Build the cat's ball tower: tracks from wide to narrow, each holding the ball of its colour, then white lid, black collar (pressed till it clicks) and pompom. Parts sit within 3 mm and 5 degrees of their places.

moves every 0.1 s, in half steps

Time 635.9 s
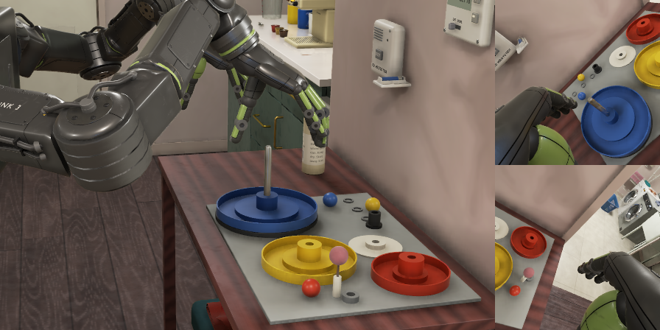C518 R509584532500600500600500505096t515488623i521606624m504606625r487607622l472604602e458566466 L482599636500600501400500494096t515512623i521394624m504394625r487393622l472396602e417587687

R497498499 L497498499
B502502505
B507508517
B513515533
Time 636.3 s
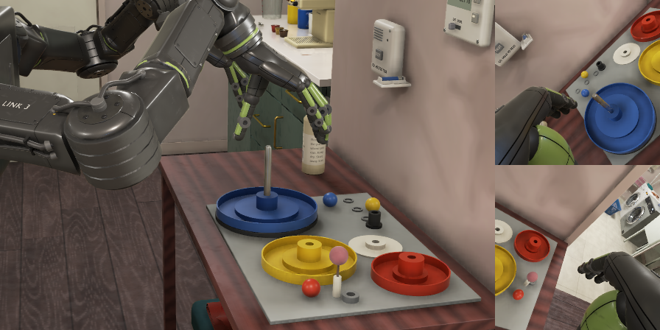C518 R511584538500600500600500508096t515488623i521606624m504606625r487607622l472604602e461566469 L481598640500600501400500490096t515512623i521394624m504394625r487393622l472396602e415588689

B519522548
B524528559
B527531566
B527532568
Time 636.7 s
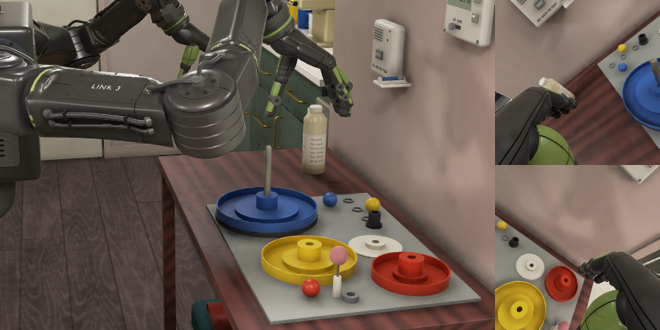C518 R523584577500600500596500527096t515488623i521606624m504606625r487607622l472604602e484566497 L475599673500600500404500472096t515512623i521394624m504394625r487393622l472396602e402588706

B525531566
B522528559
B518522547
B513515533
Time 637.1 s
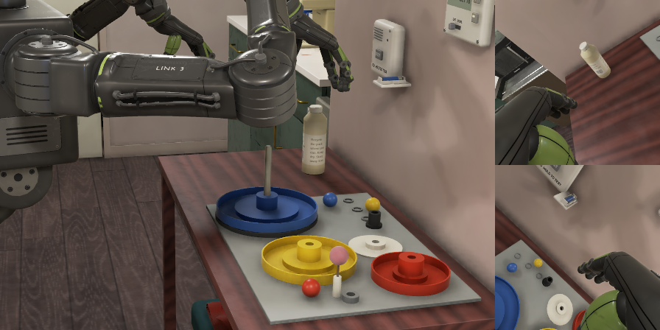C518 R526584613500600499591500542096t515488623i521606624m504606625r487607622l472604602e503566530 L463599700500600500410500457096t515512623i521394624m504394625r487393622l472396602e384587721

B507507518
hold
hold
hold
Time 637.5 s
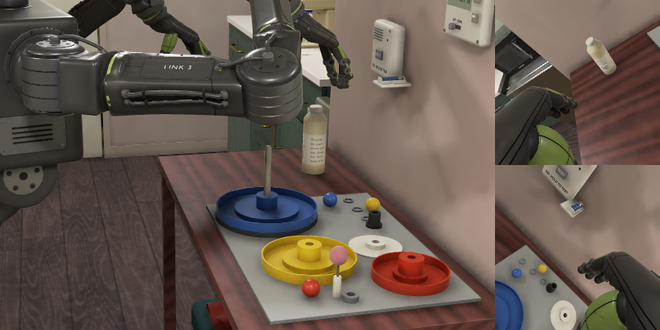C518 R526584615500600500590500544096t515488623i521606624m504606625r487607622l472604602e505566535 L462598700500600501411500455096t515512623i521394624m504394625r487393622l472396602e382587723

hold
hold
hold
hold
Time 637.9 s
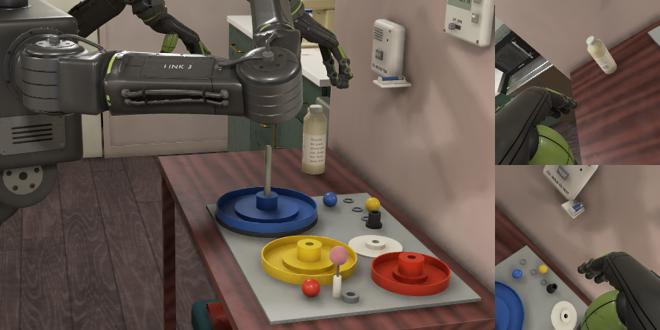C518 R527584616500600499590500544096t515488623i521606624m504606625r487607622l472604602e505566536 L462599701500600500411500455096t515512623i521394624m504394625r487393622l472396602e381588723

hold
hold
hold
hold
Ri501500500r500489501l500498501
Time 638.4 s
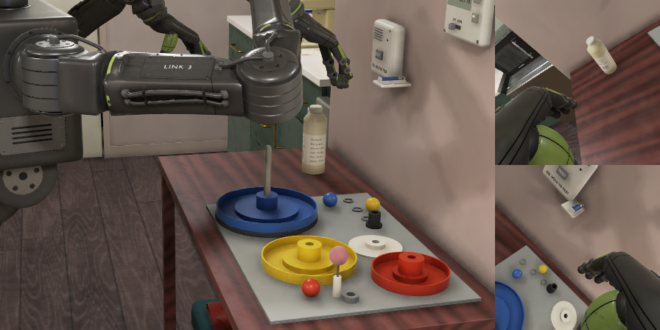C518 R526584616500600500590500544096t515488623i521606624m504606625r487606622l472604602e505566536 L462599701500600501411500455096t515512623i521394624m504394625r487393622l472396602e381587723

Ri502500500m501500500r500458494l502476507
Ri502500500m502500500r502437467l506446496
Rm502500500r503449447l507439468
Rr502476457l505461455
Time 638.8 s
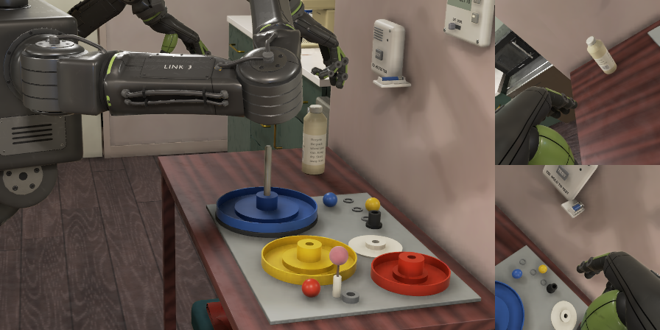C518 R526584616500600500590500544096t515488623i523606624m506606625r489543591l477550598e505566536 L462599701500600501411500455096t515512623i521394624m504394625r487393622l472396602e381587723

Rl501489465
Rl500501484
Rt500501500i501499500m500499500r500501495
R503514507500506500500t500512501i501485501m500488500l501500497
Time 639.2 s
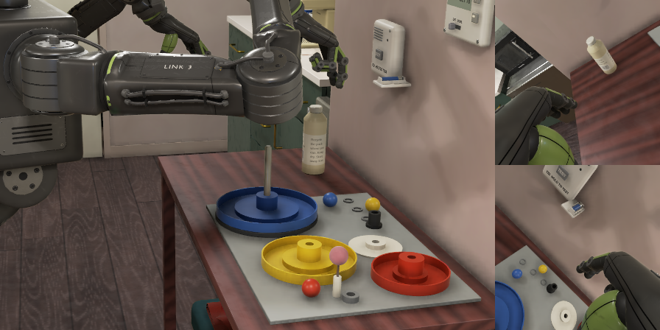C518 R527584616500600500590500543096t515489623i524604625m506606625r490540568l478539561e505566536 L462599701500600501411500455096t515512623i521394624m504394625r487393622l472396602e381587723

R510538522500516500500i500485501
R518560536500526500500t500514501i500487500m500488500
R524578545500532500500t500512500i500488500m500488500l500500499
R526586550500536500500t500513500i500488500m500488500
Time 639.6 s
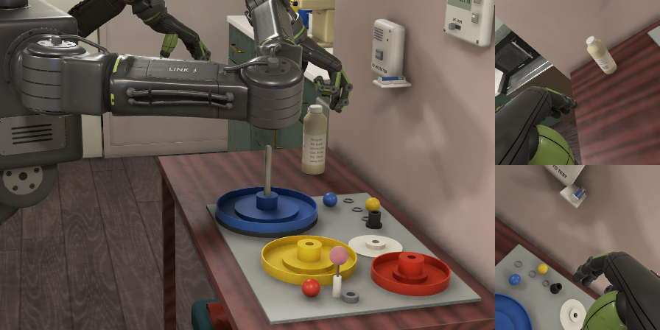C518 R531599625499600499597501524065t515506624i524585625m506588625r490540566l479539560e506571544 L462599701500600501411500455096t515512623i521394624m504394625r487393622l472396602e381588723

R526588552499538498500t500513500i500490500m500488500
R524588551501538497500t500505500m500495500
R524586551501538497500t500503500m500495500
R526586550500536500500t500498500m500499500
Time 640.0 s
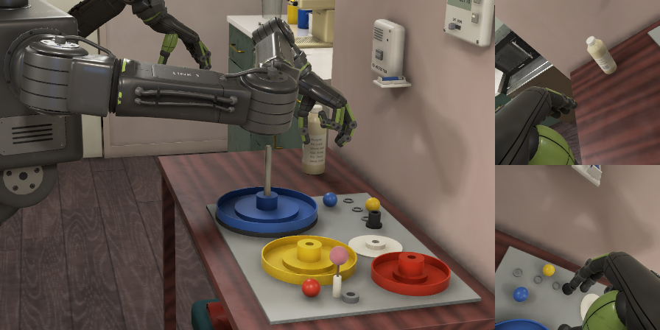C518 R537618637500600499600500496049t515514624i524577625m506579625r490540566l479539560e505578560 L462599701500600501411500455096t515512623i521394624m504394625r487393622l472396602e381587723

R526588550500536500500t501511499i499494500m500493499r500500498l500500499e477522586
R524580545501534497500t500501500i500499500m500499500r500500499l501500500
R521566539501530497500t501516497i499493499m500492498r500501498l500500499
R515550528502522499500t499497500i500503500m500501500r500500501l500500501
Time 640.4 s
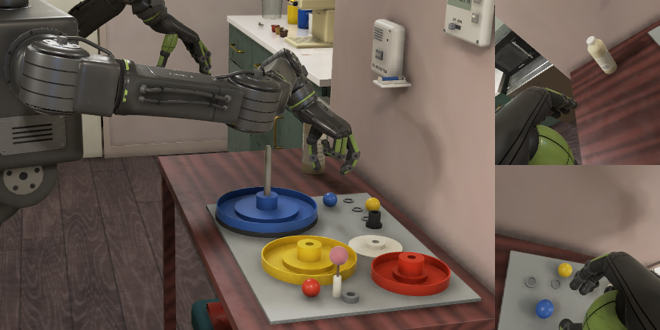C518 R542635647500600499596500472034t516524623i523572625m506574624r490540565l479539559e499583578 L462599701500600501411500455096t515512623i521394624m504394625r487393622l472396602e381588723

R510532520502514499500r500500501
R505516509500508500500
R501506502
hold
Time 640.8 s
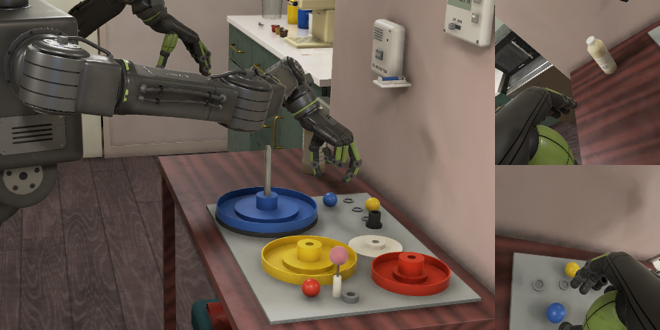C518 R543639649499600499594500467045t515517624i523577625m506577625r490540566l478539560e495585584 L461599701500600501411500455096t515512623i521394624m504394625r487393622l472396602e381588723

hold
R499496496
hold
R499502496
R499522496501502497500
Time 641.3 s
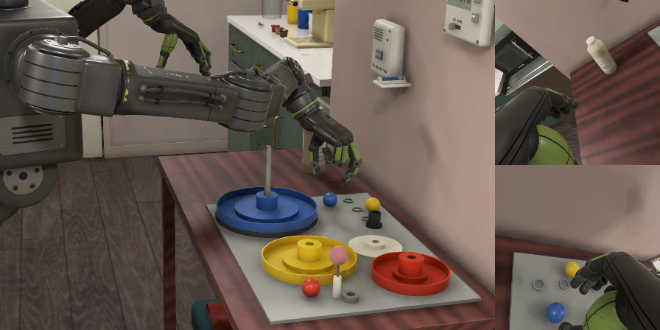C518 R543639649500600499594500467045t515517624i523577625m506577625r490540566l478539560e495585584 L462599701500600500411500455096t515512623i521394624m504394625r487393622l472396602e381588723

R498542494
R496548495
R498546494t500505500i500495500m500496500
R499536496
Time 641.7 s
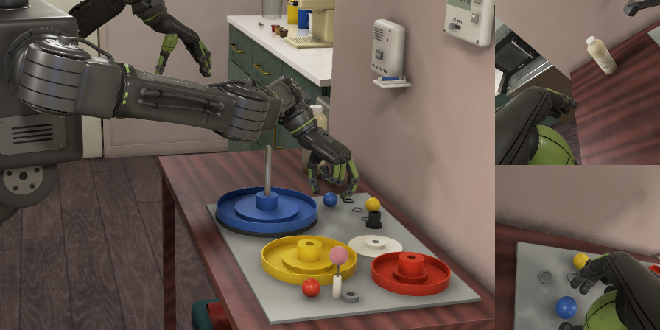C518 R543649648501600500594499466043t515518624i523576625m506576625r490540566l478539560e494590585 L462599701500600500411500455096t515512623i521394624m504394625r487393622l472396602e381588723

R499524498t500505500i500495500m500496500
R499508498t500504500i500495500m500496500
Rt500503500i500495500m500496500
Rt500503500i500495500m500496500
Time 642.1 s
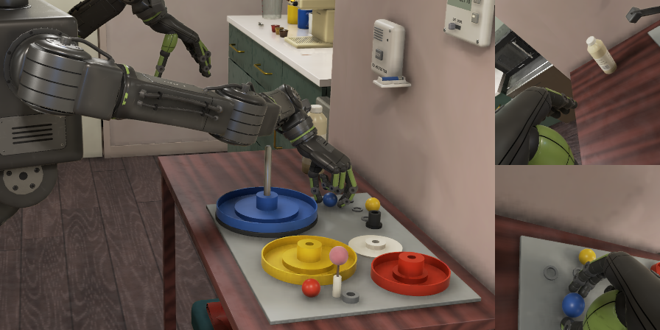C518 R543653648501600500594499466031t515523624i523569625m506570625r490540566l478539560e493591585 L462599701500600500411500455096t515512623i521394624m504394625r487393622l472396602e381588723

Rt500503500i500495500m500496500
Rt500504500i500495500m500496500
Rt500499500i501500500m500496500
Rm500496500
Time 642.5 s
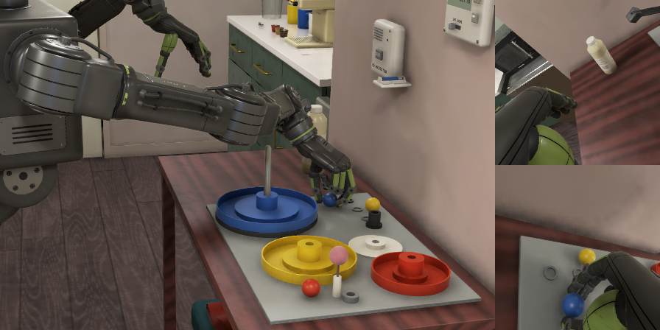C518 R543652648501600500594499466026t515524625i524566626m506566625r490540566l478539560e493591585 L462599701500600500411500455096t515512623i521394624m504394625r487393622l472396602e381588723

Ri500501499m500496500
Rt501506499i499496499m500500499l501500499
R499496496t501512498i499494499m500499499r500500498l501500498
Rt501509498m500500499r500500497l501500497
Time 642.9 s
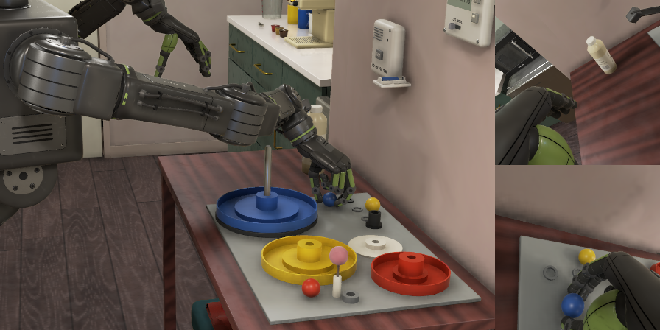C518 R543652648501600500594499466025t515525624i524565625m506565625r490540566l479539559e493591585 L462599701500600500411500455096t515512623i521394624m504394625r487393622l472396602e381588723

R499496496t500508498m500497499r500500497
Rt501509499i499493499m500496499r500500497l501500497
Rt501509498i499493498r500500497
R497480493r500500497l500500498
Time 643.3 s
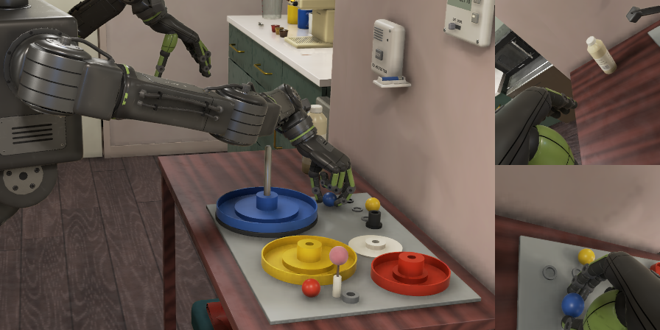C518 R543652648501600500594499466025t515525624i524565626m506565625r490540562l479539556e493591585 L462599701500600500411500455096t515512623i521394624m504394625r487393622l472396602e381588723

R495454487t501510498r500500497l500500498
R489442461l500500498
R476452426r500501497l500501498e542476413
R463466403e540482392
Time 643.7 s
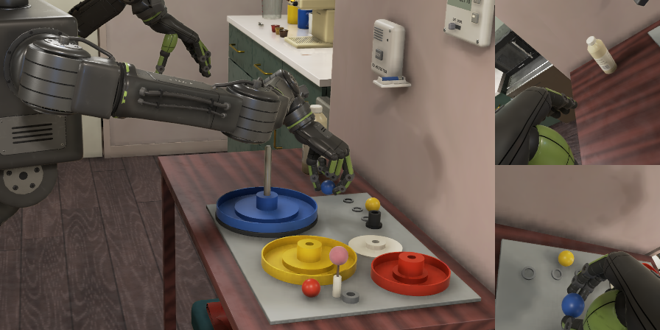C518 R540642640501600500594499466024t514525624i524565625m506564625r490540559l479539553e500587573 L461599701500600500411500455096t515512623i521394624m504394625r487393622l472396602e381587723

R448478398t501512497i499493498m500496498l500501498e529488392
R433486410t502514497i499492498m500495498r500501499l500501499e519482411
R419490424l500501499e514468430
R406496440r500501499l500501499e511460455
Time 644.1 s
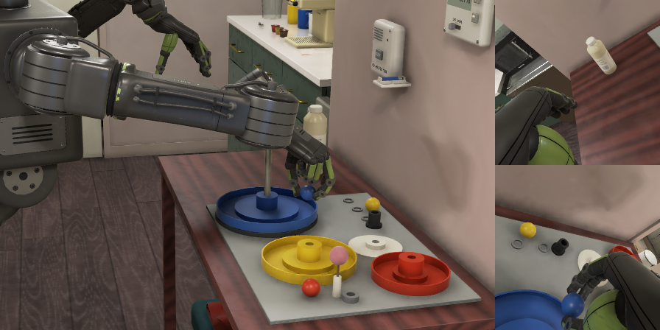C518 R527639621501600500594499467024t515526624i524565625m506564625r490541557l478541551e505582553 L462599701500600500411500455096t515512623i521394624m504394625r487393622l472396602e381587723

R397502456r499501499e508454486
R399506470e505454509
R406508483e502464527
R428520491e498478535
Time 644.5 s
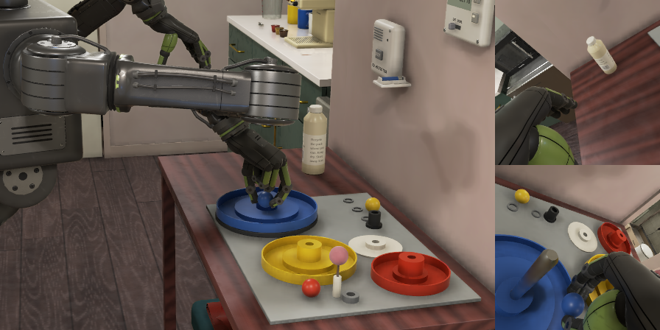C518 R506640614501600500594499466024t515526624i524565625m506564625r490542556l478541551e506573554 L461599701500600500411500455096t515512623i521394624m504394625r487393622l472396602e381588723

R460536496498498501500e497496531
R484540498
R494536496
R497522497
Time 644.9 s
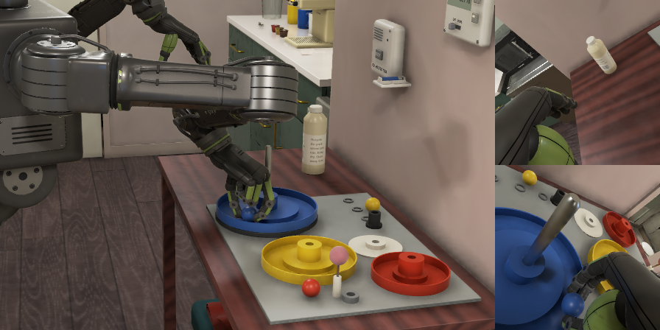C518 R500648613501600499594499467024t515526624i524565625m506564625r490542556l478542551e505575558 L462599701500600500411500455096t515512623i521394624m504394625r487393622l472396602e381588723

hold
Rt502512497m500496499r500501500
Rt501510498i498493498m500497499
Rt501509498i499494498
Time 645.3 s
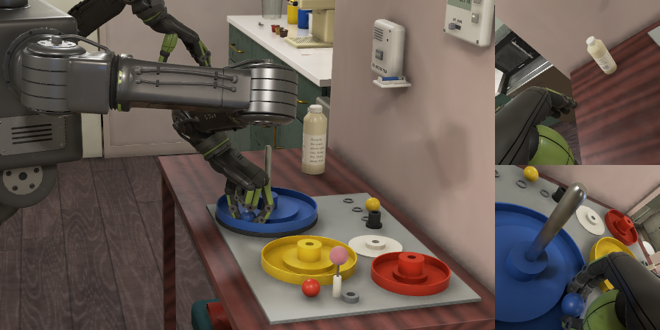C518 R500649613501600499594499467024t515526624i524565625m506564625r490542556l478542551e505575558 L461599701500600500411500455096t515512623i521394624m504394625r487393622l472396602e381588723

R501500497t501504499i499497499m500499499
Rt500500499i501500500m500500499r500499500
Rt500498500i500502500m500502500
R499500498t500496500i500505500m500505500
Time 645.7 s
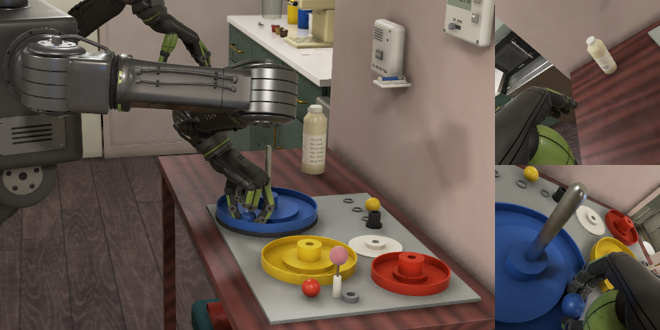C518 R500649613501600499595499467027t515524624i525566625m506565624r490542556l478541551e505575558 L461599701500600500411500455096t515512623i521394624m504394625r487393622l472396602e381588723

R499484498t500494500i500508500m500508501r500499502l500499502
R499458498t500497500m500509501r500499504l500499503
R504440488507506497500i500503500m500505501l501498506e504446488
R508438471514516492500i499501500r500499506l501500504e505440468
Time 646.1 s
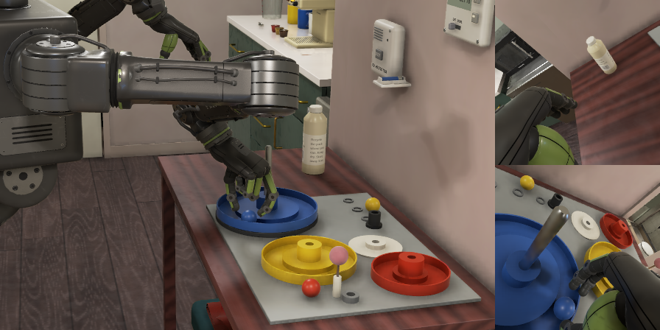C518 R501642613502600501594499466039t514520624i524573625m506574625r490541560l478540554e506570557 L462599701500600500411500455096t515512623i521394624m504394625r487393622l472396602e381587723

R521452449520520490500t501491500i499509500m500509500l501500502e503464437
R533476425521522488500r500500504l500500502
R543492411523522487500r500500502
R544498408523522487500t500497500r500500502l500500502
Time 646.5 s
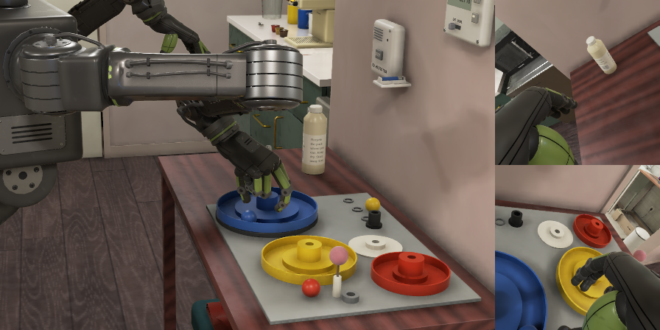C518 R508636599512598516587498451055t515512624i523582625m506582625r490540565l478540558e506565538 L462599701500600500411500455096t515512623i521394624m504394625r487393622l472396602e381587723

R542500409521520488500
R541500411519520488500
R537500419517520489500l501499501
R532500432516516492500
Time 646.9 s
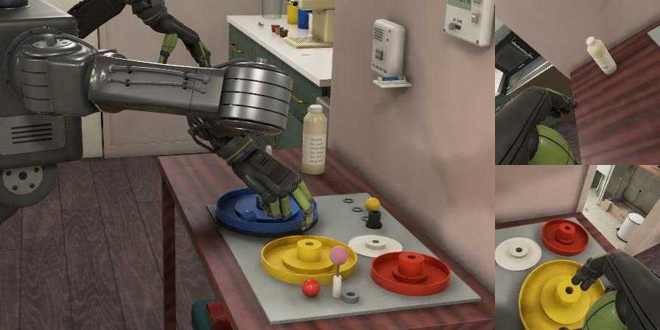C518 R517636581523593528578499438057t515511624i523582625m506583625r490540566l478540559e499567514 L462599701500600500411500455096t515512623i521394624m504394625r487393622l472396602e381587723

R524500450512512493500
R517500466507508495500
R508498482503504497500
R503498492
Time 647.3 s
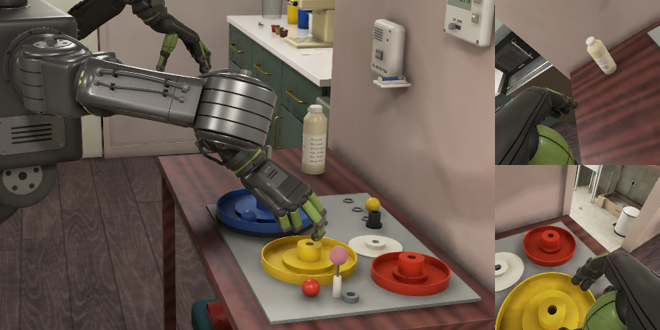C518 R522636573529590532574500433057t515511624i523582625m506583625r490540566l479539559e494568505 L462599701500600501411500455096t515512623i521394624m504394625r487393622l472396602e381587723

R499498498
hold
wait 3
R498498501
hold
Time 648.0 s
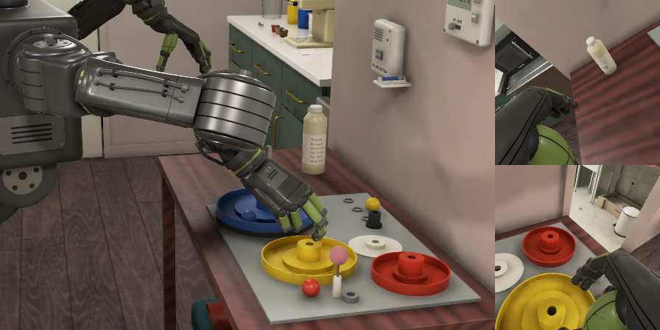C518 R522636573529590532574500433057t515511624i523582625m506583625r490540566l479539559e494568504 L462599701500600501411500455096t515512623i521394624m504394625r487393622l472396602e381587723

R498498501
hold
hold
R505518507
R510540515
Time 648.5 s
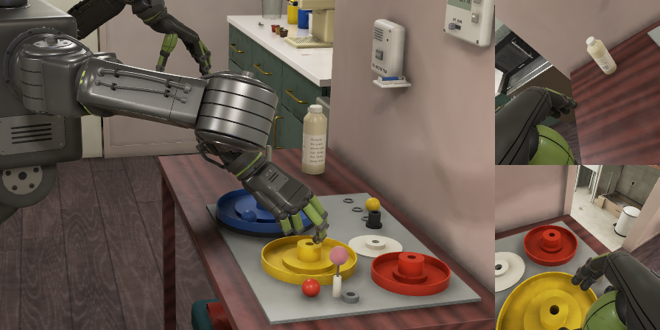C518 R523639574529590532574500433057t515511624i523582625m506583625r490540566l479539559e495569506 L462599701500600501411500455096t515512623i521394624m504394625r487393622l472396602e381587723

R514550520
R514546518t500506500i500495500m500495500
R509536513e513514529
R507522506i500495500m500495500e509504518
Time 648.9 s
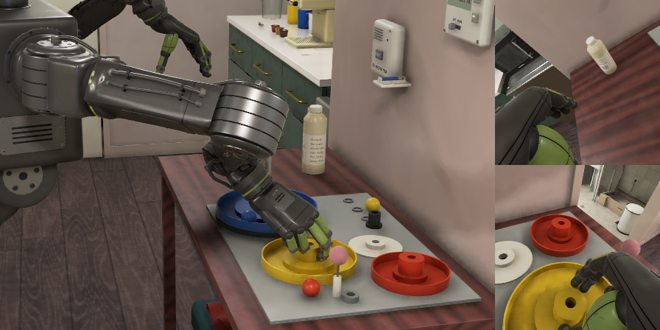C518 R525648578529590532574500433048t515515624i523578625m506579625r490540566l479539559e498573512 L462599701500600501411500455096t515512623i521394624m504394625r487393622l472396602e381588723

R503508503502500499500t500504500i500495500m500495500
R500500500t500504500i500495500m500495500
Ri500495500m500495500
Rt500504500i500495500m500495500
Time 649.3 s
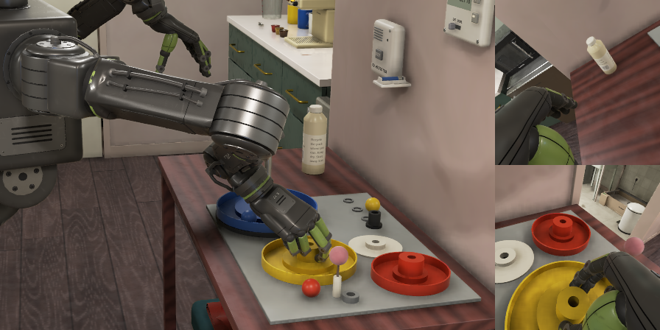C518 R526649578529590533574501433039t515519624i524573626m506573625r490540566l479539559e499573513 L462599701500600501411500455096t515512623i521394624m504394625r487393622l472396602e381588723

Rt500499500i500495500m500495500
Ri500500499m500495500
Rt500506499i500497499m500498499
Rt501518497i499494499m500496498r500501498l500501498
R497494499t501521496i499491499m500494498r500500497l500500497
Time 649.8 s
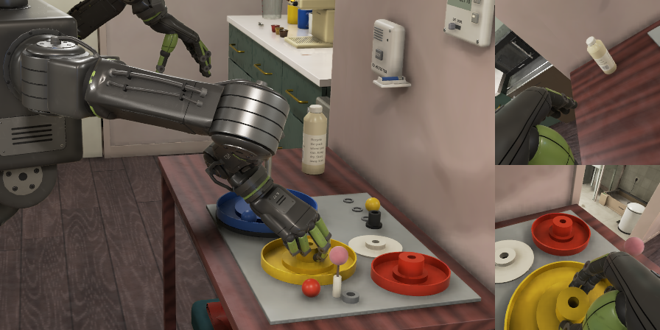C518 R526649578529590533574501433036t515520624i524571625m506570625r490540565l479539558e498573513 L462599701500600501411500455096t515512623i521394624m504394625r487393622l472396602e381588723

R496470501i499491498m500493498
R497440510t502519496i499489497m500491497r500500497l501500498
R491420531t503521495i499487497m500489496r500500497l501501498
R482412554t503523494m499488496l501501498
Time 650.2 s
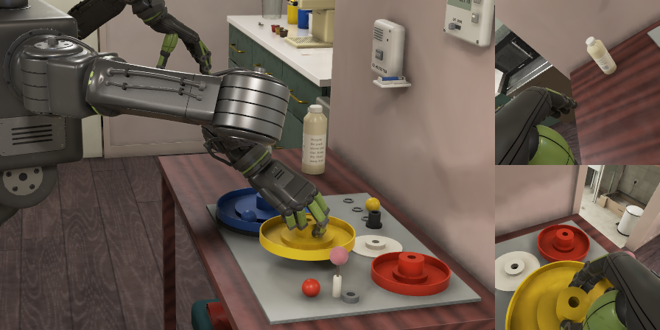C518 R524636583529590533574501433035t515521624i524570625m507570625r490540561l479540555e499569514 L462599701500600501411500455096t515512623i521394624m504394625r487393622l472396602e381588723

R476410567t503526493i498487497m499488496r500500497l500500498
R475412570i498486497l500500498
R477414569i498486496m500488496r500501497l500500498
R477414569l500501498e513450579
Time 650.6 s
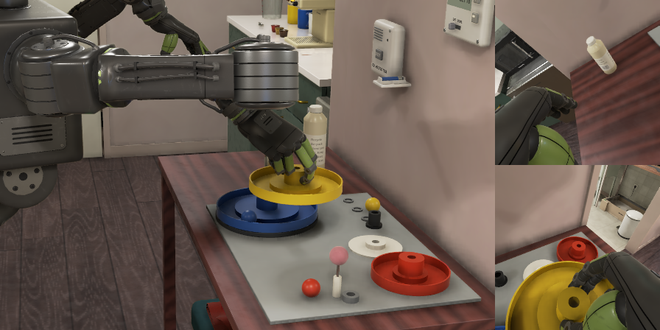C518 R520618598529590532574500433034t514521624i524570625m506570625r490540558l479540553e503561527 L462599701500600501411500455096t515512623i521394624m504394625r487393622l472396602e381588723

R475418570e506426581
R473428575t504526493r500501499l500501499e494410590
R471456586e486418604
R469484593e487454610
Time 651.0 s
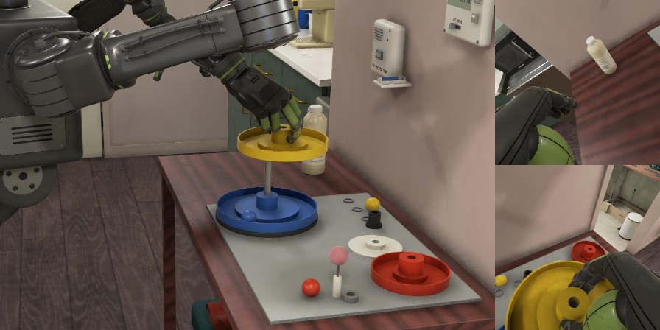C518 R514606616529590532574500433034t515520624i524570625m506570625r490541557l478541552e503544547 L461599701500600501411500455096t515512623i521394624m504394625r487393622l472396602e381588723

R471504586r499501499l500501499e491492600
R475510570e487494582
R484508547e483484560
R487504528e487490539
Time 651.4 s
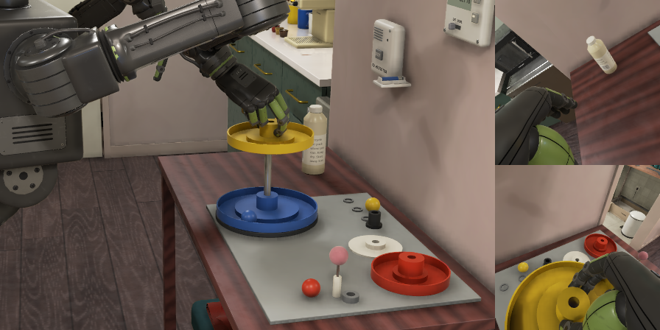C518 R509608631529590532574500433034t515520624i524570625m506570625r490542556l478542551e500541565 L462599701500600500411500455096t515512623i521394624m504394625r487393622l472396602e381588723

R494500511
hold
hold
R499496498
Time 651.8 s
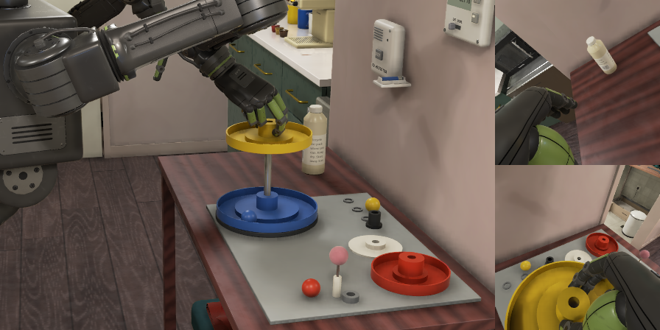C518 R509608631529590533574500433034t515520624i524570625m506570625r490542556l478542551e499541567 L462599701500600501411500455096t515512623i521394624m504394625r487393622l472396602e381587723

hold
R499504498
R500512496
R500516496
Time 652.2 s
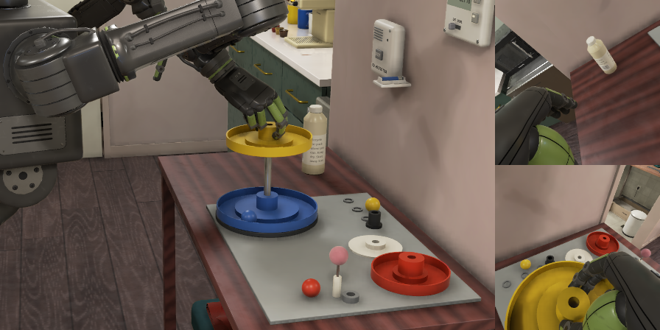C518 R509611632529590533574500433034t515520624i524570625m506570625r490542556l478542551e499542568 L461599701500600500411500455096t515512623i521394624m504394625r487393622l472396602e381587723

R499518498501502502500
R499530498
R499544496500500500500
R499558496
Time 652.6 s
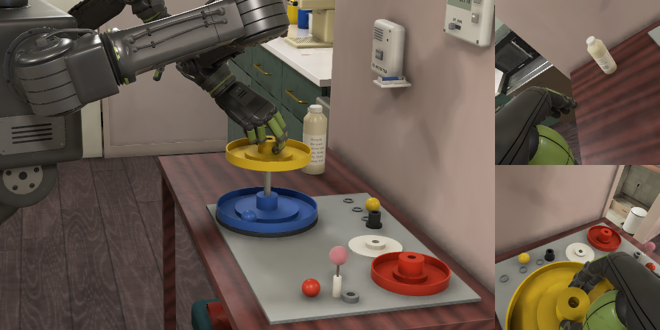C518 R509619632529590532574501432034t515520624i524569625m506570625r490542556l478542551e500546569 L461599701500600500411500455096t515512623i521394624m504394625r487393622l472396602e381587723

R499568496
R499568498
R499562498
R499546496
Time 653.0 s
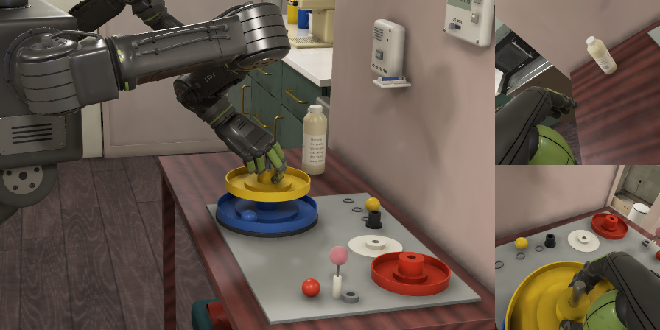C518 R509634632529590532574501432034t515520624i524569625m506569625r490542556l478542551e501555573 L462599701500600500411500455096t515512623i521394624m504394625r487393622l472396602e381587723

R499528496
R499512496
hold
hold
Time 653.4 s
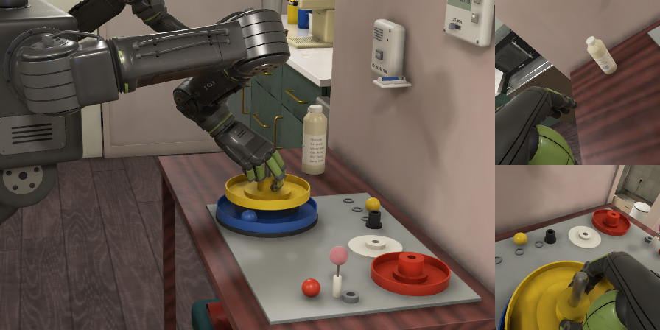C518 R509637631529590532574501433034t516520624i524570625m506569625r490542556l478542551e501558574 L461599701500600500411500455096t515512623i521394624m504394625r487393622l472396602e381587723

R499500498t501514497i499493498m500494498
Rt499500500i500499500m500499500
Rt500498500i500502500m500502500
Rt500496500i500504500m500504500
Rt500492500i500510500m500510500r500499502l500499501
Rm500510500l501497503
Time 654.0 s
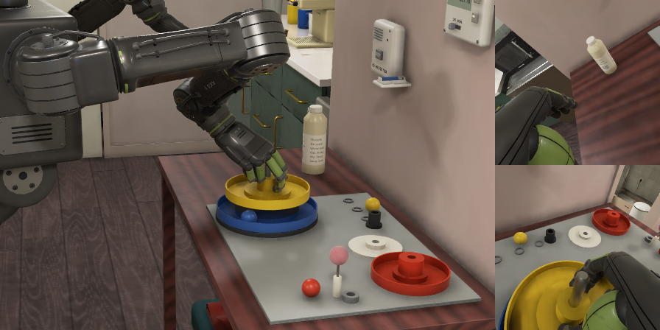C518 R509637632529590532574501432048t515514625i524577625m506577625r490541557l478542551e501558574 L462599701500600500411500455096t515512623i521394624m504394625r487393622l472396602e381587723

Rt500497500m500506500r500499506l500499504
Rt500501500r500499504l501498504
R499496498l501499506
Rr500500502l501499504
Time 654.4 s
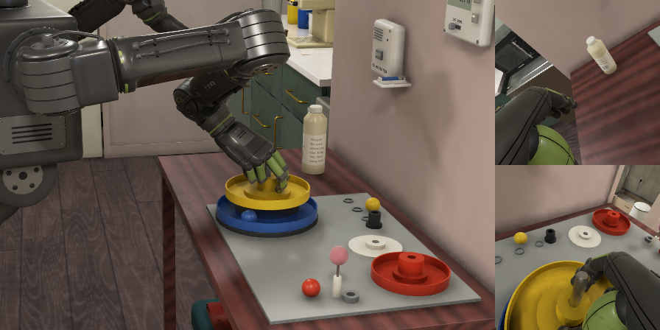C518 R509637632529590532574501433053t515513625i524580625m506581625r490540562l479539557e501558574 L462599701500600500411500455096t515512623i521394624m504394625r487393622l472396602e381587723

R495482493r500500502
R487458483500498500500i499500500r500500502l500500501
R496436489498494501500t500503500i499498500m500499500r500500503l500500501
R520426512494486502500t500511499i499494500m500495499r500500501l500500499
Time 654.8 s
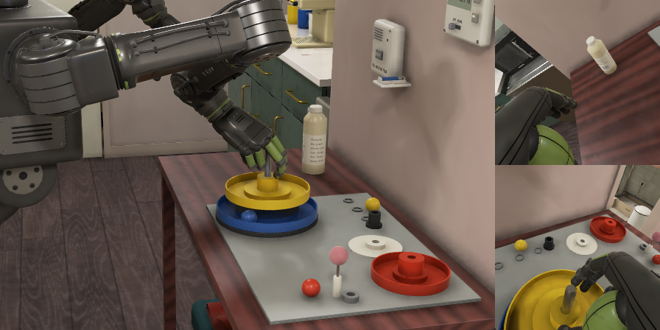C518 R509627630527591532576500435050t515514625i523579625m506580625r490540565l478539559e501553571 L461599701500600500411500455096t515512623i521394624m504394625r487393622l472396602e381587723

R549438537493482503500t500504500i500498500m500498500r500500502l501500500
R570464554493482505500t501513498i500493499m500493499r500500499l501500499
R585492553495482504500t500497500i501500500m500499501r500500501l500500501
R592518539496482501500l500500501
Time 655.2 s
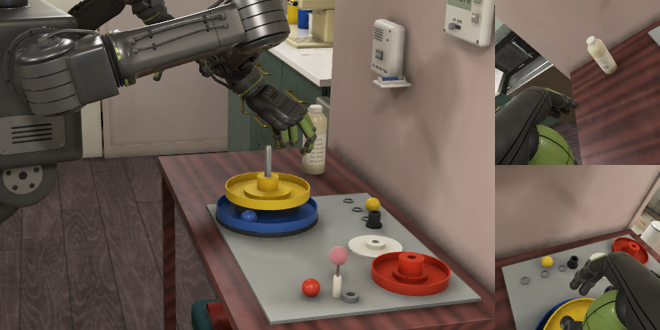C518 R524621642520593531584500446038t516522624i524575625m506575625r490540565l479539559e501549570 L462599702500600500411500455096t515512623i521394624m504394625r487393622l472396602e381587723

R597534523496482501500
R597540508494482502500i500501500m500501500
R598542492494484502500
R597544480496484501500
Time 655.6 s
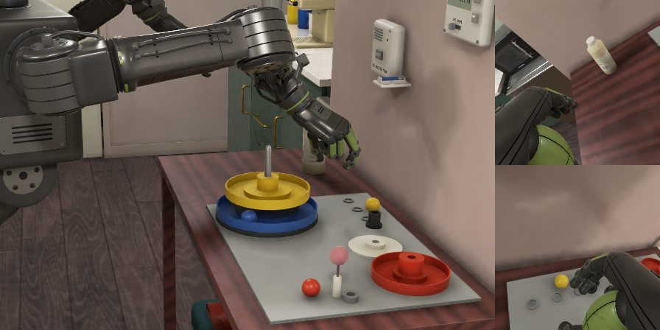C518 R545630643514595529590500457044t515517624i524576625m506576625r490540566l479539560e502556570 L462599701500600501411500455096t515512623i521394624m504394625r487393622l472396602e381587723

R589540474496484501500
R577534471496486501500
R556526474498490501500
R538518481500494500500
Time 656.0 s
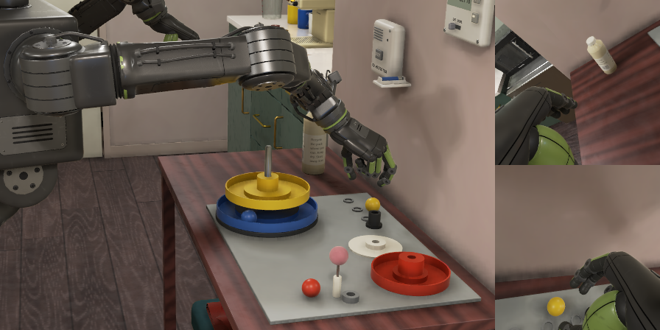C518 R560637638509596528594501466044t515517624i524576625m506577625r490540566l479539560e504563567 L462599701500600501411500455096t515512623i521394624m504394625r487393622l472396602e381587723

R521510488499496498500
hold
R500500496500500500500
hold
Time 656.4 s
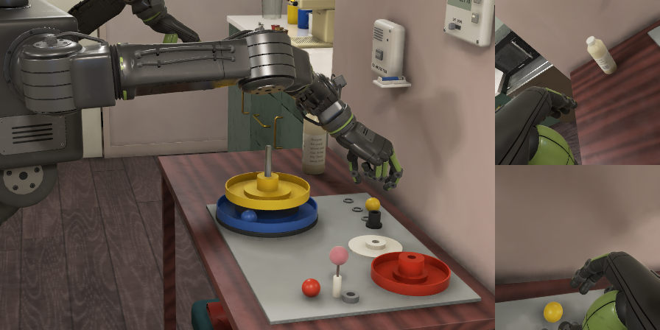C518 R562638637509596527594500467044t515517624i524576625m506577625r490540566l479539560e504565567 L461599701500600500411500455096t515512623i521394624m504394625r487393622l472396602e381587723

hold
R501520504
R502542512
R502554516
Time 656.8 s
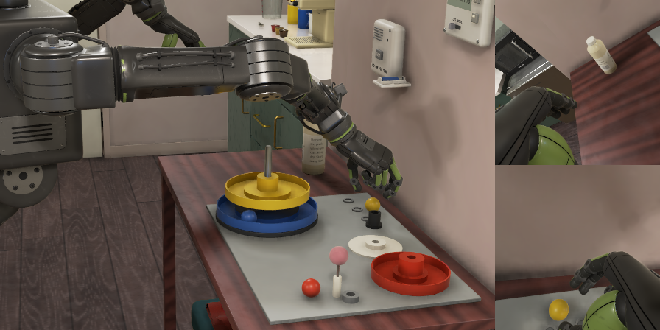C518 R563644639509596527594500467044t515517624i524576625m506577625r490540566l479539560e503568570 L462599701500600501411500455096t515512623i521394624m504394625r487393622l472396602e381587723

R503550514502502499500t500505500i500495500m500495500e490552525
R502538510
R501526504i500495500m500495500
Rt500504500i500495500m500495500
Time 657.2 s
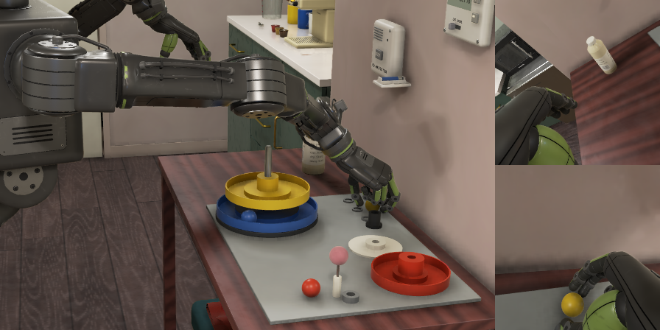C518 R564653641510596528594500466034t515522624i524571625m506571625r490540566l479539560e501576574 L462599701500600501411500455096t515512623i521394624m504394625r487393622l472396602e381588723

R499502498i500495500m500495500
Rt500503500i500495500m500495500
Rt500504500i500495500m500495500
Ri500495500m500495500
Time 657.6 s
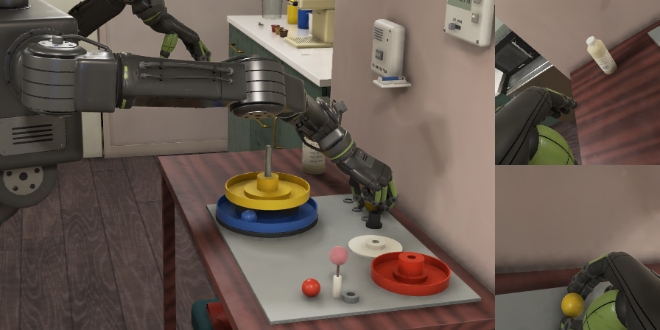C518 R564653642510596528594500466026t515525624i524566626m506566626r490540566l479539560e501577574 L462599701500600500411500455096t515512623i521394624m504394625r487393622l472396602e381588723

Rt499500500i499499500m500499500
Rt500506499i499497499m500498499r500500499l500500499
Rt501512497i499495498m500496497r500500497l501500497
R499498496t502515496i499493498m500494497
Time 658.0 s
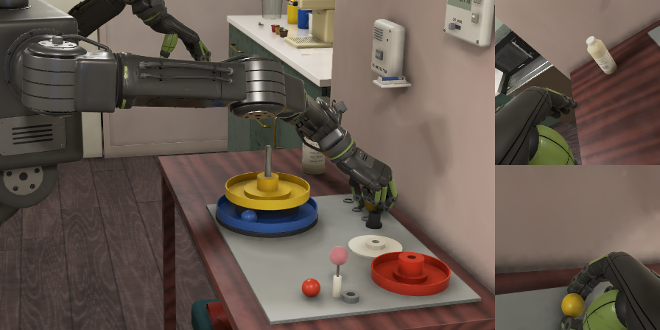C518 R564653642510596528594500466025t515525624i524565625m506565625r490540564l479539558e501577574 L462599701500600500411500455096t515512623i521394624m504394625r487393622l472396602e381588723

Rr500500497l501501497
Rt501514497i499492498m500493498r500500497l501501497
hold
R499498496r500500497l500500498
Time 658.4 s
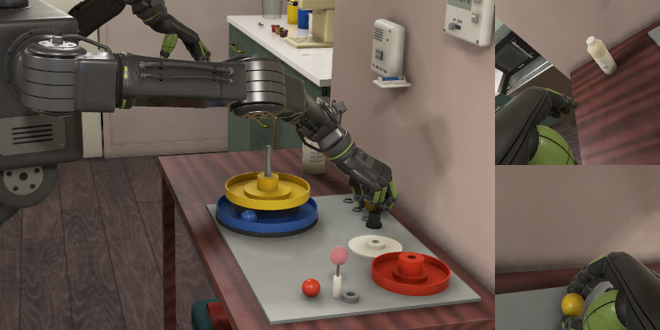C518 R564653641510596528594500466024t515526624i524565625m507564625r490540561l479540555e501577574 L462599701500600500411500455096t515512623i521394624m504394625r487393622l472396602e381588723

hold
R498482494r500501497l500500498
R494456490
R480442471496496501500
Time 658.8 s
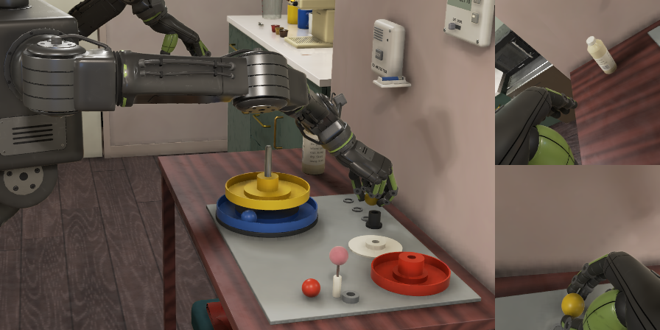C518 R563647640510596528594500467024t515526624i524565625m507564625r490541558l479540553e502574572 L462599701500600500411500455096t515512623i521394624m504394625r487393622l472396602e381588723

R457446444490492502500r500501498l500501499
R440456427488492502500
R430462424487492505500
R421464430485490506500r499501499l500501499
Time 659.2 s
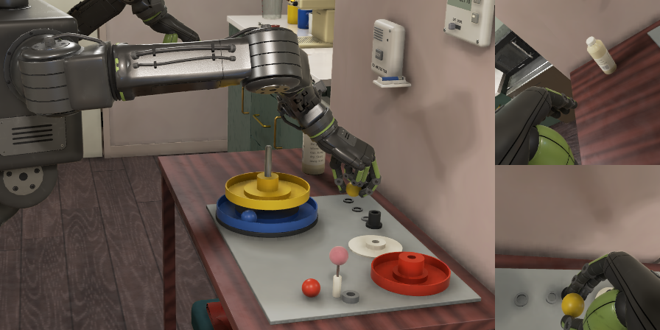C518 R551639627507598521596499472024t515526624i524565625m507564625r490541557l478541552e506562556 L462599701500600500411500455096t515512623i521394624m504394625r487393622l472396602e381588723

R414464439484490504500
R407466452486490503500
R400470463487490505500
R397478477487492505500e494468500
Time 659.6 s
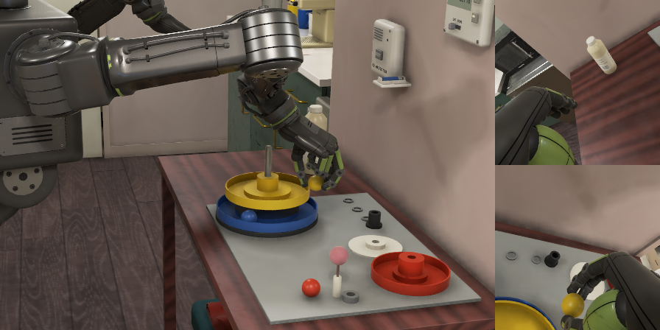C518 R529631615503599511598499480024t515526624i524565625m507564625r490542556l478542551e505553546 L461599701500600500411500455096t515512623i521394624m504394625r487393622l472396602e381588723

R392486492487492505500
R396496503486490503500
R405504509487492505500
R428516508491494504500
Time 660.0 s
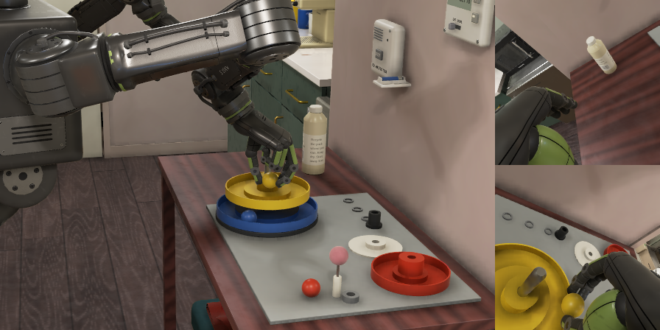C518 R508631616501600502599500486024t515526624i524565625m507564625r490542556l478542551e504549553 L461599701500600500411500455096t515512623i521394624m504394625r487393622l472396602e381588723

R460532502494496502500
R483540500
R495536498
R499524498
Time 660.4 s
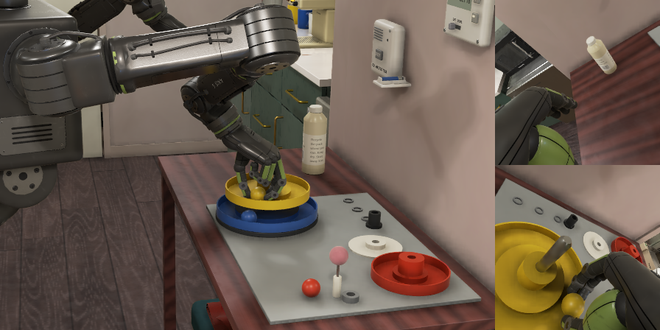C518 R505639616500600500599500487024t515526624i524565625m507564625r490542556l478542551e504554558 L462599701500600500411500455096t515512623i521394624m504394625r487393622l472396602e381588723

Rt502515496i499493498r500501500
hold
hold
R499500496t501507498i499496499m500497499
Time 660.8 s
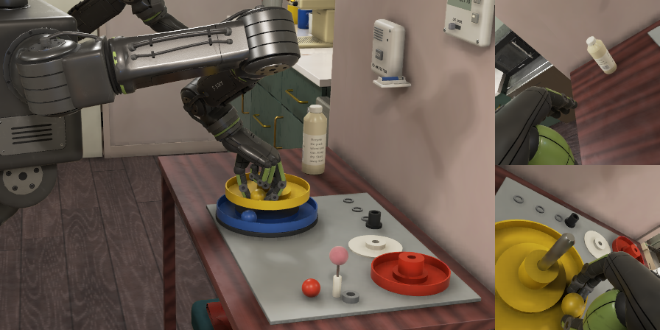C518 R505639616500600500599500487024t515526624i524565625m507564625r490543556l478542551e505555558 L461599701500600500411500455096t515512623i521394624m504394625r487393622l472396602e381588723

Rt499500500i499500500m500499500r500499500
Rt500498500i500502500m500502500
R499494498t500496500i500504500m500504500
R499470498t500494500i500508500m500509500r500499502l500499501
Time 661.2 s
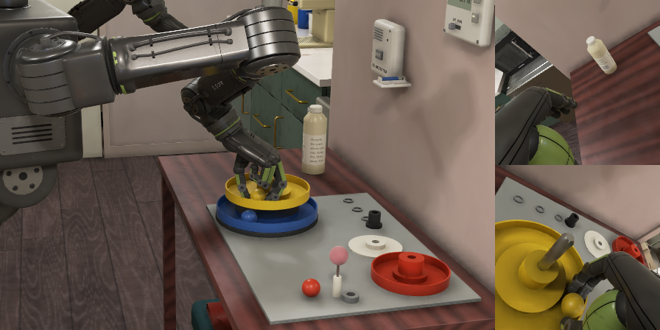C518 R505638616500600500599500487030t515522624i524568625m507567625r490542556l478542551e505555558 L462599701500600500411500455096t515512623i521394624m504394625r487393622l472396602e381588723

R504444494t500499500i500503500m500504500r500498503
R527436477t500489500i500512500m500513500r500499506l501498505
R556448455i500511500m500511500r500500504l500500504
R575474439r500500503l501499503
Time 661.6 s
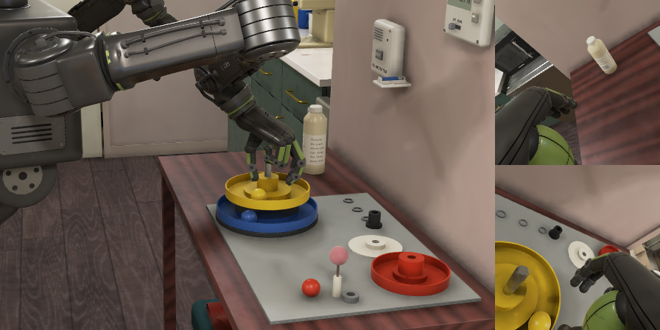C518 R513627610500600500599500487053t515512624i524581625m507581625r490541562l478540555e504548548 L461599701500600500411500455096t515512623i521394624m504394625r487393622l472396602e381588723

R583498432r500500502l500500502e494498419
R587508430r500500502
R587510430r500500502l500500502
R587510430r500500502
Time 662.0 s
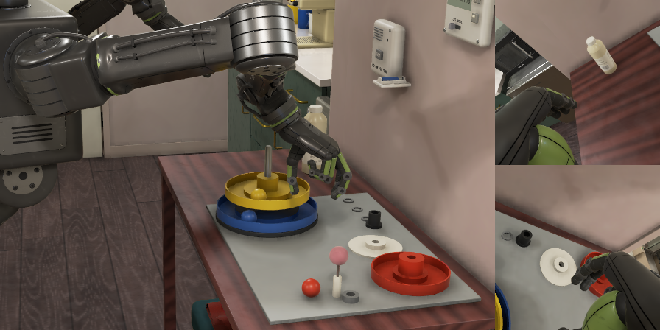C518 R532629596499600500599501487057t515510624i524582625m507583625r490540564l478540557e502549531 L462599701500600500411500455096t515512623i521394624m504394625r487393622l472396602e381587723

R587510430r500500502l501500502e488530436
R585510431r500500502e488536440
R584510429e488528451
R585508431501502497500e490514468
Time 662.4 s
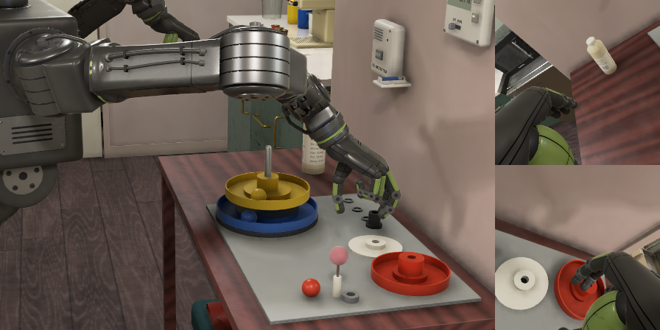C518 R551632581499600500599501487057t515510624i524582625m507583625r490540566l479540559e500555518 L462599701500600501411500455096t515512623i521394624m504394625r487393622l472396602e381587723

R584506433l500499501
R573506440
R560506449
R542504465e499522492
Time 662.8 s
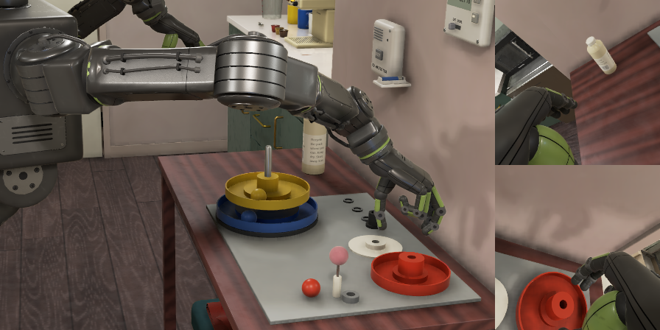C518 R566634569500600501599500486057t515510624i524582625m507583625r490540566l479539560e498557514 L462599701500600501411500455096t515512623i521394624m504394625r487393622l472396602e381587723

R528500478e500520496
R513500489500500500500
hold
hold
hold
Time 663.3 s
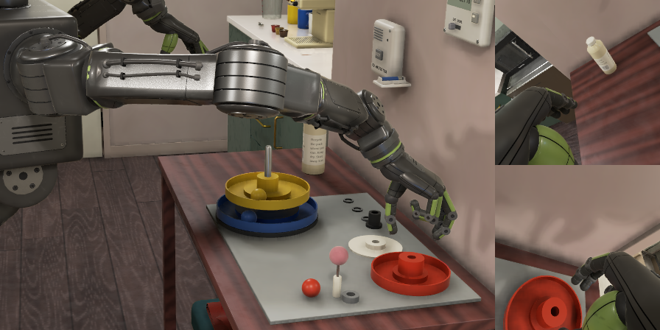C518 R569634567500600501599501487057t515510624i524582625m507583625r490540566l479539560e498560514 L462599701500600501411500455096t515512623i521394624m504394625r487393622l472396602e381587723

hold
hold
R498496501
R497496503
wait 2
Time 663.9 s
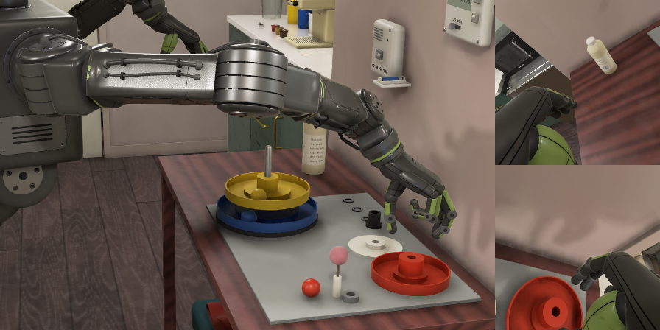C518 R569634567500600501599500486057t515510624i524582625m507583625r490540566l479539560e498560514 L462599701500600501411500455096t515512623i521394624m504394625r487393622l472396602e381587723

hold
R497522499
R498544501
R500556500
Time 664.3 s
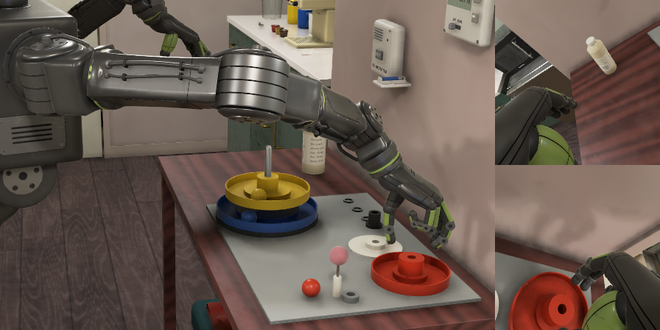C518 R569640567500600501599500486057t515510624i524582625m507583625r490540566l479539560e499562515 L462599701500600501411500455096t515512623i521394624m504394625r487393622l472396602e381587723

R500552500t500506500i500495500m500495500
R497542499
R497526499i500495500m500495500
R497510499t500504500i500495500m500495500
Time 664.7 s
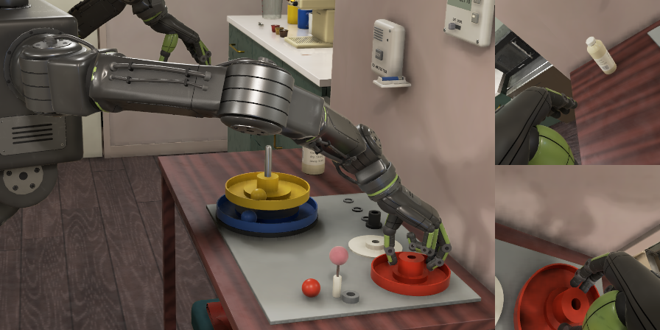C518 R569649567500600501599501486047t515516624i524577625m507577625r490540566l479539560e500566517 L462599701500600501411500455096t515512623i521394624m504394625r487393622l472396602e381587723

Rt500504500i500495500m500495500
R498498501i500495500m500495500
Rt500504500i500495500m500495500
Rt500504500i500495500m500495500
Rt500499500i500495500m500495500
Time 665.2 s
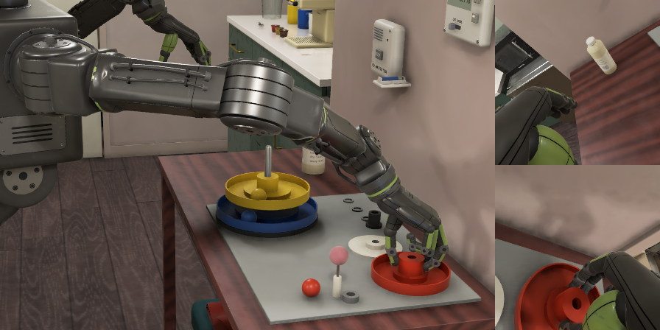C518 R569649567500600501599500486036t515519625i524571626m507571626r490540566l479539560e500566517 L462599701500600501411500455096t515512623i521394624m504394625r487393622l472396602e381587723

Rt500506499i499497499m500497499r500500499l500500499
R497496499t501517496i499494498m499494497r500500497l501501498
R497492499t502527493i498490497m499490496l501500497
R494468502t502526493i499489497r500500497l501501497
R487442511t502526493i498486497m500488496r500500497
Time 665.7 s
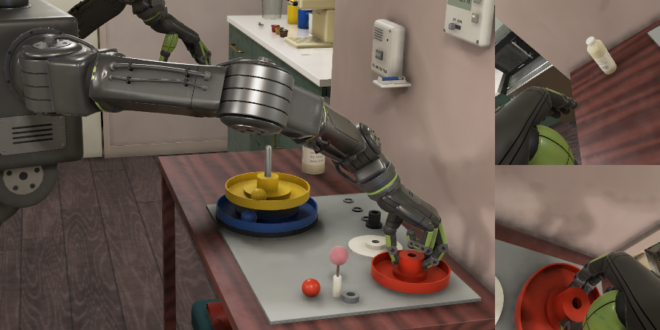C518 R569647567500600501599501486033t515522624i524570625m506570625r490540563l479539557e500565516 L462599701500600501411500455096t515512623i521394624m504394625r487393622l472396602e381587723

R467432536r500500497l501500498
R445438558498500501500r500500497l500500498
R435442570r500500497l500500498e507468523
R434446573e508464531
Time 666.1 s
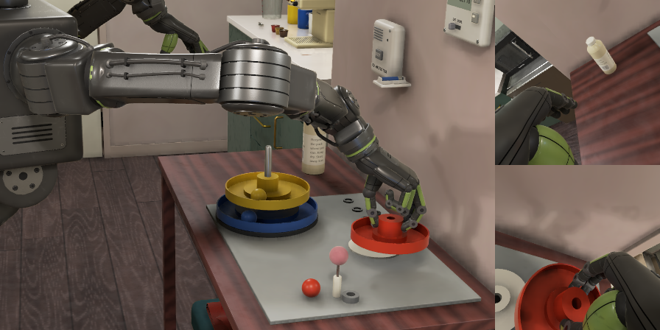C518 R559633578500600500599500486033t515521624i524570626m506569625r490540560l479540554e500559517 L462599701500600501411500455096t515512623i521394624m504394625r487393622l472396602e381587723

R434446573r500501497l500501498
R433446571
R433446571
R431448572r500501499l500501499
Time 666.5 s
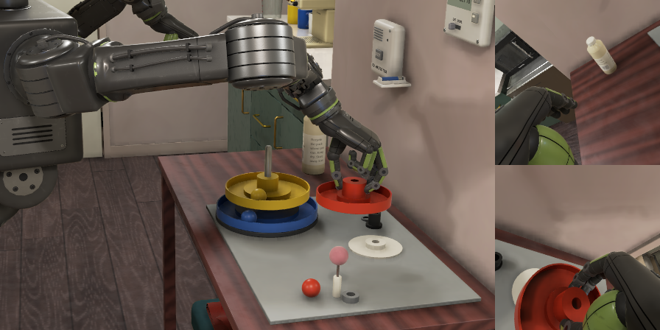C518 R546624592500600500599500486033t515521624i524570626m506569625r490541557l479541552e502552526 L462599701500600501411500455096t515512623i521394624m504394625r487393622l472396602e381588723

R432446573
R432448573
R433448571r499501499l500501499
R431452572
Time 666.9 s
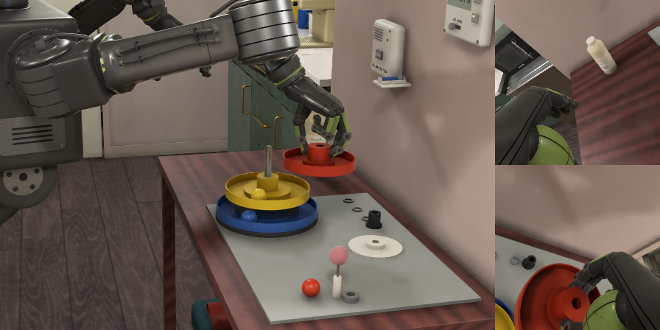C518 R530611610500600500599500486033t515521624i524570626m506569625r490542556l478542551e503546538 L462599701500600501411500455096t515512623i521394624m504394625r487393622l472396602e381588723

R430462574
R430478574e494478584
R436494568e492486580
R446506555
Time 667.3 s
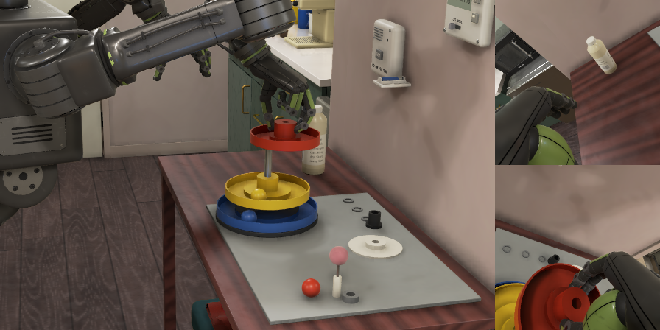C518 R515606626500600500599500486033t515521624i524570626m506569625r490542556l478542551e501541556 L462599701500600500411500455096t515512623i521394624m504394625r487393622l472396602e381588723

R461510538
R476506522
R488500509
R496498500502500499500
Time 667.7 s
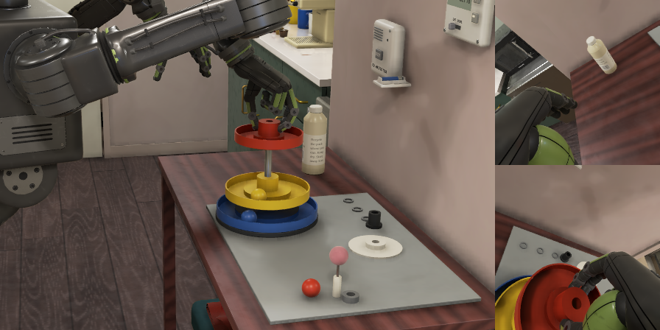C518 R509608632500600500599500486033t515521624i524570626m506569625r490542556l478542551e500542563 L462599701500600500411500455096t515512623i521394624m504394625r487393622l472396602e381588723

hold
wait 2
R499496498
hold
R500496496
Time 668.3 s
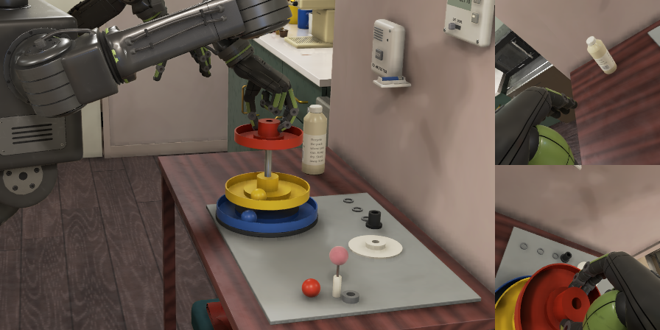C518 R509608632500600500599500486033t515521624i524570626m506569625r490542556l478542551e500542563 L462599701500600500411500455096t515512623i521394624m504394625r487393622l472396602e381588723

hold
hold
hold
R497504497502500499500
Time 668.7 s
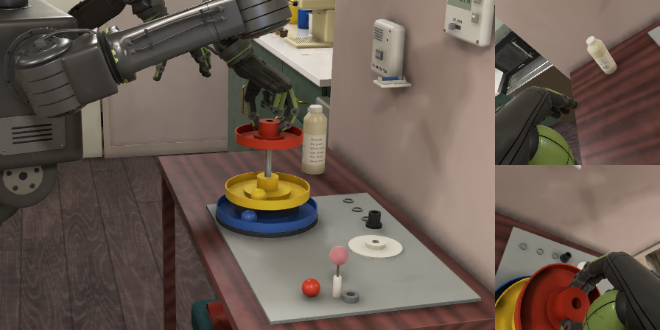C518 R510608632500600500599500486033t515521624i524570626m506569625r490542556l478542551e500542563 L462599701500600500411500455096t515512623i521394624m504394625r487393622l472396602e381588723

R497512497506500498500
R499516496
R499518496t501525493i499486496r500501500
R499528496
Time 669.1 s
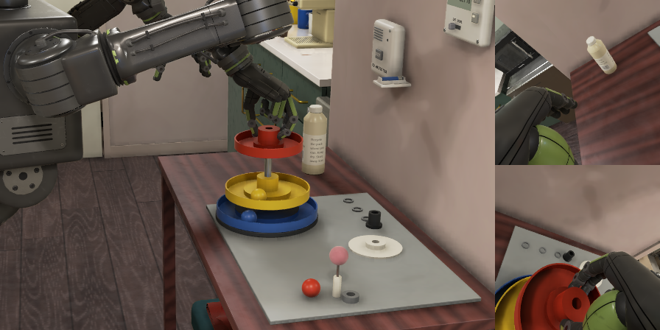C518 R509613632501600503599500486033t515521624i524569625m506569625r490543556l478542551e501544562 L462599701500600500411500455096t515512623i521394624m504394625r487393622l472396602e381588723

R499540498
R499550498
R499554496
R499544496
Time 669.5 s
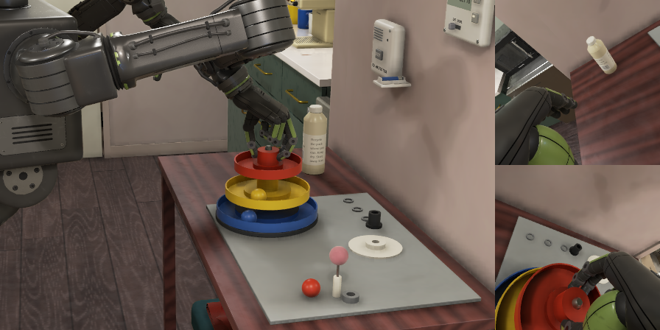C518 R509624632501600502599500486033t514521624i525569625m506569625r490543556l478542551e502550564 L462599701500600500411500455096t515512623i521394624m504394625r487393622l472396602e381588723

R499528496
R499512496
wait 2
R499500498t501513497i499493498m500494498
Rt499500500i500499500m500499500
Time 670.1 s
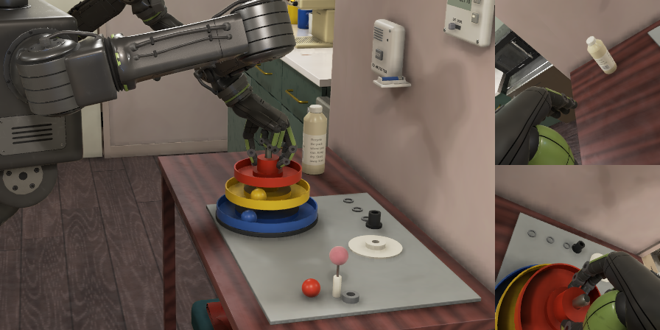C518 R509626632501600503599499486033t514521624i525569625m506569625r490543556l478542551e503552565 L461599701500600500411500455096t515512623i521394624m504394625r487393622l472396602e381588723

Rt500498500i500502500m500502500
Rt500496500i500504500m500504500
Rt501492500i500511500m500510500r500499502l500499501
Rt501492500i499510500m500510500r500500504l501498505
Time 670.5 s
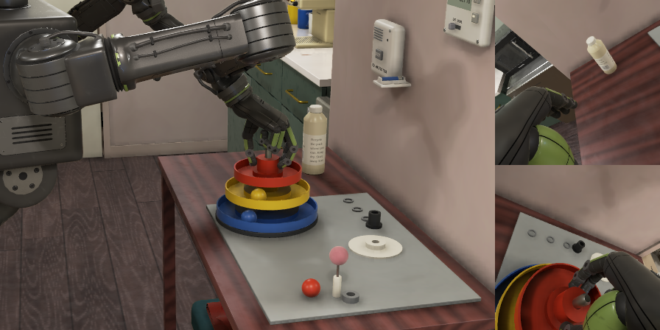C518 R509627632501600503599500486043t514516624i525574625m506574625r490543556l478542551e503552565 L462599701500600500411500455096t515512623i521394624m504394625r487393622l472396602e381588723

Rt501496500i499506500m500506500r500499504l500499503
Rr500498506l501498505
R499496496t500501500r500498505l500500503
Rt500501500r500499504
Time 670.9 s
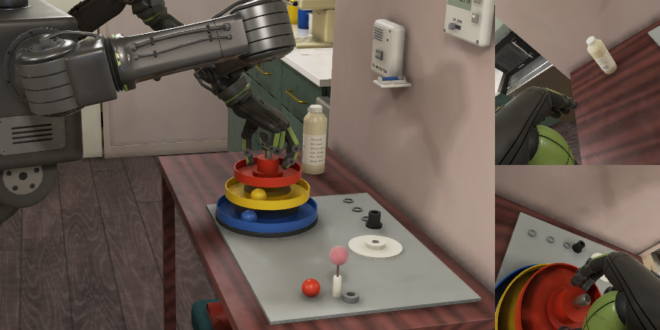C518 R509627632501600503599499486053t515512624i524581625m506581625r490541563l478540557e503552565 L462599701500600500411500455096t515512623i521394624m504394625r487393622l472396602e381588723

R500482494r500500502l500500502
R500462489r500500502
R502460471502508499500t500503500i500499500m500499500l501499502
R504476445505522496500t501512499i500495499m500495499r500500499l501499500
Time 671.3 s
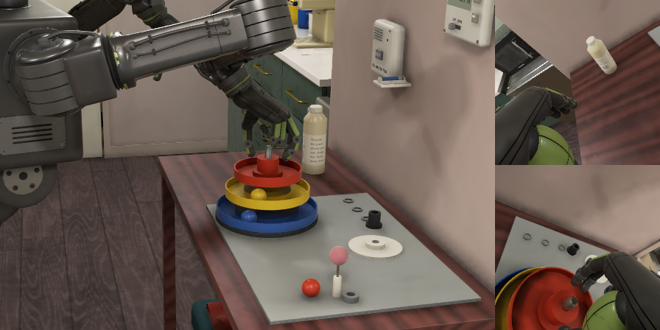C518 R510621629501600503599499484052t515513624i524580625m506580625r490540566l478540559e503549562 L461599701500600500411500455096t515512623i521394624m504394625r487393622l472396602e381588723

R507492424507532495500t500504500i500498500m500498500r500499500l501499501
R510504415507536495500t501512499i499493500m500493499r500500498l500500499
R509510411507536495500t500497501i500499501m500499501r500500501l500500501
R509514411506534493500
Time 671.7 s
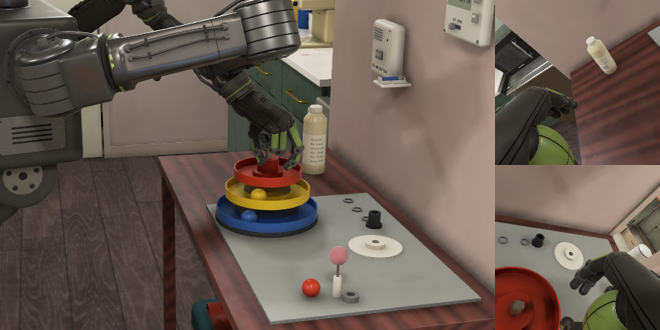C518 R512621612506600508591497460036t516523624i523575625m506575625r490540565l479539559e504549550 L462599701500600500411500455096t515512623i521394624m504394625r487393622l472396602e381588723

R509516413504534494500
R507520414505534496500m500501500e498510449
R508520415507534495500
R510520415506536493500
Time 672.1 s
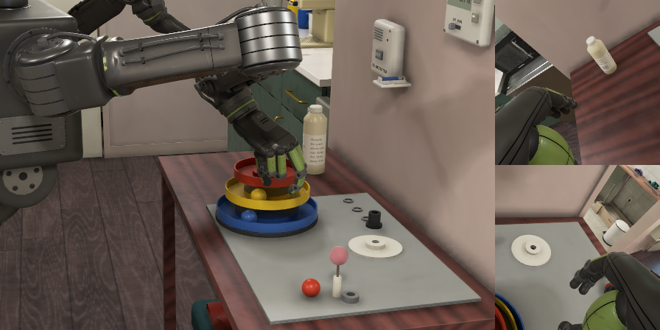C518 R514625596512599509580496440044t515518625i524576626m506576626r490540566l479539560e504552537 L462599701500600500411500455096t515512623i521394624m504394625r487393622l472396602e381588723

R509522413504536494500
R508522415505534496500
R508522415507534495500
R508522415506534493500
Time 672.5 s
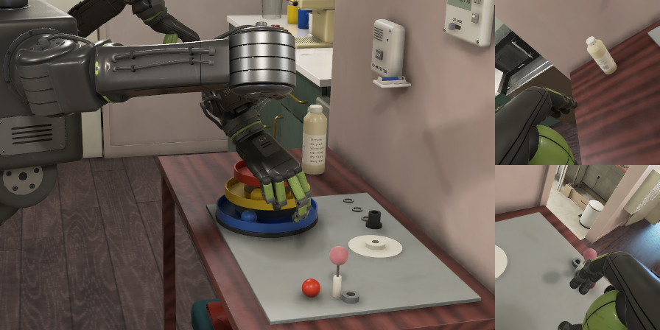C518 R516631575519598510559497419044t515518625i524576626m506576625r490540566l479539560e502557523 L462599701500600500411500455096t515512623i521394624m504394625r487393622l472396602e381588723

R508520415506534493500
R508520415507534495500
R508520420505532496500
R507518429504530494500
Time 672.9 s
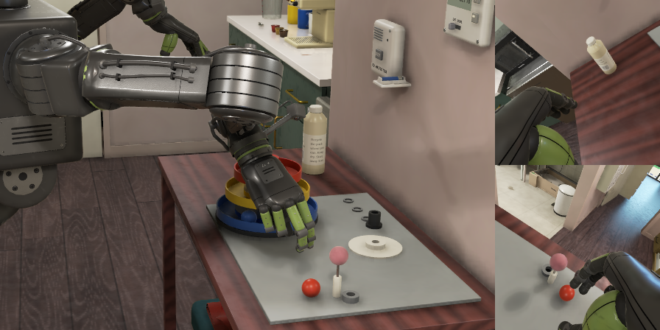C518 R519635557525596509536499407044t515518625i524576626m506577625r490540566l479539560e496561509 L462599701500600501411500455096t515512623i521394624m504394625r487393622l472396602e381588723

R506514442502524495500
R504510460501516497500e485504478
R500504478502510499500e492500490
R499498492e497498497
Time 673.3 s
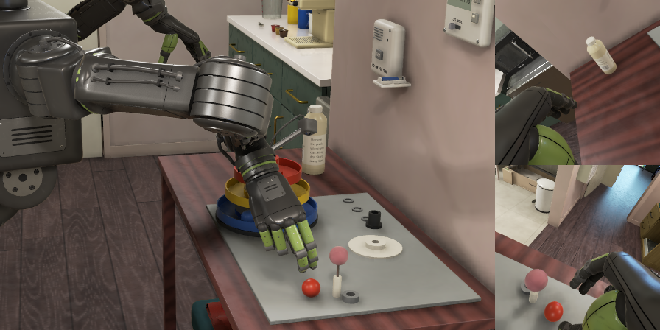C518 R520638548529596507523500403044t515518625i524576626m506577625r490540566l479539560e492563503 L462599701500600501411500455096t515512623i521394624m504394625r487393622l472396602e382588723

hold
hold
hold
hold
R505520502
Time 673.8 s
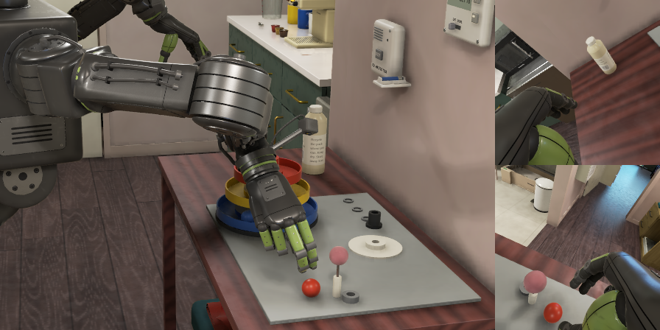C518 R520638548529596507523500403044t515518625i524576626m506577625r490540566l479539560e492562503 L462599701500600501411500455096t515512623i521394624m504394625r487393622l472396602e381588723

R512544504
R517554504
R517550504t500506500i500494500m500495500
R510538503
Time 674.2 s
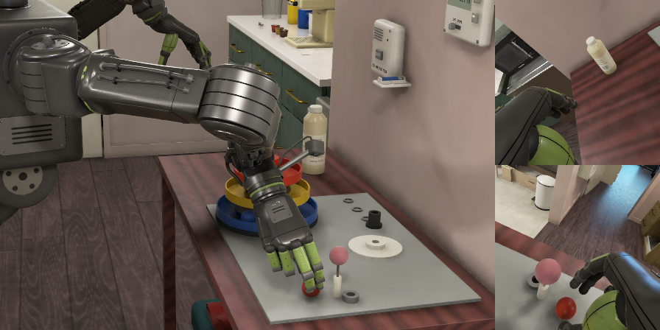C518 R524649549528596507523500403042t515518625i524575626m506576625r490540566l479539560e495566507 L462599701500600501411500455096t515512623i521394624m504394625r487393622l472396602e381588723

R504524500i500493500m500495500
R503510501t500505500i500493500m500495500
Rt500505500i500493500m500495500
Rt500505500i500493500m500495500
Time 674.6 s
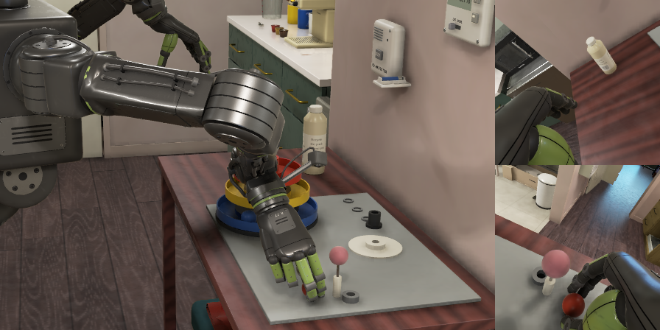C518 R525652549529596507523500403028t515525625i524566626m506569625r490540566l479539560e496568509 L462599701500600501411500455096t515512623i521394624m504394625r487393622l472396602e381588723

Rt500500499i500498499m500495500
Rm500495500
R497498499t500507498i499494498m500499499
Rt501514498i499492499m500498499r500500498l500500498
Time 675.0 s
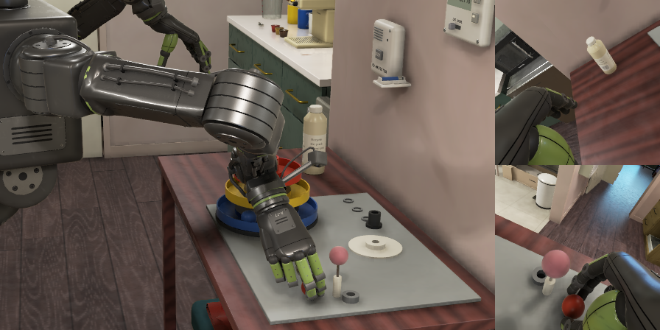C518 R524652549529596507523500403026t515524624i524564625m506565626r490540566l479539560e496568509 L462599701500600501411500455096t515512623i521394624m504394625r487393622l472396602e381588723

R497498499499500498500t501515497i499492499m500497498r500500497l501500497
R496484501
R493458505i499491497m500495498r500500497l501501497
R479444523499498503500r500500497
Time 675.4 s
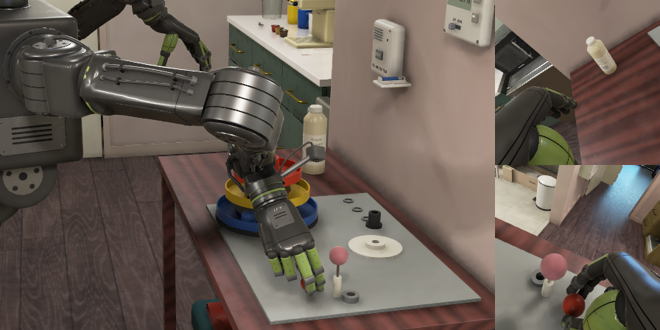C518 R524648550529595507523500403024t515526624i525564626m506566625r490540563l479539556e496567508 L462599701500600501411500455096t515512623i521394624m504394625r487393622l472396602e381588723

R455448550498496507500l500500498e517476534
R441458570497494510500t502515497m499494498r500500497l500500498
R438464578497494510500t502516496i498490497l500500498
R439468581497494510500t503517496r500501497l500501498
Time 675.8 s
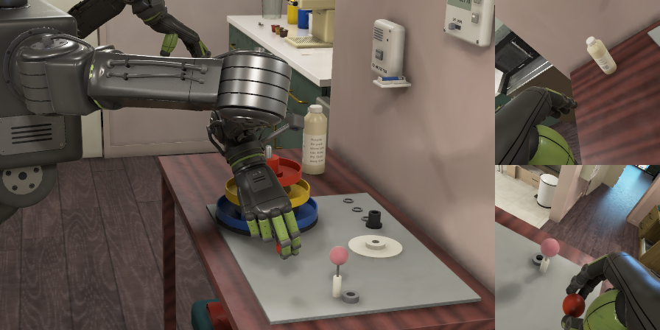C518 R513639563523597506527500404024t514526625i525564626m506565625r490540560l479540554e501563518 L462599701500600501411500455096t515512623i521394624m504394625r487393622l472396602e381587723

R442468584495492510500l500501498e529474598
R450468588495492510500r500501498e521448616
R458466591497494510500e509440619
R464466595497494510500r500501499l500501499e497440615
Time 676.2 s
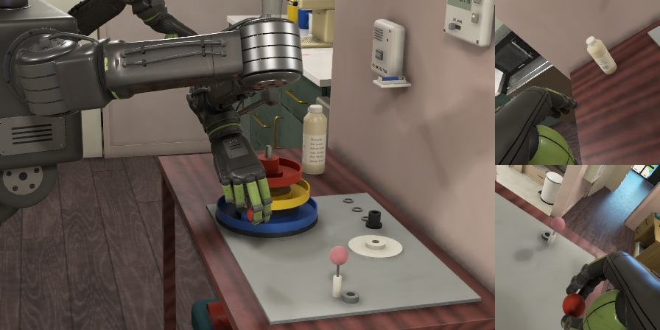C518 R502632582516599504532499405023t515526625i525564626m506565625r490541557l478541552e505554542 L462599701500600501411500455096t515512623i521394624m504394625r487393622l472396602e381588723

R471468597497494510500e491458604
R480470598497494510500e485470596
R489470599497492510500r499501499e478468592
R495472598497492510500e475480587
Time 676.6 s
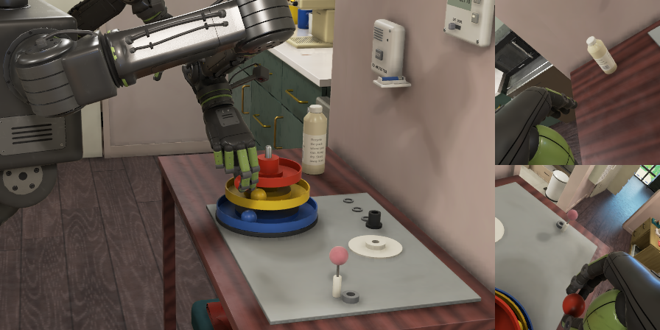C518 R497626604509600502537498407023t515526625i525564626m506565625r490542556l478542551e501545564 L462599701500600501411500455096t515512623i521394624m504394625r487393622l472396602e381588723

R500476601499494509500
R506480594499494509500
R508486583499494509500
R506502560500494506500
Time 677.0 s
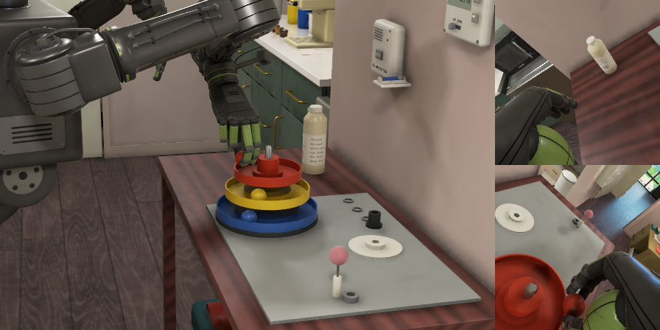C518 R497622625502600500541499409023t515526625i525564626m506565625r490542556l478542551e496547580 L462599701500600500411500455096t515512623i521394624m504394625r487393622l472396602e381588723

R504524533
R502536510
R500534500500500500500
R499522498
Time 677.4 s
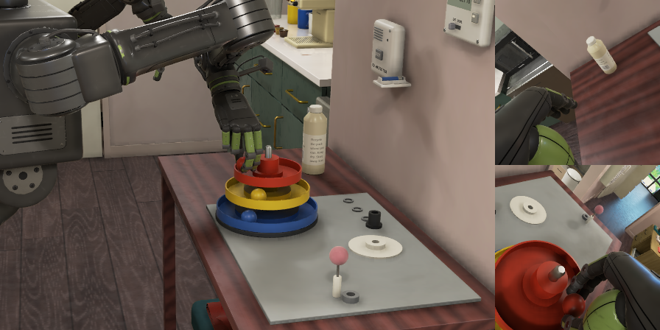C518 R498628630500600499542499409023t515526625i525564626m506565625r490542556l478542551e495552585 L462599701500600501411500455096t515512623i521394624m504394625r487393622l472396602e381588723

R499508498
R499500496
hold
hold
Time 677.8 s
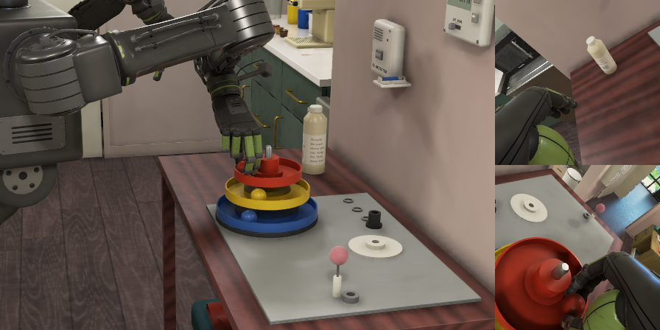C518 R498629630501600499542499409023t515526625i525564626m506565625r490542556l478542551e495552585 L461599701500600500411500455096t515512623i521394624m504394625r487393622l472396602e381587723

hold
hold
R499500496
hold
hold
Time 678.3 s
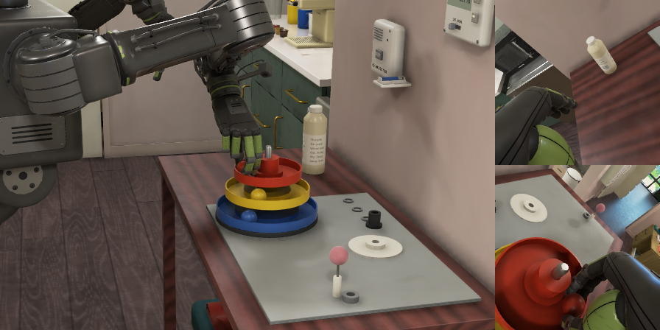C518 R498629630501600500542499409023t515526625i525564626m506565625r490542556l478542551e495552585 L461599701500600500411500455096t515512623i521394624m504394625r487393622l472396602e381587723

Rt501508498i499495499m500497499
Rt499500500i500499500m500500501
Rt500498500i500502500m500502500
Rt500496500i500504500m500504500
Rt500493499i500510499m500508499r500499502l500499501
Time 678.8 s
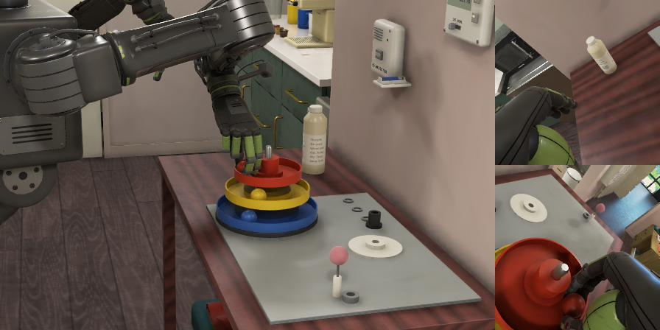C518 R498629629500600500542499409028t515524625i525566626m506567625r490542556l478542551e495552585 L462599701500600500411500455096t515512623i521394624m504394625r487393622l472396602e381588723

Rt500493500i499509500m500506500r501497503l500500503
Rt499493500i499505499m500506500r500499506l500499503
R497500497r500499504l501498506
Rt498494500i500499500m500504501r500500503
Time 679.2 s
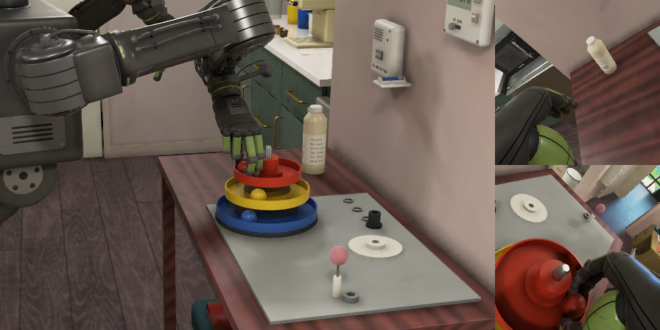C518 R498629629501600499542499409037t516521624i524574625m506572625r490540561l478540555e495552585 L462599701500600500411500455096t515512623i521394624m504394625r487393622l472396602e381587723

Rr500500502l500500503
R497484497i500499500m500504501r500500502l500500502
R497458497t497494501r500500502
R507440484t497487500i500507500m500509500r500500502
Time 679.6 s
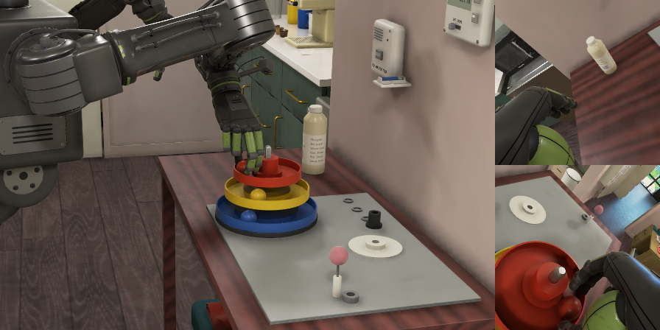C518 R498626629500600499542499409043t515517624i524573625m506576626r490540564l478539559e495550585 L462599701500600500411500455096t515512623i521394624m504394625r487393622l472396602e381587723

R527440458t499493500m500505500r500500502l501500501
R545464433t501499500
R557494420t501503500e521482427
R565514419t501503500m500499500e512478437
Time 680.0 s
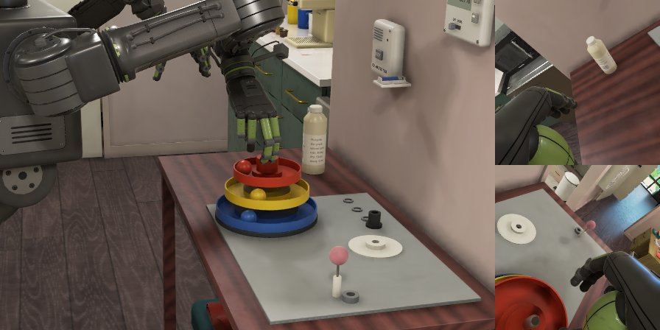C518 R505618620500600500542500409055t514511624i524580626m506581626r490540566l479539560e499544571 L461599701500600500411500455096t515512623i521394624m504394625r487393622l472396602e381588723

R572522425e510486443
R578526436
R584528444
R589532453e517536466
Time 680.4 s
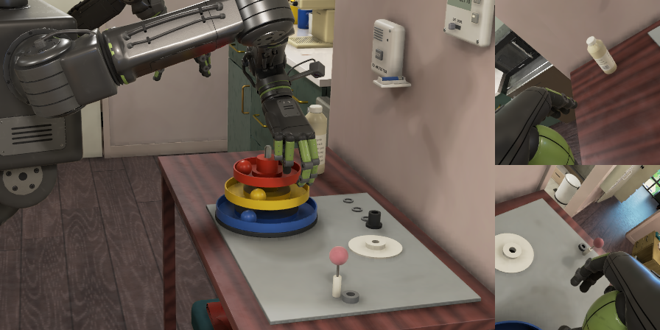C518 R524624603500600500542500409052t515513624i524580626m506580626r490540566l479539560e502544560 L461599701500600500411500455096t515512623i521394624m504394625r487393622l472396602e381588723

R593536464
R595538474
R593536486
R586532495
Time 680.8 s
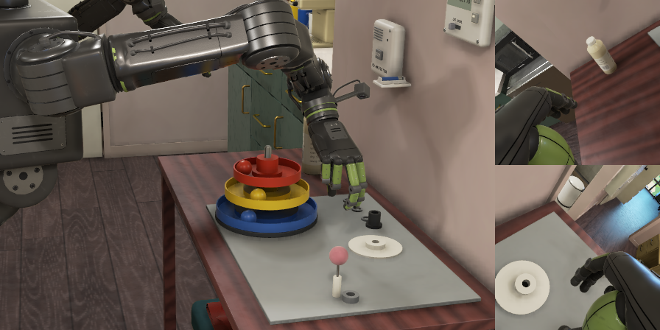C518 R544633598499600500542500409052t515513624i524580626m506580626r490540566l479539560e504553558 L462599701500600501411500455096t515512623i521394624m504394625r487393622l472396602e381587723

R575528499
R558522501
R539514502
R520506501
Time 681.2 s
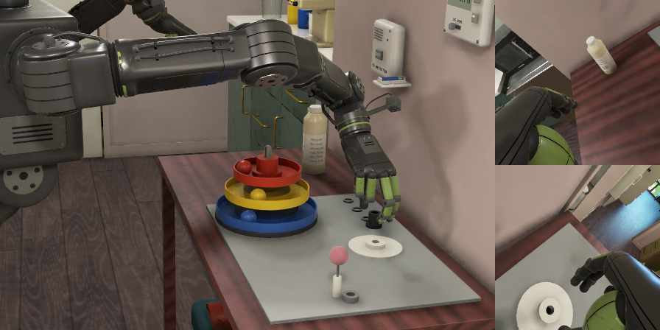C518 R558638598500600499542500409052t515513624i524580626m506580626r490540566l479539560e504561564 L462599701500600501411500455096t515512623i521394624m504394625r487393622l472396602e381587723

R506502500
hold
hold
hold
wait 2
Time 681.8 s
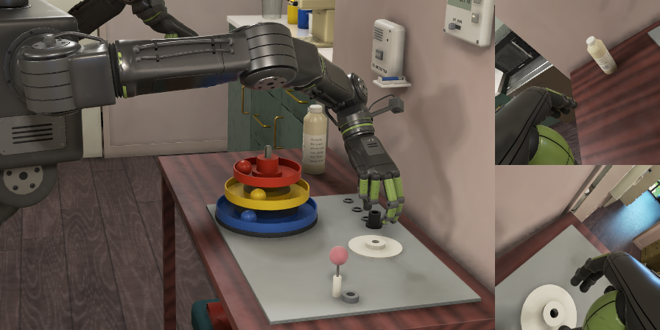C518 R559639598500600500542499409052t515513624i524580626m506580626r490540566l479539560e504562565 L462599701500600501411500455096t515512623i521394624m504394625r487393622l472396602e381587723

R498496501
hold
hold
hold
R499522496
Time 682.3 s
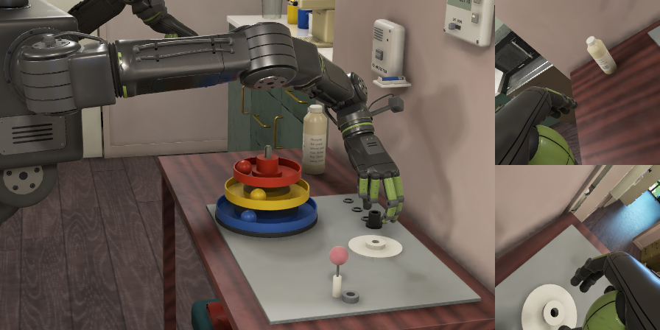C518 R559638598500600500542499409052t515513624i524580626m506580626r490540566l479539560e504562565 L462599701500600500411500455096t515512623i521394624m504394625r487393622l472396602e381587723

R499546496503500501500e503542501
R499558496
R499554496t500505500i500495500m500495500
R497540499
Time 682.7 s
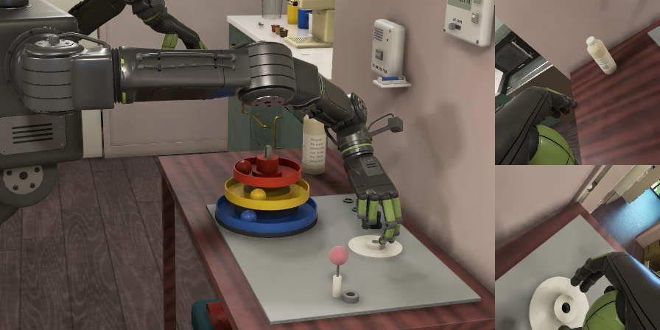C518 R559650598500600500542501409050t515514624i524579626m506579626r490540566l479539560e504570566 L462599701500600500411500455096t515512623i521394624m504394625r487393622l472396602e381587723

R499526498t500505500i500495500m500495500
R499510496t500504500i500494500m500495500
R497502497t500504500i500494500m500495500
Rt500504500i500494500m500495500
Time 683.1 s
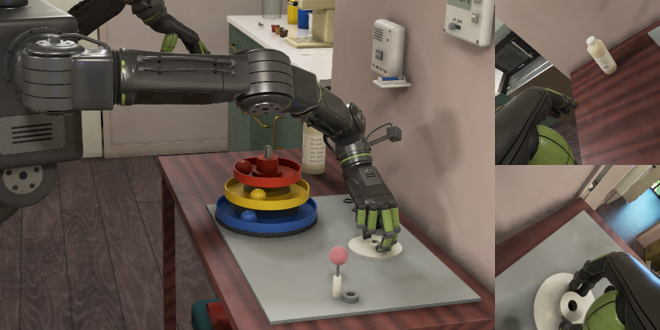C518 R559653598500600500542500409038t515520624i524572626m506572625r490540566l479539560e504572567 L461599701500600501411500455096t515512623i521394624m504394625r487393622l472396602e381587723

Rt500504500i499494500m500495500
Rt500499500i499494500m500495500
Ri500494500m500495500
Ri500493500m500499500
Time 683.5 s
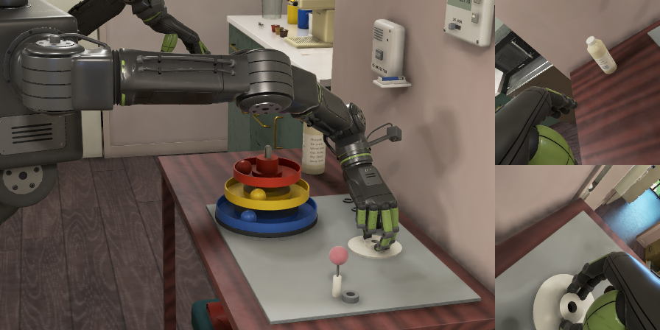C518 R559653598500600500542500409032t515519624i524566626m506567626r490540566l479539560e504572567 L461599701500600500411500455096t515512623i521394624m504394625r487393622l472396602e381587723

Rt500505499i500498499m500499499
R496498501t501510499i499497499m500498499r500500498l500500498
R494474502t501512498i499497498m500496498r500500497
R488444507t501509499m500496499l501500497
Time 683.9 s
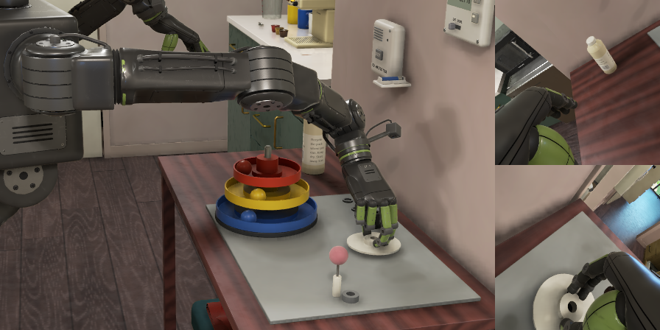C518 R558649598500600500542500409030t515522624i524566626m506567625r490540564l479539558e504571567 L462599701500600500411500455096t515512623i521394624m504394625r487393622l472396602e381587723

R467426519t500506499m500497499r500500497
R445424534t500507499r500500497l501500498
R433426543t500508499m500496499l500500498
R430428546t500509499i499495500r500500497l500500498
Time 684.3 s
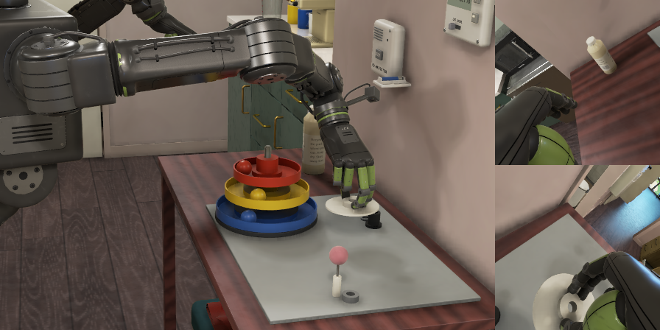C518 R546634606500600501542501409030t515521624i524566625m506566625r490540561l479539555e504560565 L461599701500600501411500455096t515512623i521394624m504394625r487393622l472396602e381587723

R428430547i499495499l500500498
R428430547t501509498r500501497l500501498
R430430546l500501498
R428432547l500501498
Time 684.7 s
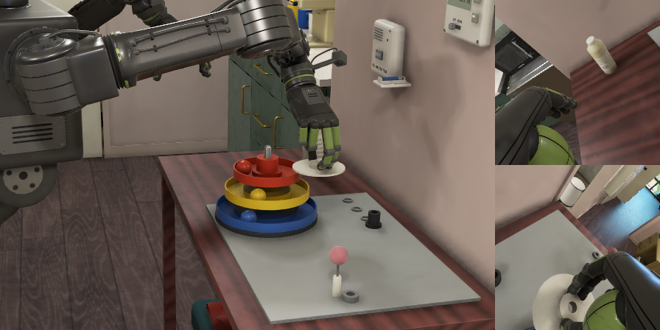C518 R531619617500600501542500409030t515521624i524566625m506566625r490541558l479540553e501551569 L462599701500600500411500455096t515512623i521394624m504394625r487393622l472396602e381587723

R422444549
R421462550r500501499l500501499
R426482548e476484550
R437496542e471478552
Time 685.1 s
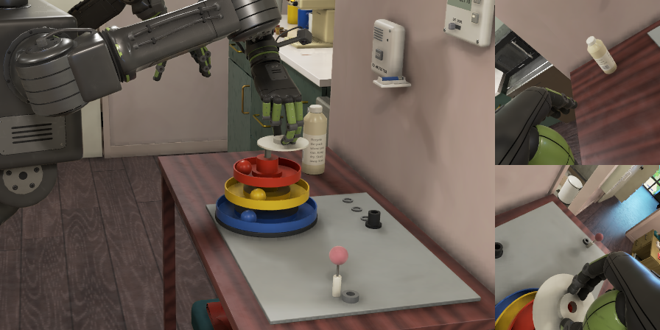C518 R515612628500600500542500409030t515521624i524566625m506566625r490541557l478541551e497545578 L461599701500600500411500455096t515512623i521394624m504394625r487393622l472396602e381587723

R453502529r499501499
R470502518
R485500506t500508499i500496499r499501499
R496498500t500506499i500497499m500497499r500501501
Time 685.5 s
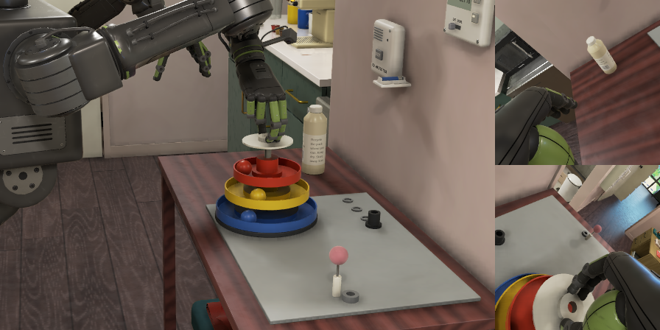C518 R509613632500600500542500409030t515521624i524566625m506566625r490542556l478542551e494544583 L462599701500600500411500455096t515512623i521394624m504394625r487393622l472396602e381588723

R499498498500500500500l501500501
Rt501507499r500500502
hold
R500506496501500502500
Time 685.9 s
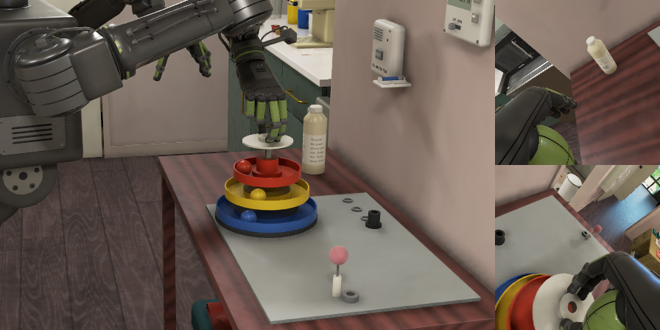C518 R509613632500600500542500409030t515521624i524566625m506566625r490542558l479542552e494544583 L462599701500600500411500455096t515512623i521394624m504394625r487393622l472396602e381588723

R502514493503500503500
R502520493
R499522496
R497524499
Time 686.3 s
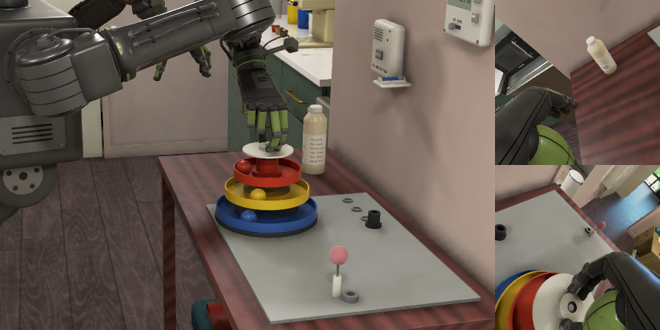C518 R509618632499600501542502409030t515521624i524566625m506566625r490542558l479542552e495546583 L462599701500600500411500455096t515512623i521394624m504394625r487393622l472396602e381588723

R499524498
R499516496
R499504496
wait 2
Rt500504500i500499500m500498500
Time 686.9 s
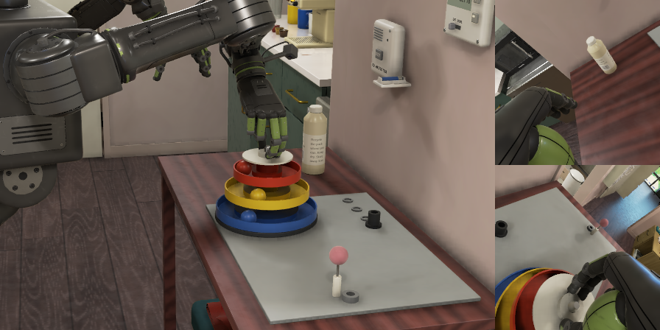C518 R509621632499600501542502409030t515521624i524566625m506566625r490542558l479542552e495548583 L461599701500600500411500455096t515512623i521394624m504394625r487393622l472396602e381588723

Rt501500500i500501500m500499500
Rt500498500i500502500m500502500
Rt500496500i500504500m500505500
Rt500492500i500511500m500512500r500500502l500499502
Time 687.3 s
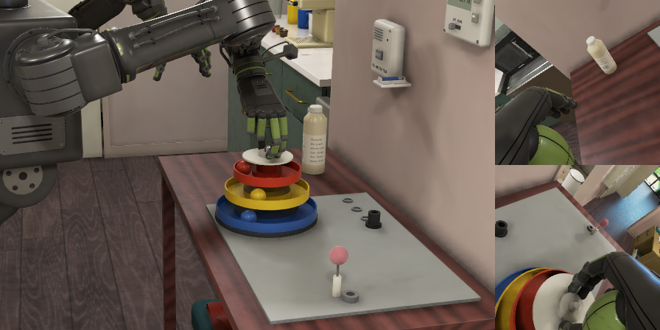C518 R509621632499600501542502409036t515518625i524568625m506569625r490542558l479541552e495548583 L462599701500600500411500455096t515512623i521394624m504394625r487393622l472396602e381588723

Rt500495500i500513500m500513500
Rt500499500i499512500m500511500r500497504l501498503
Ri499508500m500507500r500498504l501498503
Rl501499503
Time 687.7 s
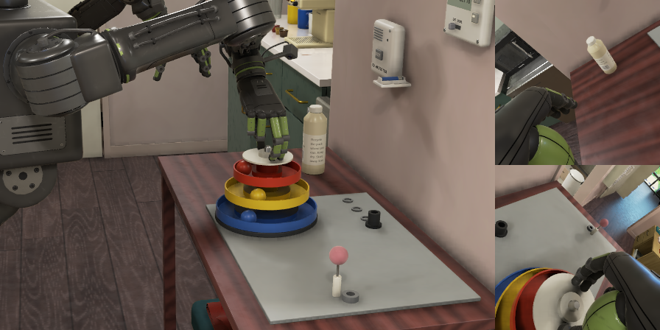C518 R509621632499600501542502409052t515515625i523582625m506581625r490540563l479539556e495548583 L461599701500600500411500455096t515512623i521394624m504394625r487393622l472396602e381588723

R499498498i500502500m500502500r500500502l500499502
R503484497t500504499i500499500m500499500r500500503l500500503
R507462495t500509499i500495500m500496500r500501500l500501500
R525458493500492500500t500510499m500495500r500500497l501501498
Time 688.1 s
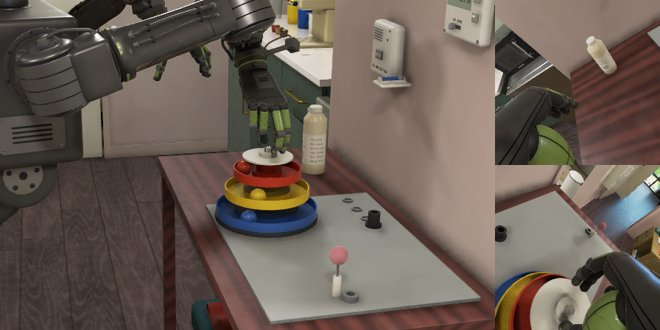C518 R511616631499600501543502410044t515521624i523580625m506580625r490541564l479539558e495546583 L462599701500600500411500455096t515512623i521394624m504394625r487393622l472396602e381588723

R553476488500478500500i500496500r500500497
R576498486500468500500t500498500i501495500m500495500r500500503l500500502
R582512485500466500500t500496501r500500504
R582522485499466498500t500500501i500499500m500499500r500500503l500500502
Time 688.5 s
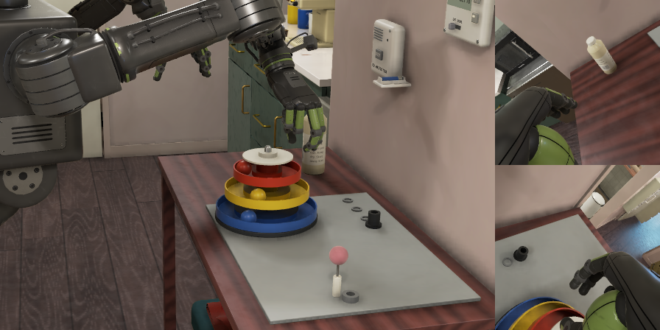C518 R527616629498600501562502422038t515522624i524574625m506575625r490540566l479539559e497546578 L462599701500600501411500455096t515512623i521394624m504394625r487393622l472396602e381588723

R580530484501464497500t500498500i500498500m500498500l500500501
R578538485501464497500i500499500
R574546486501464497500e519542476
R574550486499464498500t500499500e517548478
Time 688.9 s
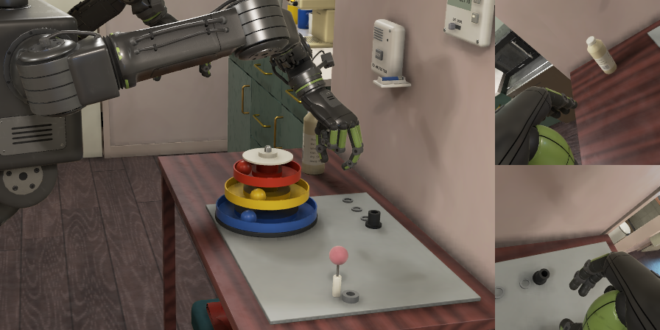C518 R544626626499600500581501441038t515521624i524573625m506573625r490540566l478539560e501552573 L461599701500600500411500455096t515512623i521394624m504394625r487393622l472396602e381588723

R574550486499466498500
R568546487501468497500
R560542488502470499500
R546532491502476499500
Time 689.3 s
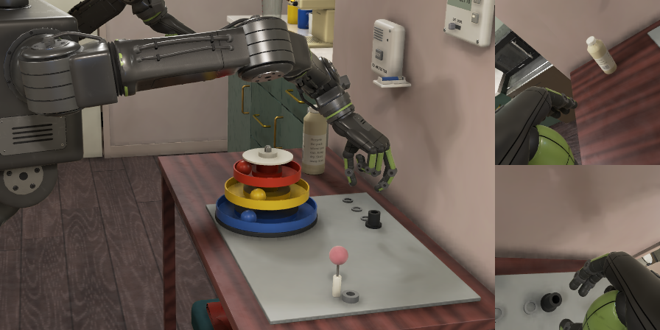C518 R558635624499600499592501461038t515520624i524573625m506573625r490540566l478539560e503560569 L462599701500600501411500455096t515512623i521394624m504394625r487393622l472396602e381588723

R531522492501484497500
R518512495501490497500
hold
hold
hold
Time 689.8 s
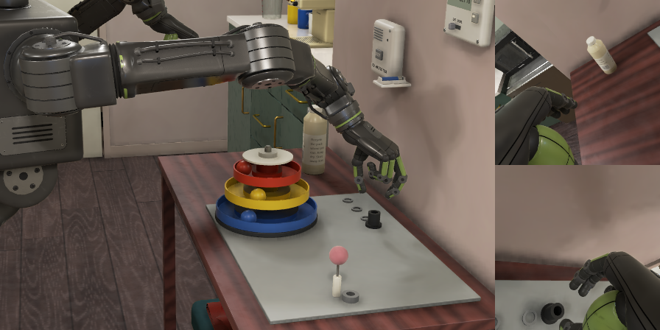C518 R562638624500600500594500467038t515520624i524573625m506573625r490540566l478539560e503563568 L461599701500600500411500455096t515512623i521394624m504394625r487393622l472396602e381587723

hold
R499522498
R499546498
R497558499
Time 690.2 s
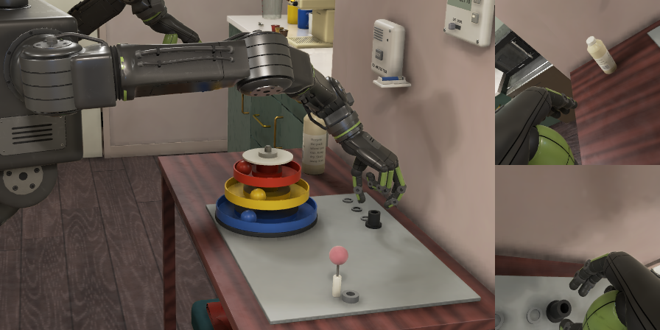C518 R562644624500600500594500467038t515520624i524573625m506573625r490540566l478539560e503566570 L462599701500600500411500455096t515512623i521394624m504394625r487393622l472396602e381588723

R499552498t500504500i500496500m500496500e497546510
R497540499e498544507
R497528497i500496500m500496500
Rt500503500i500496500m500496500
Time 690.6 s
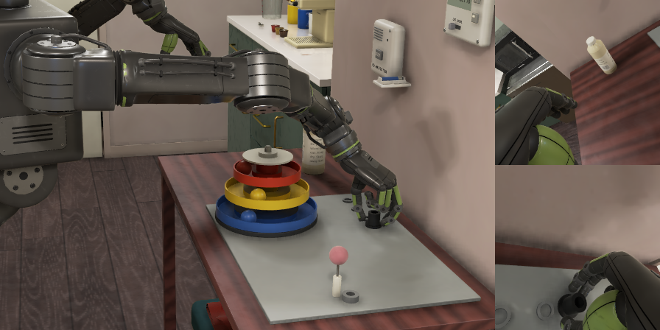C518 R562653624500600500594500467030t515524624i524569625m506569625r490540566l478539560e503573571 L462599701500600500411500455096t515512623i521394624m504394625r487393622l472396602e381587723

R499502498t500503500i500496500m500496500
Rt500503500i500496500m500496500
Rt500503500i500496500m500496500
Rt500503500i500496500m500496500
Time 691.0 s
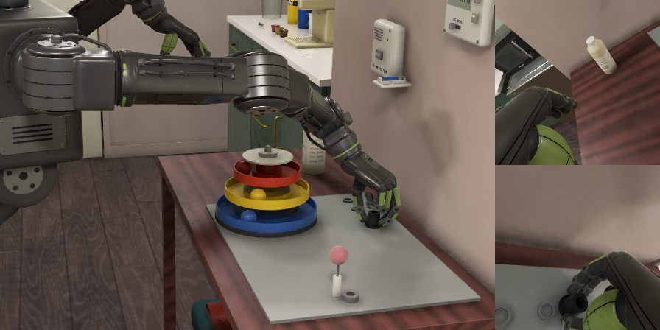C518 R562653624500600500594500467022t515527624i524564625m506564625r490540566l478539560e503574571 L462599701500600500411500455096t515512623i521394624m504394625r487393622l472396602e381587723

Rt500503500i500496500m500496500
Rt500499500i500495500m500501500
Ri500495500m500501500
R499498496i500495500
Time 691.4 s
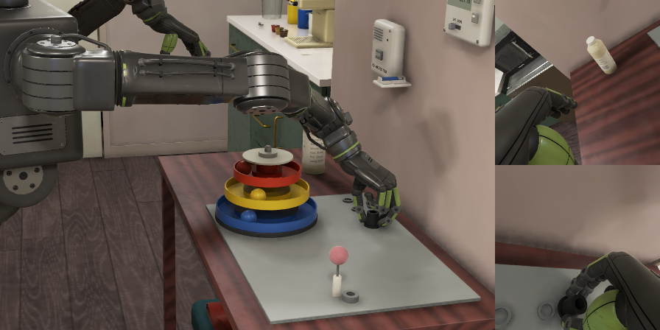C518 R562653624500600500594500467021t515526624i524560626m506564625r490540566l478539560e503574571 L462599701500600500411500455096t515512623i521394624m504394625r487393622l472396602e381587723

Rt500508499i499499499m500496499
R499498496t501515497i499497498m500493498r500500497l501500497
Rt502519495i498495497m500492497
Rt502514496i499494498m500493497r500500497
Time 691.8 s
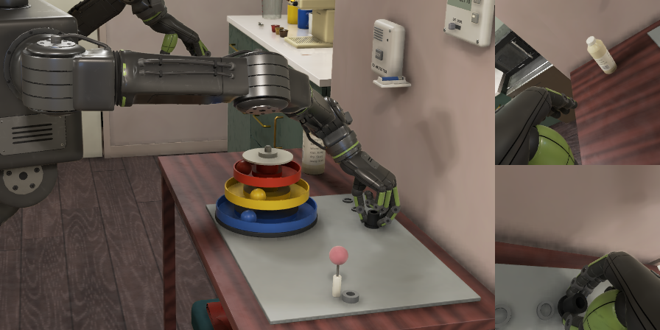C518 R562653624500600500594500467018t515529624i524561625m506563625r490540563l479539557e503574571 L461599701500600500411500455096t515512623i521394624m504394625r487393622l472396602e381587723

Rt501510498i499495499m500494498r500500497l501500498
R499482496l500500498
R499454498r500500497l500500498
R501420497t501510497i499495498r500500497l500500498
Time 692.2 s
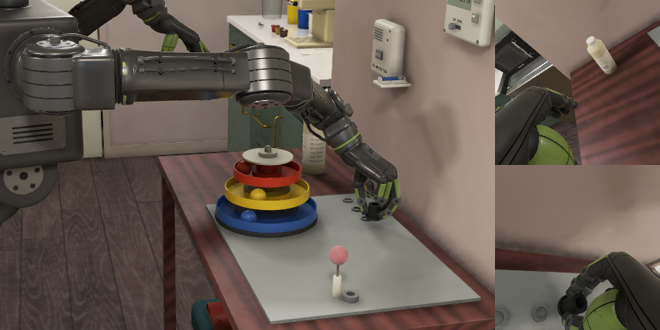C518 R562647624500600500594500467018t515529624i524561626m507563626r490540560l479539555e503571569 L462599701500600500411500455096t515512623i521394624m504394625r487393622l472396602e381587723

R499398496
R495388493m499493497r500501497l500501498
R488390485500502500500
R470410467l500501498
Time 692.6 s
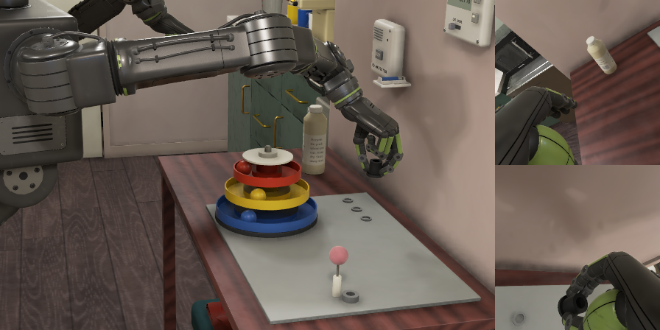C518 R560623622501600500594500466018t515529624i524561625m506563626r490541557l479540552e504558564 L461599701500600500411500455096t515512623i521394624m504394625r487393622l472396602e381587723

R447446439498500501500r500501499
R427472423t502512497i499494498m500493497l500501499
R417484425500500500500t502514496i499493498m500492496r499501499
R407486442t502515496r499501499
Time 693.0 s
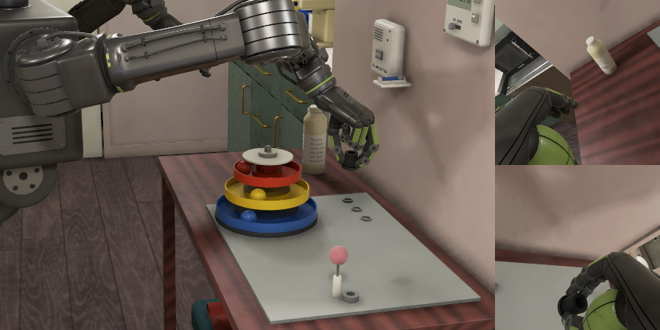C518 R544617607501600500594499466017t516529624i524560625m506562625r490542556l478541551e504549546 L462599701500600500411500455096t515512623i521394624m504394625r487393622l472396602e381587723

R396486463498500501500r499502499
R396484497
R400484534e495476543
R412486566498500501500
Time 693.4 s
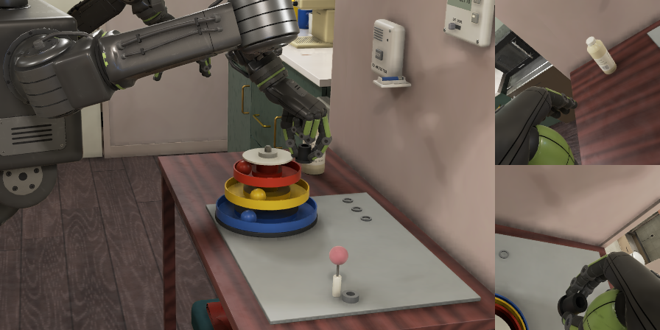C518 R522614609502600499594498467017t516529624i524561625m506563625r489543556l478542551e503544543 L462599701500600501411500455096t515512623i521394624m504394625r487393622l472396602e381588723

R427490584
R442492589t501512497i499494498
R456494581t501513496i498493498
R468496562500500500500t501514496m500491496
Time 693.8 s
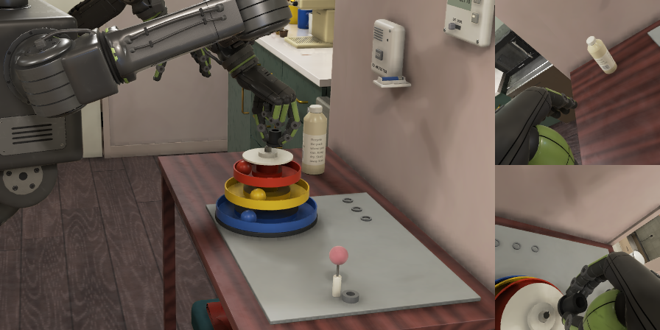C518 R511612627501600498594498467017t515529624i524561625m506563625r489543556l478542551e501542563 L462599702500600500411500455096t515512623i521394624m504394625r487393622l472396602e381588723

R480498542
R489498521t501512497i499494498m500492496
R496498506t501509498i499495499m500493497
hold
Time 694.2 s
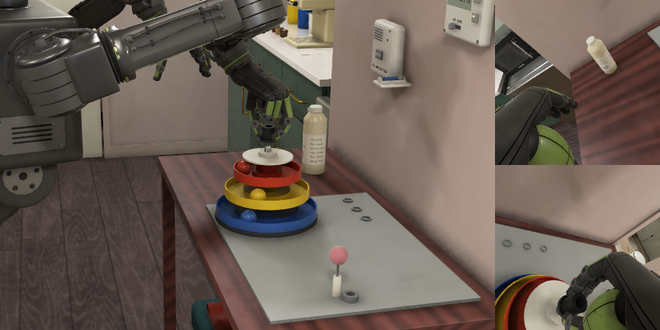C518 R509612632502600498594498466018t515529624i524561626m506563625r489543556l478542551e499543570 L462599701500600501411500455096t515512623i521394624m504394625r487393622l472396602e381588723

hold
R499504498499500498500t501516495i499493497m499491495
R497512499497500497500t502520493i499489496m499492496
R497516499t502521493
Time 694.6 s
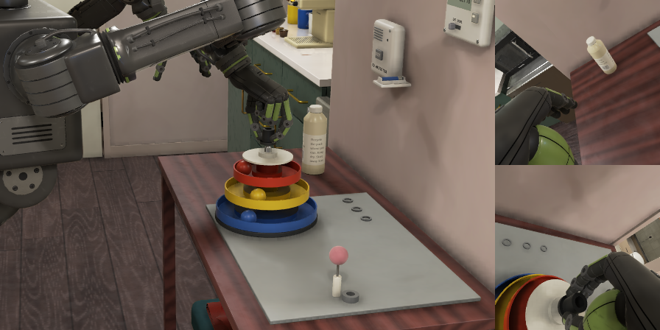C518 R509614632503600497594496467015t515530624i524560625m506560624r489543556l478542551e499544571 L462599701500600500411500455096t515512623i521394624m504394625r487393622l472396602e381588723

R499514498t502521493i498488496m500491497
R499514496500500500500
R499514496
R499514498
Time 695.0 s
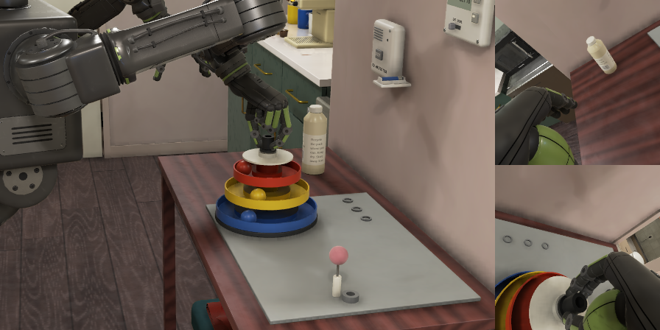C518 R509617632503600496594496467015t515530624i524560625m506559624r489543556l478542551e499546572 L461599701500600500411500455096t515512623i521394624m504394625r487393622l472396602e381588723

R499512498
R499518496t503524492i497487496m499490496
R499522496t503527490i497486495m499489495
R499522496t504530488i497485494m499488495
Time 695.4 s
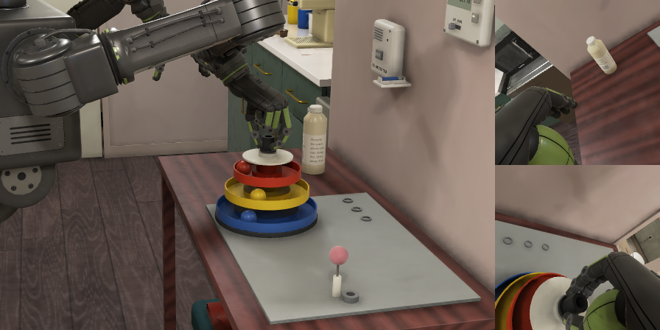C518 R509618632504600497594495466015t515530624i524560625m506559624r489543556l478542551e499546572 L461599701500600501411500455096t515512623i521394624m504394625r487393622l472396602e381588723

R499522496t504530488
hold
hold
R499528496
R499534496
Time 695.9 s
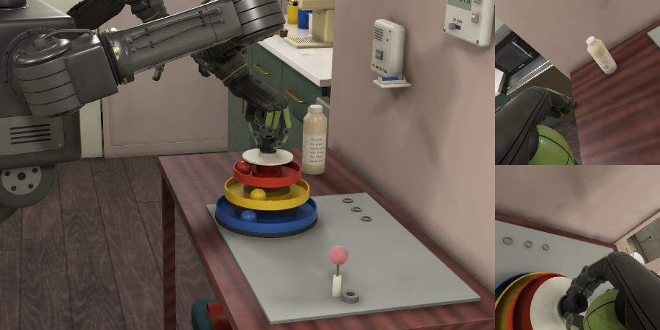C518 R509618632504600497594495466014t514530624i523560625m506559624r489543556l478542551e499546572 L461599701500600501411500455096t515512623i521394624m504394625r487393622l472396602e382588723

R499534496
R499534496
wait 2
R499522496t502516496i499492498m500494498
R499510496t500500501i500499500m500499500
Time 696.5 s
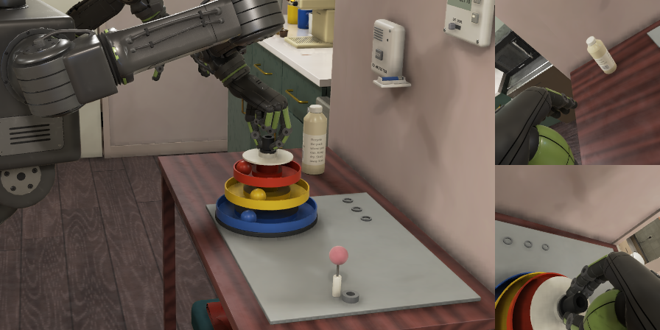C518 R509618632504600497594495466015t514530624i524560625m506559624r489543556l478542551e499546572 L461599701500600501411500455096t515512623i521394624m504394625r487393622l472396602e382588723

R499504496497500503500t500498500i500502500m500502500
R499496496t500496500i500504500m500504500
R498472494t500493499i500510500m500509500r500499502l500499502
R499450485t500498500i500504500m500503501l500499504
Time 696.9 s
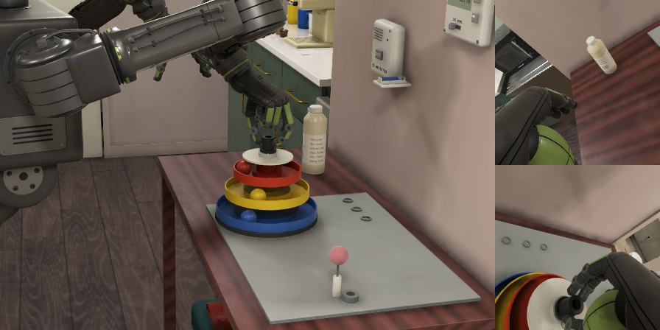C518 R509614632503600496594496466027t514524624i524567625m506566624r490543557l478541552e499545572 L462599702500600500411500455096t515512623i521394624m504394625r487393622l472396602e382588723

R508456454502506499500t500491500i500512500m500512501r500498506l500499503
R521480421503510501500r500499504l501498503
R531500402503512501500t501494500m500509500l501498503
R531512398504514500500r500500502l501499503
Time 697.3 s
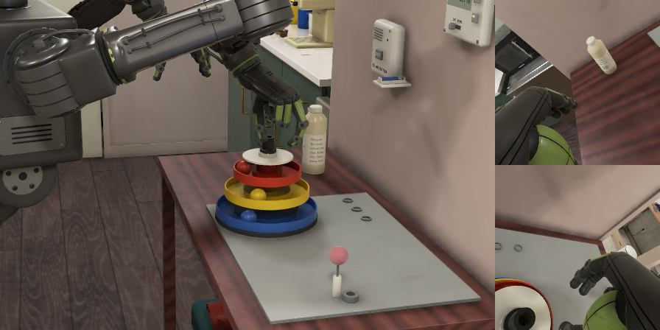C518 R514611615502600498591497459044t515518624i524576625m506576625r490541561l478539556e501541557 L462599701500600500411500455096t515512623i521394624m504394625r487393622l472396602e381588723

R528520399504514500500r500500502
R528520401502514499500r500500502l501500502e501508414
R528520401502514499500r500500502e495508414
R528518401503512501500r500500502l500500502
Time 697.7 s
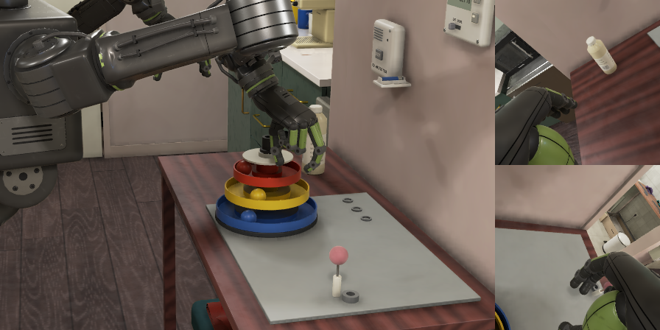C518 R521616594502600500587498450045t515517624i524577625m506576625r490541564l479538559e502544537 L461599701500600500411500455096t515512623i521394624m504394625r487393622l472396602e381588723

R528520401503512501500
R528520401502514499500r500499501
R528520401502514499500
R528520401503514501500r500499501
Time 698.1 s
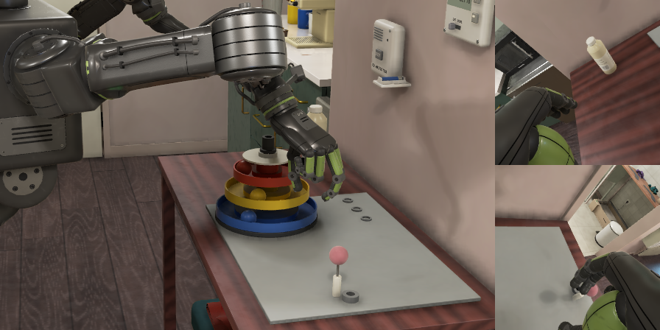C518 R526620575502600502582500443045t515517624i524577625m506576625r490540565l478539560e498549517 L462599701500600500411500455096t515512623i521394624m504394625r487393622l472396602e381588723

R528518401503512501500
R527518404502512499500
R522516419502510499500
R517512433500510500500
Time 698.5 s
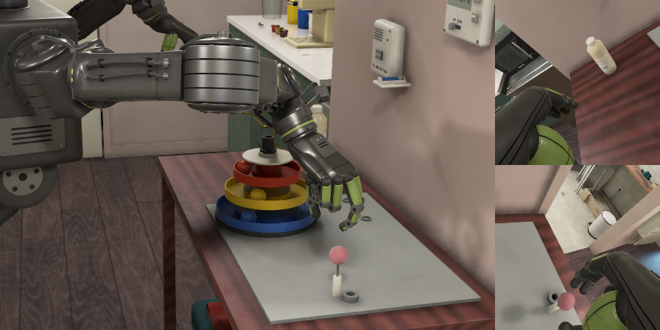C518 R533625554501600504576502435045t515517624i524577625m506576625r490540566l478539560e490555500 L462599701500600501411500455096t515512623i521394624m504394625r487393622l472396602e381588723

R514508452500508500500
R508504471
R503500486
hold
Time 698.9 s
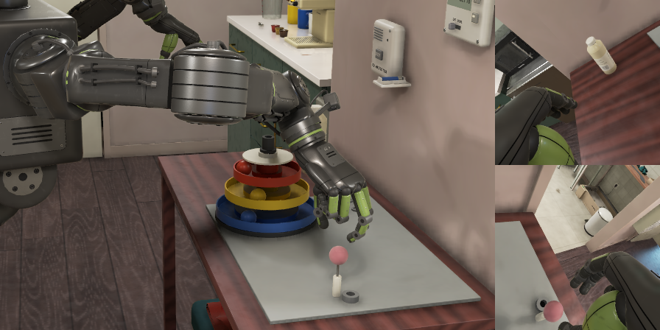C518 R535626548501600504574502433045t515517624i524577625m506576625r490540566l478539560e486558496 L462599701500600501411500455096t515512623i521394624m504394625r487393622l472396602e381588723

R497498499
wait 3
R498498501
R499498503
hold
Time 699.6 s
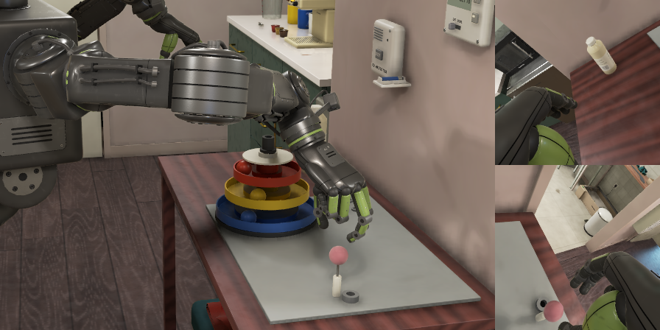C518 R535626548501600504574502433045t515517624i524577625m506576625r490540566l478539560e486558496 L462599701500600501411500455096t515512623i521394624m504394625r487393622l472396602e381588723

hold
hold
R499520503501502497500
R501546508502502495500
R501560508e516530513
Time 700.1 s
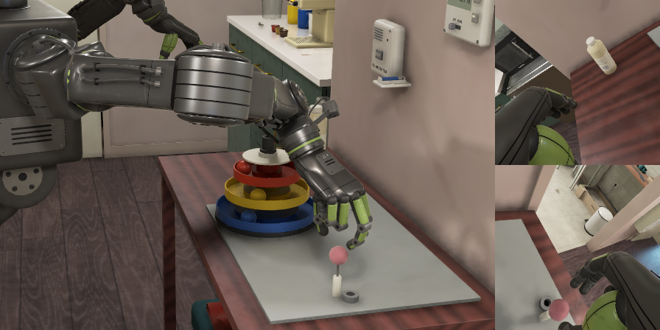C518 R535631549503600505574501433045t515517624i524577625m506576625r490540566l478539560e488559497 L462599701500600501411500455096t515512623i521394624m504394625r487393622l472396602e381588723

R500560504501500497500t500505500i500495500m501496500e513534512
R500560500e511526511
R497554499i500495500m500496500
R497540499t500504500i500495500m500496500
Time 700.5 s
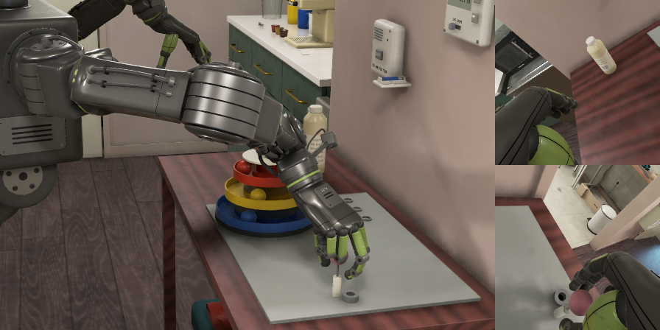C518 R535644550504600505574500432036t515521624i524572625m507573625r490540566l478539560e490565500 L462599701500600501411500455096t515512623i521394624m504394625r487393622l472396602e381588723

R498526501i500495500m500496500
R497512499t500503500i500495500m500496500
R497502499t500503500i500495500m500496500
Rt500504500i500495500m500496500
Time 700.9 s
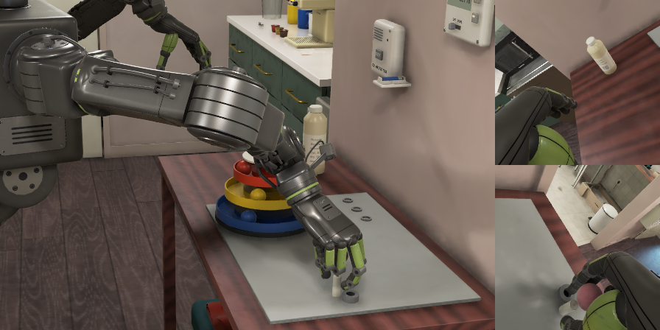C518 R535648550504600505574500432027t515525624i524566625m506568625r490540566l478539560e491566501 L462599701500600501411500455096t515512623i521394624m504394625r487393622l472396602e381588723

Ri500495500m500496500
Rt500504500i500495500m500496500
Rt500504500i500495500m500496500
Rt499504500i500495500m500496500
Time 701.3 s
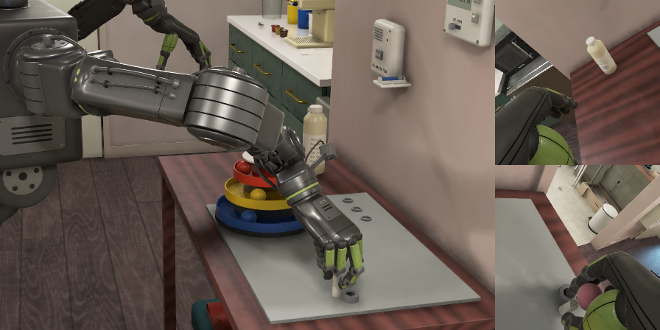C518 R535648550504600505574500432017t516529624i524560626m506563625r490540566l478539560e491566501 L462599701500600501411500455096t515512623i521394624m504394625r487393622l472396602e381588723

Rt499504500i500494500m500495500
Rt500504500i500494500m500495500
Rt500504500i500494500m500495500
Rt500499500i500499499m500495500
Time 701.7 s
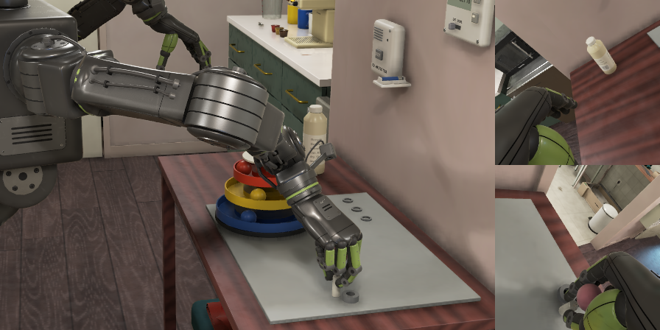C518 R535648550504600505574500432008t515533625i524554626m506557625r490540566l478539560e491566501 L462599701500600501411500455096t515512623i521394624m504394625r487393622l472396602e381588723

Rt500499500m500495500
Rm500495500
Rt501508498i499495499m500500499l501500499
R497494499t501511497i499494499r500500497l501501498
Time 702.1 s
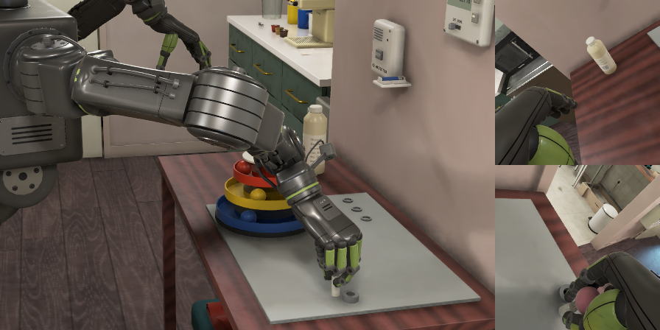C518 R535648550504600505574500432007t515531625i524554625m507553626r490540566l478539560e491566501 L462599701500600501411500455096t515512623i521394624m504394625r487393622l472396602e381588723

R500470500t501510498m500500499l501500497
R500438500i498494498m499497498r500500497l501500497
R500410500t502509498m499495498r500500497l501500497
R496394501501500502500t502510497i498493498r500500497
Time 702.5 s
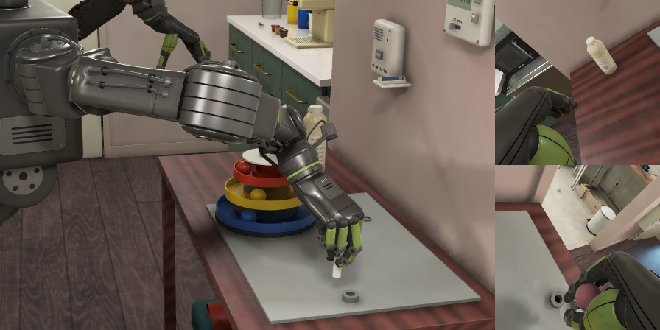C518 R536636550504600505574500433005t514533624i524553626m506555625r490540562l479539556e489563498 L462599701500600501411500455096t515512623i521394624m504394625r487393622l472396602e381588723

R494390511t502511497r500500497l500500498
R489398528501500502500t502512496i498492497r500501497l500500498e505466513
R482426558t502513496m500495498l500501498e526462539
R474454587501500502500t503514496i498492497r500501497l500501498e542464565
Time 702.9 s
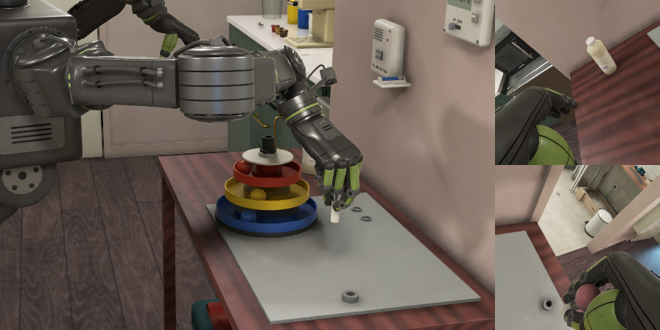C518 R534617554503600506574502432004t514534624i524552626m506554625r490540559l479539554e489556500 L462599701500600501411500455096t515512623i521394624m504394625r487393622l472396602e381587723

R467474603t503512496i498493497m500496498e548464586
R466480605501500502500t502510497i498494497m500497498r500501498l500501498
R465482604t502511497i498493497m500496498
R465482604501500502500t503512496r500501499l500501499
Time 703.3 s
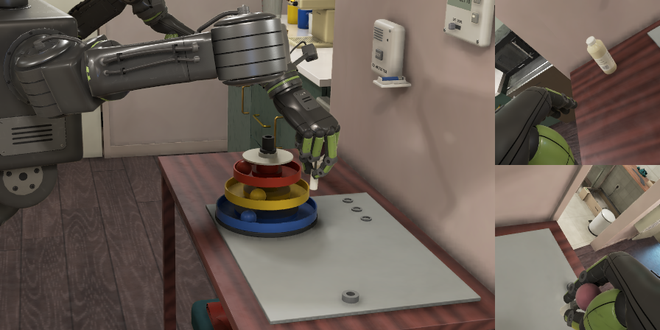C518 R526611579502600506574503432005t514534624i524552625m506554625r490541557l478541551e499549519 L462599701500600501411500455096t515512623i521394624m504394625r487393622l472396602e381588723

R465484604t503514496i497492497m500495498r500502499e522462607
R467482603503500503500l500501500e511456605
R467480603i497491497e500454605
R466482601e494466607
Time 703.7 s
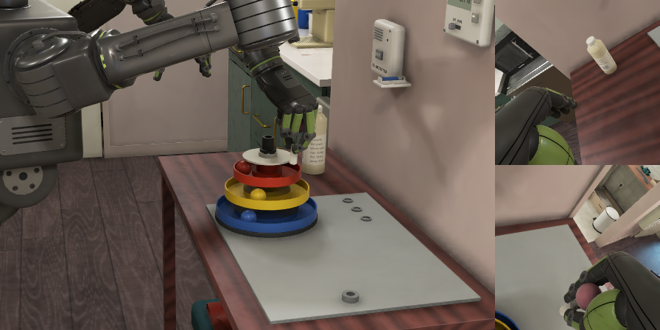C518 R519607602500600507574504432005t514534624i524553626m507554625r490543556l478542551e501541543 L462599701500600501411500455096t515512623i521394624m504394625r487393622l472396602e381588723

R466484601e491480604
R467482598501500502500e479474602
R471484586e476478588
R476486571503500501500e480492570
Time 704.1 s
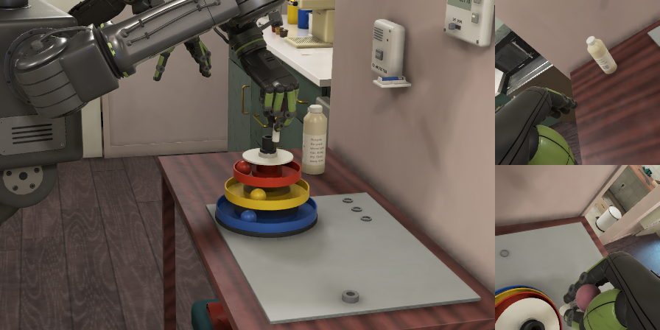C518 R512604624500600506573505432004t514534624i524552626m507554625r490543556l478542551e497535565 L462599701500600501411500455096t515512623i521394624m504394625r487393622l472396602e381588723

R481490550
R488494530
R494496513t503512497i498492497m499496498
Rt503509497i498493497m499497498
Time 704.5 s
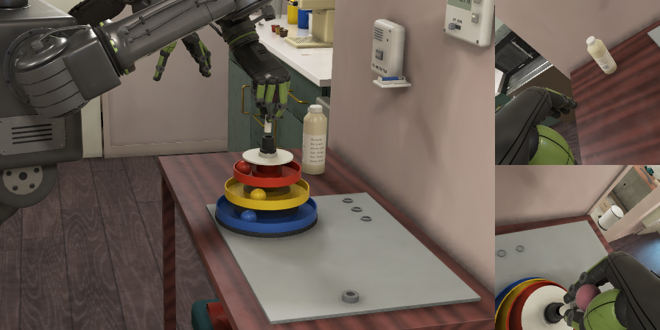C518 R509603632499600507573506432005t514534624i524552626m506554625r490543556l478542551e495536572 L462599701500600501411500455096t515512623i521394624m504394625r487393622l472396602e381588723

hold
hold
Rm500498499
hold
R500498496
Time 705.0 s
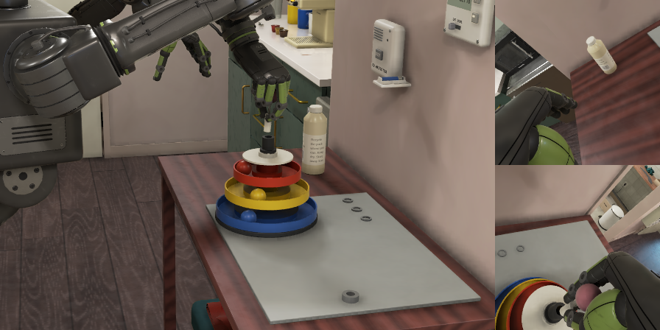C518 R509603632499600508573506432005t514533624i524552626m506554625r490543556l478542551e495536572 L462599701500600500411500455096t515512623i521394624m504394625r487393622l472396602e381588723

hold
Rt502511497i498492497
hold
Rm500497499
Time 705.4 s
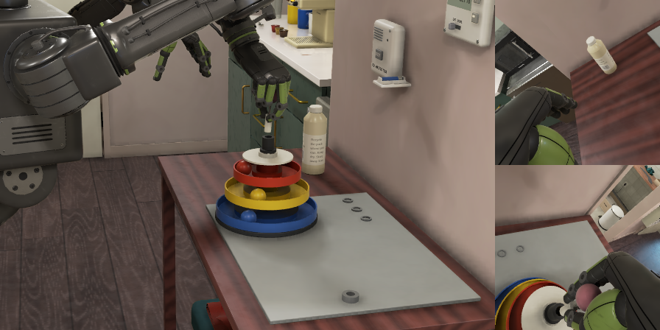C518 R510603632499600508573506432004t514533624i524552626m506554625r490543556l478542551e495536572 L462599701500600500411500455096t515512623i521394624m504394625r487393622l472396602e381588723

Rt503511497
R499502496500498496500
R497508497501498491500
R497510497502500489500
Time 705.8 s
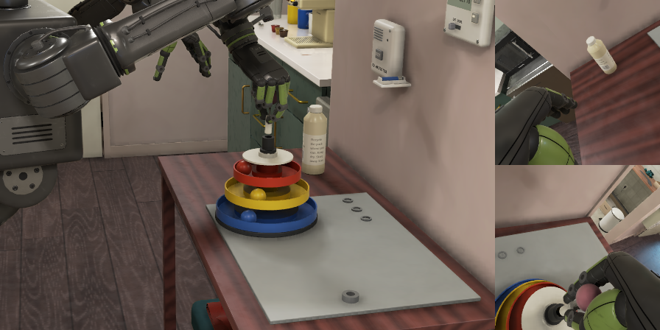C518 R510604632502600508574504433004t514533624i524552626m506554625r490543556l478542551e495536572 L462599701500600500411500455096t515512623i521394624m504394625r487393622l472396602e381588723

R497510499
R499510498
R499510496
R499508496
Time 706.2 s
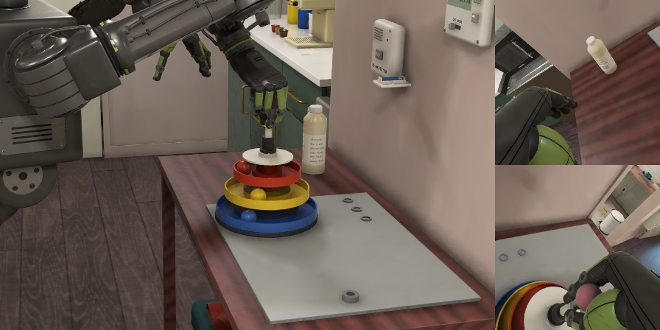C518 R509606632505600508574502433004t514533624i524552626m506554625r490543556l478542551e495536573 L461599701500600500411500455096t515512623i521394624m504394625r487393622l472396602e381588723

Rt503513496i497491496
Ri497490496m500496498
Rt504514496
hold
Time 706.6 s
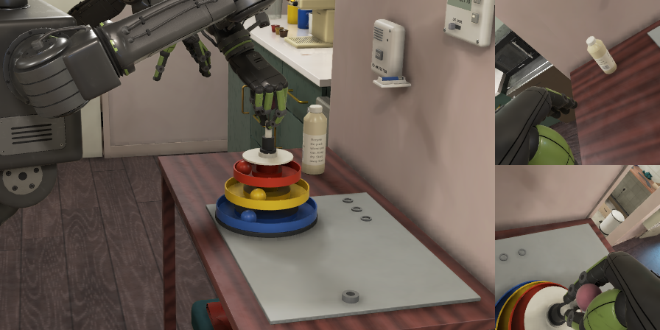C518 R509607632505599508574502433004t514534624i525551625m506554625r490543556l478542551e495537573 L461599701500600500411500455096t515512623i521394624m504394625r487393622l472396602e381588723

R499506498t504516495i496490495
R499512498t504517495i496489495m500495498
R497516499t502509498i498495498m500498499
R496518501t500499500i501500500m500499500
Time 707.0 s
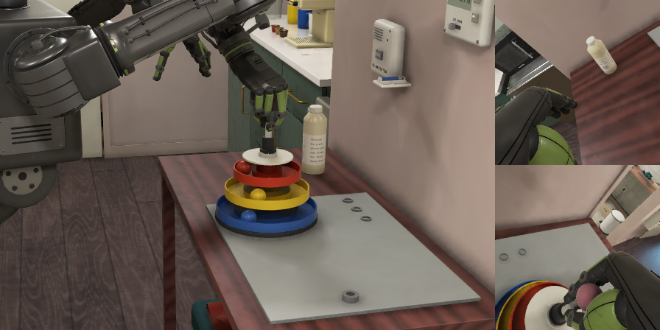C518 R510608632506599508574502433004t514534624i524552625m506554625r490543556l478542551e495537574 L461599701500600501411500455096t515512623i521394624m504394625r487393622l472396602e381588723

R494518502t500497500i501502500m500502500
R495516504t500496500i501504500m500504500
R495514504t501490500i500515500m500513500r500499502l500499501
R493506505t501482500i499528499m500525500r500497503l501498505
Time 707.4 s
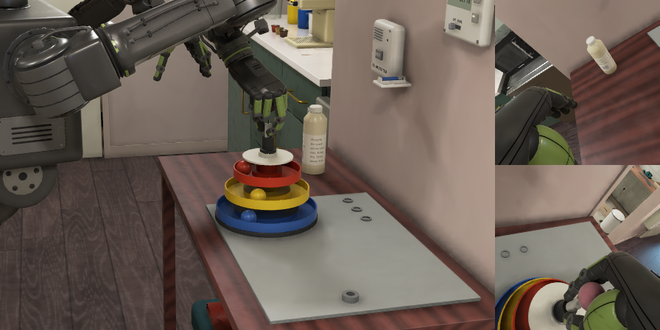C518 R509610633505600508574502433015t514528624i525557625m506559624r490543556l478542551e495539575 L462599701500600500411500455096t515512623i521394624m504394625r487393622l472396602e381588723

R495500504t501488500i499522499m500526500r500499505l500499503
R496496501i499511500m500512500r500499503l501499506
R497498499m500500501r499501505l501499504
Rr500499505
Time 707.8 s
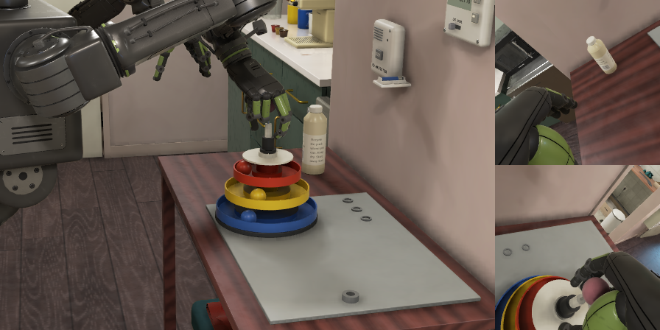C518 R508611634505600508574502433048t515516624i524578625m506580625r490541561l479540557e495539576 L461599701500600500411500455096t515512623i521394624m504394625r487393622l472396602e381588723

R499500496l500500502
R499500498m500499500r500500502l500500501
R499504498r500500501
R499508496
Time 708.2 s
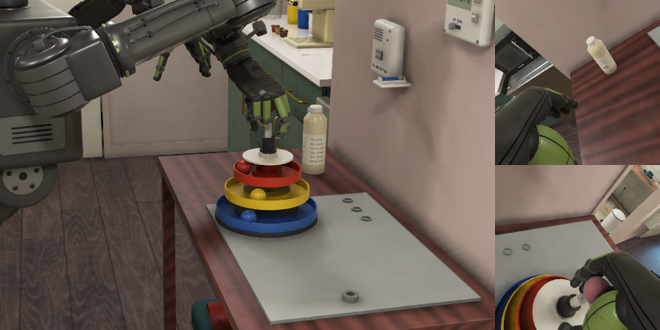C518 R508611634505600508574502433046t515516624i524578625m506578626r490541565l479539559e495539576 L462599701500600500411500455096t515512623i521394624m504394625r487393622l472396602e381588723

R499512496
R501516497
R499518498
R499518496
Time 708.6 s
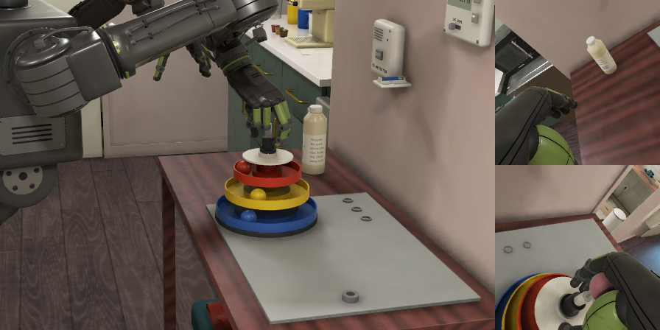C518 R508615634506599508574502433046t515516624i524578625m506578626r490540566l479539559e496541577 L462599701500600500411500455096t515512623i521394624m504394625r487393622l472396602e381588723

R499522496
R499526496
R499522498
R497516499
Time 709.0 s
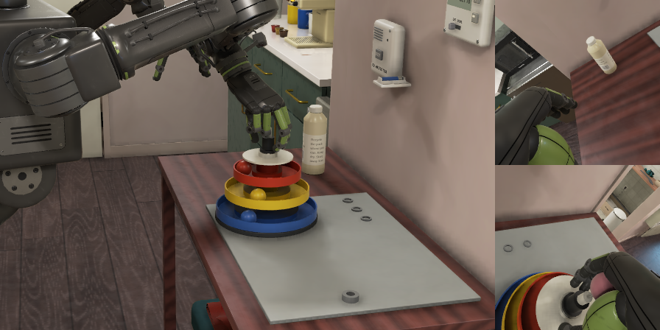C518 R509617634506599508574501433046t515516624i524578625m506578626r490540566l479539559e496543577 L461599701500600501411500455096t515512623i521394624m504394625r487393622l472396602e382588723

hold
hold
R495488493t500499500i500501500m500501500
R496464489
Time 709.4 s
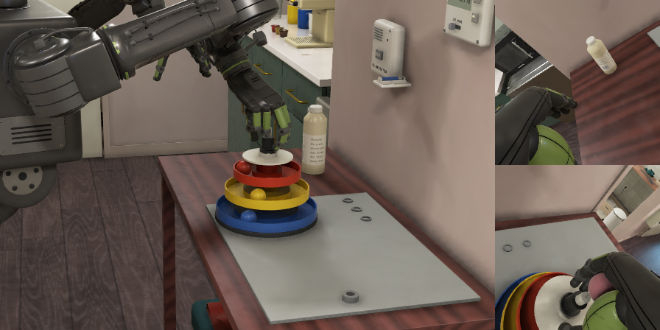C518 R508615633505600508574502433047t515516624i524578625m506578626r490540566l479539559e496542577 L462599701500600500411500455096t515512623i521394624m504394625r487393622l472396602e381588723

R499444487
R498432488t500499500
R497424493
R500420494
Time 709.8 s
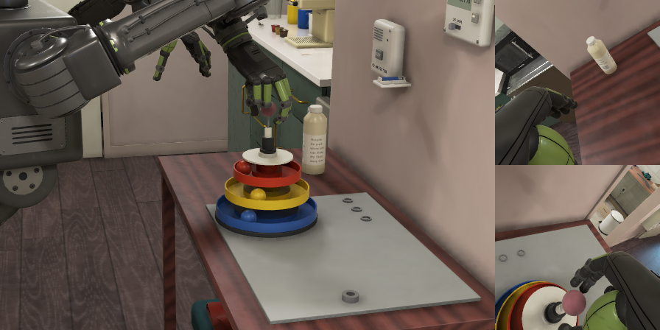C518 R508601632505599508574502433048t515515624i524578625m506579626r490540566l479539559e495535573 L461599701500600501411500455096t515512623i521394624m504394625r487393622l472396602e381588723

R505424485
R512434470e490460468
R526456441e489454444
R538476415e497468420
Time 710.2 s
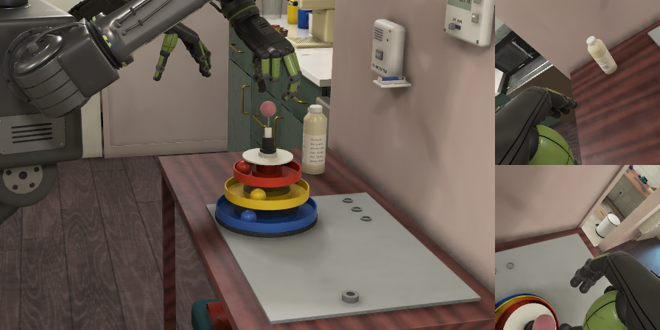C518 R513589623505600508574502433048t515515624i524578625m506579626r490540566l479539559e492526564 L461599702500600500411500455096t515512623i521394624m504394625r487393622l472396602e381587723

R538488408e506488416
R532492421
R524494446
R515496466
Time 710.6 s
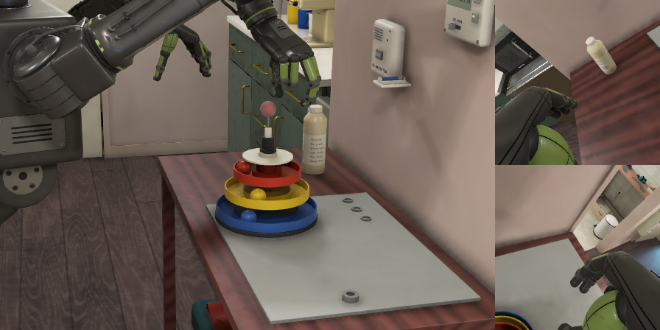C518 R519588608505599509574502433048t515515624i524578625m506579626r490540566l479539559e494525548 L462599701500600501411500455096t515512623i521394624m504394625r487393622l472396602e381587723

R505496485
hold
hold
R499498496
hold
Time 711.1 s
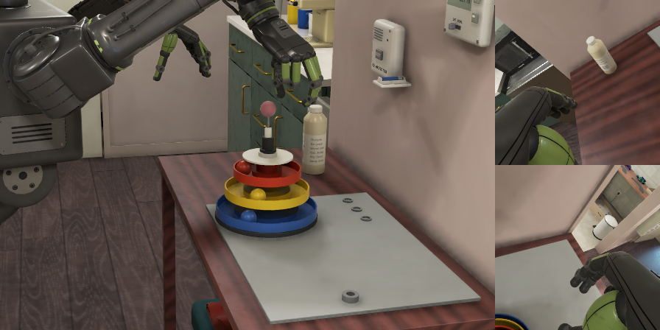C518 R519588608505600508574502433048t515515624i524578625m506579626r490540566l479539559e494525546 L462599701500600500411500455096t515512623i521394624m504394625r487393622l472396602e381587723

hold
hold
hold
hold
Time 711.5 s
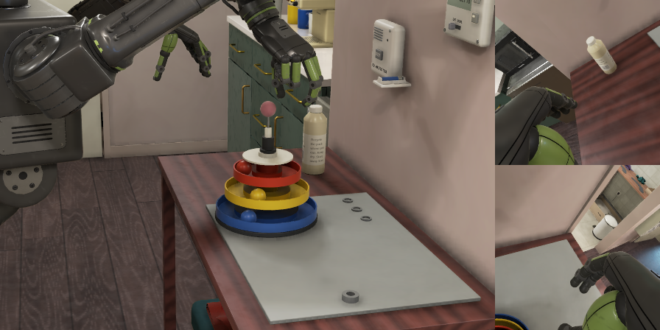C518 R519587607505600508574502433048t515515624i524578625m506579626r490540566l479539559e494525546 L462599701500600500411500455096t515512623i521394624m504394625r487393622l472396602e381587723

hold
hold
hold
hold
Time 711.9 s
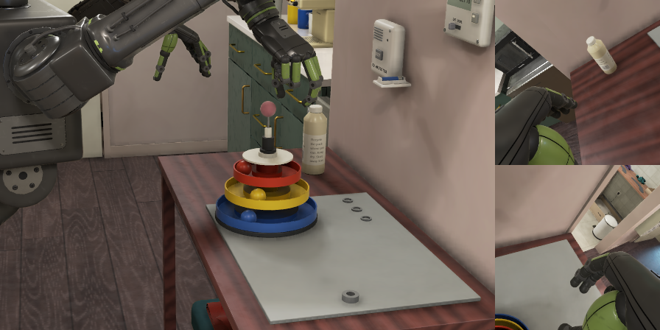C518 R519587607505600508574502433048t515515624i524578625m506579626r490540566l479539559e494525546 L462599701500600500411500455096t515512623i521394624m504394625r487393622l472396602e381587723

done
